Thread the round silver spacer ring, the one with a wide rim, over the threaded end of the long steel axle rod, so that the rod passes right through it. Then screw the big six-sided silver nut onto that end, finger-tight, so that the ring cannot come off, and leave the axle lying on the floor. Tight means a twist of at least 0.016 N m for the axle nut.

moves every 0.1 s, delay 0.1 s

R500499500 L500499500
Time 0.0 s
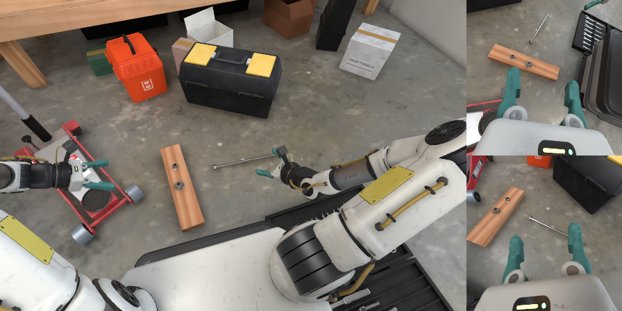C555 R528669360445547570563468571072e586576301 L416652336571560537547499412072e416564277 E484555

E510499
E535496
E568493
E598490
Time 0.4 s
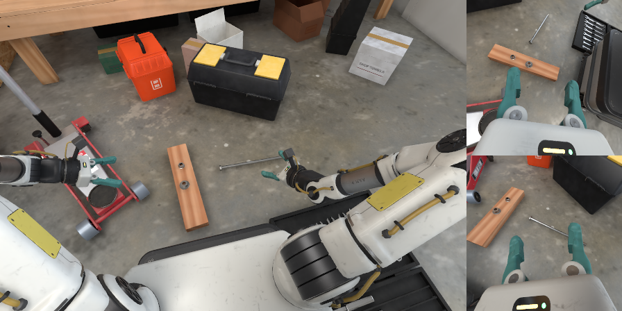C555 R533669359448547572566468568072e588576297 L420652340573560534544499410072e417564281 E488555

E612489
E607489
E581492
hold
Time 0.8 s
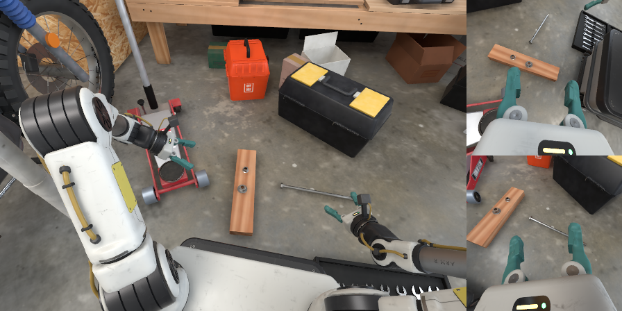C553 R579669328482547587588468535072e605576249 L468651357580560502503499400072e442563305 E514552

hold
hold
hold
hold
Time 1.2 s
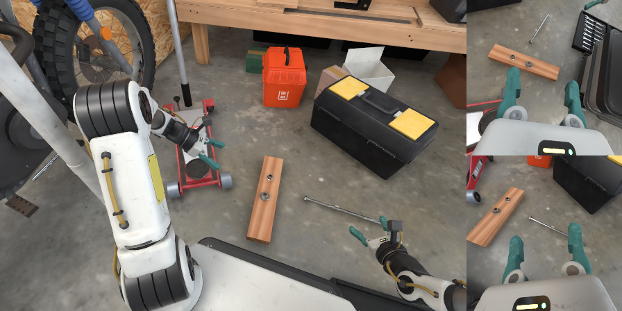C552 R597666319496547588593468520072e610573237 L492649365580560489487499401072e458561318 E520552

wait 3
L502499501499498499500
L507500505496493498500
L513500509492488496500
L518499513487483494500
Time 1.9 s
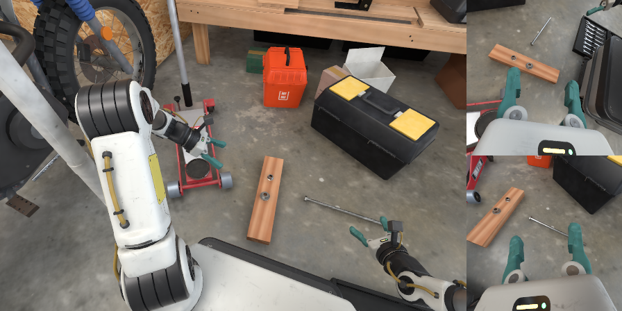C551 R597666318497547588593468520072e610573237 L495649368582557492496493400072e458561319 E520552

L523499516483478492500e497507506
L527499520478473490500e495508507
L528499524473469487500e496510509
L528498527467465483500e497511511
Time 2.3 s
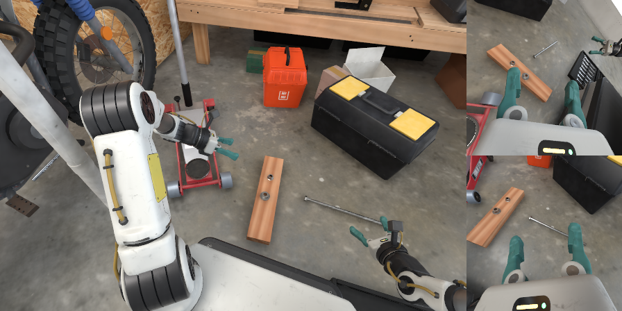C552 R597666318497547588593468520072e609573237 L506649376589545508527461412072e457565322 E520552

L528499529461462480500e497513511
L526501529455461477500e496514511
L524504529449459473500e496516512
L521507528443458468500e496517512
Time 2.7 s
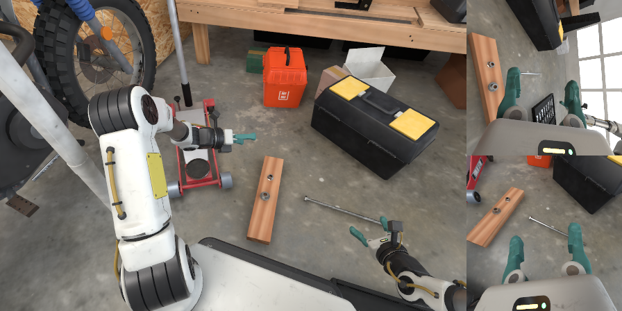C552 R597666318497547588593468520072e610573237 L517650388589529535539411476072e456571327 E520552

L517512524439458464500e496518512
L515518519435458461500e496519511
L514523513432458457500e496519510
L513525506430458453500e497519510
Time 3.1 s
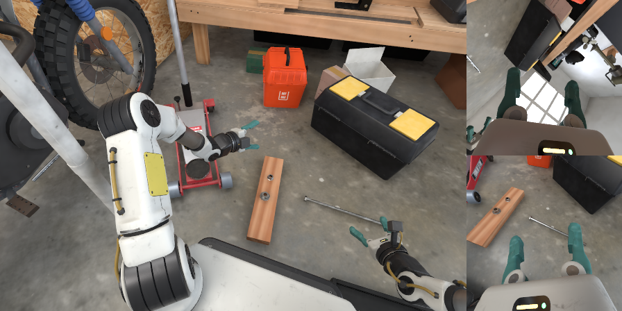C552 R597667318497547588593468520072e609573237 L524657397575528559475429566072e454579332 E520552

L513525500430457450500e498518509
L512523496434456449500e501516508
L509521493438455448500e503513506
L506519492444454448500e505511506
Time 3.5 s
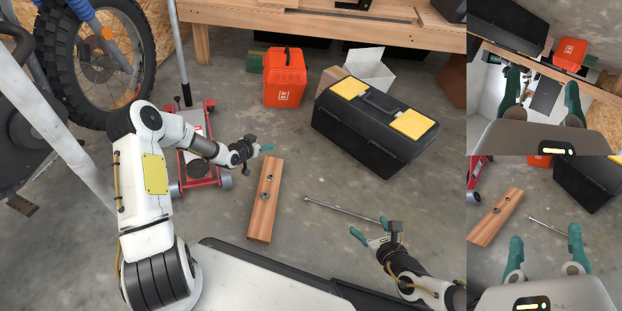C552 R597666318497547588593468520072e609573237 L529667396559542569420540545072e454586335 E520552

L504519490448453451500e506510505
L503520487451452454500e506509505
L503521483454453458500e505509504
L503522480457454461500e505508504
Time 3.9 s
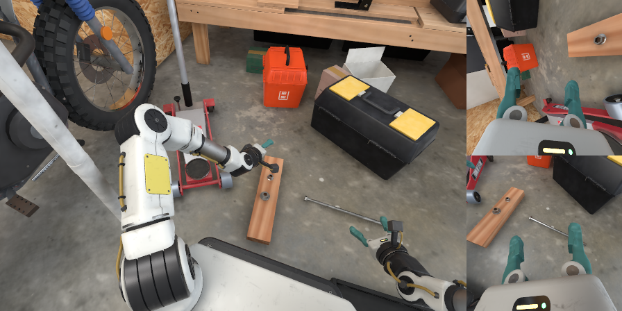C552 R597666318497547588593468520072e609573237 L531675392546555569460583461072e455589337 E520552

L503521477461456466500e507509504
L503519476465458470500e504506503
L503517475468461475500e506507503
L504514475471464479500e504505502
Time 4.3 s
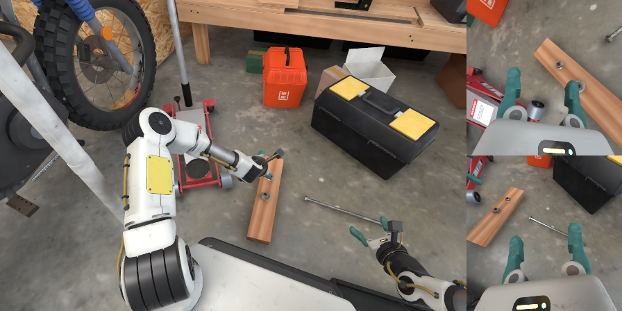C552 R597666318497547588593468520072e609573237 L532684381535574558543543420072e457594339 E520552

L504511477476469483500e504505502
L504509480480473487500e504504502
L503507483484479490500e502502501
L502505487488484493500e502502501
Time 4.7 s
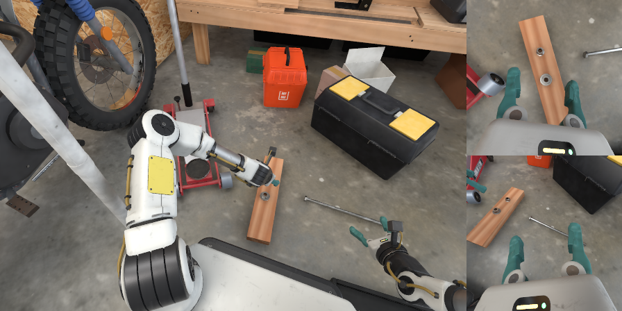C552 R597666318497547588593468520072e609573237 L534688373530583548575510435072e458595339 E520552

L501502492492490496500
L501500496
L500500499
L500500500500500500500
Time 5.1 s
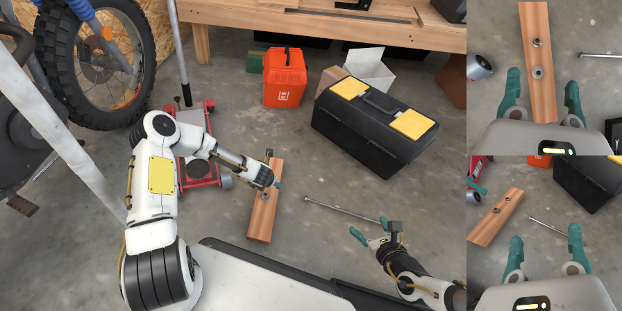C552 R597667318497547588593468520072e610573237 L535690370529586543583500444072e459596340 E520552

hold
hold
R500501502499498500500 L499500500
R501505505498494501496 L499502500
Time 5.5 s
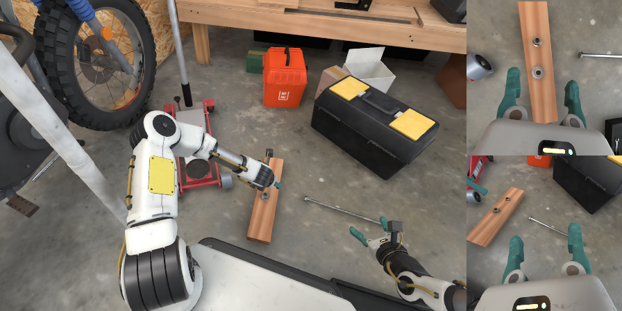C552 R597667319496547588592468521072e610573237 L534690370529586543583500444072e459596340 E520552

R502509510497489501500 L500505500
R504512513495486501493 L500507500500500500497
R505514515493484501500 L500508500
R506516516493484500497 L500509499500500500496
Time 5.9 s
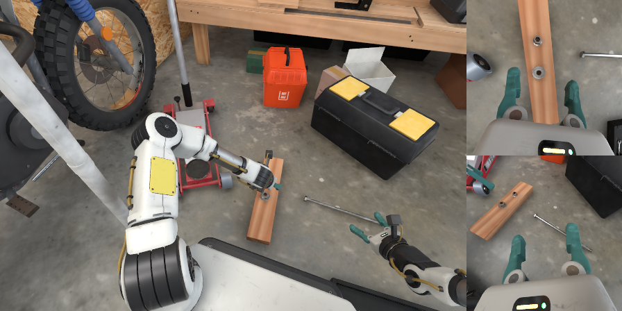C552 R599672324478552582587472540065e613578240 L534693370529586543583500444072e459599340 E520552

R507519516493484498500 L500510499
R507520517492484497496 L500511500
R507521518492484496500 L500512500
R507523519492485494497 L500513499500501499497
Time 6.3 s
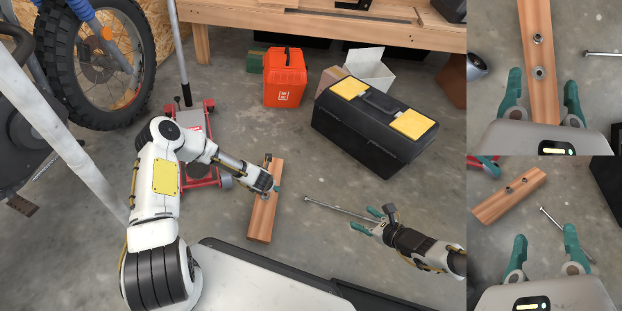C552 R602681331463562569574475562058e613581257 L534698370528586543583500444068e460603341 E520552

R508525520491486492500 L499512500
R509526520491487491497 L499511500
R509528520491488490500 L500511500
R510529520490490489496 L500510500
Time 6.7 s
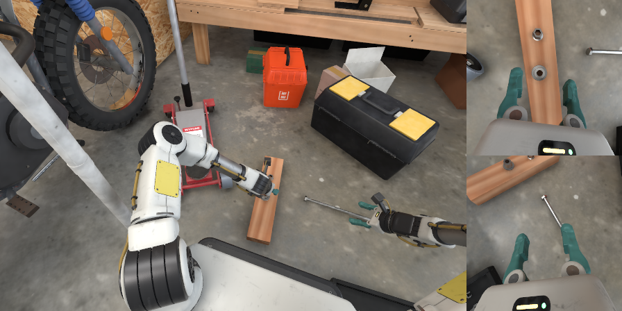C552 R606693340458574553557476579052e609587275 L534703370529586542583500444065e461607341 E520552

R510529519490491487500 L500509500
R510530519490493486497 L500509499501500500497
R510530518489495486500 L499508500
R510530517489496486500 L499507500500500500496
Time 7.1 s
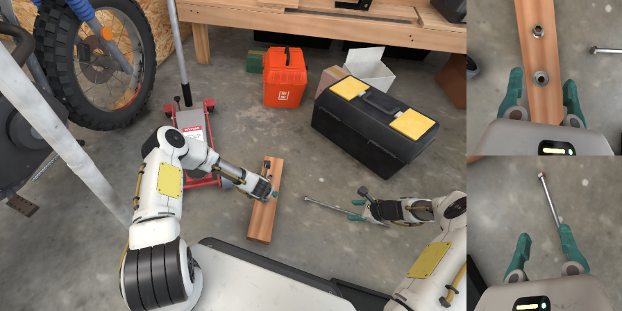C552 R609704346466586538545479587045e603594287 L534707370529585543583500444065e461610341 E520552

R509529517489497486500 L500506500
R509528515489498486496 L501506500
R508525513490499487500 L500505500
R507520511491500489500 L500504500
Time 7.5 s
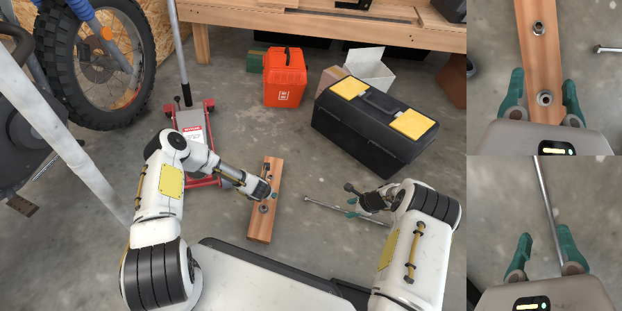C552 R613716353481596522537486592041e592606299 L534710370529586543583500444061e462612341 E520552

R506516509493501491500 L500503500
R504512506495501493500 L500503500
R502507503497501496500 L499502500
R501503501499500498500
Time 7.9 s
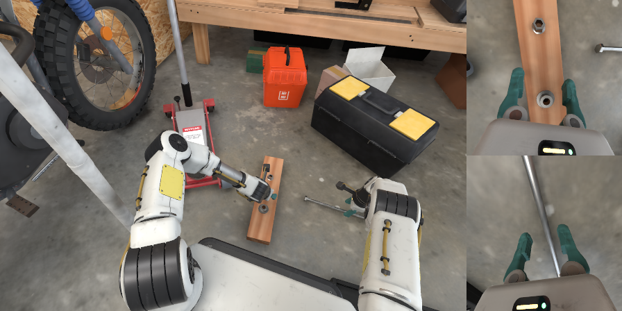C552 R615722357492599512536491593041e584618303 L534712370529586543583500444061e462614341 E520552

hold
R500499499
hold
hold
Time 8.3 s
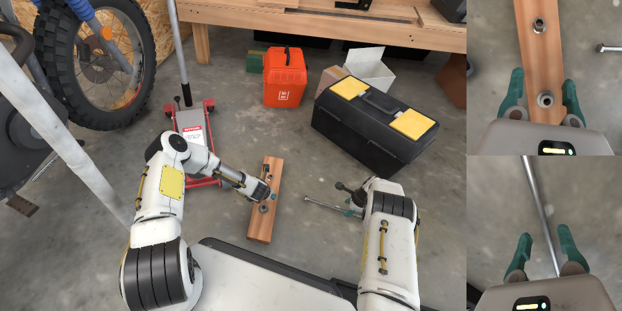C552 R616723357493599512535491593041e584619304 L534712370529586543583500444061e462614341 E520552

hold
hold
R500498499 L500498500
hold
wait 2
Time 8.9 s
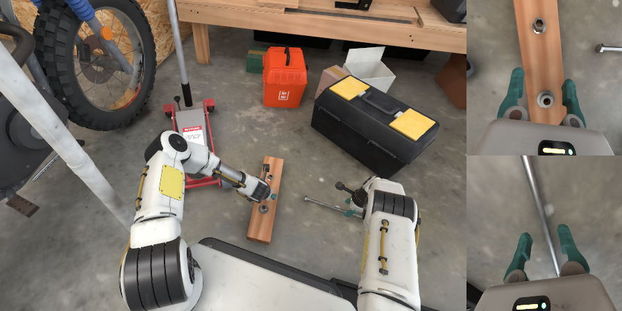C552 R616723357493599512536491593041e584619304 L534712370529586543583500444061e462614341 E520552

L499500490500501500500
R500499500 L498501481499502501500
L497502476499503501500
L497502476499503501500
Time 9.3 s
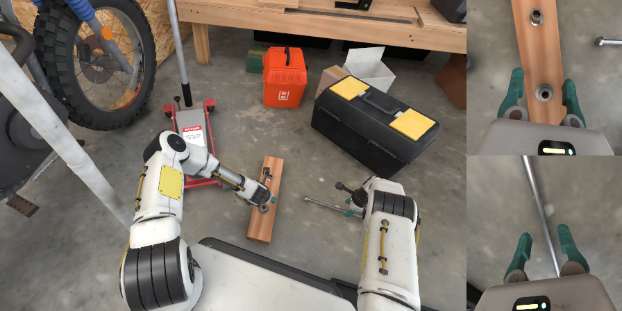C552 R616723357493599512536491593041e584619304 L533712364529586541581500442061e461614341 E520552

L498501480499502501500
L498501485499501501500
L499501492
L499500497
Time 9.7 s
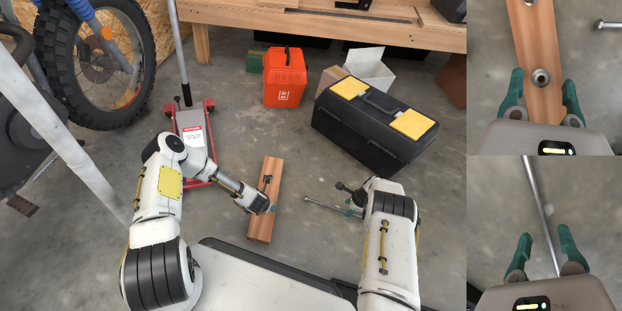C552 R616723357493599512536491593041e584619304 L533713357529587540580500440061e460615341 E520552

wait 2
R500499500500500500496 L500499500500500500497
R500501500500501499500 L500500500
R499503501500501498493 L500502500500501500496
R499505502 L500503500
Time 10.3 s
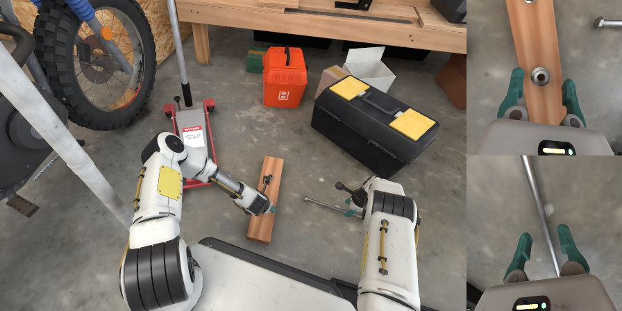C552 R616723357494599512536491593041e583620304 L533713357529587539580500440061e460615341 E520552

R499504502501500498492 L500502500500500500496
R499504502501501498500 L499502500
R499504502501501498497 L499503500
R500505501 L500504500
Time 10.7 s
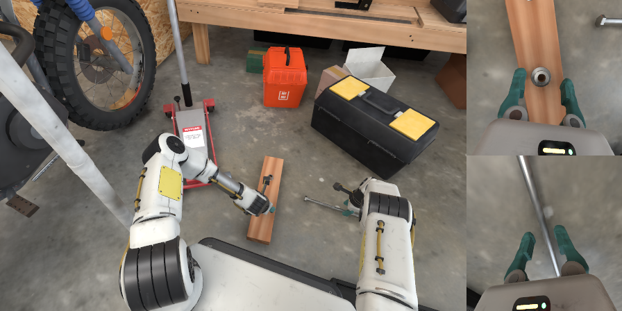C552 R615725358497599512537490593031e582621304 L532715357529587539580500440055e460616341 E520552

R500504500 L500504499
R500504499 L500504499
R500505500 L500504500
R500504500 L500504500
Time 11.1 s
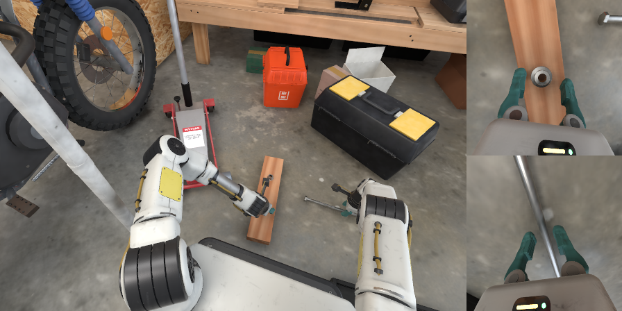C552 R615728358498599513537489592028e582624304 L532717357529587539580500440055e460618341 E520552

R500504500 L500505500
R500504500 L500505500
R500504500 L500505500
R500504500 L500504500
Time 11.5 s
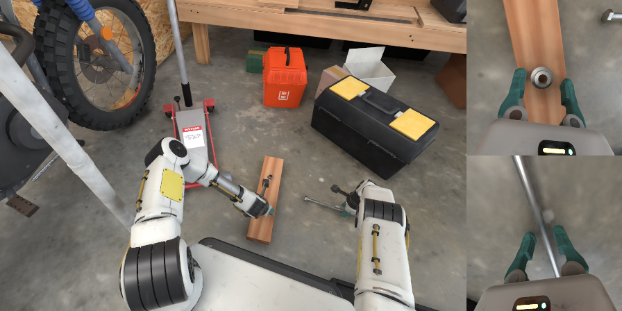C552 R615730358498599513537489592028e582627303 L532719357529587539580500440055e461620341 E520552

R500505500 L500504500
R500505500 L500504499
R499504499 L500505499
R500499500 L500499500
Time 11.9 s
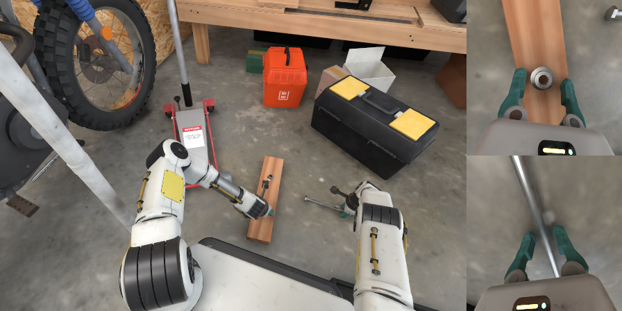C552 R615732358498599513537489592028e582630302 L532721357529587539580500440055e461621341 E520552

hold
hold
hold
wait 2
R499499500500500500472 L500499500500500500460
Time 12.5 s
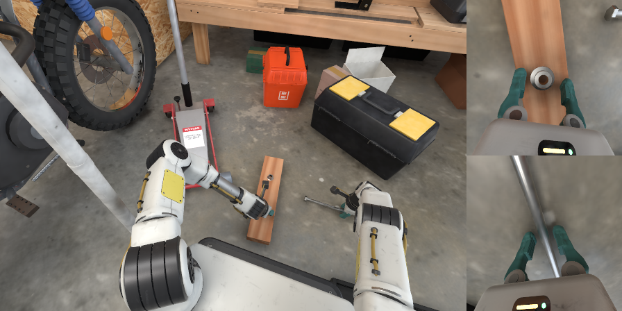C552 R615732358498599513537489592028e582630302 L532721357529587539580500440055e461621341 E520552

L500499500499500500460
L500499500499500500460
L500499500500500500500
L500499500501500500469
hold
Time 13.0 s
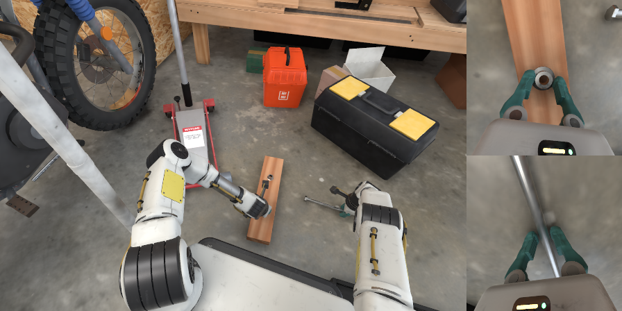C552 R615732358497599512537489592014e582630302 L532721357529587539580500440027e461621341 E520552

hold
R499494500502498498500 L499495500
R497488500503495495500 L499489500
R495480500505492491500 L500482500
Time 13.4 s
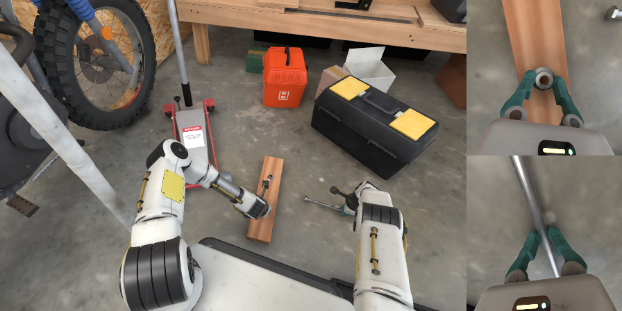C552 R615731358499599514535487593014e581625304 L532720357529587539580500440026e460619341 E520552

R493474499506489489500 L500478500
R491473499507488489500 L501475500
R491474499508487489500 L501471500500501500500
R492477499508487489500 L503469499500502500500
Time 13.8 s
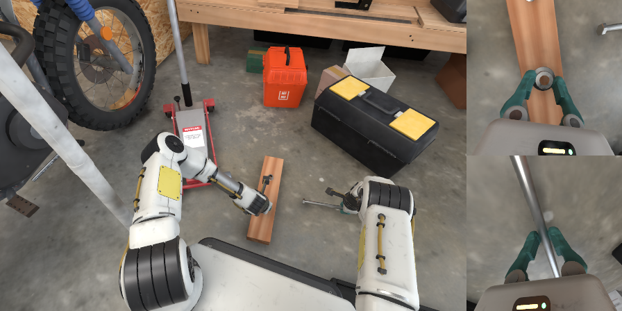C552 R612722358511596524516474595014e579607306 L532711357530587539580500440026e459611341 E520552

R492478499508488489500 L505469499500503500500
R491480499508488490500 L507470499500504500500
R491482499509487490500 L508470499500505500500
R491484499509487490500 L508470499500505500500
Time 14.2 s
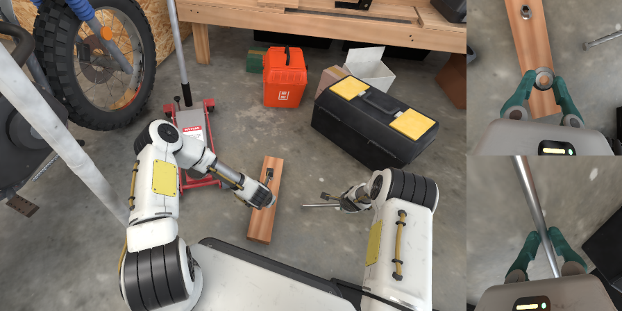C552 R608714357521590538493462592014e583597303 L535698356531587538577500436026e459600340 E520552

R491484500509487490500 L508469499500505500500
R490485500509487491500 L508469499500505500500
R490485500510487491500 L509469499500505500500
R490485499510487491500 L509470498499505500500
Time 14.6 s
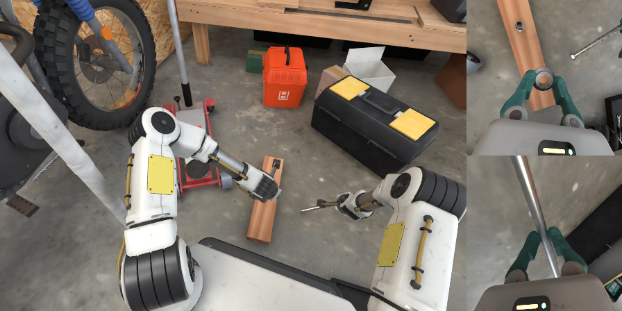C552 R605709357524582552473454585014e587594300 L537687356534587536572500431026e459592338 E520552

R490486499510487491500 L508470498500505500500
R490486499510487491500 L508470499500505500500
R489486500510487491500 L509469499500505500500
R490486499510488491500 L508470499500505500500
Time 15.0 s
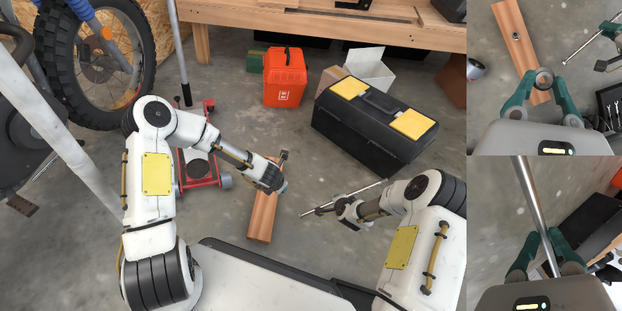C552 R600702357522569569448448568014e590592297 L541673355536587532567500425026e461578333 E520552

R489486499511488490500 L508470498500505499500
R489486499511488490500 L508470498500505499500
R488486499510487490500 L509469498500505500500
R487486499510488490500 L510470498500506500500
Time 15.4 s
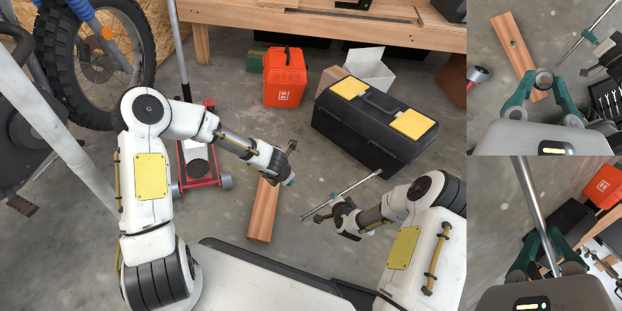C552 R595697357518554582430448549014e591592297 L545660355539587530561500421026e460571328 E520552

R487487499510489489500 L511471498500507500500
R487488499510489488500 L513475498500508500500
R486487499510489488500 L516480497500510500500
R486489498510490488500 L516485497500510499500
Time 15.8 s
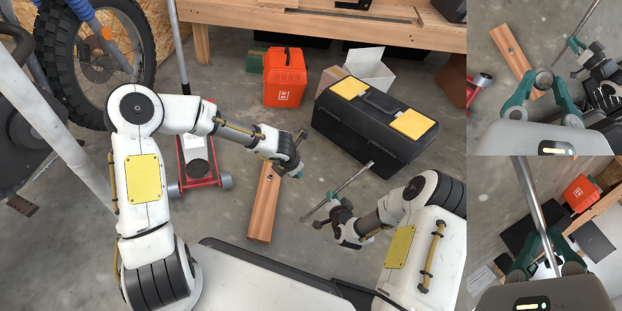C552 R590692357511539591415456529013e589594298 L550649354541587525552500415026e459571327 E520552

R485489498510492487500 L516487497500510499500
R484490499510493486500 L516489496500510500500
R484492499510494485500 L514490497500509500500
R484496499510496484500 L513490497500508499500
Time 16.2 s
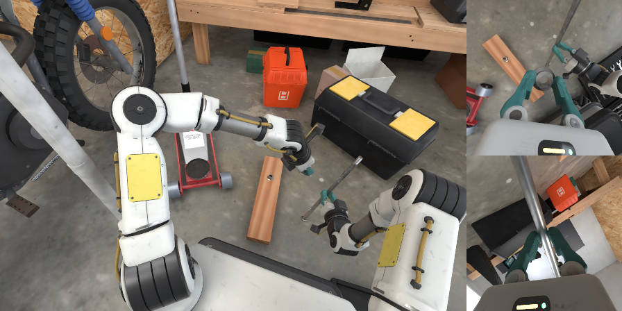C552 R583688356506525597405471513013e586598301 L557644353545587519539500408026e461574330 E520552

R484500499509498485500 L511491497500507499500
R485503499507500486500 L509493498500506500500
R487504499506501488500 L508494498500505500500
R490503499504501490500 L507495498500504500500
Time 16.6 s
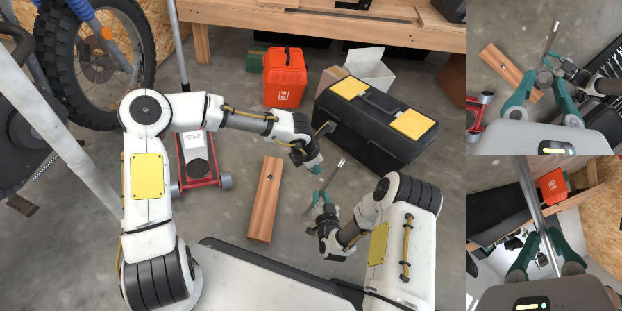C552 R577689355508512599401492509013e581605305 L561641352547587514530499405026e462577332 E520552

R492503499503501493500 L505495499500503500500
hold
R499499499501501499500 L501498499
R500499499
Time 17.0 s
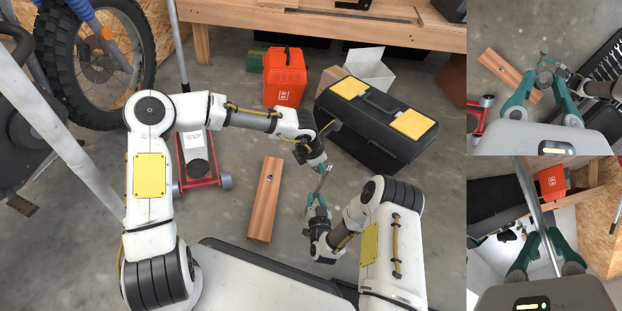C552 R574690355510507599400500510013e580608306 L563640351547587512526499404026e463577332 E520552

hold
hold
R500498500503500500500
R500499500505500499500
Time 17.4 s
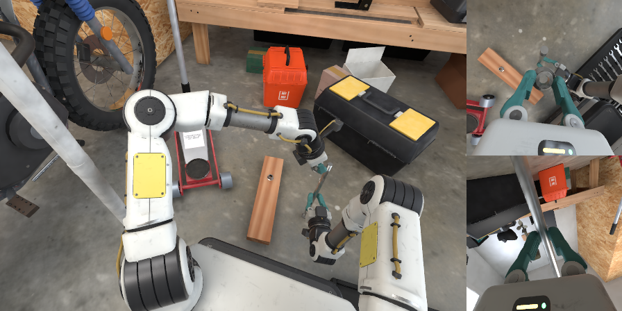C552 R574691355510507599401500510013e580609306 L563640351547587512526499404026e463577332 E520552

R500500500504500499500
R500501500
R500502500
R500502500
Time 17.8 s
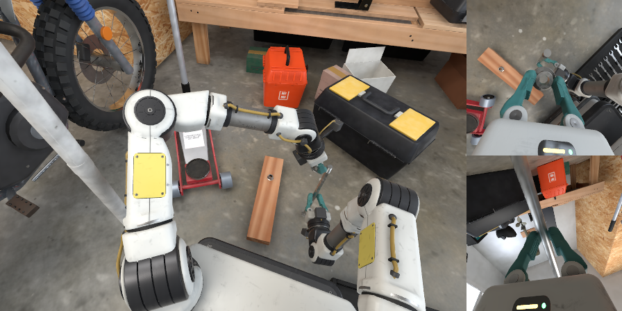C552 R574691355510503599401500510013e579611306 L563640351547587512526499404026e463577332 E520552

R500502500
R500503499
R500503499
R500498500
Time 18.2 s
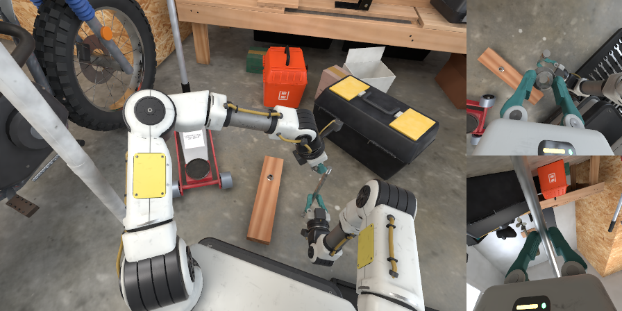C552 R574693355510502599401500510013e579613306 L563640351547587512526499404026e463577332 E520552

hold
hold
hold
hold
hold
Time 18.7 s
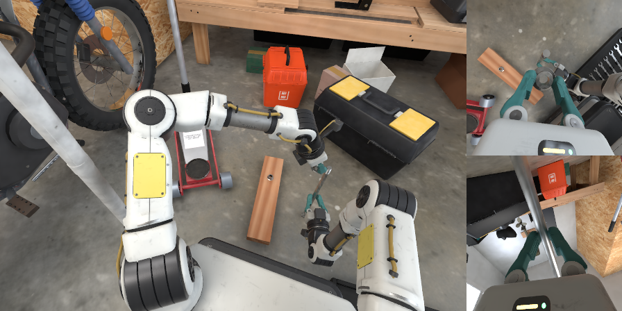C552 R574693355510503599401500510013e579613306 L563640351547587512526499404026e463577332 E520552

L502499500
L511500503
L522502506
L525503508
R500498499501500500500 L523504507
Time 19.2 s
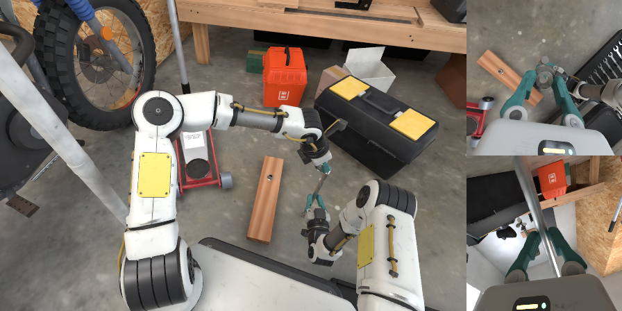C552 R574693355510503599401500510013e579613306 L569641353547588512526499404026e471580334 E520552

L514508504
R500499500 L507510501
L501507500
hold
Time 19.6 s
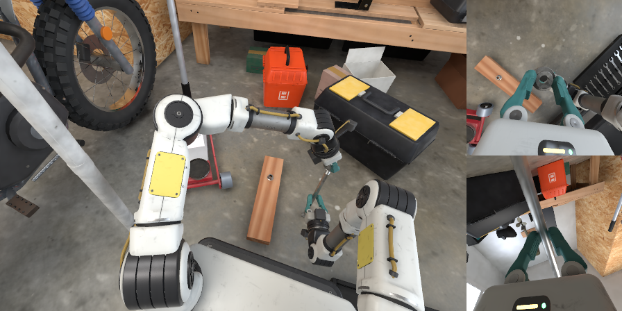C552 R574693355510502599401500510013e579613306 L575645355547587512526499404026e475583335 E520552

hold
hold
L500499500
L500501500
L500503500
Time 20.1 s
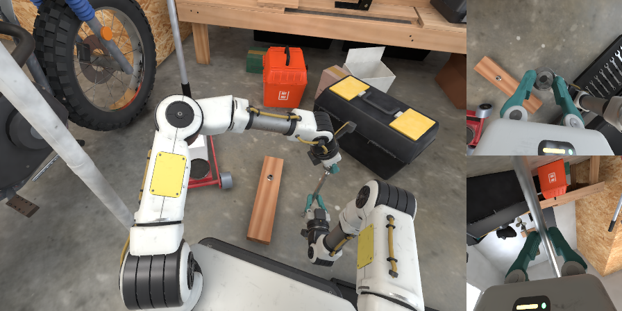C552 R574693355510502599401500510013e579613306 L575645355547587512526499404026e475583335 E520552

L500504500
L500504500
L500504500
L500504500
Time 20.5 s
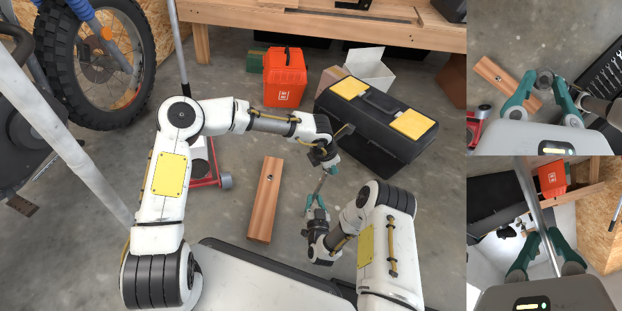C552 R574693355510502599401500510013e579613306 L575648355547587512526499404026e475584336 E520552

L500504500
L500504499
L499504499
L499504500
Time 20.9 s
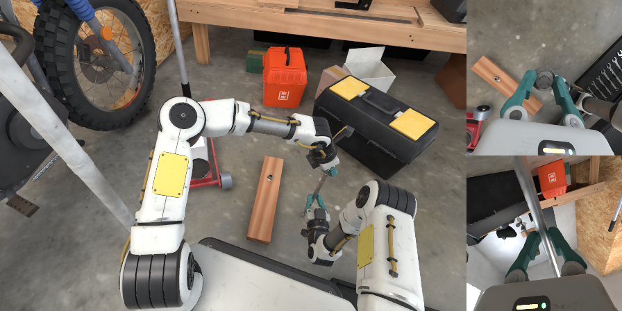C552 R574693355510502599401500510013e579613306 L575649355547587512526499404026e475584336 E520552

L499504500
L500504499
L500504499
L500503500
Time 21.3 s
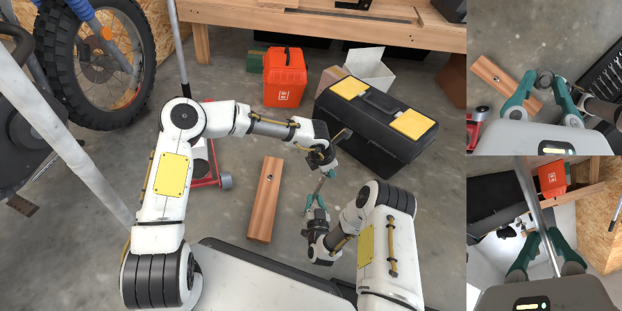C552 R574693355510502599401500510013e579613306 L575652355547587512527499404026e476585336 E520552

L500499500
hold
hold
hold
hold
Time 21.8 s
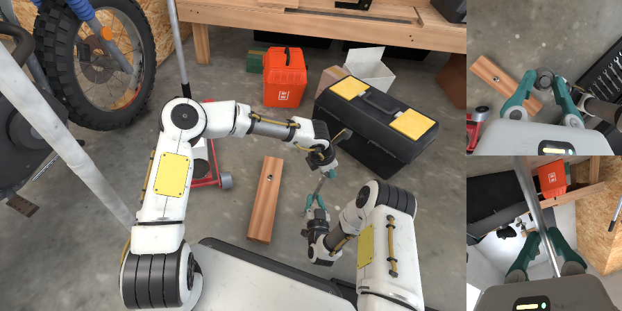C552 R574693355510502599401500510013e579613306 L575652355547587512526499404026e476585336 E520552

hold
R500499500500500500515
hold
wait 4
R500497500
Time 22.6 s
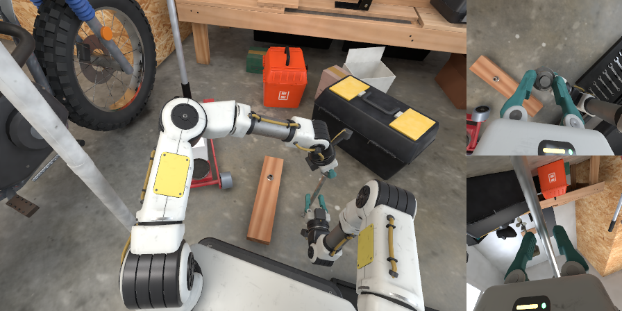C552 R574693355510502599401500510028e579613306 L575652355547587512526499404026e476585336 E520552

R500487500498500500500
R500474501496500500500
R500463502495500501500
R500458502494500501497
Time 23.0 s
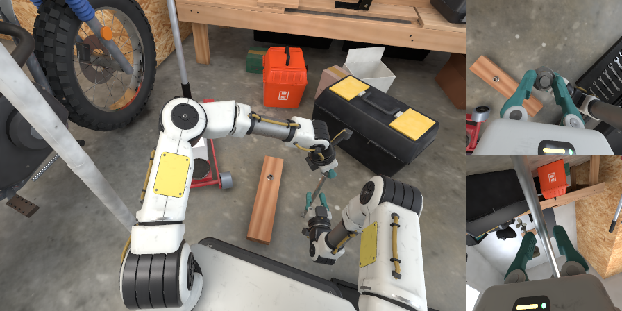C552 R574686355510506599401500510028e580601305 L575652355547587512526499404026e476585336 E520552

R500457502493499501500
R500460503494499500500
R500469502496500500500
R500477501497500500500
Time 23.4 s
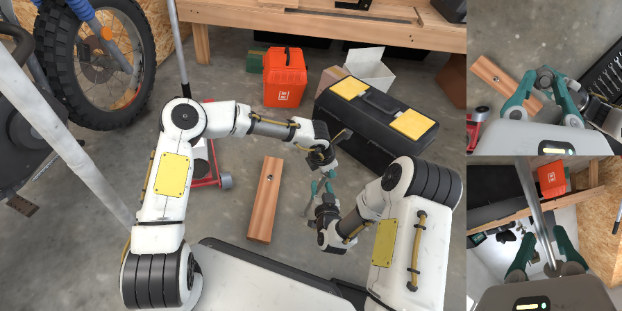C552 R575671356509515598400500510026e578585301 L575652355547587512526499404026e476585336 E520552

R500487501
hold
hold
R500499500500500500475
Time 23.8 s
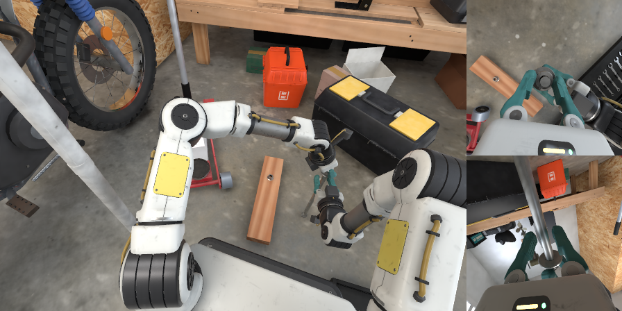C552 R575665357510518598400500510025e577578297 L575652355547587512526499404026e476585336 E520552

hold
hold
hold
hold
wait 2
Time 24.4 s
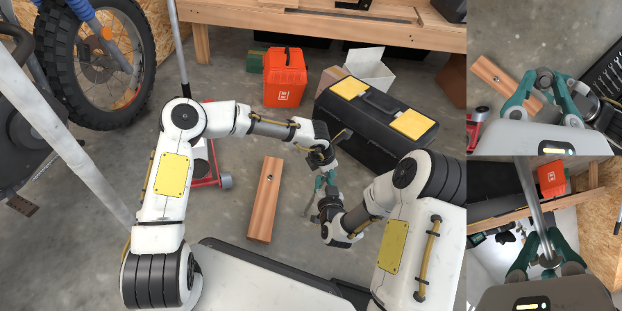C552 R575665357509518598400500510013e577577297 L575652355547587512526499404026e476585336 E520552

hold
L500499501
L500499502
hold
L498499499
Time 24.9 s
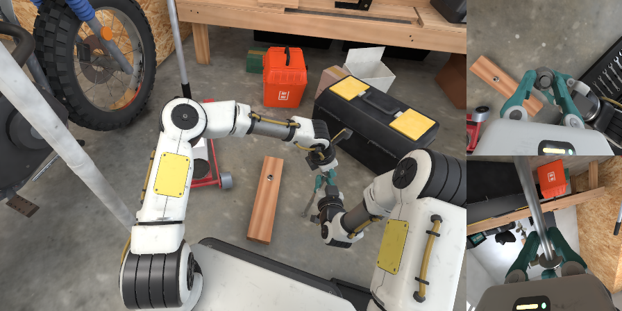C552 R575665357509518598400500510013e577577297 L575652355547587512526499404026e476585337 E520552

L498499496
L498499498
L498500502
L499500503
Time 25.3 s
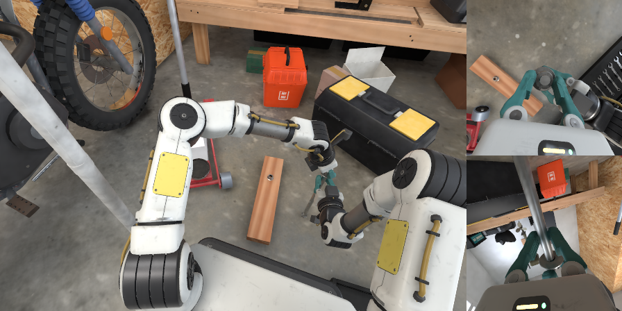C552 R574665357509518598400500510013e577578297 L574652355547587512526499404026e475585336 E520552

L500499500
L502499498
L502500497
L498499499
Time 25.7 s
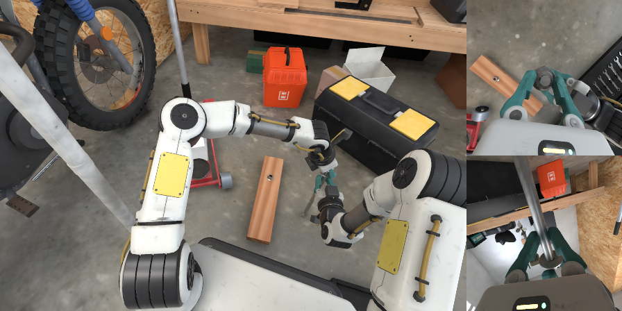C552 R575665357509518598400500510013e577578297 L575652355547587512527499404026e476585336 E520552

L496499500
L499499501
L503499501
L503499501
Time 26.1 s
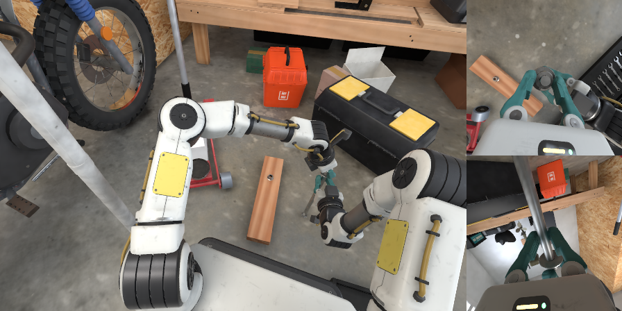C552 R575665357509518598400500510013e577578297 L575652355547587512526499404026e475585336 E520552

L500499500
hold
L499501499
L499503500
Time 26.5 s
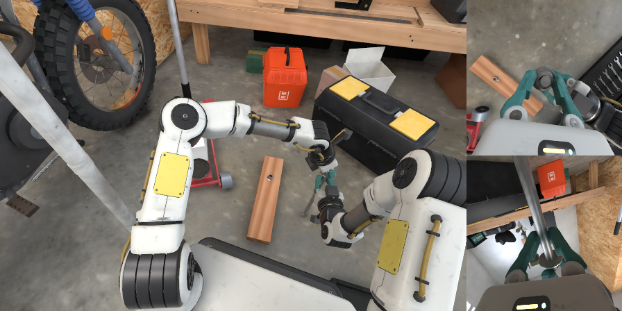C552 R575665357510518598400500510013e577578297 L575652355547587512527499404026e476585336 E520552

L499504500
L499503500
hold
hold
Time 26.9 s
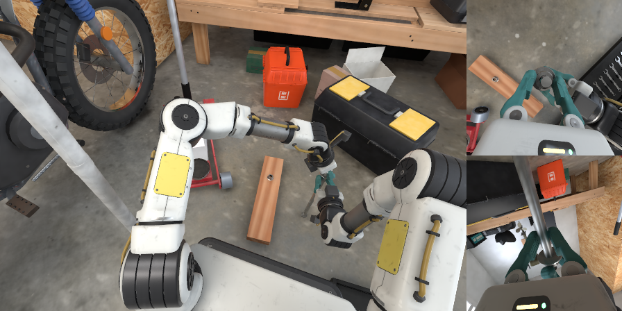C552 R575665357509518598400500510013e577577297 L575654355547587512526499404026e476586337 E520552

L500500500
hold
L500499500500500500520
hold
hold
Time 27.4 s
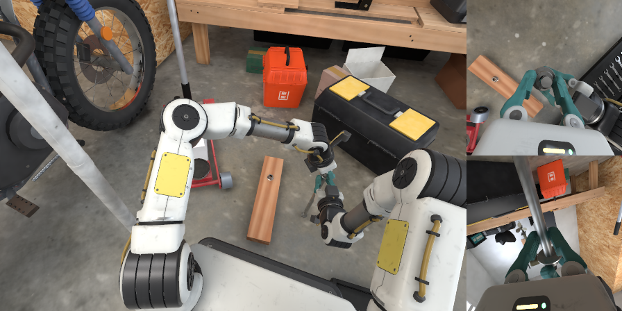C552 R575665357509518598400500510013e577577297 L575654355547587512526499404026e476586337 E520552

hold
hold
hold
L498495499
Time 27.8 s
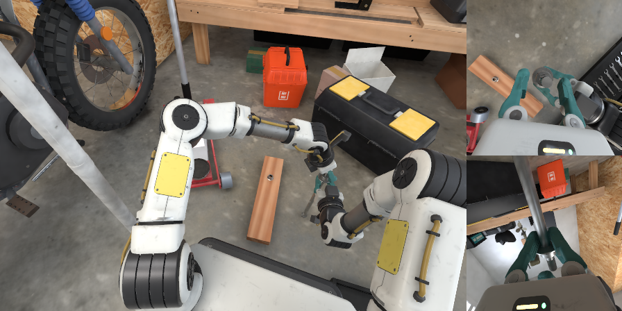C552 R575665357509518598400500510013e577578297 L575654355547587512526499404046e476586337 E520552

L493484498
L485480504501498500500
L475490519501494500500
L469503534500490499500
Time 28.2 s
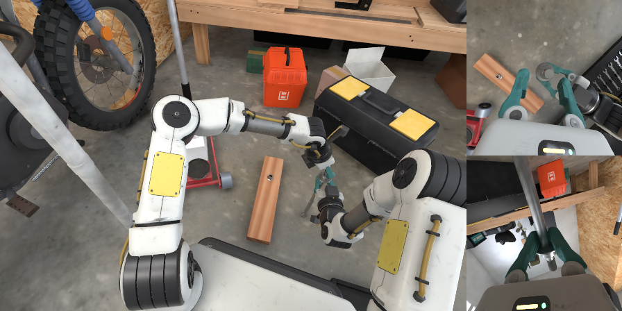C552 R575665357509518598400500510013e577578297 L569649358547587515530500405046e470582335 E520552

L467512541500489499500
L468518543501488499497
L470524540501488499500
L472531537501489499500
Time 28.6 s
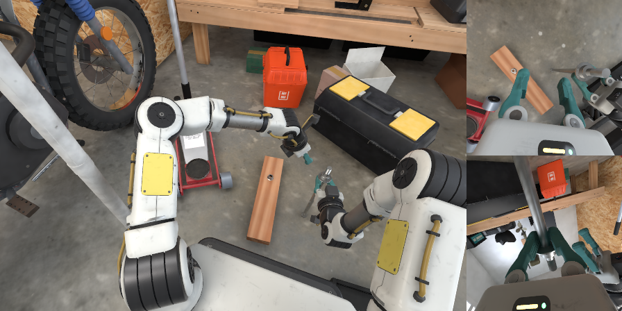C552 R575665357509518598400500510013e577578297 L556656375545586523546500411046e463586337 E520552

L475538531501490500500
L479545525501491500500
L483549519502492499500
L486551515502493499500
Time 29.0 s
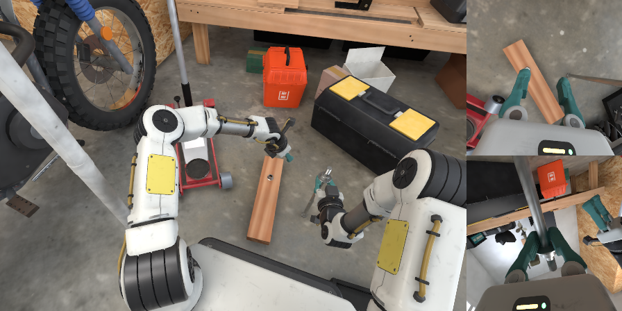C552 R575665357509518598400500510013e577577297 L547674387542586529557500418043e463594339 E520552

L488552514501493500500
L489553513501494500500
L492552510501495499497
L495550507
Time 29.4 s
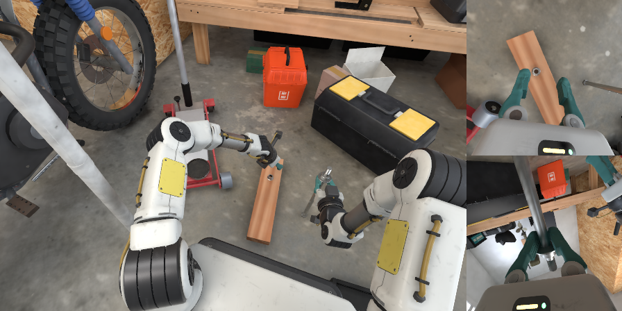C552 R575665357510518598400500510013e577577297 L542697392540585533564500423043e467606342 E520552

L499543504501498500500
L502536502
L502527501
L501518500
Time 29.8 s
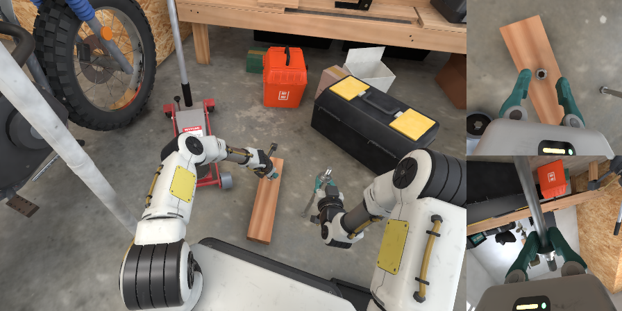C552 R575665357509518598400500510013e577577297 L542713393540585534565500424040e472618342 E520552

L501508500
hold
hold
L504503502500499500497
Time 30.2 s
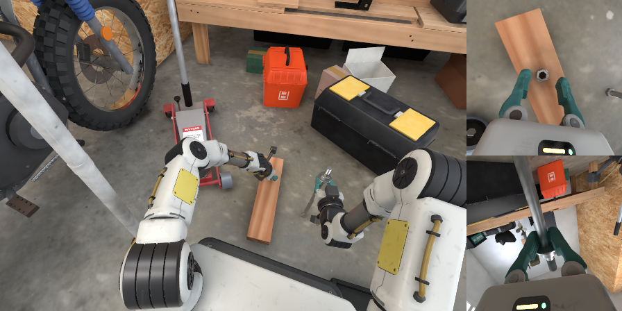C552 R575665357509518598400500510013e577577297 L542715393540585534565500424040e473620341 E520552

L506508505
L505511504500499499500
L502510502500499499496
L501509500
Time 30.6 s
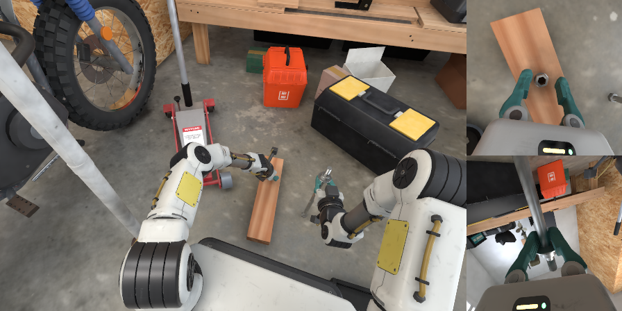C552 R575665357509518598400500510013e577577297 L544719395540585534566500425036e475625340 E520552

L500508500
hold
L500501500
hold
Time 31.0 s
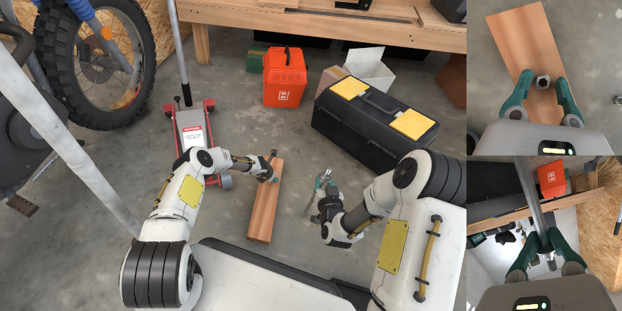C552 R575665357509518598400500510013e577577297 L544722395540585535566500425036e476627340 E520552

L500499499500500500474
hold
hold
hold
L500499500
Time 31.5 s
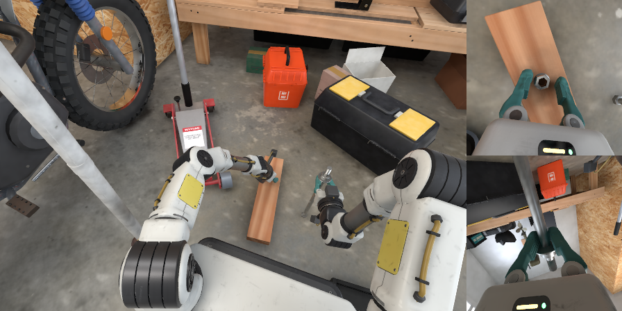C552 R575665357509518598400500510013e577577297 L544722395540585534566499425036e476627340 E520552

hold
hold
hold
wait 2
L498487499
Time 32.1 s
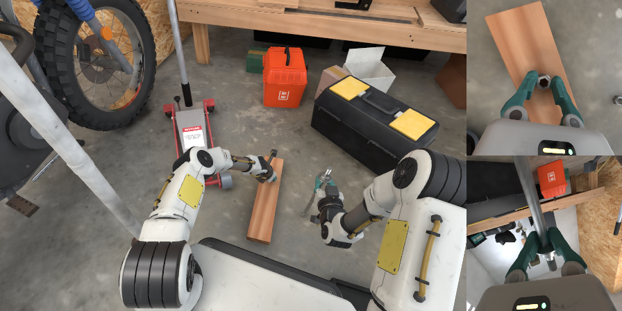C552 R575665357509518598400500510013e577577297 L544722395540585534566499425021e476627340 E520552

L497474499
L496460498
L496452495500501500500
L499448491500504500500
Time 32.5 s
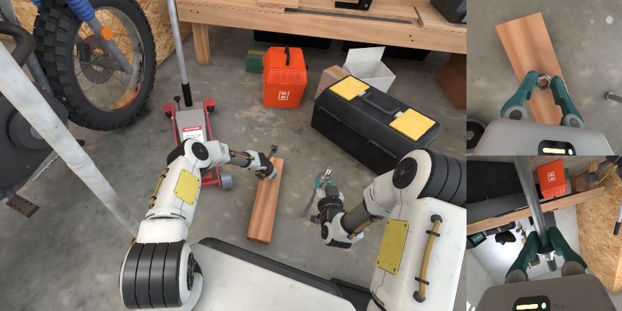C552 R575665357509518598400500510013e577578297 L543710394540585535566500425021e471614342 E520552

L503447488500506501500
L506447486499507501500
L508447485499508500500
L508447485499508500500
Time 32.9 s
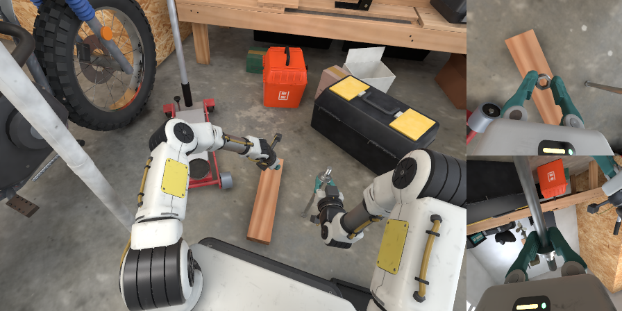C552 R575665357509518598400500510013e577578297 L544689390542585532560500420021e465599341 E520552

L508448484500509500500
L509449484500509500500
L509448484499508500500
L510448482499508500500
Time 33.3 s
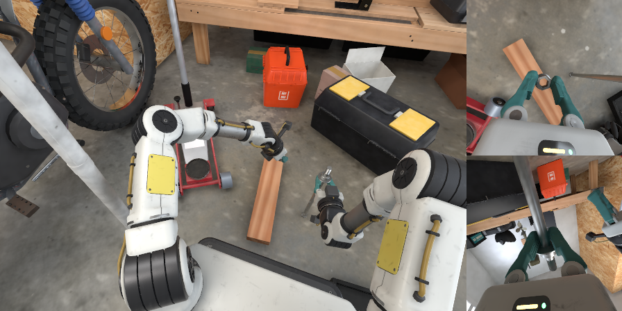C552 R575665357509518598400500510013e577578297 L547668383545585527550501413021e460588337 E520552

L511450480499509500500
L515456474499509500500
L520463468500509500500
L524474462500509500500
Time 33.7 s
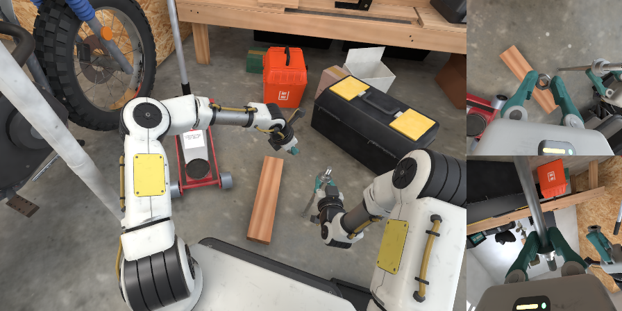C552 R575665357509518598400500510013e577578297 L551650376548585521541500409021e458583335 E520552

L525486460499508500500
L524492462499507500500
L520494468500505500500
L515495475500504500500
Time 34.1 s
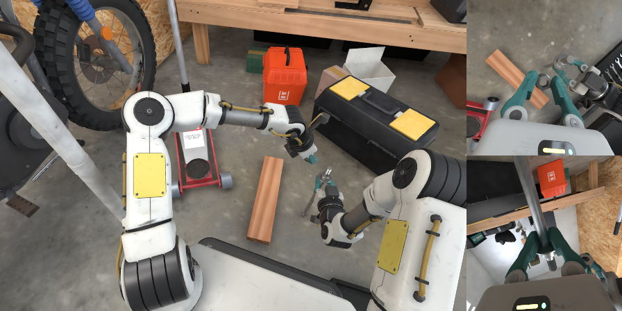C552 R575665357510518598400500510013e577578297 L562643358550585515529500404021e464577333 E520552

L511496482500503500500
L505498491
hold
L500499499
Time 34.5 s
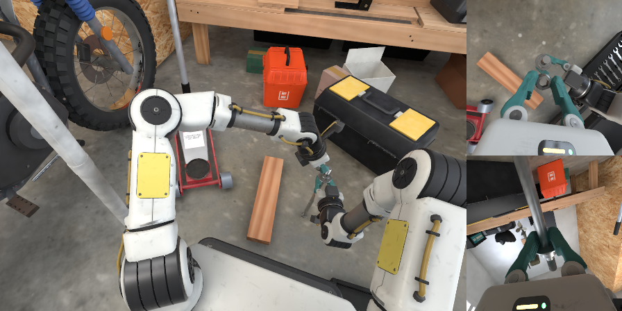C552 R575665357510518598400500510013e577578297 L566642352550586513526500404021e466576332 E520552

hold
L502499500
L510499503500500499500
L519500505
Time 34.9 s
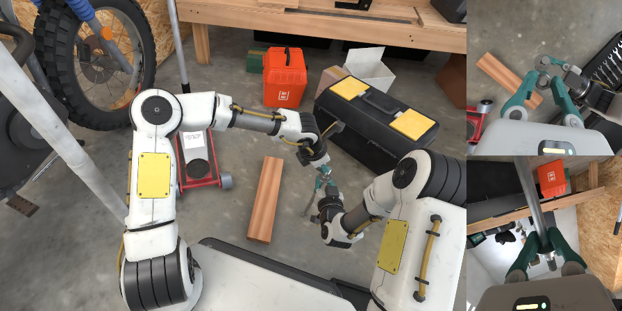C552 R575665357510518598400500510013e577578297 L568642353550585513526499403021e467577333 E520552

L522501506
L520503505
L513506503
L505509501
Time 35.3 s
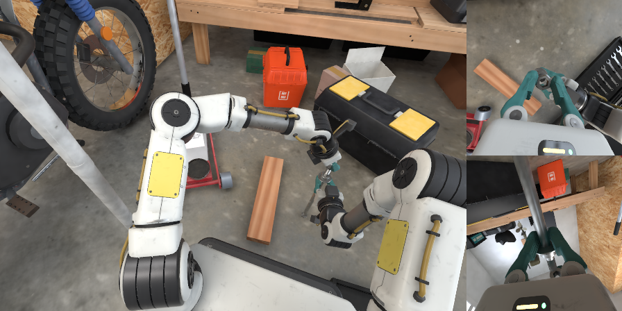C552 R575665357510518598400500510013e577577297 L576644355551585513526499404021e474581334 E520552

L500506500
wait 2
L500499500
hold
L500500500
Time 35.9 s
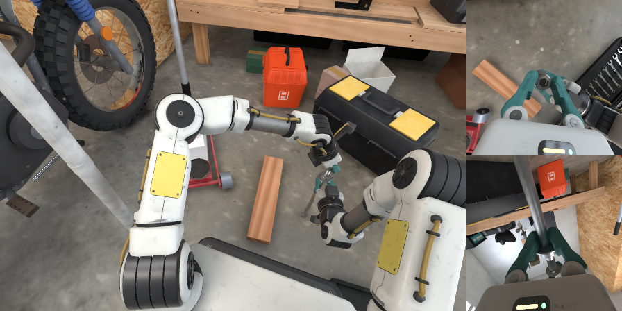C552 R575665357510518598400500510013e577577297 L576646355551585513526499404021e475581335 E520552

L500501500
L500502500
L500503500
L499504500
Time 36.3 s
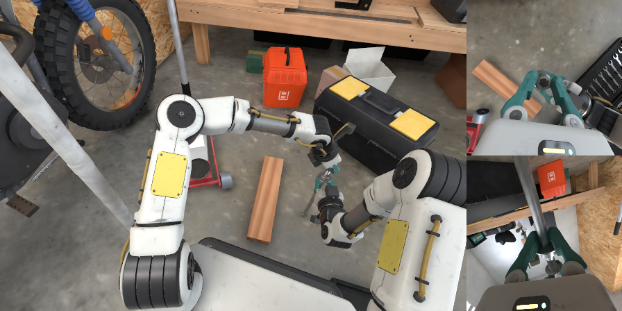C552 R575665357510518598400500510013e577577297 L576647355551585513526499404021e475582335 E520552

L500499500
hold
hold
hold
hold
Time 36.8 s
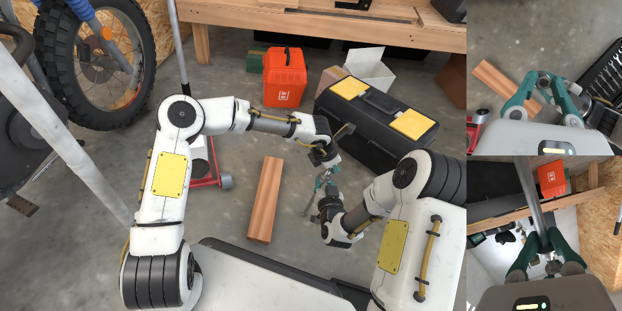C552 R575665357509518598400500510013e577577297 L576647355551585513526499404021e475582335 E520552

hold
L499499499
L499500499
L499501500
L500502500
L500503500
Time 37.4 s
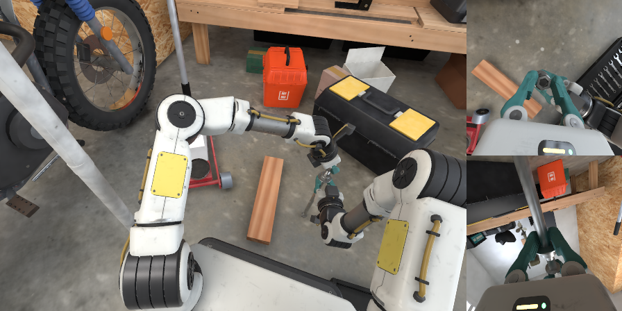C552 R575665357509518598400500510013e577577297 L576647355551585513526499404021e475582335 E520552

L500503499
L500502499
L500502500
L500502500
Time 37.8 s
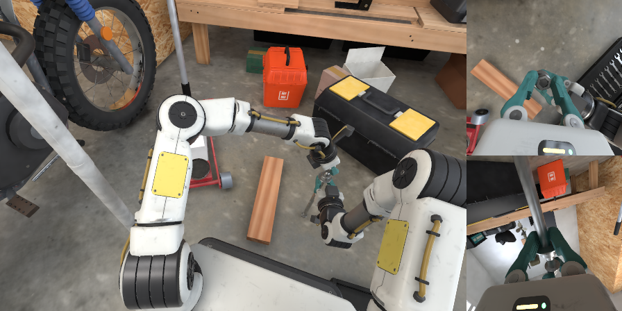C552 R575665357510518598400500510013e577577297 L576649355551585513526499404021e475582335 E520552

L500503500
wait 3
L500502500
hold
L501502501
L501502500
L501502499
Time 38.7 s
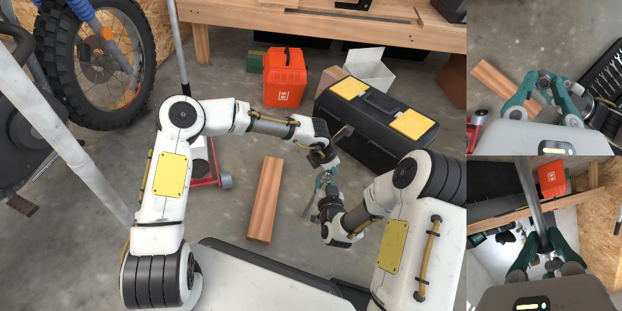C552 R575665357510518598400500510013e577578297 L576649355551585513526499404021e475583335 E520552

L501502498
L500502498
L499502499
hold
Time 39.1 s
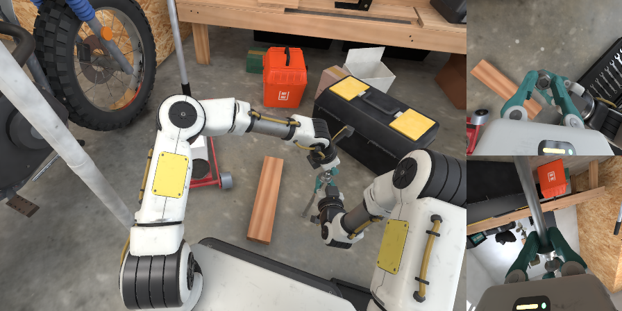C552 R575665357510518598400500510013e577578298 L576649355551585513526499404021e475582335 E520552

hold
L499503500
L499502501
L500502502
hold
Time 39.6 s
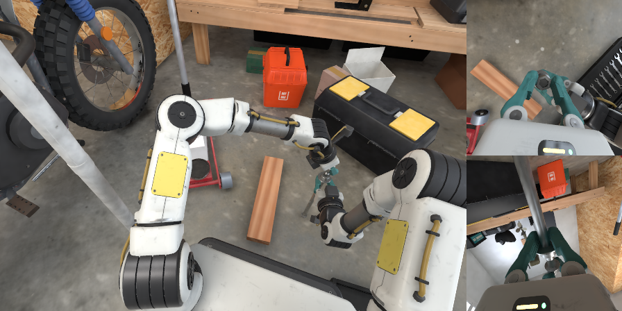C552 R575665357510518598400500510013e577578298 L576649355551585513526499404021e475583335 E520552

hold
L501503502500500500500
L501502501
L502502501
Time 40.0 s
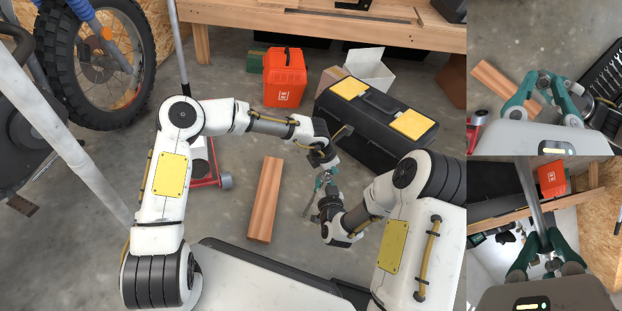C552 R575665357510518598400500510013e577578298 L576649356551585513526499403021e475583336 E520552

L502502500
L501502499
L502502499
L502502498
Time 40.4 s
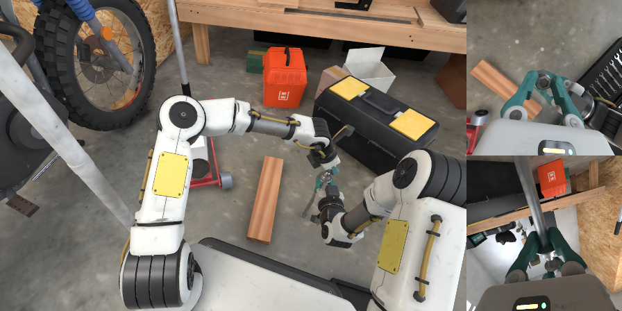C552 R575665357510518598400500510013e577578297 L576649355551585513526499404021e476583335 E520552

L501502498
hold
L500502497
hold
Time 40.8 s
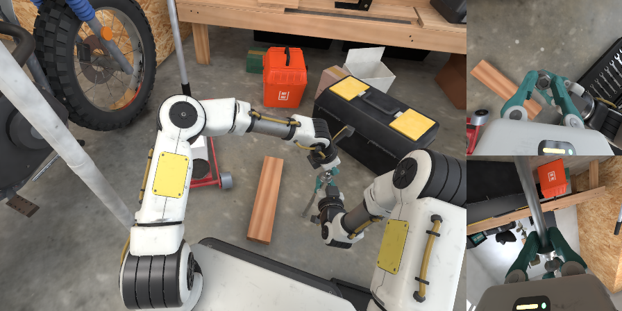C552 R575665357510518598400500510013e577578297 L576649355551585514526499404021e476582335 E520552

L500502497
L499502498
hold
L498503498
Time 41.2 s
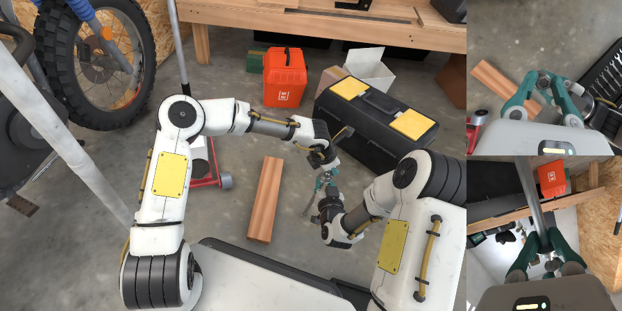C552 R575665356510518598400500510013e577578297 L576649355551585514526500404021e475582335 E520552

L498502499
hold
L498503500
L498503501
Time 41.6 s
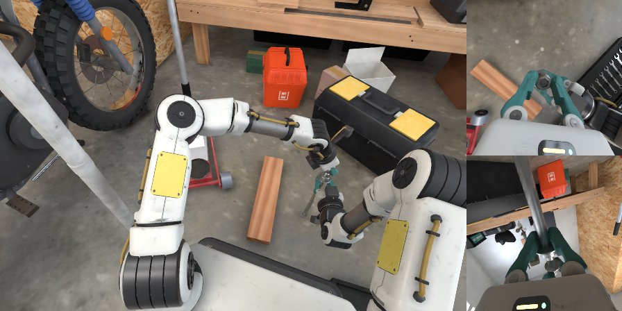C552 R574665357509518598400500509013e577577297 L576649355552585513526499403021e475582335 E520552

L498502501
L499502502
hold
L499503502
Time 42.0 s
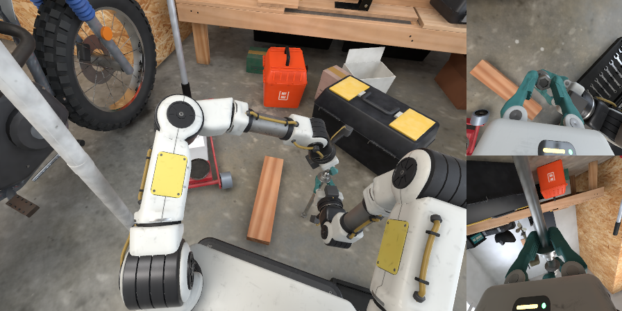C552 R574665357509518598400500509013e577577298 L576649355552585513526499403021e475583336 E520552

L499502503
hold
L500502502
L501502502
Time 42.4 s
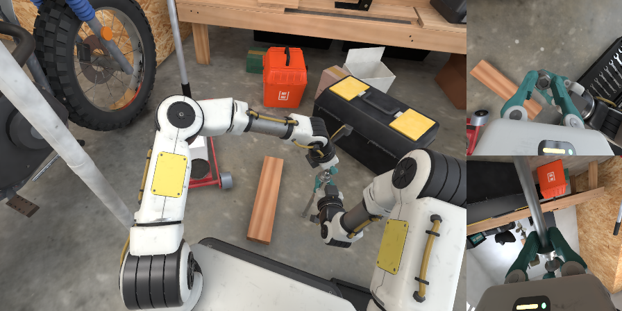C552 R574665357509518598400500509013e577578298 L576649356552585513526498403021e475583336 E520552

L501502503
L501502502
L502502502
L502502501
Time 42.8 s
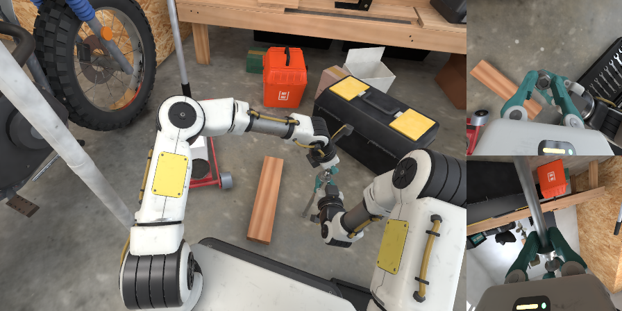C552 R575665357510518598400500510013e577578297 L576649356551585512526499403021e475583336 E520552

L502502501
hold
L502502500
L503502499
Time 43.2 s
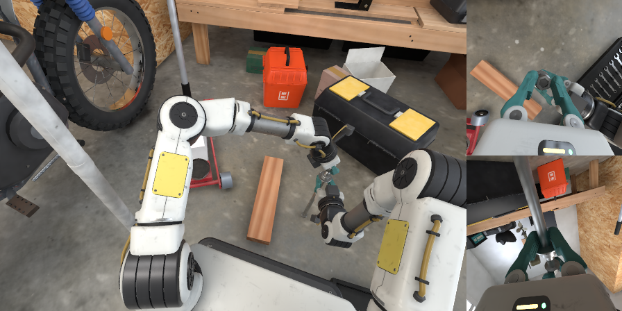C552 R575665357510518598400500510013e577578298 L576649356551585513526499403021e476583336 E520552

L502502499
L502502499
L501502498
L502502497
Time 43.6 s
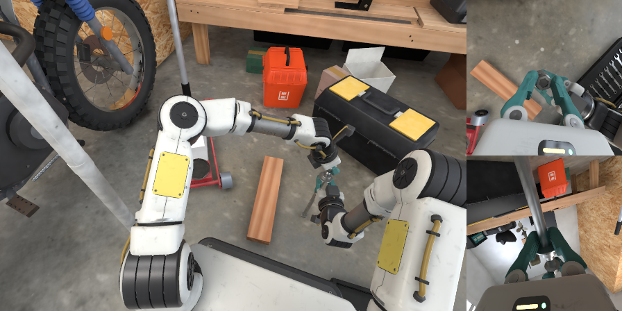C552 R575665357510518598401500510013e577578297 L577649355551585513526499404021e476583335 E520552

L501502497
L501502497
L500502497
L500502497
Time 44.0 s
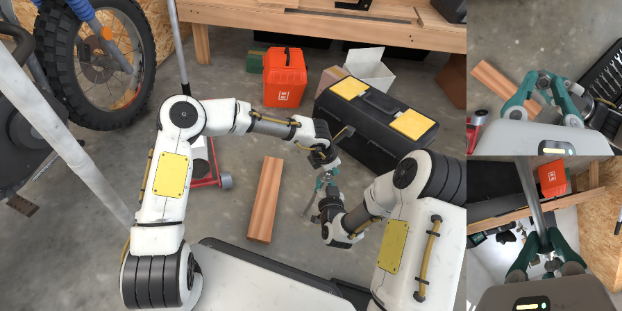C552 R575665357510518598401500510013e577578297 L576649355551585514526500404021e476582335 E520552

L500502497
L500502497
L499502497
L498502498
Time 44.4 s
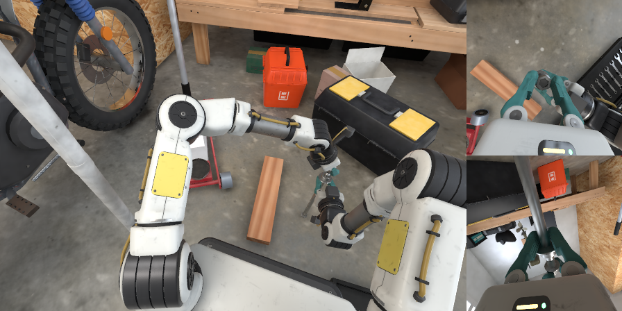C552 R575665356510518598400500510013e577578297 L576649354551585514526500404021e475582335 E520552

hold
L498503499
L498503499
L498502500
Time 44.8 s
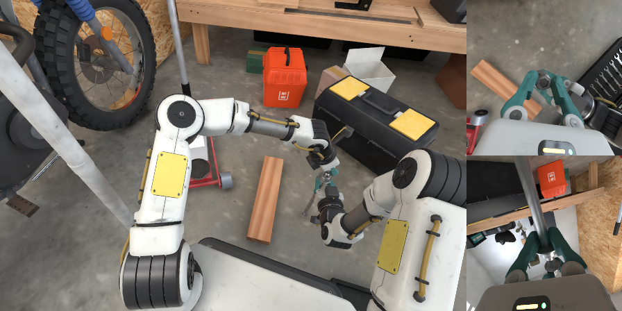C552 R574665356509518598400501509013e577577297 L576649355552585514526499403021e475582335 E520552

L498502500
L498503501
L498503501
L498502502
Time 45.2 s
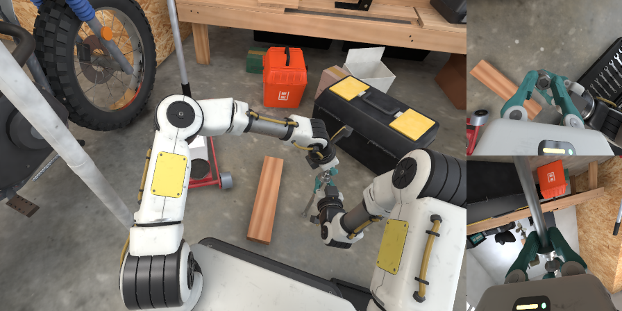C552 R574665357509518598400500509013e577577298 L575649355552584513526499403021e474582335 E520552

hold
L499503502
L499502503
L499502503
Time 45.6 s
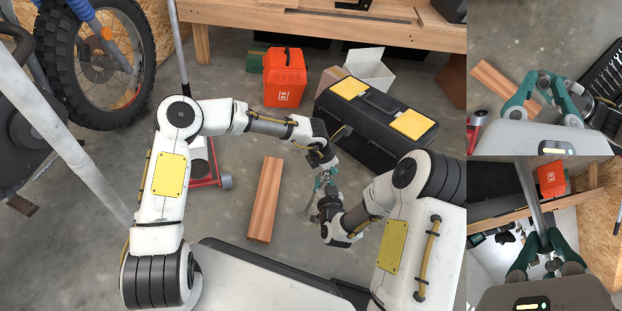C552 R574665357509518598400500509013e577577298 L575649355552585513526499403021e474583336 E520552

L500502503
L501502503
hold
L501502502
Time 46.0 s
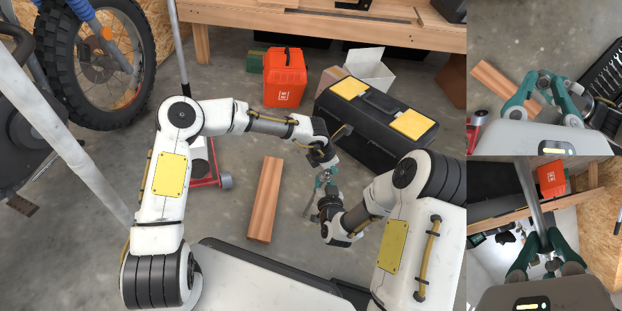C552 R575665357509518598400500509013e577578298 L576649356551585512526498403021e475583336 E520552

L501502502
L502502502
L502502501
hold
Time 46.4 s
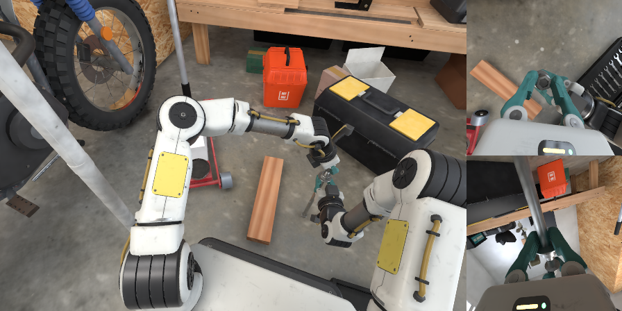C552 R575665357510518598400500510013e577578297 L576649356551585512526499403021e475583336 E520552

L501502500
L501502499
hold
L501502499
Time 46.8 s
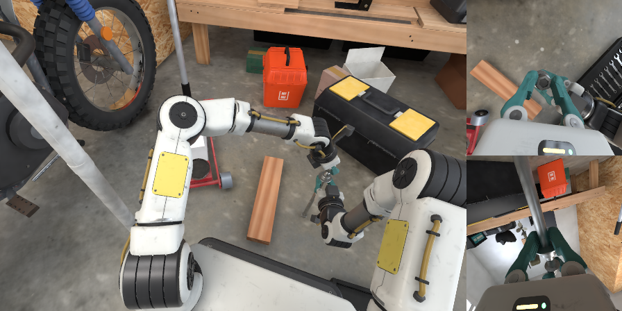C552 R575665357510518598400500510013e577578298 L576649355551585513526499403021e476583336 E520552

L500502498
L499502499
hold
L500502500499501500500
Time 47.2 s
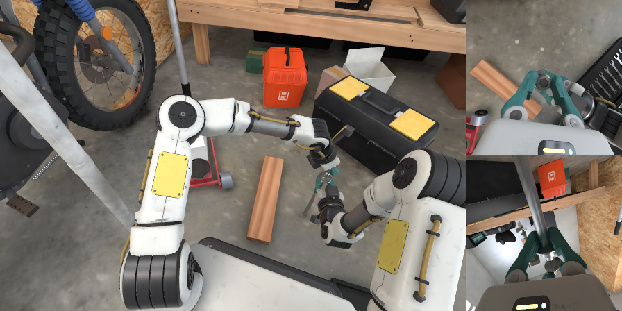C552 R575665357510518598400500510013e577578298 L576649355551585513526499404021e475582335 E520552

L500502500500502501500
L500502500500501501500
L500502500500498500500
L500502500500496500500
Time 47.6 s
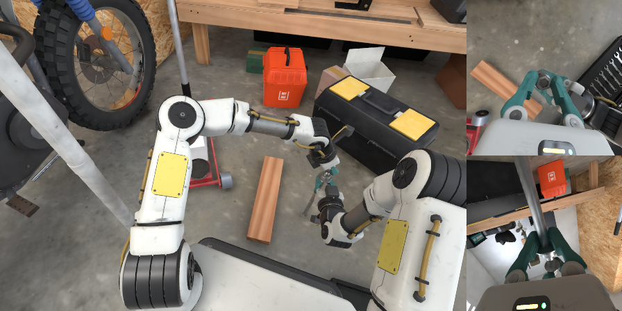C552 R575665357510518598400500510013e577578298 L576649355551585513526499403021e475583336 E520552

L500502500500498500500
L500502500500502500500
L500502500500504500500
hold
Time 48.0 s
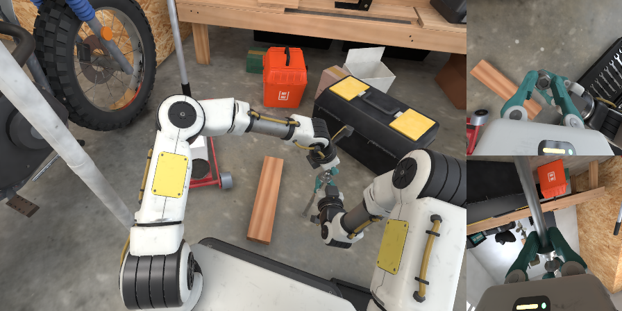C552 R575665357510518598400500510013e577578298 L576649355552585512525499403021e475583336 E520552

L501503501500498501500
L501502501500496501500
L500502500
L500502499500501500500
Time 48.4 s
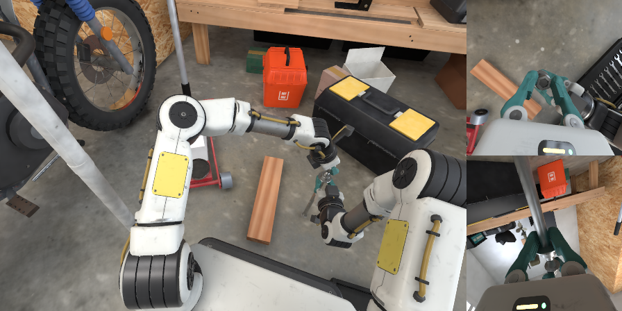C552 R575665357510518598400500510013e577578298 L576649355551585514528499404021e476582335 E520552

L500502499500504500500
hold
L501502500500499500500
L501502499500496500500
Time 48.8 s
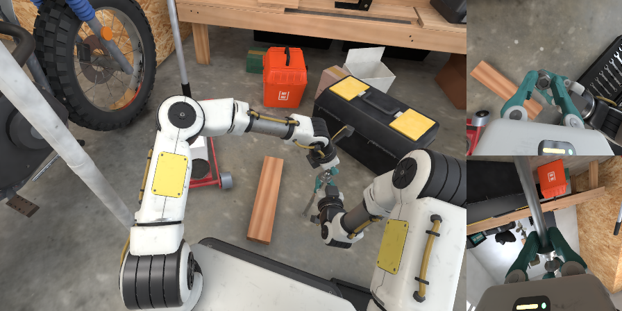C552 R575665357510518598400500510013e577578297 L576649355551585513525499403021e475583336 E520552

L500502499
L499502499500500500500
L499502500499503500500
L500502500499504501500
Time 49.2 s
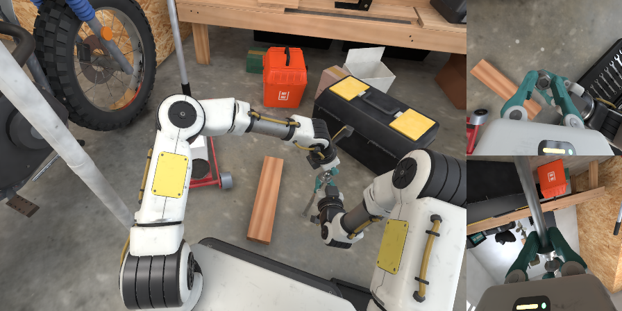C552 R575665357510518598400500510013e577578298 L576649355551585513526499403021e475583335 E520552

L500503500500501501500
L500502501500497500500
L499502501500496500500
L500502501500499500500
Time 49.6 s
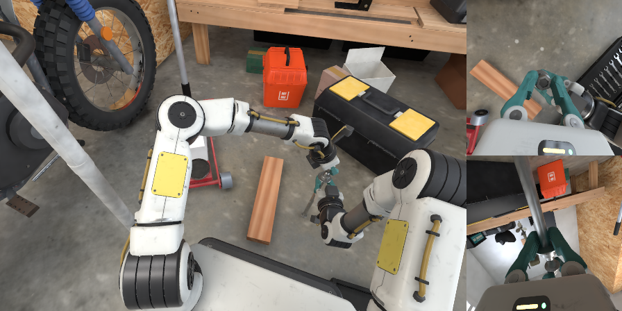C552 R575665357510518598400500510013e577578298 L576649355551585513527499404021e475582335 E520552

L501502500500502500500
L501502501500503500500
hold
L501502501500498500500
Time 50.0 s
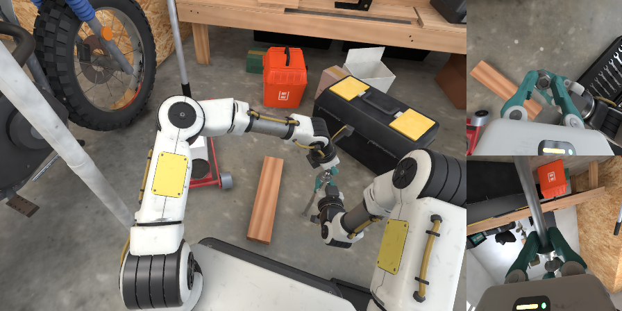C552 R575665357510518598400500510013e577578297 L576649355552585512525499403021e475583336 E520552

L502502500500496500500
hold
L500502499500502500500
L500502498500504500500
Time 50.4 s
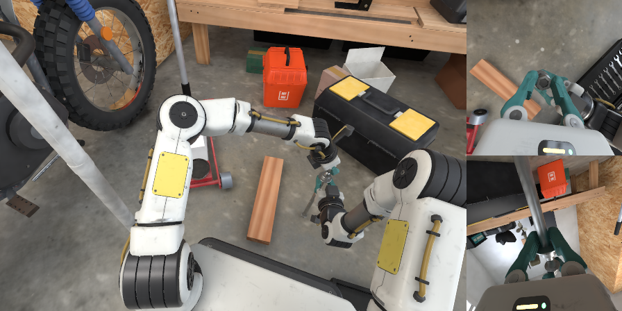C552 R575665357510518598400500510013e577578297 L576649355551585513527499404021e475583335 E520552

hold
L501502498500499501500
L500502499500497501500
L499502499500497500500
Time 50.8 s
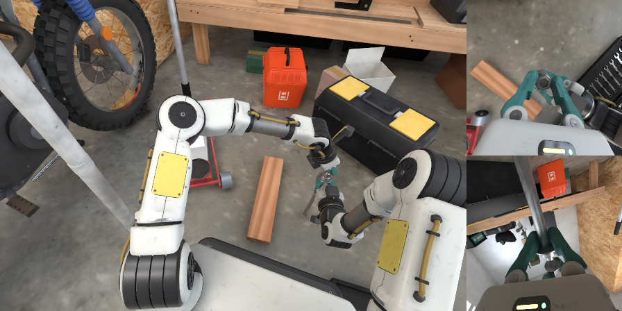C552 R575665357510518598400500510013e577578297 L576649355551585513526499403021e475583336 E520552

L498502499500500500500
L499503499499503500500
L499502500499503500500
L499502501500500501500
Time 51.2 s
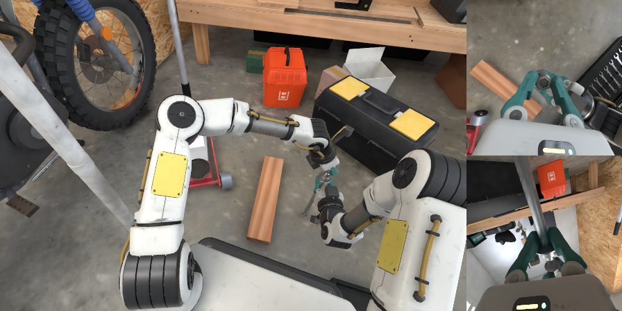C552 R575665357510518598400501510013e577578298 L576649355552585512525499403021e475583336 E520552

L499502501500497501500
L500502502
hold
L499503501500502500500
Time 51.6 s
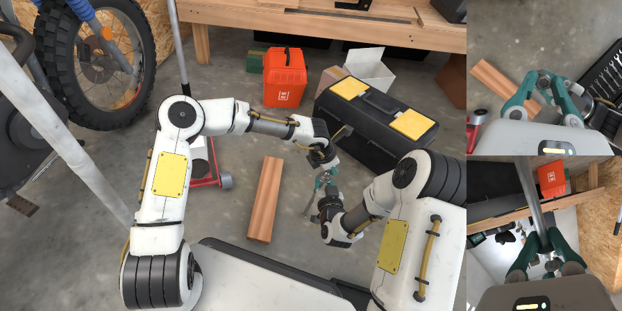C552 R575665357509518598400500510013e577578297 L576649355551585513527499404021e475582335 E520552

L500502501500503500500
L500502502
L501502502500498501500
L501502501500496501500
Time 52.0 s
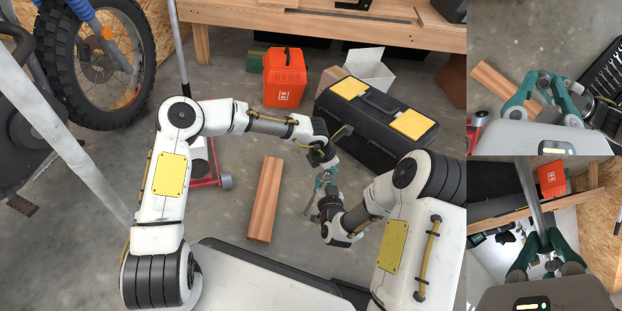C552 R575665357510518598400500510013e577578297 L576649355551585512525498403021e475583336 E520552

L501502501501498500500
L501502500501502500500
L501502500500503500500
L502502500
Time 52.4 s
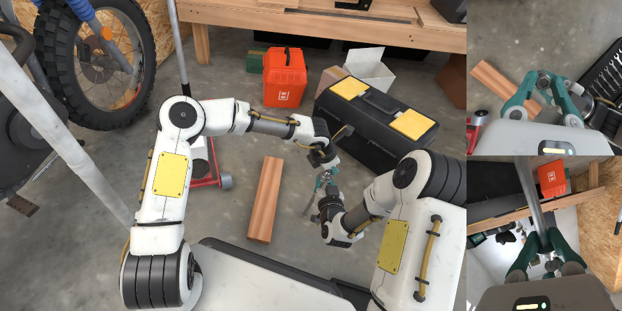C552 R575665357510518598400500510013e577578297 L576649355551585512525499403021e475583336 E520552

L501502500500499500500
L501502499500497500500
L501502498500497500500
L501502498500501500500
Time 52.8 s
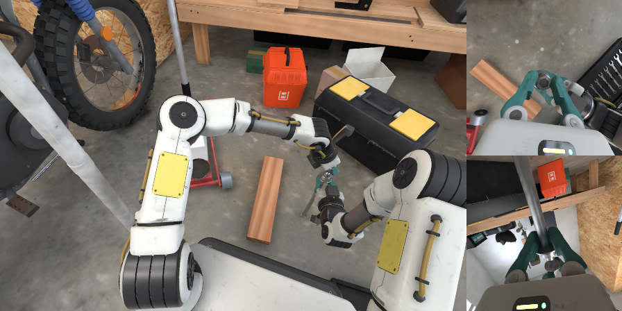C552 R575665357510518598400500510013e577578297 L576649355551585514528499404021e476582335 E520552

L500502498500504500500
L500502497
L500502498499499500500
L500502498499497500500
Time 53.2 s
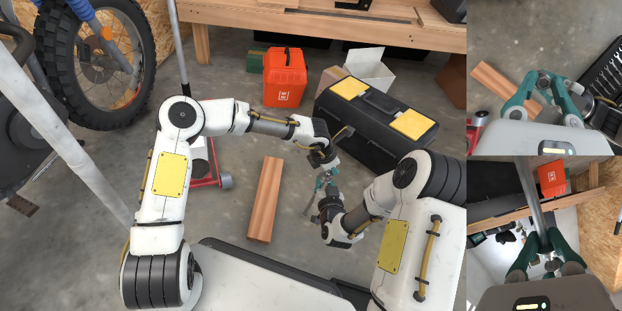C552 R575665357510518598400500510013e577578297 L576649355551585512525499403021e475583336 E520552

L499502498500497500500
L499502498500500501500
L499502499499503501500
L498503500499503500500
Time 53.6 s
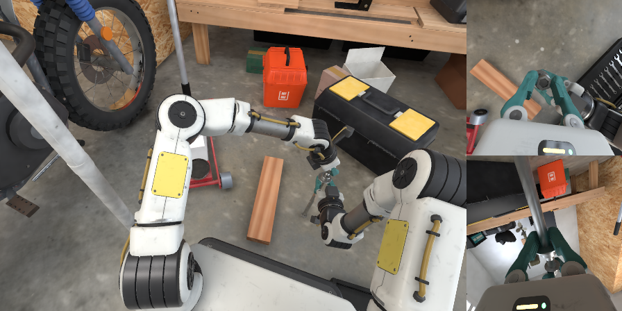C552 R575665357510518598400500510013e577578297 L576649355551585513526499403021e475582335 E520552

L498502500500501500500
L498502500500497501500
L499502500500496501500
L499502500500499501500
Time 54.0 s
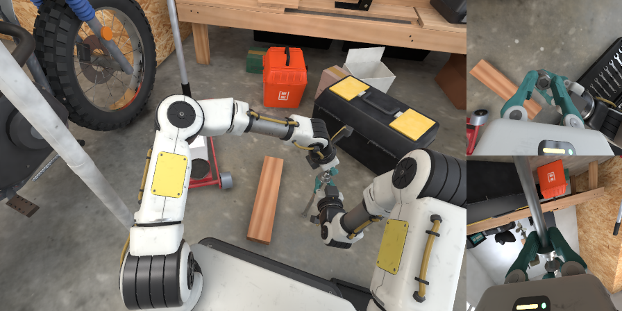C552 R574665357509518598400501509013e577577297 L576649355551585514527499404021e475582335 E520552

L498503501500503501500
L498502502500504500500
hold
hold
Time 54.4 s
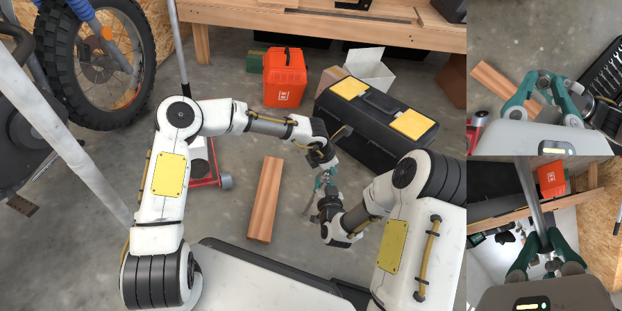C552 R574665357509518598400500509013e577578298 L575649355552585512524499403021e474583336 E520552

L499502501500500501500
hold
hold
L500499500500500500500
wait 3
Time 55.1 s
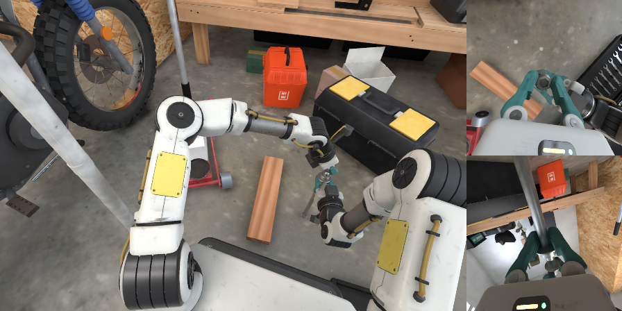C552 R574665357509518598400500509013e577577297 L576649355552585511524498403021e474584336 E520552

hold
hold
hold
hold
hold
L500499500500500500513
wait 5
L499500499496490501500
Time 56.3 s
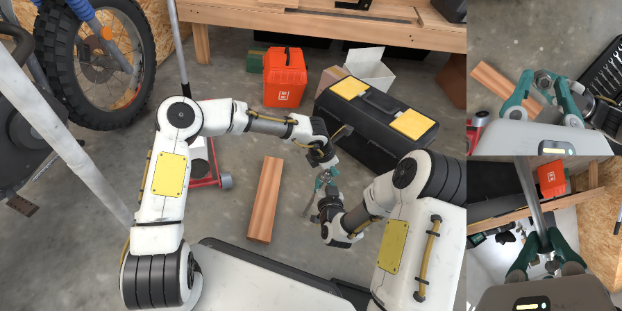C552 R575665357509518598400500510013e577578297 L576649355552585511524498403034e474584336 E520552

L498502500487476501500
L498502500481466502500
L498502500479463506500
L499500499480463509500
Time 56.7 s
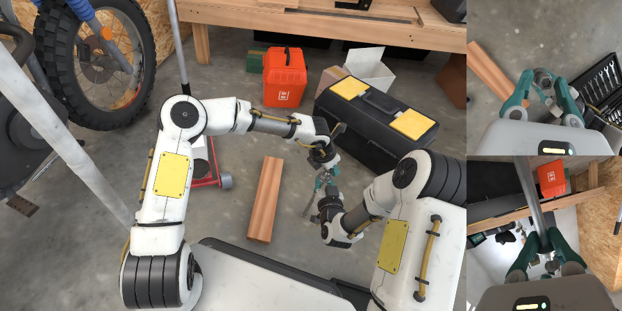C552 R575665357509518598400500510013e577578297 L575650355547588512551484415034e477582335 E520552

L499500499482462512500
L499500498484462514500
L499499498485461515500
L499499499488460515500
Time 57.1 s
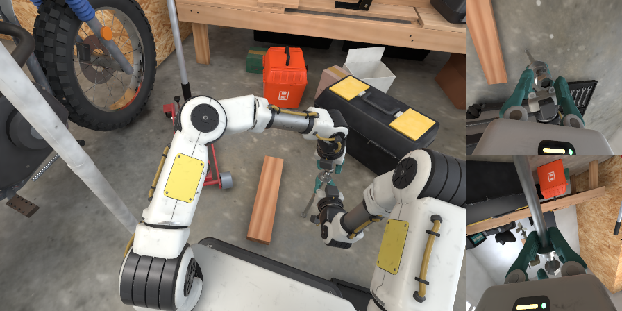C552 R575665357509518598400500510013e577578297 L575650355524597506592479467034e490581331 E520552

L499500499491459515500
L499500498494459512500
L499499498496459509500
L499499499498460506500
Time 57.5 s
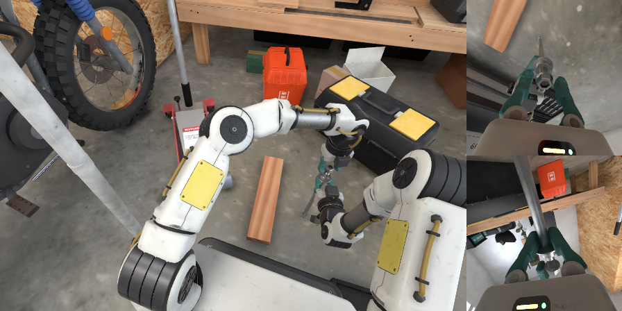C552 R574665357510518598400500510013e577577297 L574650355505600501598495520034e499583328 E520552

L499499500499459503500
L500499500500468501500
L500499500501483500500
hold
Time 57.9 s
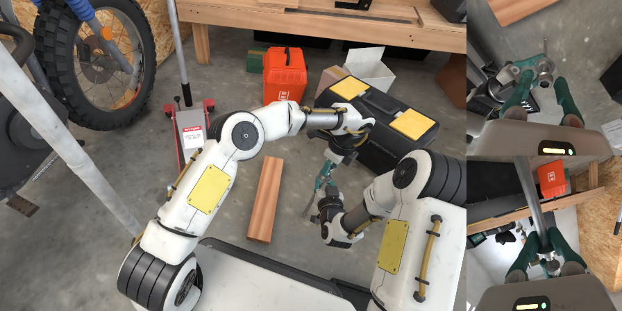C552 R574665357509518598400500510013e577577297 L574650354499600499571501570034e503583326 E520552

hold
hold
L500499500500500500481
hold
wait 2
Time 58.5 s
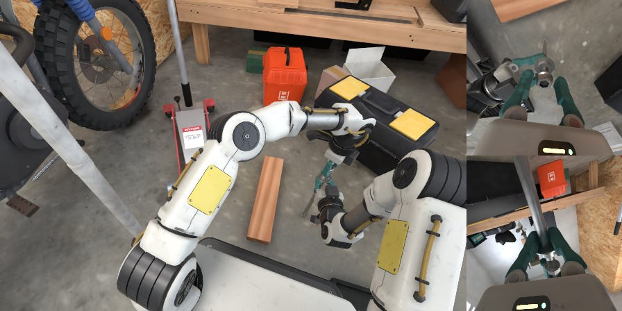C552 R574665357509518598400500510013e577577297 L574650355499600500570501571034e503583326 E520552

hold
hold
hold
hold
L499499499500513500490
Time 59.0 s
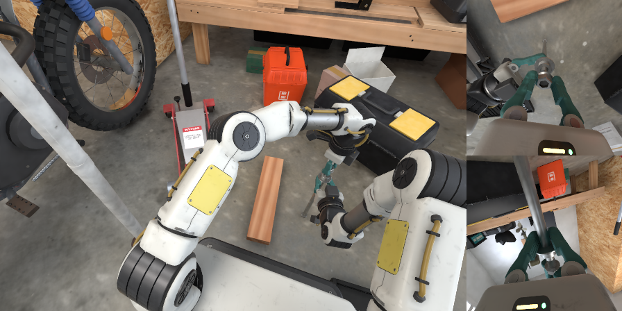C552 R574665357509518598400500510013e577577297 L574650355499600500570501571021e503583326 E520552

L499499499499535500500
L499499500499550500500
L500499500499555499500
L500499499499557499500
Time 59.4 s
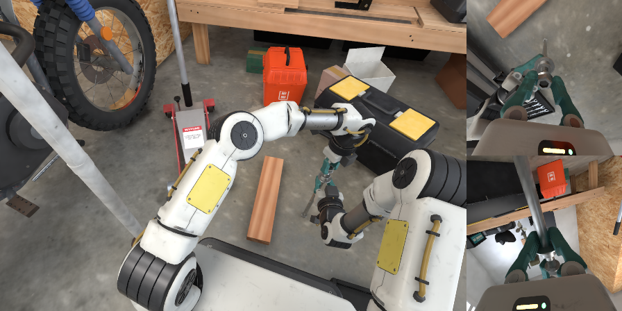C552 R574665357509518598400500510013e577578297 L574650355499600500593501537021e502584327 E520552

L499499499499557500500
L499499499500557500500
L499499500499557500500
L499499500499556500500
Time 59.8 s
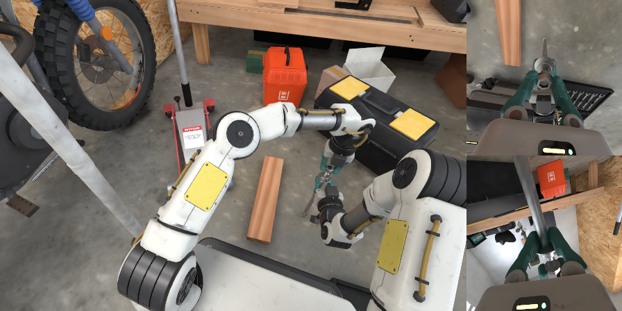C552 R574665357509518598400500509013e577577297 L574650355499600500585501447021e501588330 E520552

L499499500499557499500
L499499499499556499500
L499499500499556500500
L499499500499556500500
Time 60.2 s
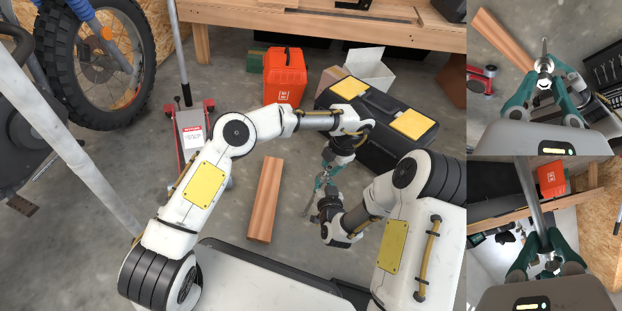C552 R574665357509518598400500509013e577577297 L574650354499600500520500402021e500590331 E520552

L499499500499557500500
L499499500499557500500
L499499500499557500500
L499499500499556500500
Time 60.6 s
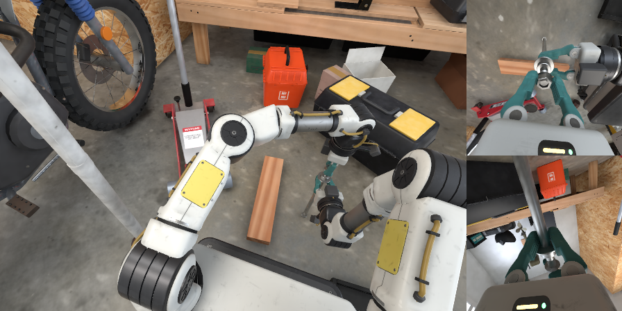C552 R574665357509518598400500509013e577577297 L574650354499600500441500419021e499592332 E520552

L499499500499556500500
L499499500499557500500
L499499500499556500500
L499499500499557500500
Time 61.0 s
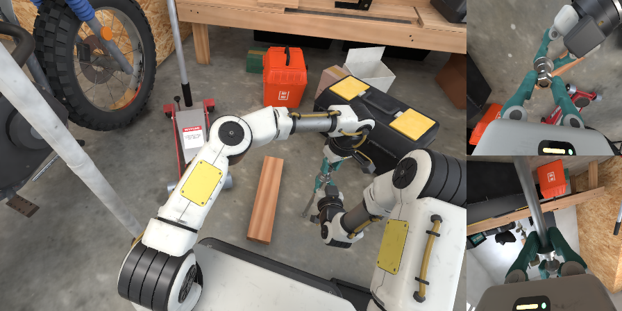C552 R574665357509518598400500509013e577577297 L574650354500600500401500488021e498595333 E520552

L499499500499557500500
L499499500499556500500
L499499500500557500500
L500499500500545500511
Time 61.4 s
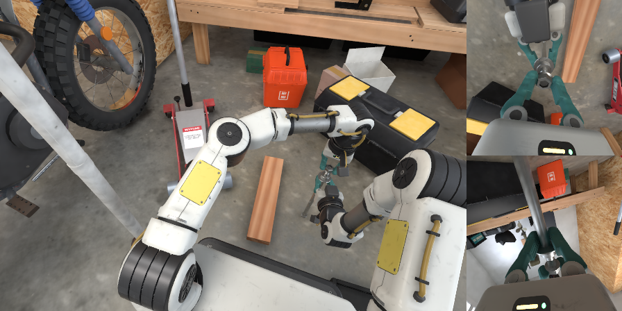C552 R574665357509518598400500509013e577577297 L574651354500600499417500556021e498596334 E520552

L500499500500523500500
hold
hold
hold
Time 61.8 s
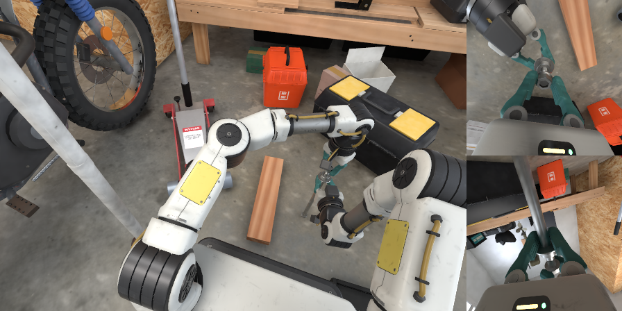C552 R574665357509518598400500510013e577578297 L574651355499600500447500585022e498597334 E520552

hold
L499499499500487500500
L499499499500464500500
L500499500501446500500
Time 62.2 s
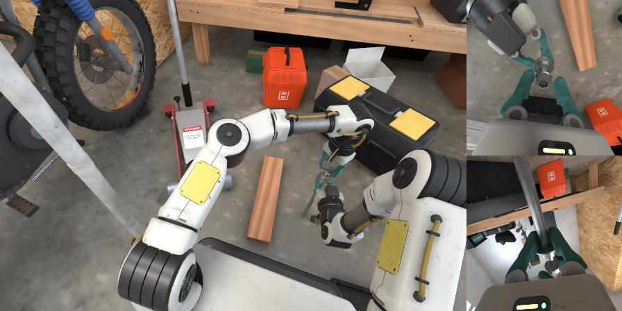C552 R574665357509518598400500510013e577578297 L574651355499600500436500577032e498597334 E520552

L500499500501440500500
L500499500501439500500
L499499500500440500500
L500499499500440500500
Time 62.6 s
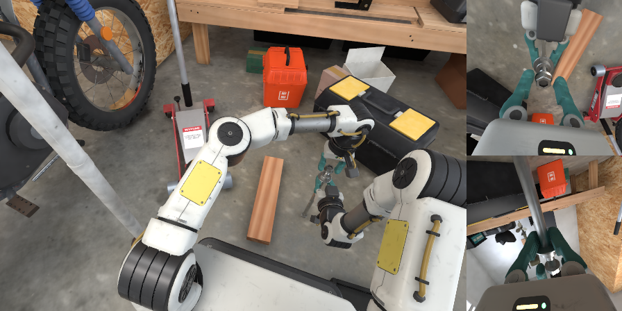C552 R574665357509518598400500510013e577578297 L574651355499600500401499512032e499595333 E520552

L500499500501440500500
L500499500501439500500
L499499500501441500500
L499499499501440500500
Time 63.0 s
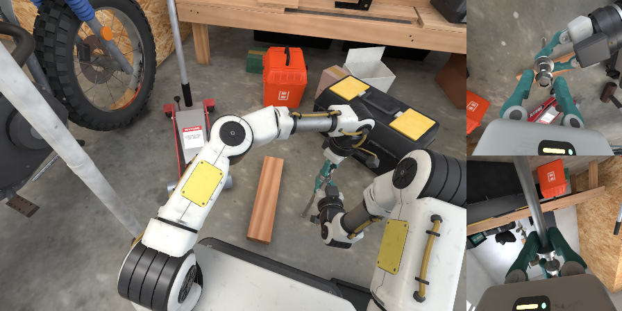C552 R574665357509518598400500510013e577578297 L574651355499600500435499424032e499592332 E520552

L500499499501439500500
L500498499501440500500
L500498500501441500500
L500499500501440500500
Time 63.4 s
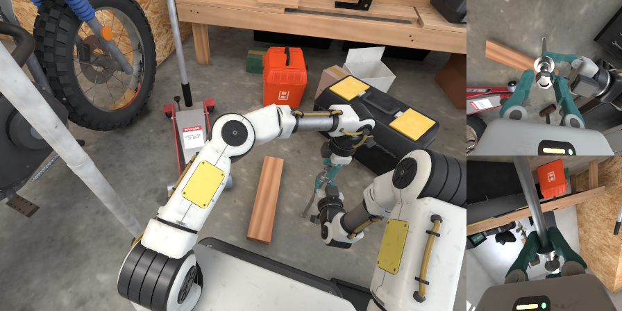C552 R574665357509518598400500510013e577578297 L574650354499600500517500401032e500590331 E520552

L500499500500440500500
L499499500500440500500
L499499500501440500500
L500499499501440500500
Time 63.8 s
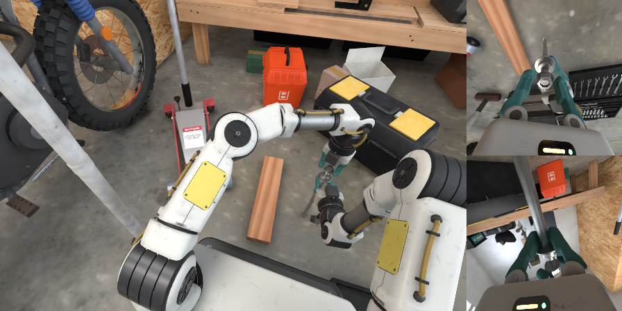C552 R574665357509518598400500510013e577578297 L574651355499600499580500440032e500588330 E520552

L500499499501440500500
L499499500501440500500
L499499500501440500500
L500499500500439500500
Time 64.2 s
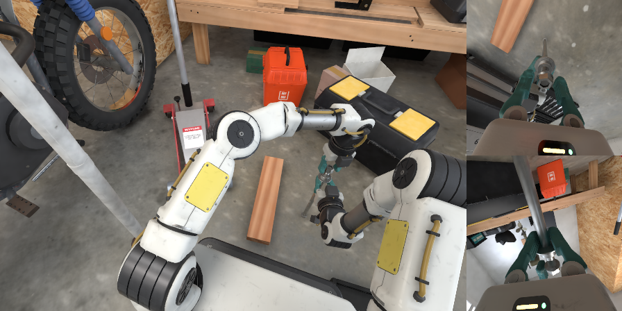C552 R574665357509518598400500510013e577578297 L574651355499600500595501532032e501584328 E520552

L500499499500439500500
L500499500500453500500
L500498499500476500500
hold
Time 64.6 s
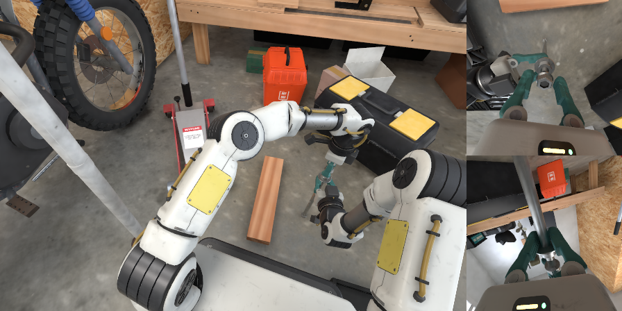C552 R574665357509518598400500510013e577578297 L574651355500600500548501588032e503583326 E520552

hold
hold
L499499500500500500483
hold
hold
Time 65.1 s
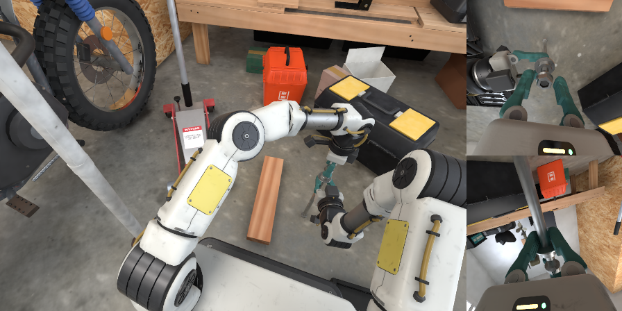C552 R574665357509518598400500510013e577578297 L574650355499600499546501589032e502583326 E520552

hold
hold
hold
L500499500500513500500
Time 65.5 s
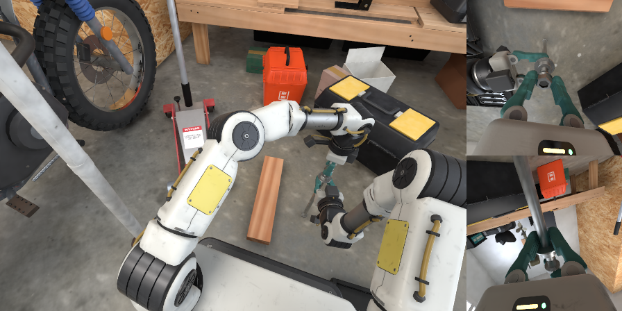C552 R574665357509518598400500510013e577578297 L574650355499600499546501589021e502583326 E520552

L500499500500536500500
L500499500500553500490
L500499499500559500500
L499499499499559500500
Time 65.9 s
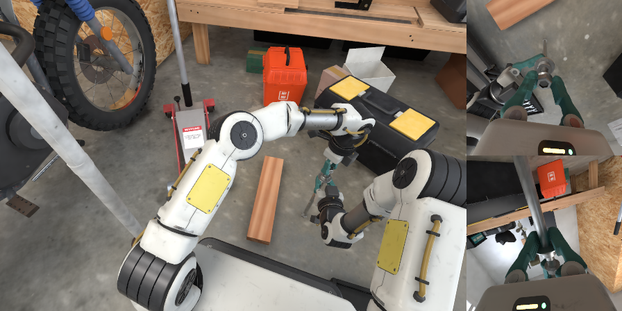C552 R574665357510518598400500510013e577578297 L574651355499600500591501541021e502585328 E520552

L499499499499559500500
L499499500499561500500
L499499499499561500500
L499499499499559500500
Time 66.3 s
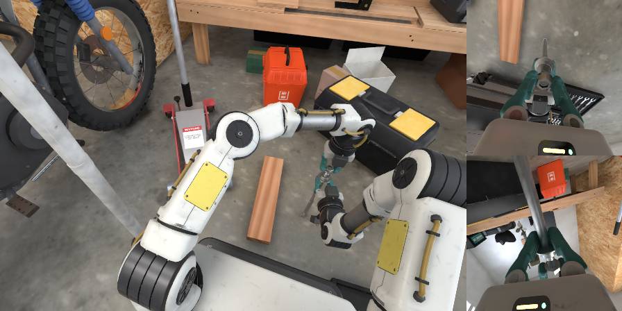C552 R574665357509518598400500509013e577577297 L574651355499600500591501458021e501588330 E520552

L499499499499560500500
L499500500499560500500
L499500500499561500500
L499500500499560500500
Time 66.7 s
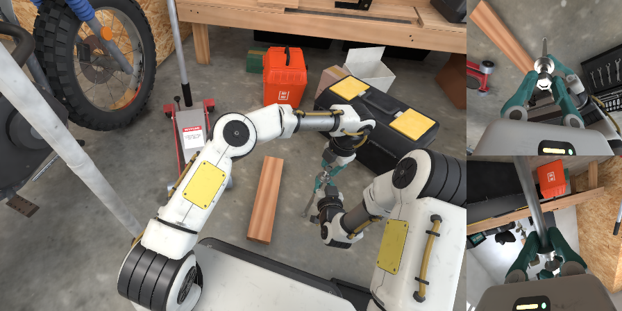C552 R574665357509518598400500509013e577577297 L574651355499600501526501403021e500590331 E520552

L499500500498560500500
L498500500498560500500
L498500500499560500500
L499500500499560500500
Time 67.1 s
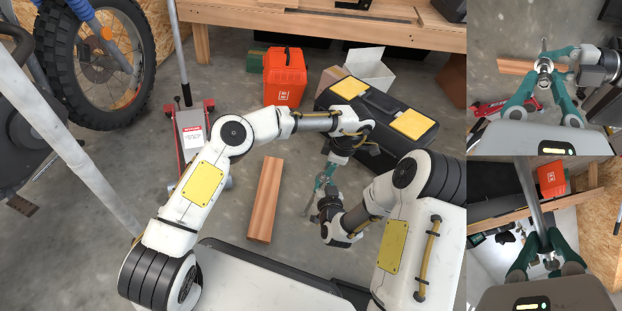C552 R574665357509518598400500509013e577577297 L574651354499600500442500418021e499593332 E520552

L499500500499560500500
L498499500499559500500
L498499500499559500500
L499499501499560500500
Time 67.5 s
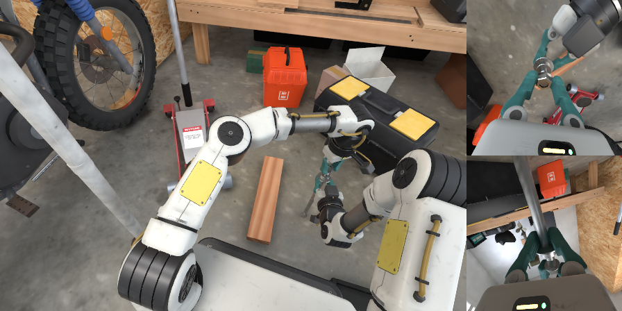C552 R574665357509518598400500509013e577577297 L574651354500600500400500491021e498595333 E520552

L499499501499561501500
L499500500500561500500
L500499500500559500500
L500499500500546500511
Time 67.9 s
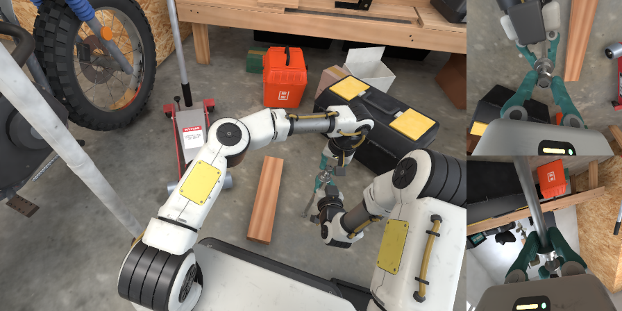C552 R574665357509518598400500510013e577578297 L574651354499600500429500570021e498597334 E520552

L500499500500524500500
hold
hold
hold
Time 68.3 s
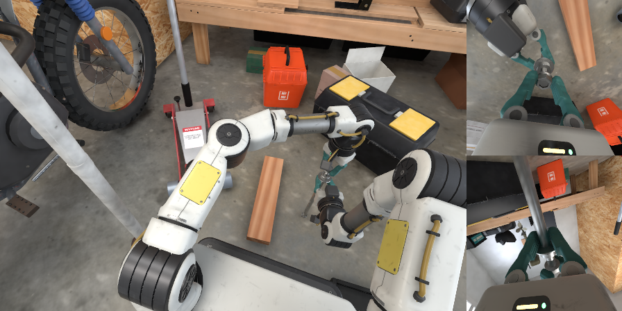C552 R575665357509518598400500510013e577578297 L574651355499600500446499584024e498597334 E520552

hold
L500500499500487500500
L499500500500464500500
L499499500500447500500
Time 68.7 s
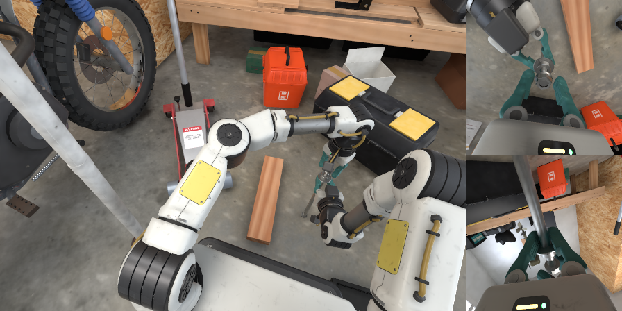C552 R575665357509518598400500510013e577578297 L574651355499600500428499569032e498597334 E520552

L500498500501441500500
L500499499501440500500
L500499499501439500500
L499499500501440500500
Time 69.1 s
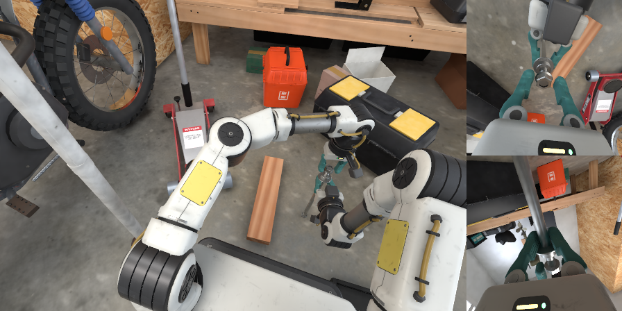C552 R574665357509518598400500510013e577578297 L574651355499600500401499489032e499595333 E520552

L500498500501441500500
L499499500501440500500
L500499500500440499500
L500499500501440500500
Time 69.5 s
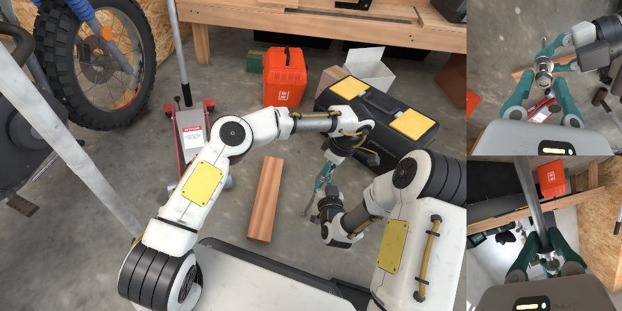C552 R574665357509518598400500510013e577578297 L574651355499600500435499424032e499593333 E520552

L500499500501440500500
L499499499501439500500
L499499499501439500500
L500498499501440500500
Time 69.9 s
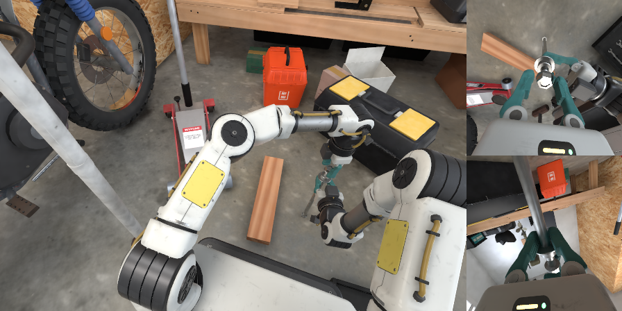C552 R574665357509518598400500510013e577578297 L574651355499600500517500401032e499591332 E520552

L500499500501440500500
L500499500501439500500
L500499500500439500500
L500499500501439500500
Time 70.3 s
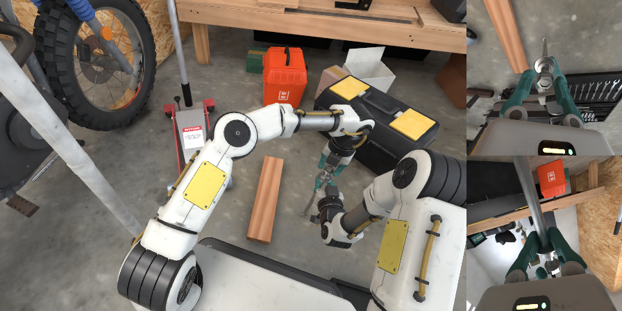C552 R575665357509518598400500510013e577578297 L574651355499600500591501459032e501588330 E520552

L499499500501440500500
L499499499501441500500e504491494
L500498500501440500500
L500498499500440500500
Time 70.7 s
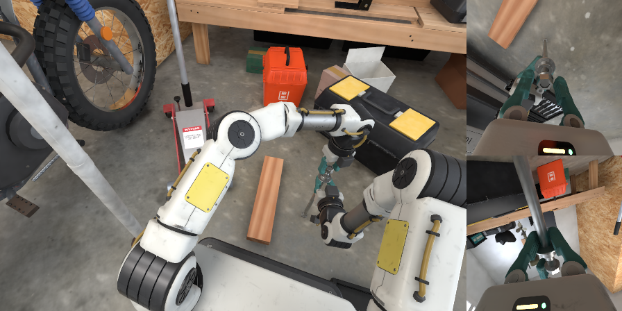C552 R575665357509518598400500510013e577578297 L574651354499600500590501544032e502584327 E520552

L499499500500440500500
L499499500500453500500
L500499500501477500500
L500499499500493500500
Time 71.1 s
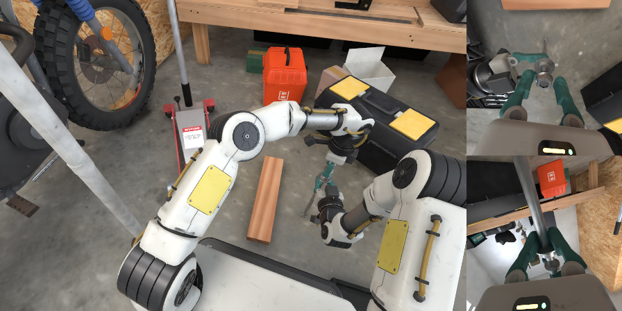C552 R574665357509518598400500510013e577578297 L574651355499600500546501589032e503583326 E520552

hold
hold
L499499500500501500483
hold
hold
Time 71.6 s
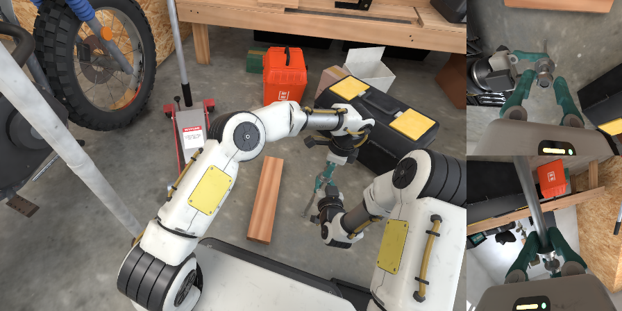C552 R574665357509518598400500510013e577578297 L574651354499600499545501589031e503583326 E520552

L500499500
hold
hold
L500499500500513500500
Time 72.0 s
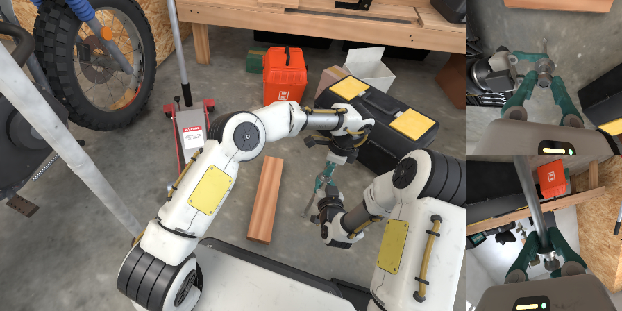C552 R574665357509518598400500510013e577578297 L574651355499600499546501589021e503583326 E520552

L500499500500536500490
L500499500500553499500
L499499499500559499500
L499499499499560500500
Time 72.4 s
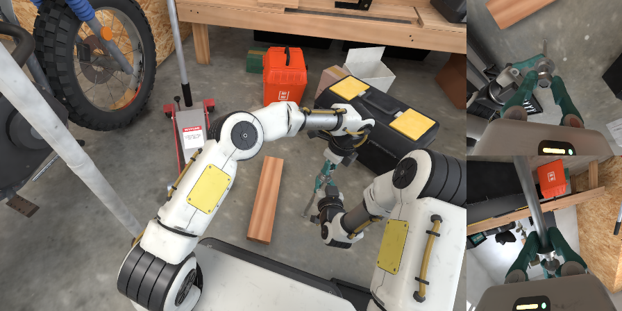C552 R574665357509518598400500510013e577578297 L574651355499600500590501543021e502585328 E520552

L500499499499560500500
L500499500499560500500
L499499499499561500500
L499499499499560499500
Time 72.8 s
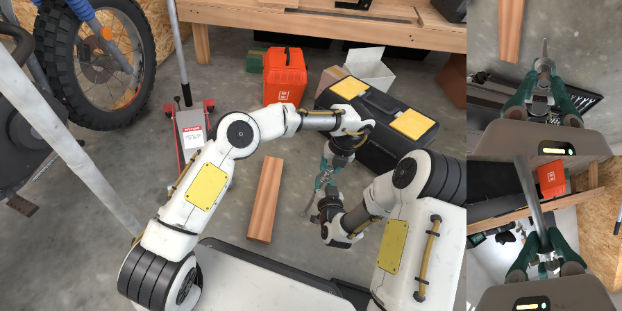C552 R574665357509518598400500510013e577578297 L574651355499600500591501458021e501588329 E520552

L499499499499560499500
L499499500499560500500
L499499500499560500500
L499499500499560500500
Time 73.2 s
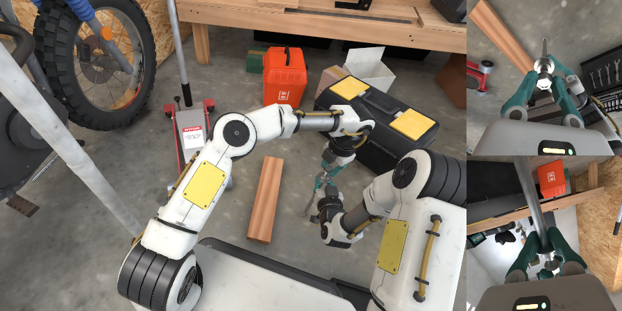C552 R574665357509518598400500509013e577577297 L574651355499600500526501404021e500590331 E520552

L499499500499560500500
L499499500499560500500
L498499500498560500500
L498499500498560500500
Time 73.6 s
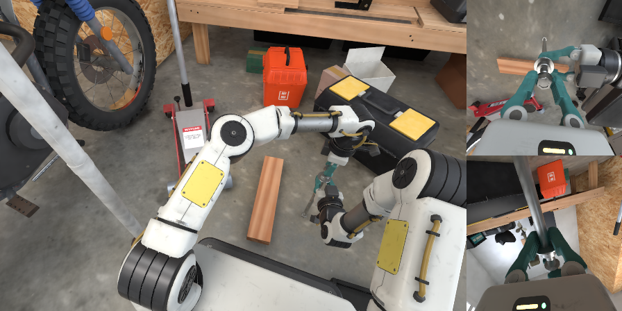C552 R574665357509518598400500509013e577577297 L574651355499600501452500412021e499592332 E520552

L499500500499560500500
L499500500500560500500
L499499500499559500500
L499499500499560500500
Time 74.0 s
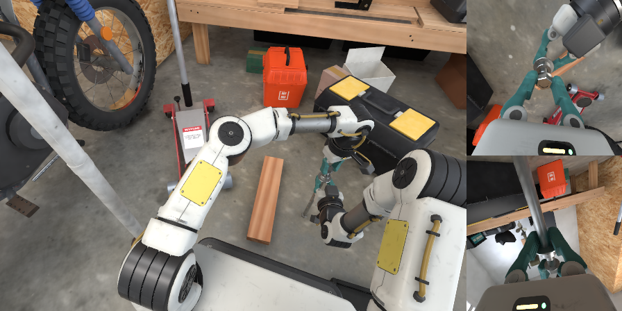C552 R574665357509518598400500510013e577578297 L574651354500600500400500491021e498595333 E520552

L499499500499560500500
L499499500500560500500
L499499500500560500500
L500499500500547500511
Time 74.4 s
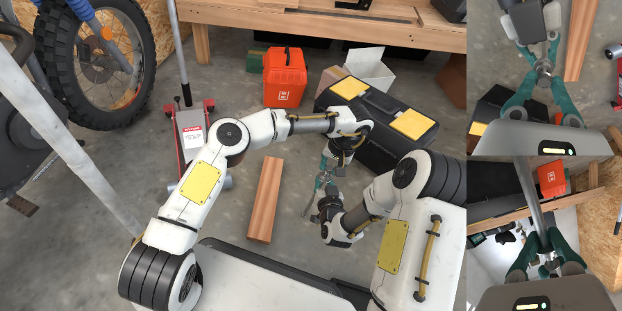C552 R574665357509518598400500510013e577578297 L574651354499600500429500570021e498597334 E520552

L500499500500524500500
hold
L499499500500501500500
hold
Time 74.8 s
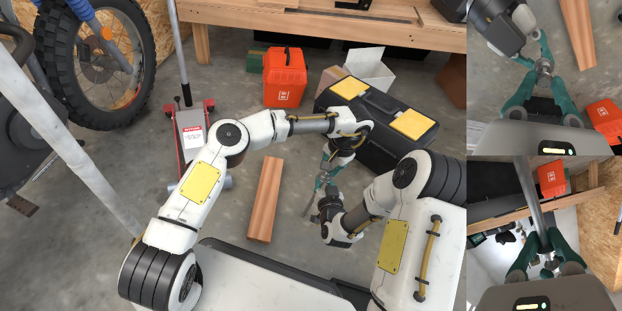C552 R575665357509518598400500510013e577578297 L574651355499600500445500584029e498597334 E520552

hold
L500499499500487500500
L500499499500463500500
L500499499500446500500
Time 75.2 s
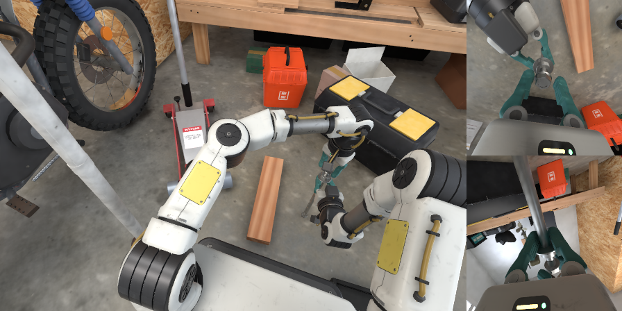C552 R575665357509518598400500510013e577578297 L574651355499600500428500569032e498597334 E520552

L500499500500441500500
L500499500501440500500
L500499500501439500500
L499499500501440500500
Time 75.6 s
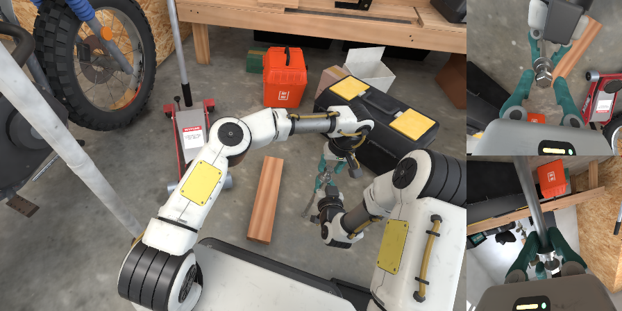C552 R575665357509518598400500510013e577578297 L574651354499600500400499501032e499596333 E520552

L499499500501440500500
L500499500501439500500
L500499500500439500500
L499499500501439500500
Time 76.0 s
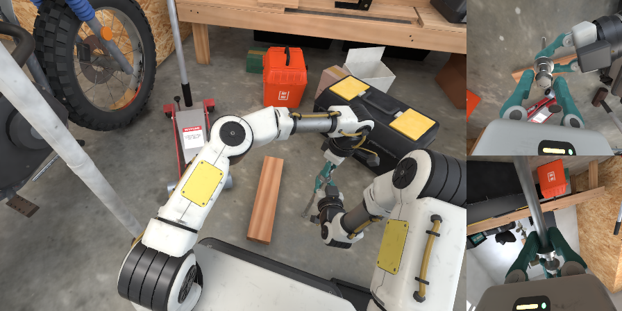C552 R575665357509518598400500510013e577578297 L574651355499600500444499417032e499593332 E520552

L499499499501440500500
L500499499501440500500
L500499500501440500500
L500498500501439500500
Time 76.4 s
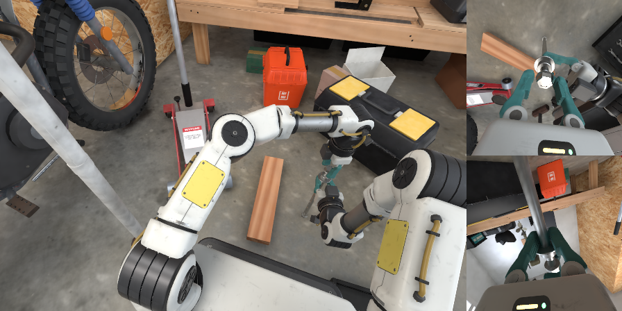C552 R575665357509518598400500510013e577578297 L574651355499600500528500404032e500590331 E520552

L500499500501440500500
L500499500501440500500
L500499499501441500500
L499498499501440500500
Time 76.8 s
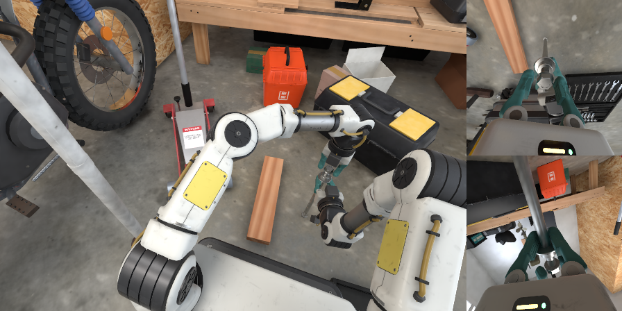C552 R574665357509518598400500510013e577578297 L574651355499600500591501459032e501588330 E520552

L499499500501440500500
L499499500500441500500
L500499500500441500500
L500499499501440500500
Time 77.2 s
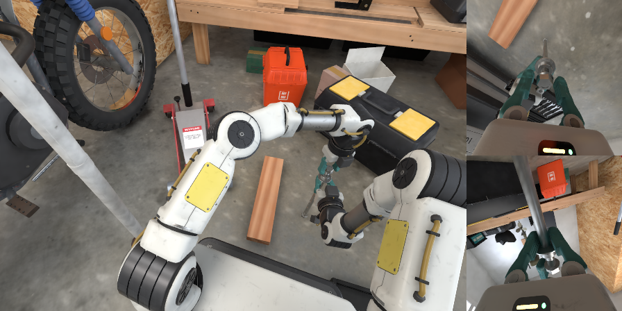C552 R574665357509518598400500510013e577578297 L574651355499600499594501534032e501586329 E520552

L500499499501440500500
L499499500501452500500
L499499500500476500500
hold
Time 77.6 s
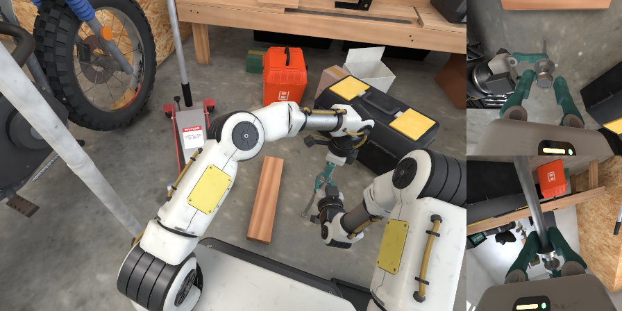C552 R575665357509518598400500510013e577578297 L574651355499600500545500589032e502583326 E520552

L500499500
hold
L500499500500500500483
hold
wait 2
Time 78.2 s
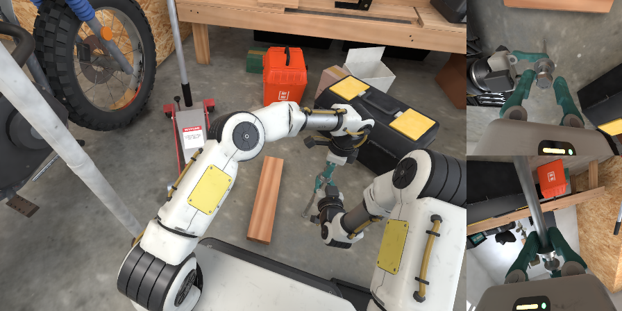C552 R574665357509518598400500510013e577578297 L574651355499600499545501589032e503583327 E520552

hold
hold
hold
hold
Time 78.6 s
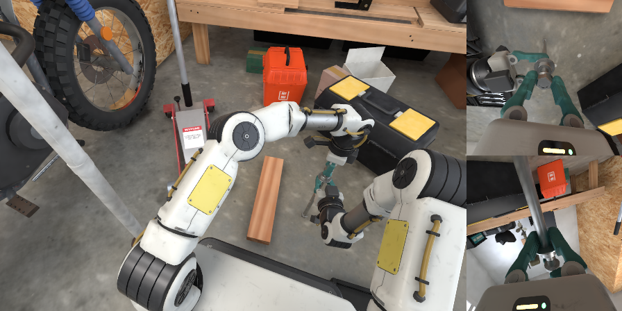C552 R575665357509518598400500510013e577578297 L574651355499600499545501589021e503583327 E520552

L499499499500513500490
L499499499500536500500
L500499500500554500500
L500499500499560500500
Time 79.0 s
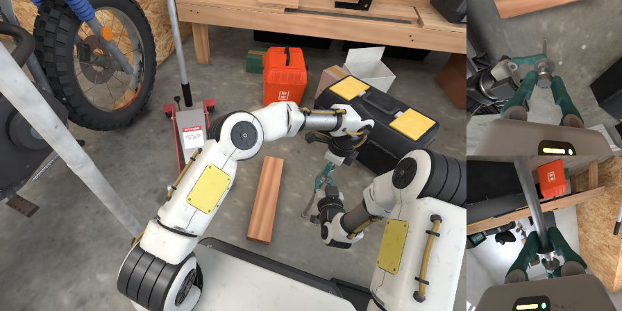C552 R574665357509518598400500510013e577578297 L574651355499600500572501569021e502584327 E520552

L499499499499560500500
L499499499499560500500
L499499499499560500500
L499499500499560500500
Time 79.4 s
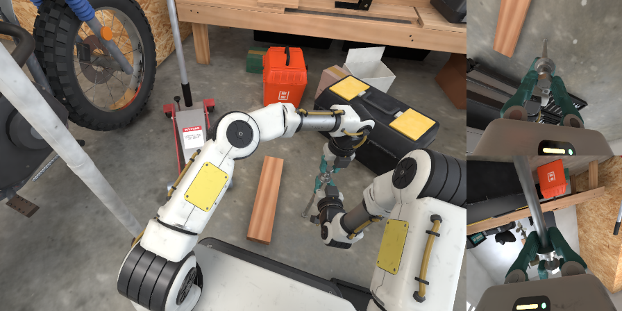C552 R574665357509518598400500510013e577578297 L574651355499600500598501478021e501587330 E520552

L499499500499559500500
L499499500499559500500
L499499499499560500500
L499499499499561500500
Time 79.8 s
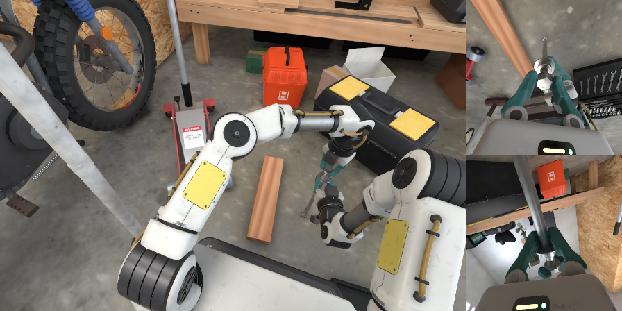C552 R574665357509518598400500509013e577578297 L574651355499600500546501411021e500590331 E520552

L499499500499560500500
L499499500499559500500
L499499500498560500500
L499499500498560500500
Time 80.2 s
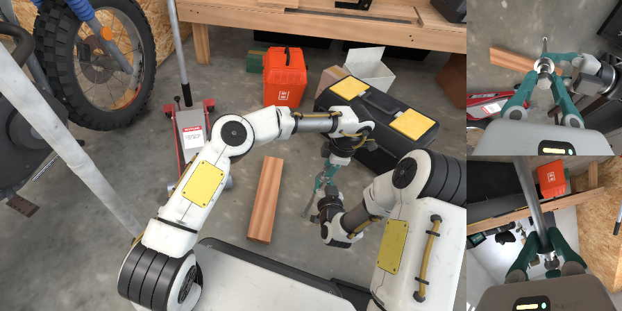C552 R574665357509518598400500509013e577577297 L574651354499600500462500408021e499593332 E520552

L499499500499560500500
L499499500499560500500
L499499500499561500500
L499499500499560500500
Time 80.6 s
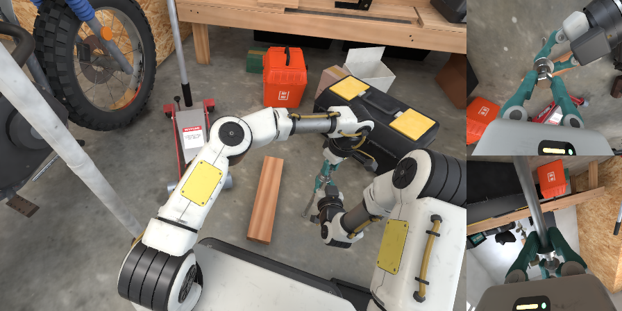C552 R574665357509518598400500510013e577577297 L574651354499600500404499470021e499595333 E520552

L499499500499560500500
L499499500499560500500
L499499500499559500500
L499499500500560500500
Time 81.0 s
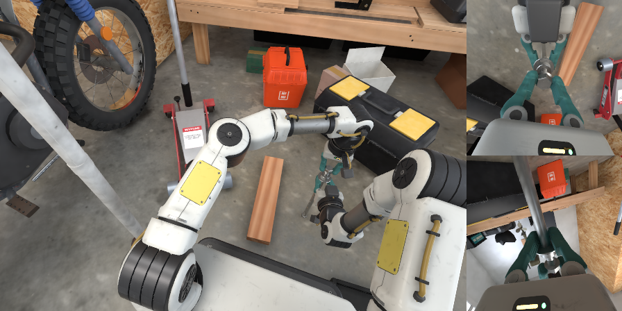C552 R574665357509518598400500510013e577578297 L574651354499600499416500554021e498597334 E520552

L500499500500547500511
L500499500500523500500
L500499500500507500500
hold
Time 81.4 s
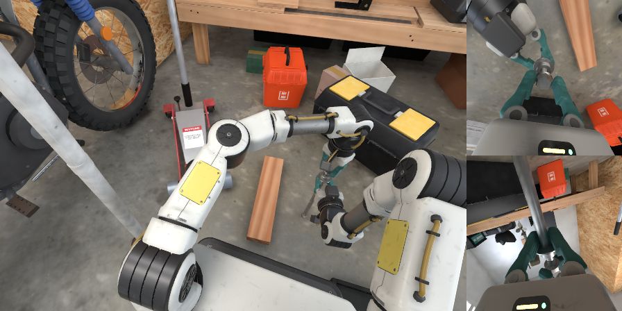C552 R575665357509518598400500510013e577578297 L574651355499600500446500584032e498598334 E520552

hold
hold
L499499499500486500500
L499499499500463500500
L500499500501447500500
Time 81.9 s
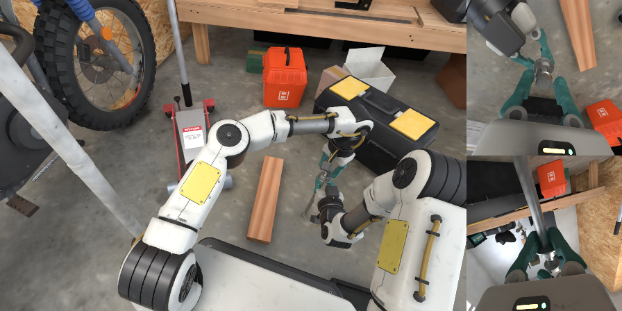C552 R575665357509518598400500510013e577578297 L574652355499600500435500576032e498597334 E520552

L500499500501442500500
L500499500501440500500
L500499499500439500500
L499499499500439500500
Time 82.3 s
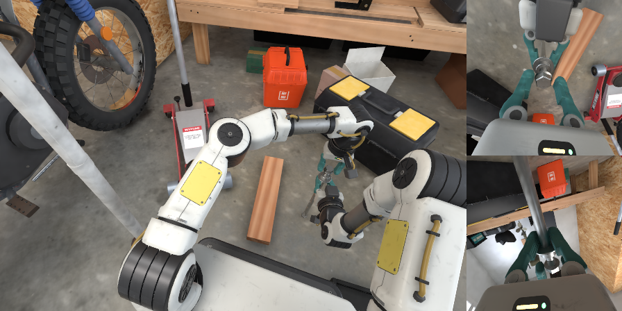C552 R574665357509518598400500510013e577578297 L574652355499600500400499502032e499596333 E520552

L499499500501440500500
L499499500501440500500
L500499500501440500500
L500499500501439500500
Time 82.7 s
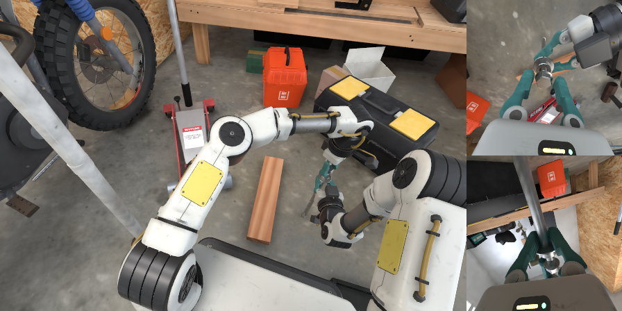C552 R575665357509518598400500510013e577578297 L574652355499600500435499424032e499593333 E520552

L500498499501440500500
L500498499501440500500
L500499500501441500500
L499499500501440500500
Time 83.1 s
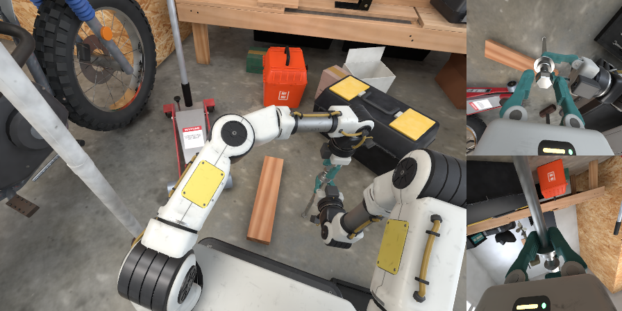C552 R575665357509518598400500510013e577578297 L574652354499600500516500401032e500591331 E520552

L499499500501440500500
L500499500501440500500
L500499500501441500500
L500499499501440500500
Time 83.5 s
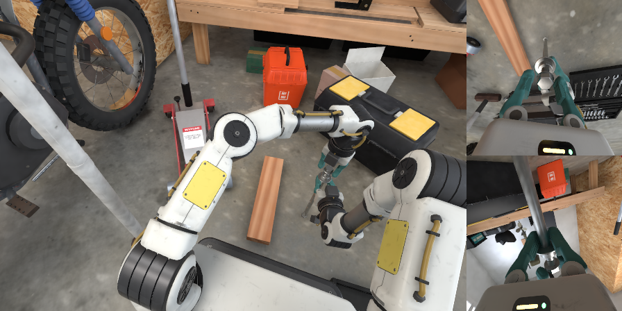C552 R575665357509518598400500510013e577578297 L574652355499600500580501440032e500589330 E520552

L500499499501440500500
L499499500501440500500
L499499500501440500500
L500498500500440500500
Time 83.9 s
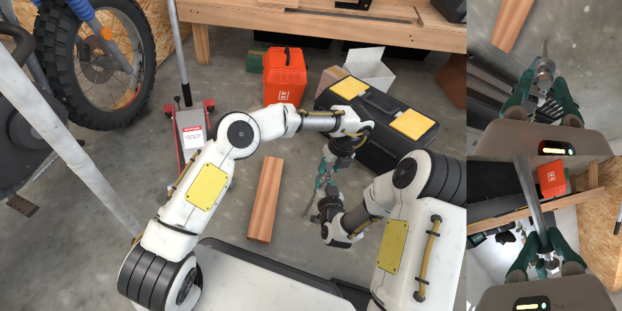C552 R574665357509518598400500510013e577578297 L574652355499600500594501533032e501586328 E520552

L500499499500440500500
L500499500501453500500
L500499499501476500500
L499498500500494500500
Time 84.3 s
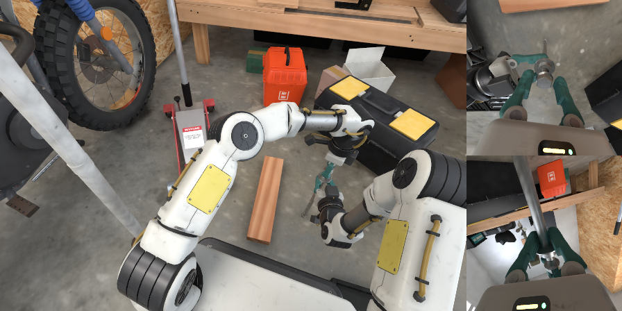C552 R575665357509518598400500510013e577578297 L574652355499600500547501588032e503584327 E520552

L499499500
hold
L500499499500500500483
hold
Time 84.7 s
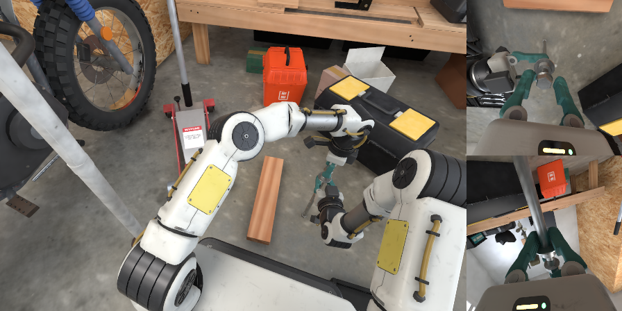C552 R575665357509518598400500510013e577578297 L574651354499600500546501589032e503584327 E520552

hold
hold
hold
hold
hold
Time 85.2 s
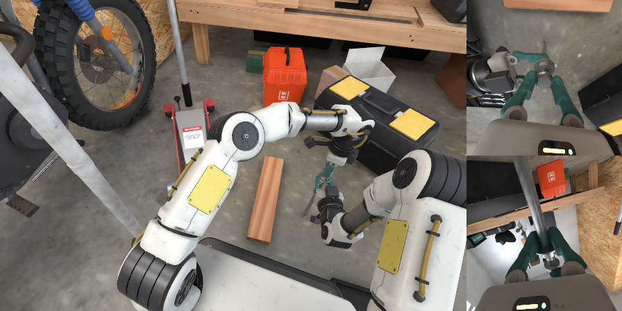C552 R574665357509518598400500510013e577578297 L574651355499600500546501589021e503584327 E520552

hold
L499499500500513500500
L499499500500536500490
L500499500499553499500
L500499500499559499500
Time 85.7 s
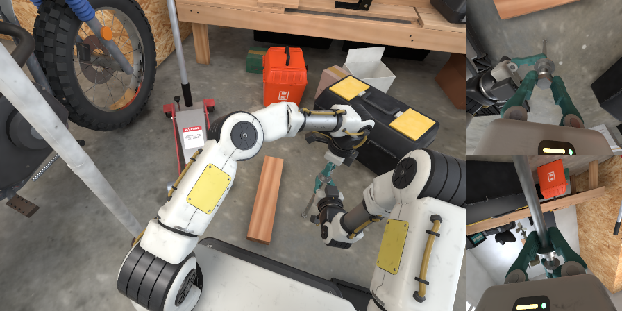C552 R574665357509518598400500510013e577578297 L574652355499600500579501561021e502585328 E520552

L499499500499561500500
L499499499500560500500
L499499499500560499500
L499499500499560500500
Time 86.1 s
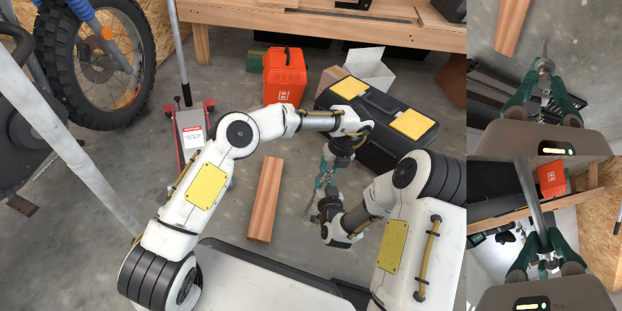C552 R574665357509518598400500509013e577578297 L574652355499600500597501477021e500588330 E520552

L499499500499559500500
L499499500499561500500
L499499499499561500500
L499499499499561500500
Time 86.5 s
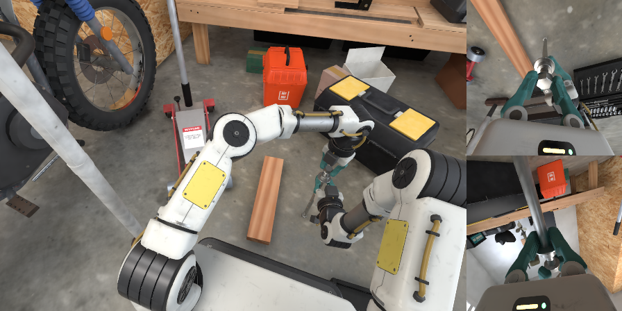C552 R574665357509518598400500509013e577578297 L574652355499600500555501416021e500590331 E520552

L499499500499560500500
L499499500498559500500
L499499500498560500500
L499499500499560500500
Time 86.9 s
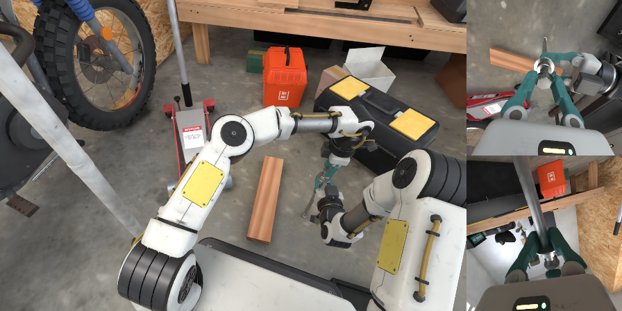C552 R574665357509518598400500509013e577577297 L574652355499600500471500404021e499592332 E520552

L499499500499560500500
L499499500499560500500
L499499500499560500500
L499499500499559500500
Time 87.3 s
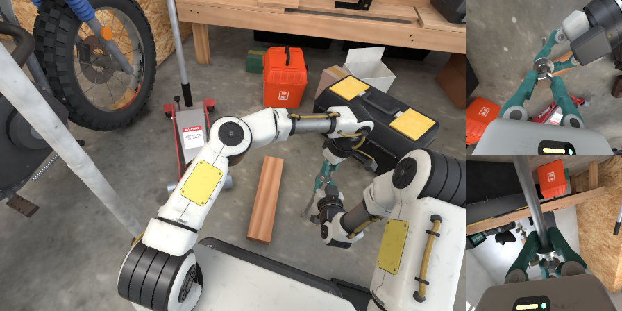C552 R574665357509518598400500510013e577577297 L574652354499600500404500471021e498595333 E520552

L499499500499560500500
L499499500499560500500
L499499500499561500500
L499499500500560500500
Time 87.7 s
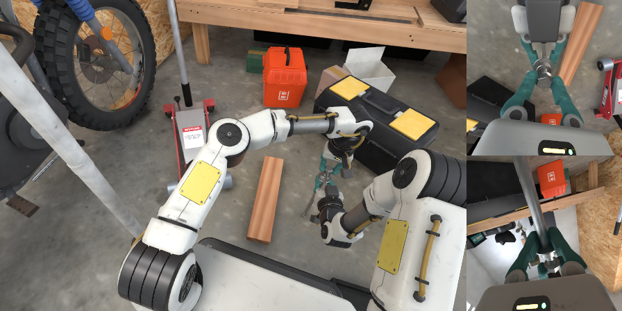C552 R574665357509518598400500510013e577578297 L574652355500600500411500545021e498597334 E520552

L500499500500547500511
L500499500500524500500
hold
hold
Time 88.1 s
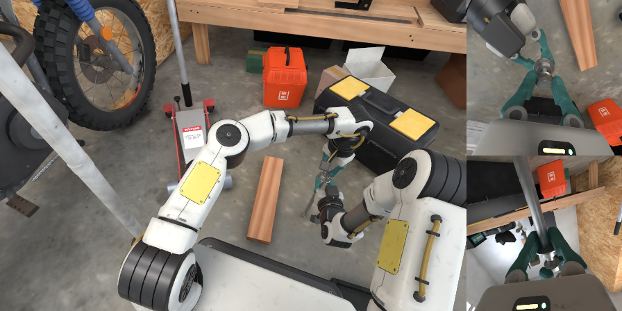C552 R574665357509518598400500510013e577578297 L574652355500600500447500585021e498598334 E520552

hold
hold
L499499499500487500500
L499499499500464500500
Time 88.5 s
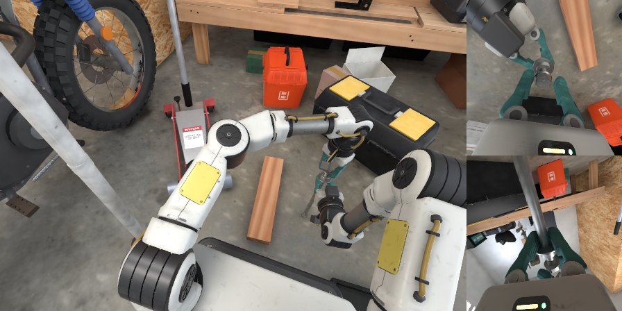C552 R575665357509518598400500510013e577578297 L574652355500600500445500584032e498598334 E520552

L500499499500447500500
L500499499501440500500
L500500500501439500500
L500499500500440500500
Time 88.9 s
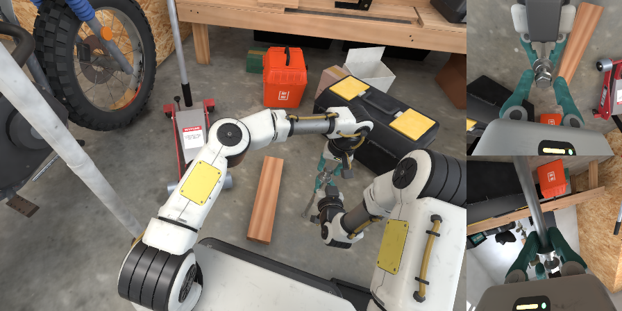C552 R574665357509518598400500510013e577578297 L574652355499600500401499512032e498596334 E520552

L500499500500440500500
L499499500501440500500
L499499500501440500500
L500498500501441500500
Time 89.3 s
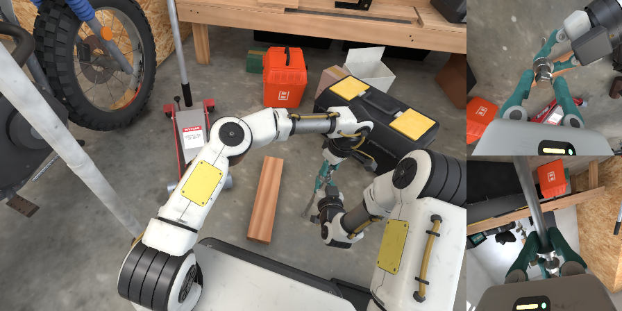C552 R574665357509518598400500510013e577578297 L574652355499600500420499441032e499595333 E520552

L500499499500440500500
L500499499501439500500
L499499500501440500500
L500499500501440500500
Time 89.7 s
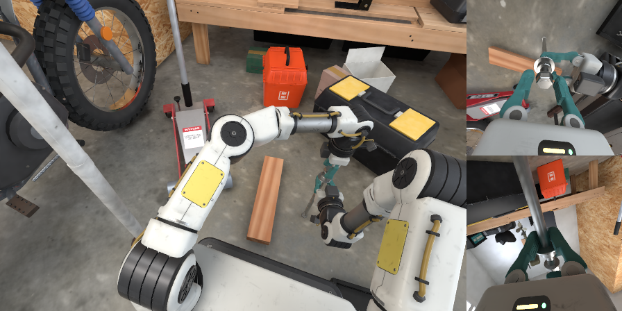C552 R575665357509518598400500510013e577578297 L574652355499600500504500400032e499592332 E520552

L500499500501439500500
L500498499501440500500
L499499500501440500500
L499499500501440500500
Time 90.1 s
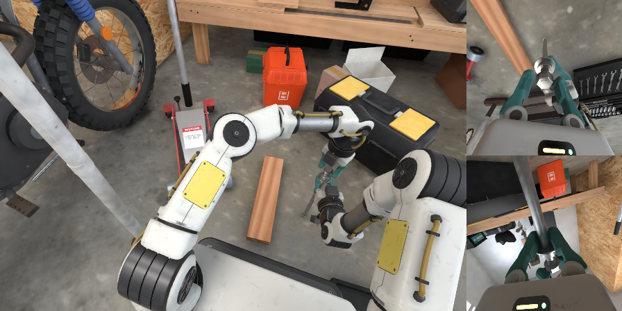C552 R574665357509518598400500510013e577578297 L574652355499600500579501439032e500589331 E520552

L500499499500440500500
L500499499500440500500
L500499500501440500500
L499499500501440500500
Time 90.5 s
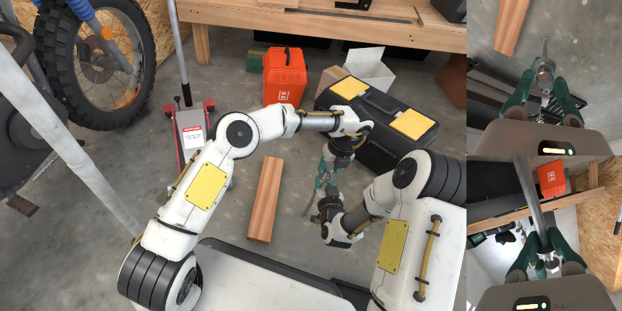C552 R574665357509518598400500510013e577578297 L574652355499600500598501522032e501587329 E520552

L499498500501439500500
L500499499500440500500
L500499499500453500500
L499499500500476500500
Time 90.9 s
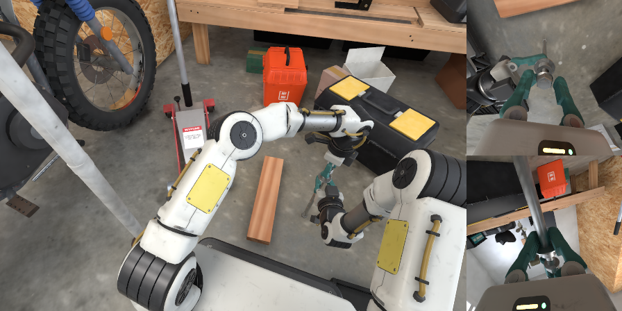C552 R575665357509518598400500510013e577578297 L574652355499600500551501586032e502584327 E520552

hold
hold
L500499499500501500483
hold
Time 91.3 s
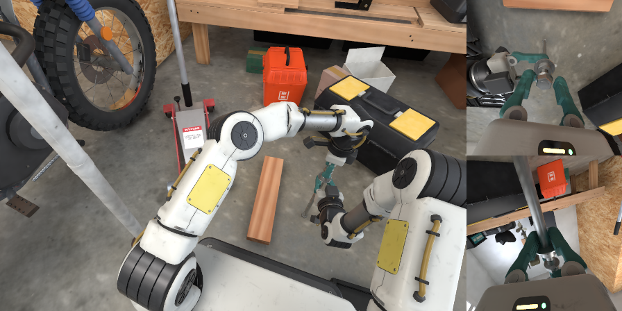C552 R575665357509518598400500510013e577578297 L574652355499600500546501589032e502584327 E520552

hold
L500499500
hold
hold
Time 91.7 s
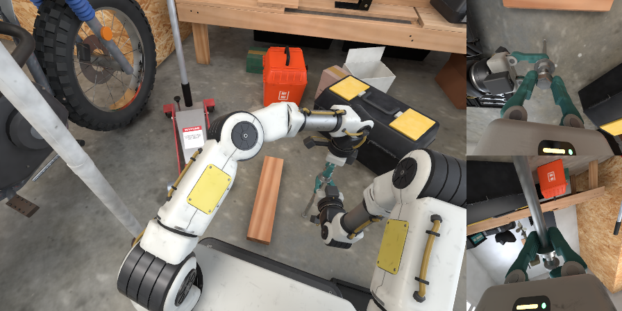C552 R575665357509518598400500510013e577578297 L574652355499600500547501588021e502584327 E520552

L500499500500504500500
L500499500500524500500
L500499500500546500490
L499499499500558500500
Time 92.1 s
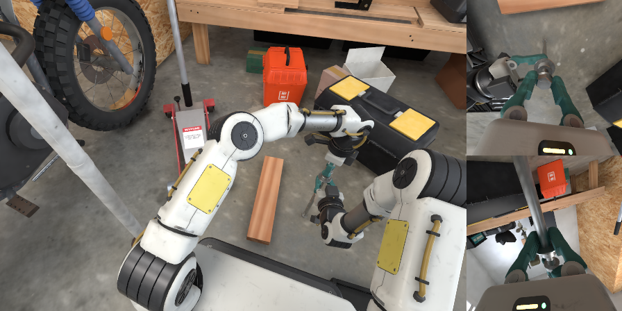C552 R575665357510518598400500510013e577578297 L574652355499600500573501568021e502585328 E520552

L499499499499560500500
L499499500499559500500
L499499500499560500500
L499499500499561500500
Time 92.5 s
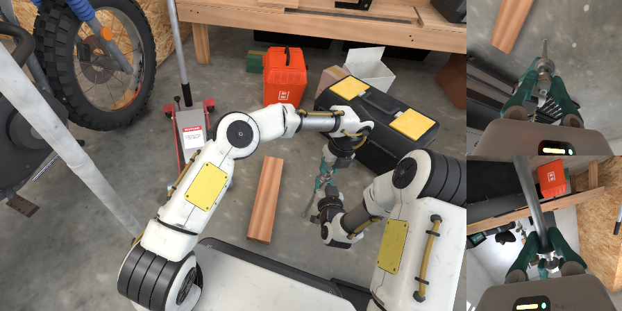C552 R574665357509518598400500510013e577578297 L574652355499600500600501499021e501587329 E520552

L499499499499560500500
L499499499499560500500
L499499499499560500500
L499499500499560500500
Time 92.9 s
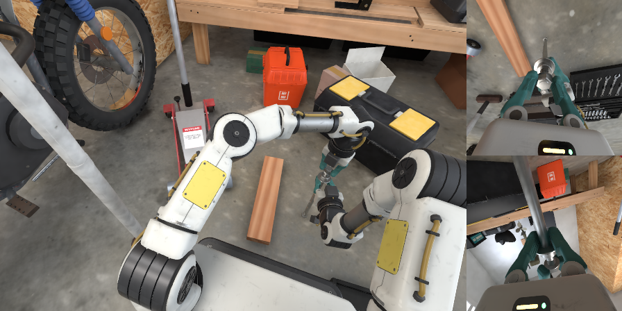C552 R574665357509518598400500510013e577578297 L574652354499600500563501422021e500590331 E520552

L499499500499559500500
L499499500498560500500
L499499500498561500500
L499499500499560500500
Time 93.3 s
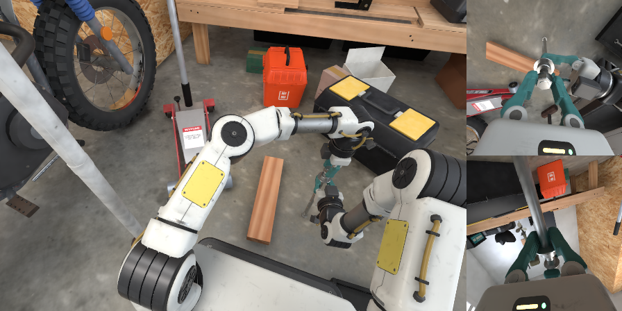C552 R574665357509518598400500510013e577577297 L574652354499600500471500404021e499593332 E520552

L499499500499560500500
L499499500499560500500
L498499500499560500500
L498499500499560500500
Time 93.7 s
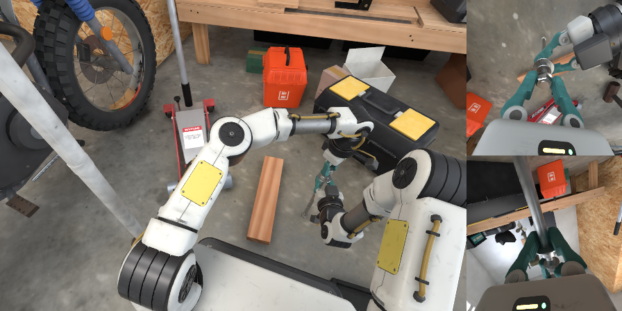C552 R574665357509518598400500510013e577577297 L574652354500600500408500461021e498595333 E520552

L499499500499560500500
L499499500499560501500
L499499500499560501500
L499499500499561500500
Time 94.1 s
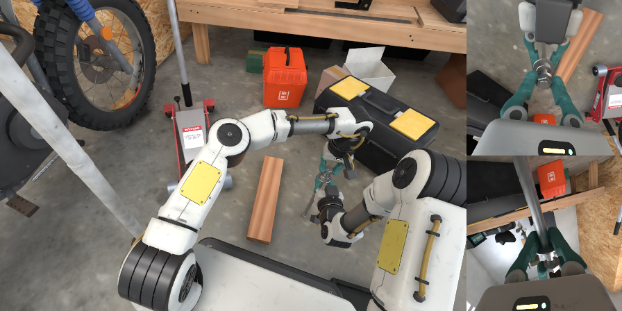C552 R574665357509518598400500510013e577578297 L574652354499600500411499546021e498597334 E520552

L500499500500555500511
L500499500500536500500
hold
hold
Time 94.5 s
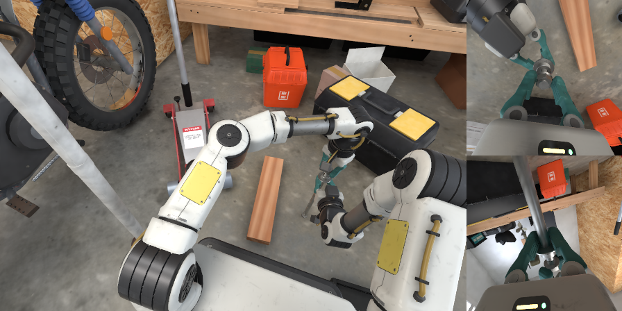C552 R575665357509518598400500510013e577578297 L574652355499600500447499585032e498598334 E520552

L500499499500496500500
L500499499500476500500
L499499500500454500500
L499499500501442500500
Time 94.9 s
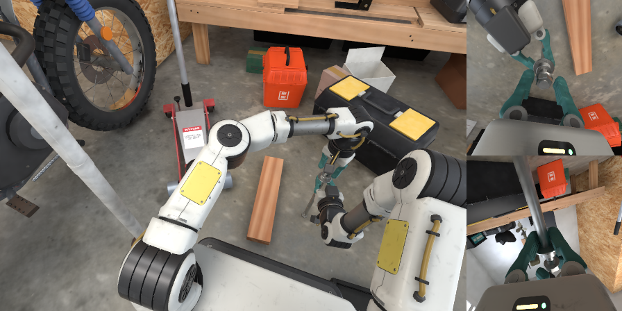C552 R575665357509518598400500510013e577578297 L574652354499600500429499571032e498598334 E520552

L500499500501440500500
L500499499501439500500
L500499500501439500500
L499499500501440500500
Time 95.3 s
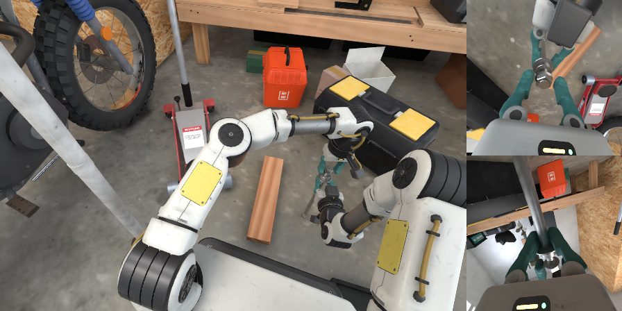C552 R574665357509518598400500510013e577578297 L574652355499600500402499481032e499596333 E520552

L499499500501440500500
L499499500501440500500
L500498500501440499500
L500499499501440499500
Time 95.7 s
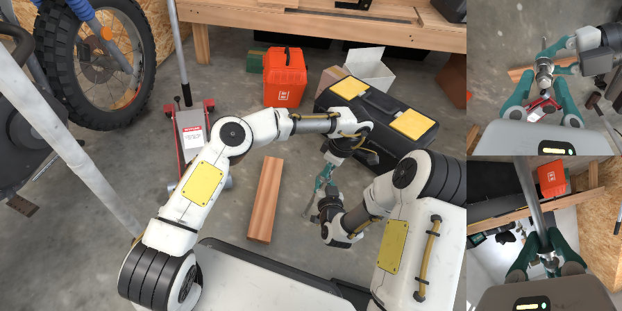C552 R575665357509518598400500510013e577578297 L574652355499600500442499418032e499594333 E520552

L500499499501440500500
L500499500500440500500
L500499500500440500500
L500499500501439500500
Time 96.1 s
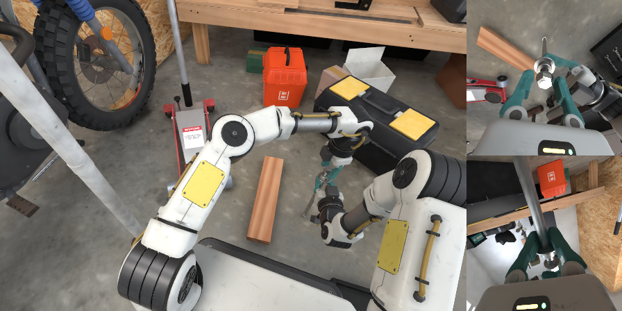C552 R574665357509518598400500510013e577578297 L574652355499600499536500407032e500591332 E520552

L500499499501439500500
L499499499501440500500
L499498500501440500500
L499499500501441500500
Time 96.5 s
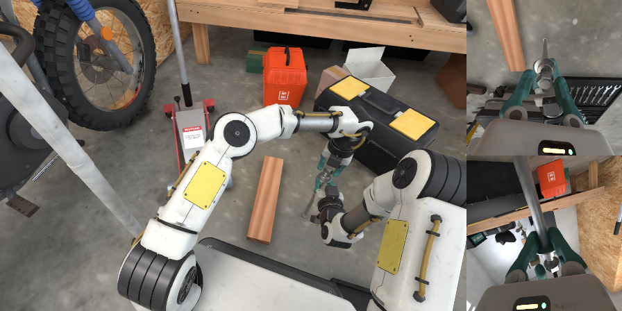C552 R575665357509518598400500510013e577578297 L574652355499600500595501468032e500588330 E520552

L500499499500441500500
L500499499500440500500
L500499500501439500500
L500499500501440501500
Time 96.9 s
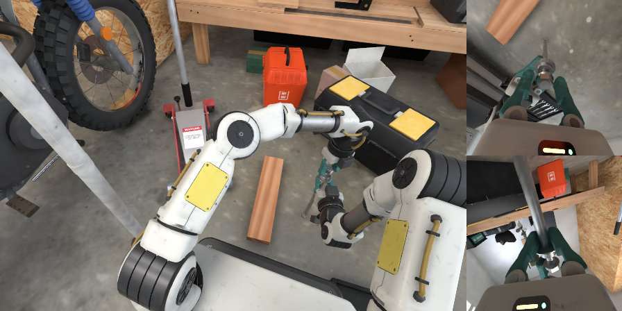C552 R574665357509518598400500510013e577578297 L574652355499600500585500552032e501586328 E520552

L500499500500445500500
L499498500500464500500
hold
L500499500500498500500
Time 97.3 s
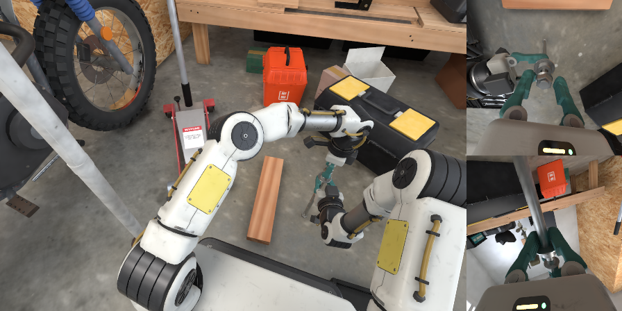C552 R575665357509518598400500510013e577578297 L574652355499600500547501588032e502584327 E520552

hold
L499499499500500500483
L499499499
hold
hold
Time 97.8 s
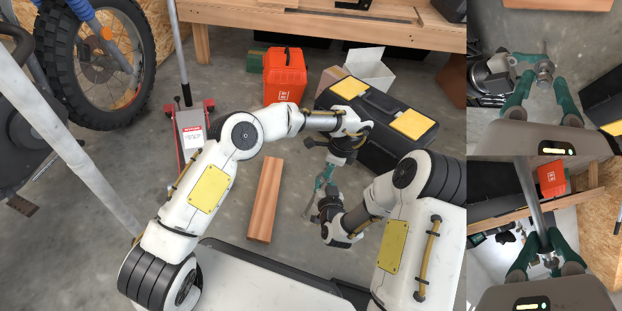C552 R574665357509518598400500510013e577578297 L574652355499600500547501589022e502584327 E520552

hold
hold
L500499500500504500500
L500499500500525500490
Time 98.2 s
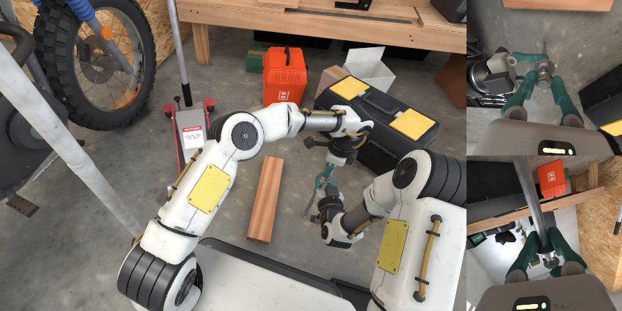C552 R575665357509518598400500510013e577578297 L574652355499600499548501587021e502584327 E520552

L500499500500546500500
L499499499499557499500
L499499499499560499500
L500499500499560500500
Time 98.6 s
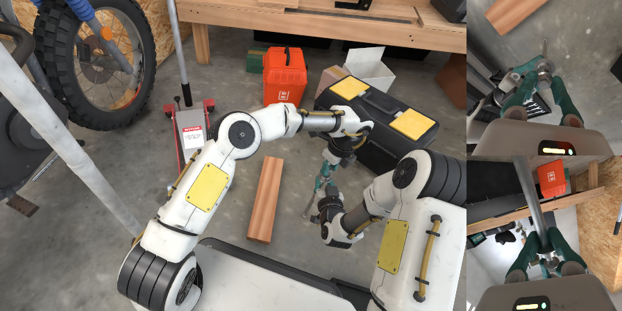C552 R574665357509518598400500510013e577578297 L574652355499600500595501531021e501587329 E520552

L500499499500560500500
L499499500499560500500
L499499499499560500500
L499499500499560500500
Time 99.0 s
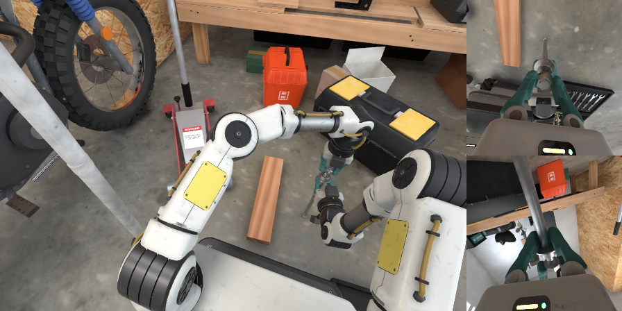C552 R574665357509518598400500510013e577577297 L574652355499600500585501447021e500589331 E520552

L499499499499560499500
L499499500499561499500
L499499500499560500500
L499499500499561500500
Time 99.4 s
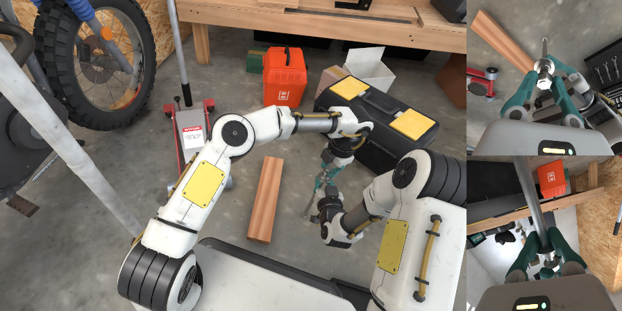C552 R574665357509518598400500509013e577577297 L574652355499600500525500403021e499591332 E520552

L499499500499560500500
L498499500499560500500
L498500500499560500500
L499500500499560501500
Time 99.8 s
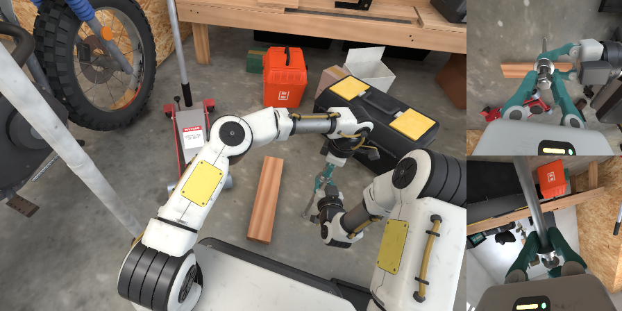C552 R574665357509518598400500509013e577577297 L574652354500600500433500426021e498594333 E520552

L499500500499560501500
L499499500499560500500
L498499500499561500500
L499499500499560500500
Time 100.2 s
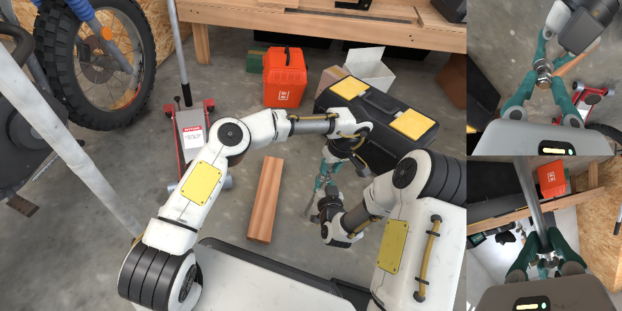C552 R574665357509518598400500510013e577577297 L574652354500600500400500493021e498596334 E520552

L499499500499559501500
L499499500500560500500
L500499500500557500511
L500499500500536500500
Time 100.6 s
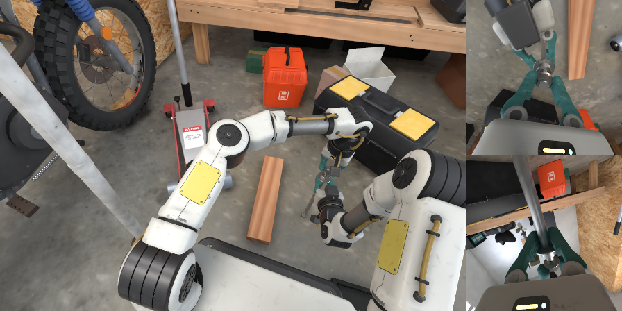C552 R574665357509518598400500510013e577578297 L574652354499600500437500577021e498598334 E520552

L500499500500514500500
hold
hold
hold
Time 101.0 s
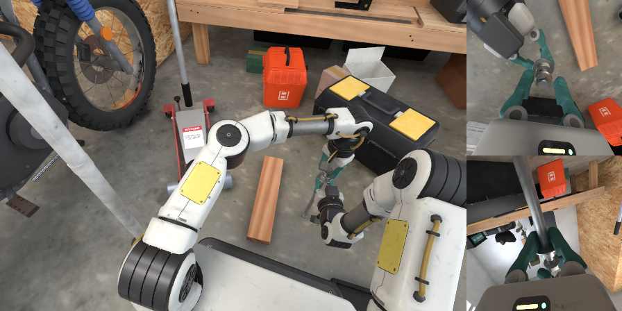C552 R575665357509518598400500510013e577578297 L574652355499600500447500585032e498598334 E520552

L500499499500496500500
L500499500500477500500
L499499500500456500500
L499499500501445500500
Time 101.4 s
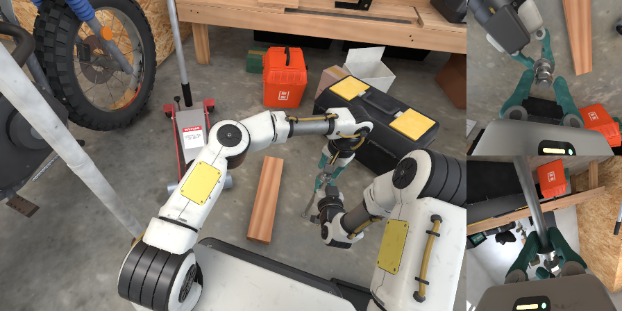C552 R575665357509518598400500510013e577578297 L574652355499600500423500564032e498598334 E520552

L500499500501442500500
L500499499501442500500
L500499499500443500500
L499499500500442500500
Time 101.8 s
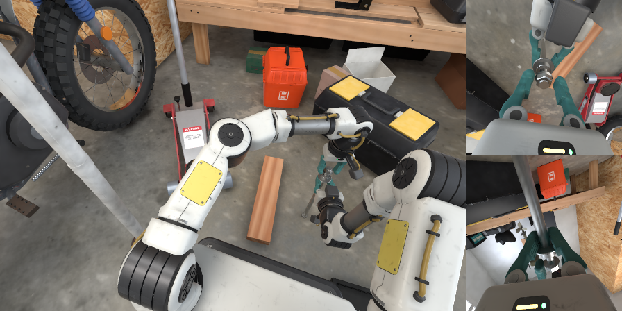C552 R574665357509518598400500510013e577578297 L574652354499600500401499486032e499596333 E520552

L499499500501442500500
L499499500501442500500
L500499500501446500500
L500499500501465500500
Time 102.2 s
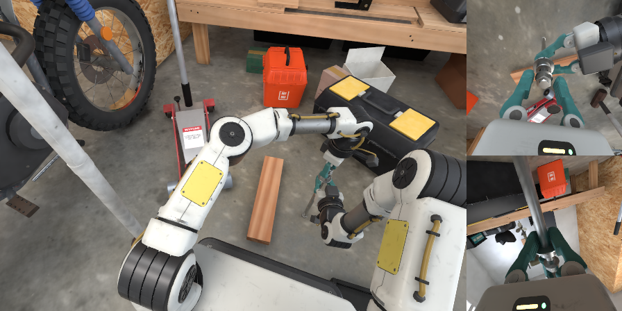C552 R574665357509518598400500510013e577578297 L574652355499600500443499418032e499594333 E520552

hold
hold
hold
L500499499500500500483
hold
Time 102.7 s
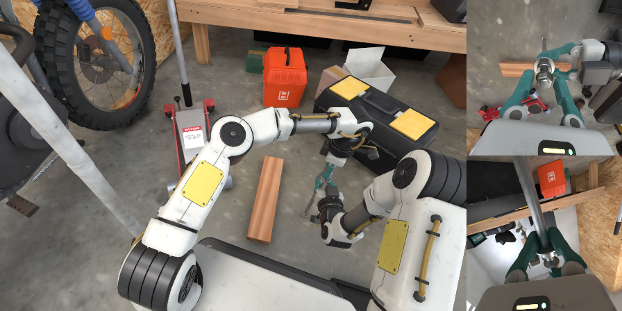C552 R575665357509518598400500510013e577578297 L574652355499600500453499412032e499594333 E520552

hold
L499499500
hold
hold
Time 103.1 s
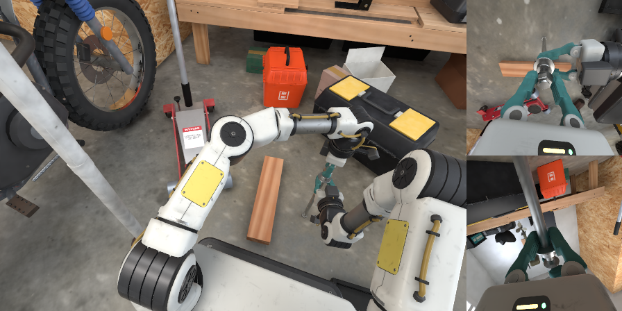C552 R574665357509518598400500510013e577578297 L574653355499600500453499412021e499594333 E520552

L500499500500511500500
L500499500499531500490
L499499500499546499500
L499499500499551499500
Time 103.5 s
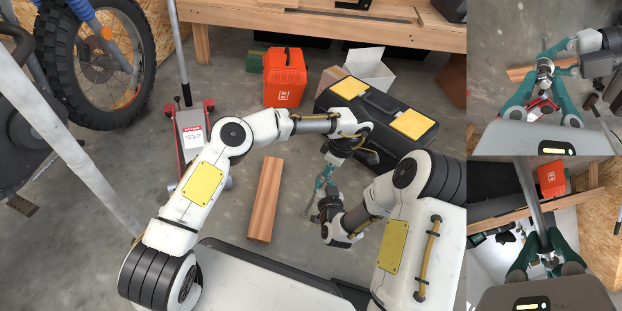C552 R574665357509518598400500510013e577578297 L574653355499600500424499435021e499595333 E520552

L499499500499551500500
L500499500500551500500
L499499499500546500500
L499499499499537500500
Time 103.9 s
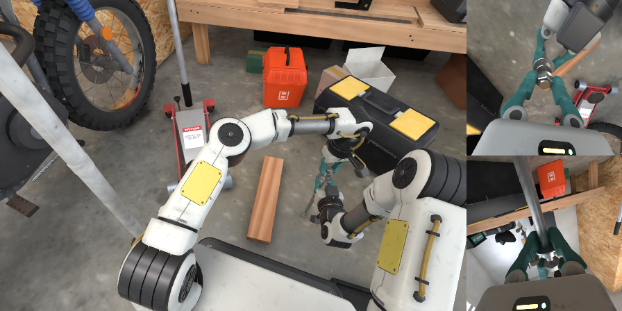C552 R574665357509518598400500510013e577578297 L574653355499600500400499494021e498596334 E520552

L499499499499530500500
L499499500500527500500
L499499500500528500500
L499499500500528500500
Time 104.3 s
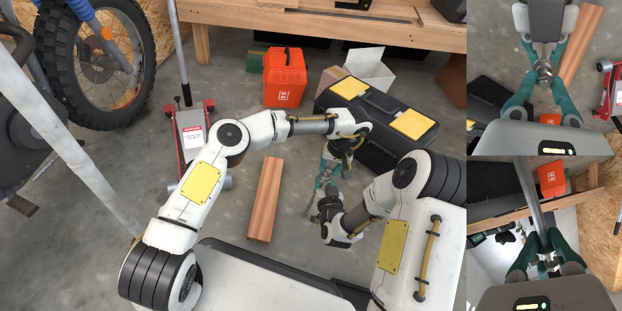C552 R574665357509518598400500509012e577578297 L574653354500600500410500543021e498597334 E520552

L499499500500527500500
L499499500500527501500
L499499501500521501500
L499499502501511500500
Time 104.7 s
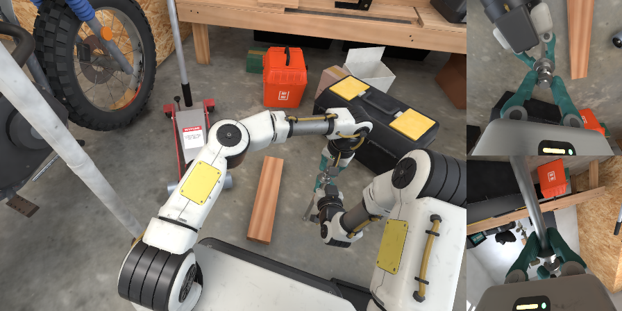C552 R574665357510518598400500510008e577578297 L574653354499600499429500571021e498598334 E520552

L499499502
hold
R500499500500500500500 L500499500500500500500
hold
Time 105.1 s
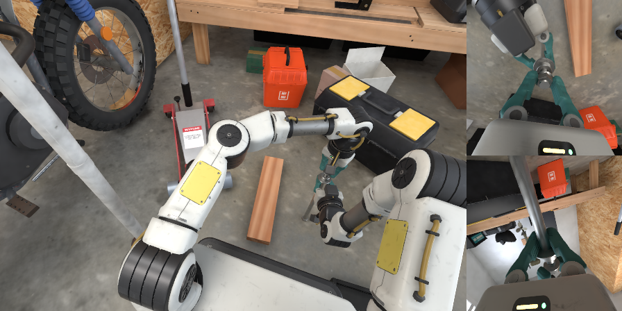C552 R574665357510518598401500510007e577578297 L574653354499600499433500575021e498598334 E520552

hold
hold
hold
L499499499500500500523
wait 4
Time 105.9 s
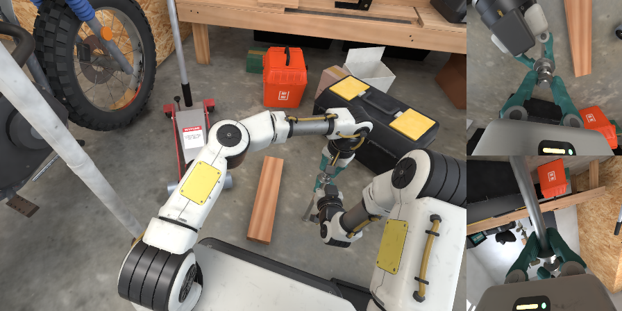C552 R574665357510518598401500510007e577578298 L574653354499600499433500574025e498598334 E520552

L500499500
hold
hold
L500494500500500500503
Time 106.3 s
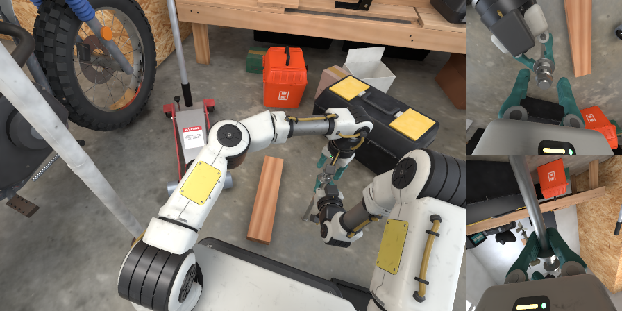C552 R574665357510518598401500510007e577578297 L574653354499600499433500575044e498598334 E520552

L500484500
L499477499502500498503
L497475498505499494500
R504499498501501501500 L496479497507500490500
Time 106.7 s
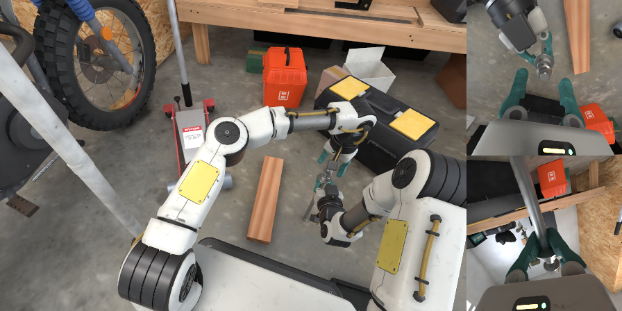C552 R574665357510518598401500510007e577578298 L574645354503600502433500574050e495594334 E520552

R512500495502502505500 L495484497509500488500
R522501492503505509500 L495490497510500488504
R531502490504507513500 L495491496509500488500
R536504488504509515500 L496492496508500488500
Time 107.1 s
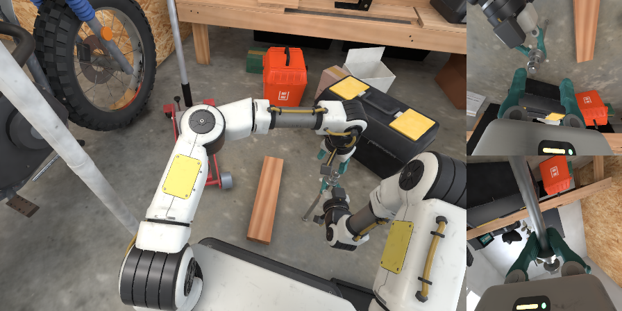C552 R583665355514515598402487516007e582579296 L572640352520597516433502574054e483588337 E520552

R537507486504510515500 L497493497507500490500
R536509486503510516500 L497495498506500492500
R534512487502511516500 L497496498504500494500
R532513487501511516500 L498497499502500497503
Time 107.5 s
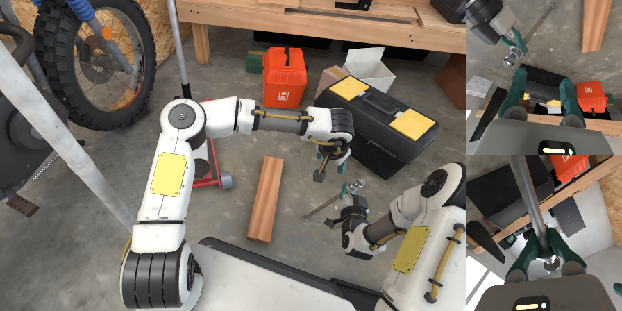C552 R596667350523513596409468526007e589582293 L571638352531592524434503575054e477586337 E520552

R530515487500512516500 L499498499501500499500
R529517488499512516500
R527517489498512515500
R527517489497511515500
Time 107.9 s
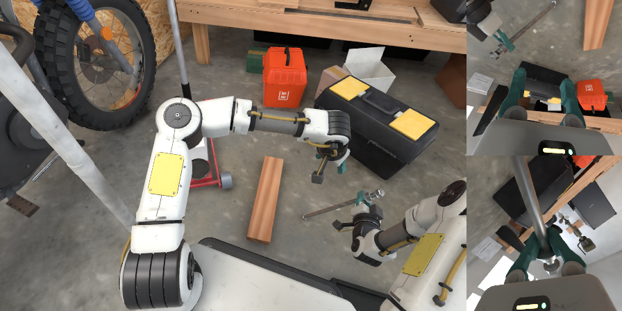C552 R610675345536521591427446542006e597586289 L571637351533591525434503575057e475585337 E520552

R526517490496511515500
R524518490495511514500
R522518490495511514500
R521519490494511514500
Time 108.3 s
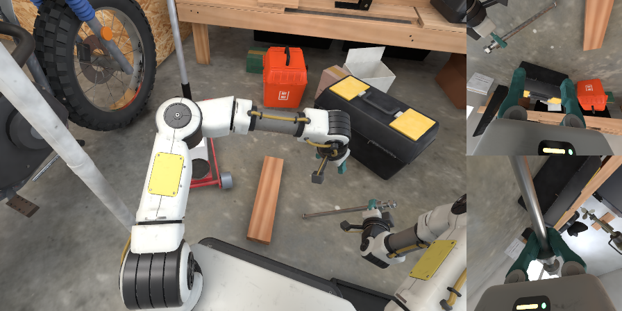C552 R621683341544535583448435555006e602587285 L571637351533591525434503575057e475585337 E520552

R520519491494511514500
R518519491493510514500
R516520492492510515500
R515520492492509515500
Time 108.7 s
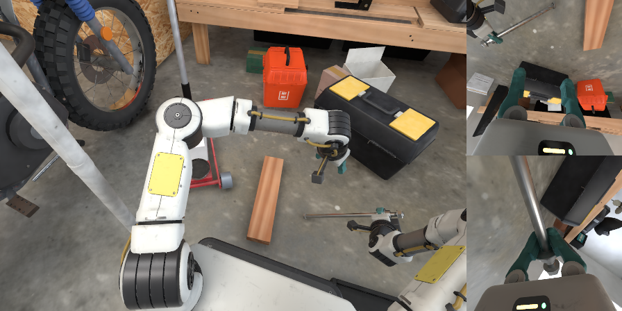C551 R627692339546552572472432568006e603588284 L569637353533591525434503575057e474585339 E520552

R514520493492509514500
R513521493491508514500
R511521493491508515500
R510520493490508515500
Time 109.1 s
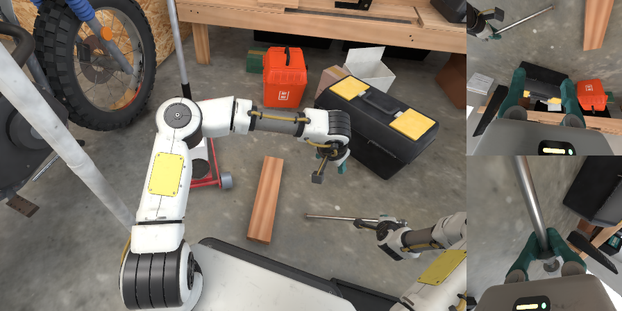C551 R632701337542568561492436577006e605590283 L569637353533591525434503575057e474585339 E520552

R509520494490507514500
R508520494490506514500
R507521494489506514500
R506520495489505514500
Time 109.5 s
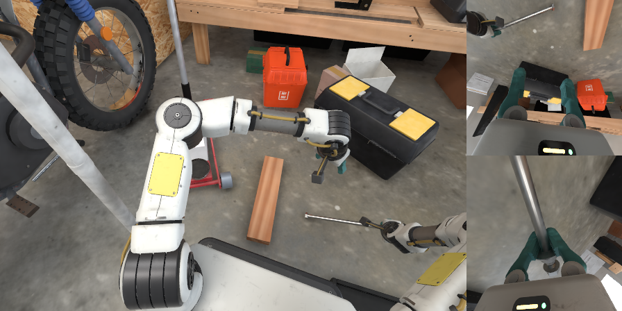C551 R637712334529585544515451586006e606596283 L569637353533591525434503575057e474585339 E520552

R505519495489505514500
R504519495488504514500
R503519496488504514500
R502519496488503514500
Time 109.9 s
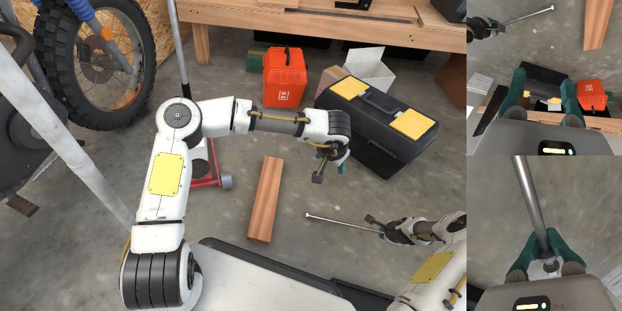C551 R638720332514595529527468591006e606602285 L569637353533591525434503575057e474585339 E520552

R502517496488503513500
R501515496489502512500
R501512497490501511500
R500510498492501509500
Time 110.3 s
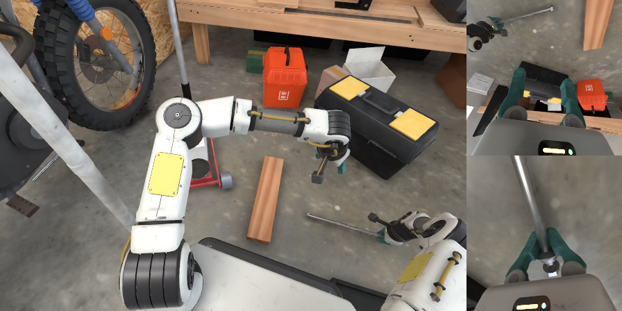C551 R639729331493599511535492593006e604619287 L569637353533591525434503575057e474585339 E520552

R500506499494501506500
R500503499496501503500
R500500499498500501500
hold
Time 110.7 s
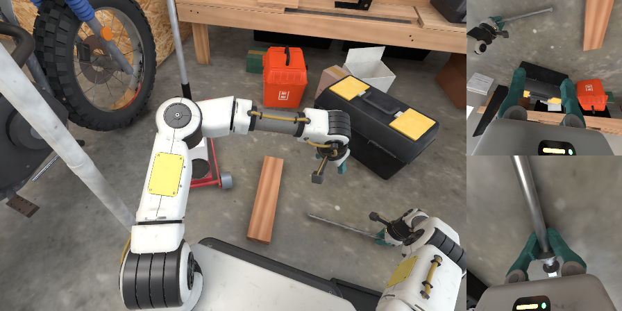C551 R639732330487599505536500593006e602628287 L569637353533591525434503575057e474585339 E520552

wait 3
R501497501
R501496501
hold
hold
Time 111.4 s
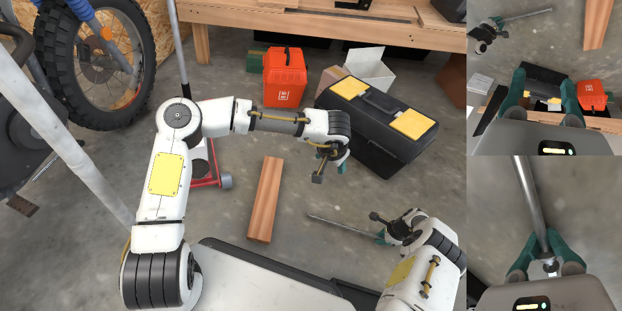C551 R639731330487599505536500593006e602628287 L569637353533591525434503575057e474585339 E520552

hold
R500497500500500500528
hold
hold
hold
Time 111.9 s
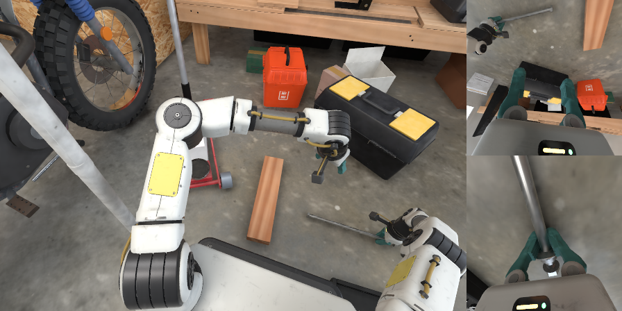C551 R639731330487599505536500593023e602627287 L569637353533591525434503575057e474585339 E520552

hold
hold
R500494499
R500485499
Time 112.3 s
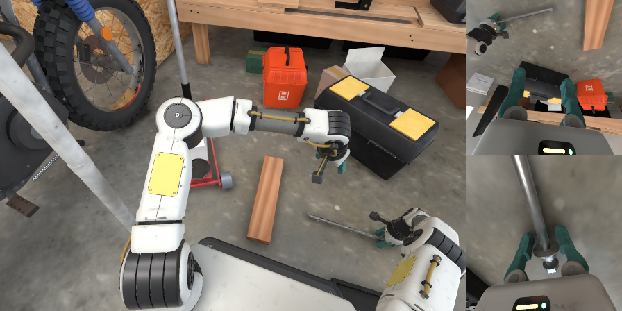C551 R639731330487599505536500593034e602628287 L569637353533591525434503575057e474585339 E520552

R499474499500500500508
R496464497
R493459494500500500515
R491458491
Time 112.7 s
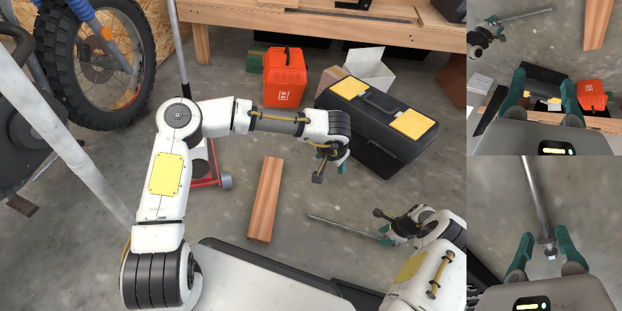C551 R638722330488599505536500593034e604615288 L569637353533591525434503575057e474585339 E520552

R490463489500500501510
R490468490
R491474491
R493480494
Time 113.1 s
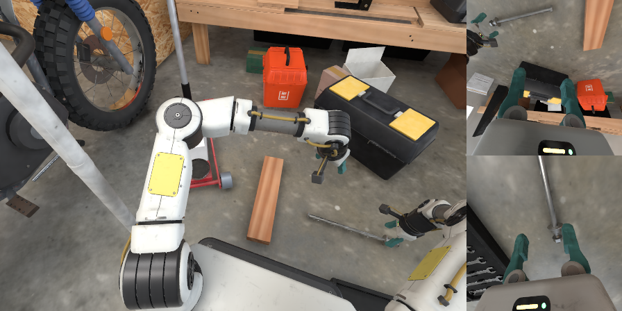C552 R636706324488599506536499593054e605594284 L571637351532591525434503575057e475585337 E520552

R495487496
hold
R499498499499500500503
hold
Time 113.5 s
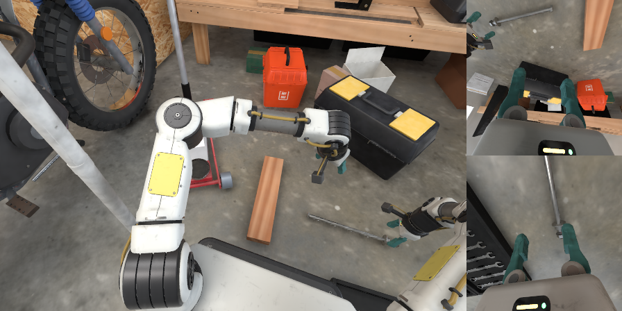C552 R634702323487599505536500593054e604591283 L571637351532591525434503575057e475585337 E520552

R500498500500500500500
hold
hold
hold
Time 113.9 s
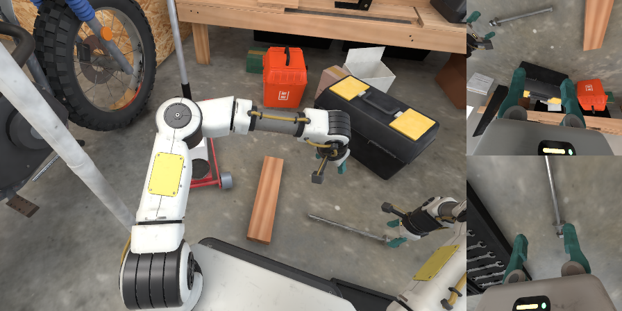C551 R633701324487599505536500593057e603590285 L569637353533591525434503575057e474585339 E520552

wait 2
R499500500
hold
R500500500
hold
R500499500
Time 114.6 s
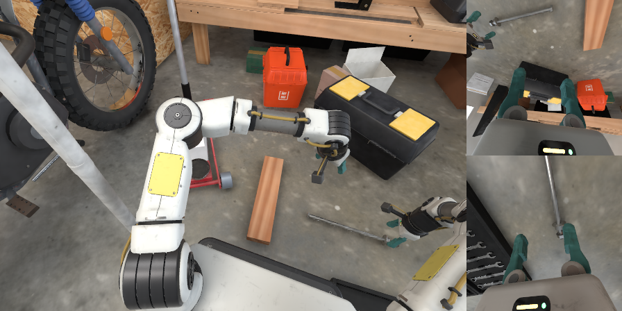C552 R634702323487599505536500593057e604591283 L571637351532591525434503575057e475585337 E520552

hold
hold
hold
hold
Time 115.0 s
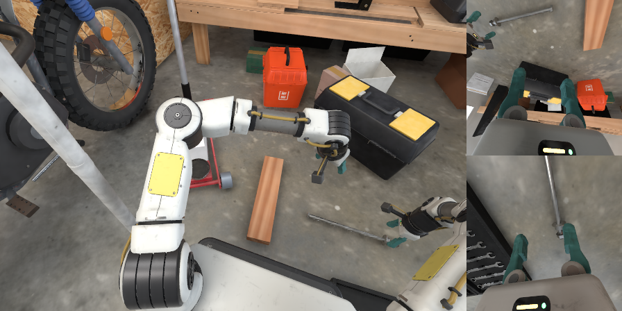C551 R633701324487599505536500593057e603590285 L569637353533591525434503575057e474585339 E520552

hold
hold
hold
hold
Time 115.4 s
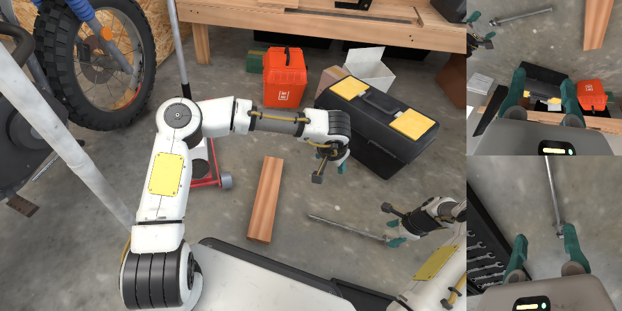C551 R633701324487599505536500593057e603590285 L569637353533591525434503575057e474585339 E520552

done
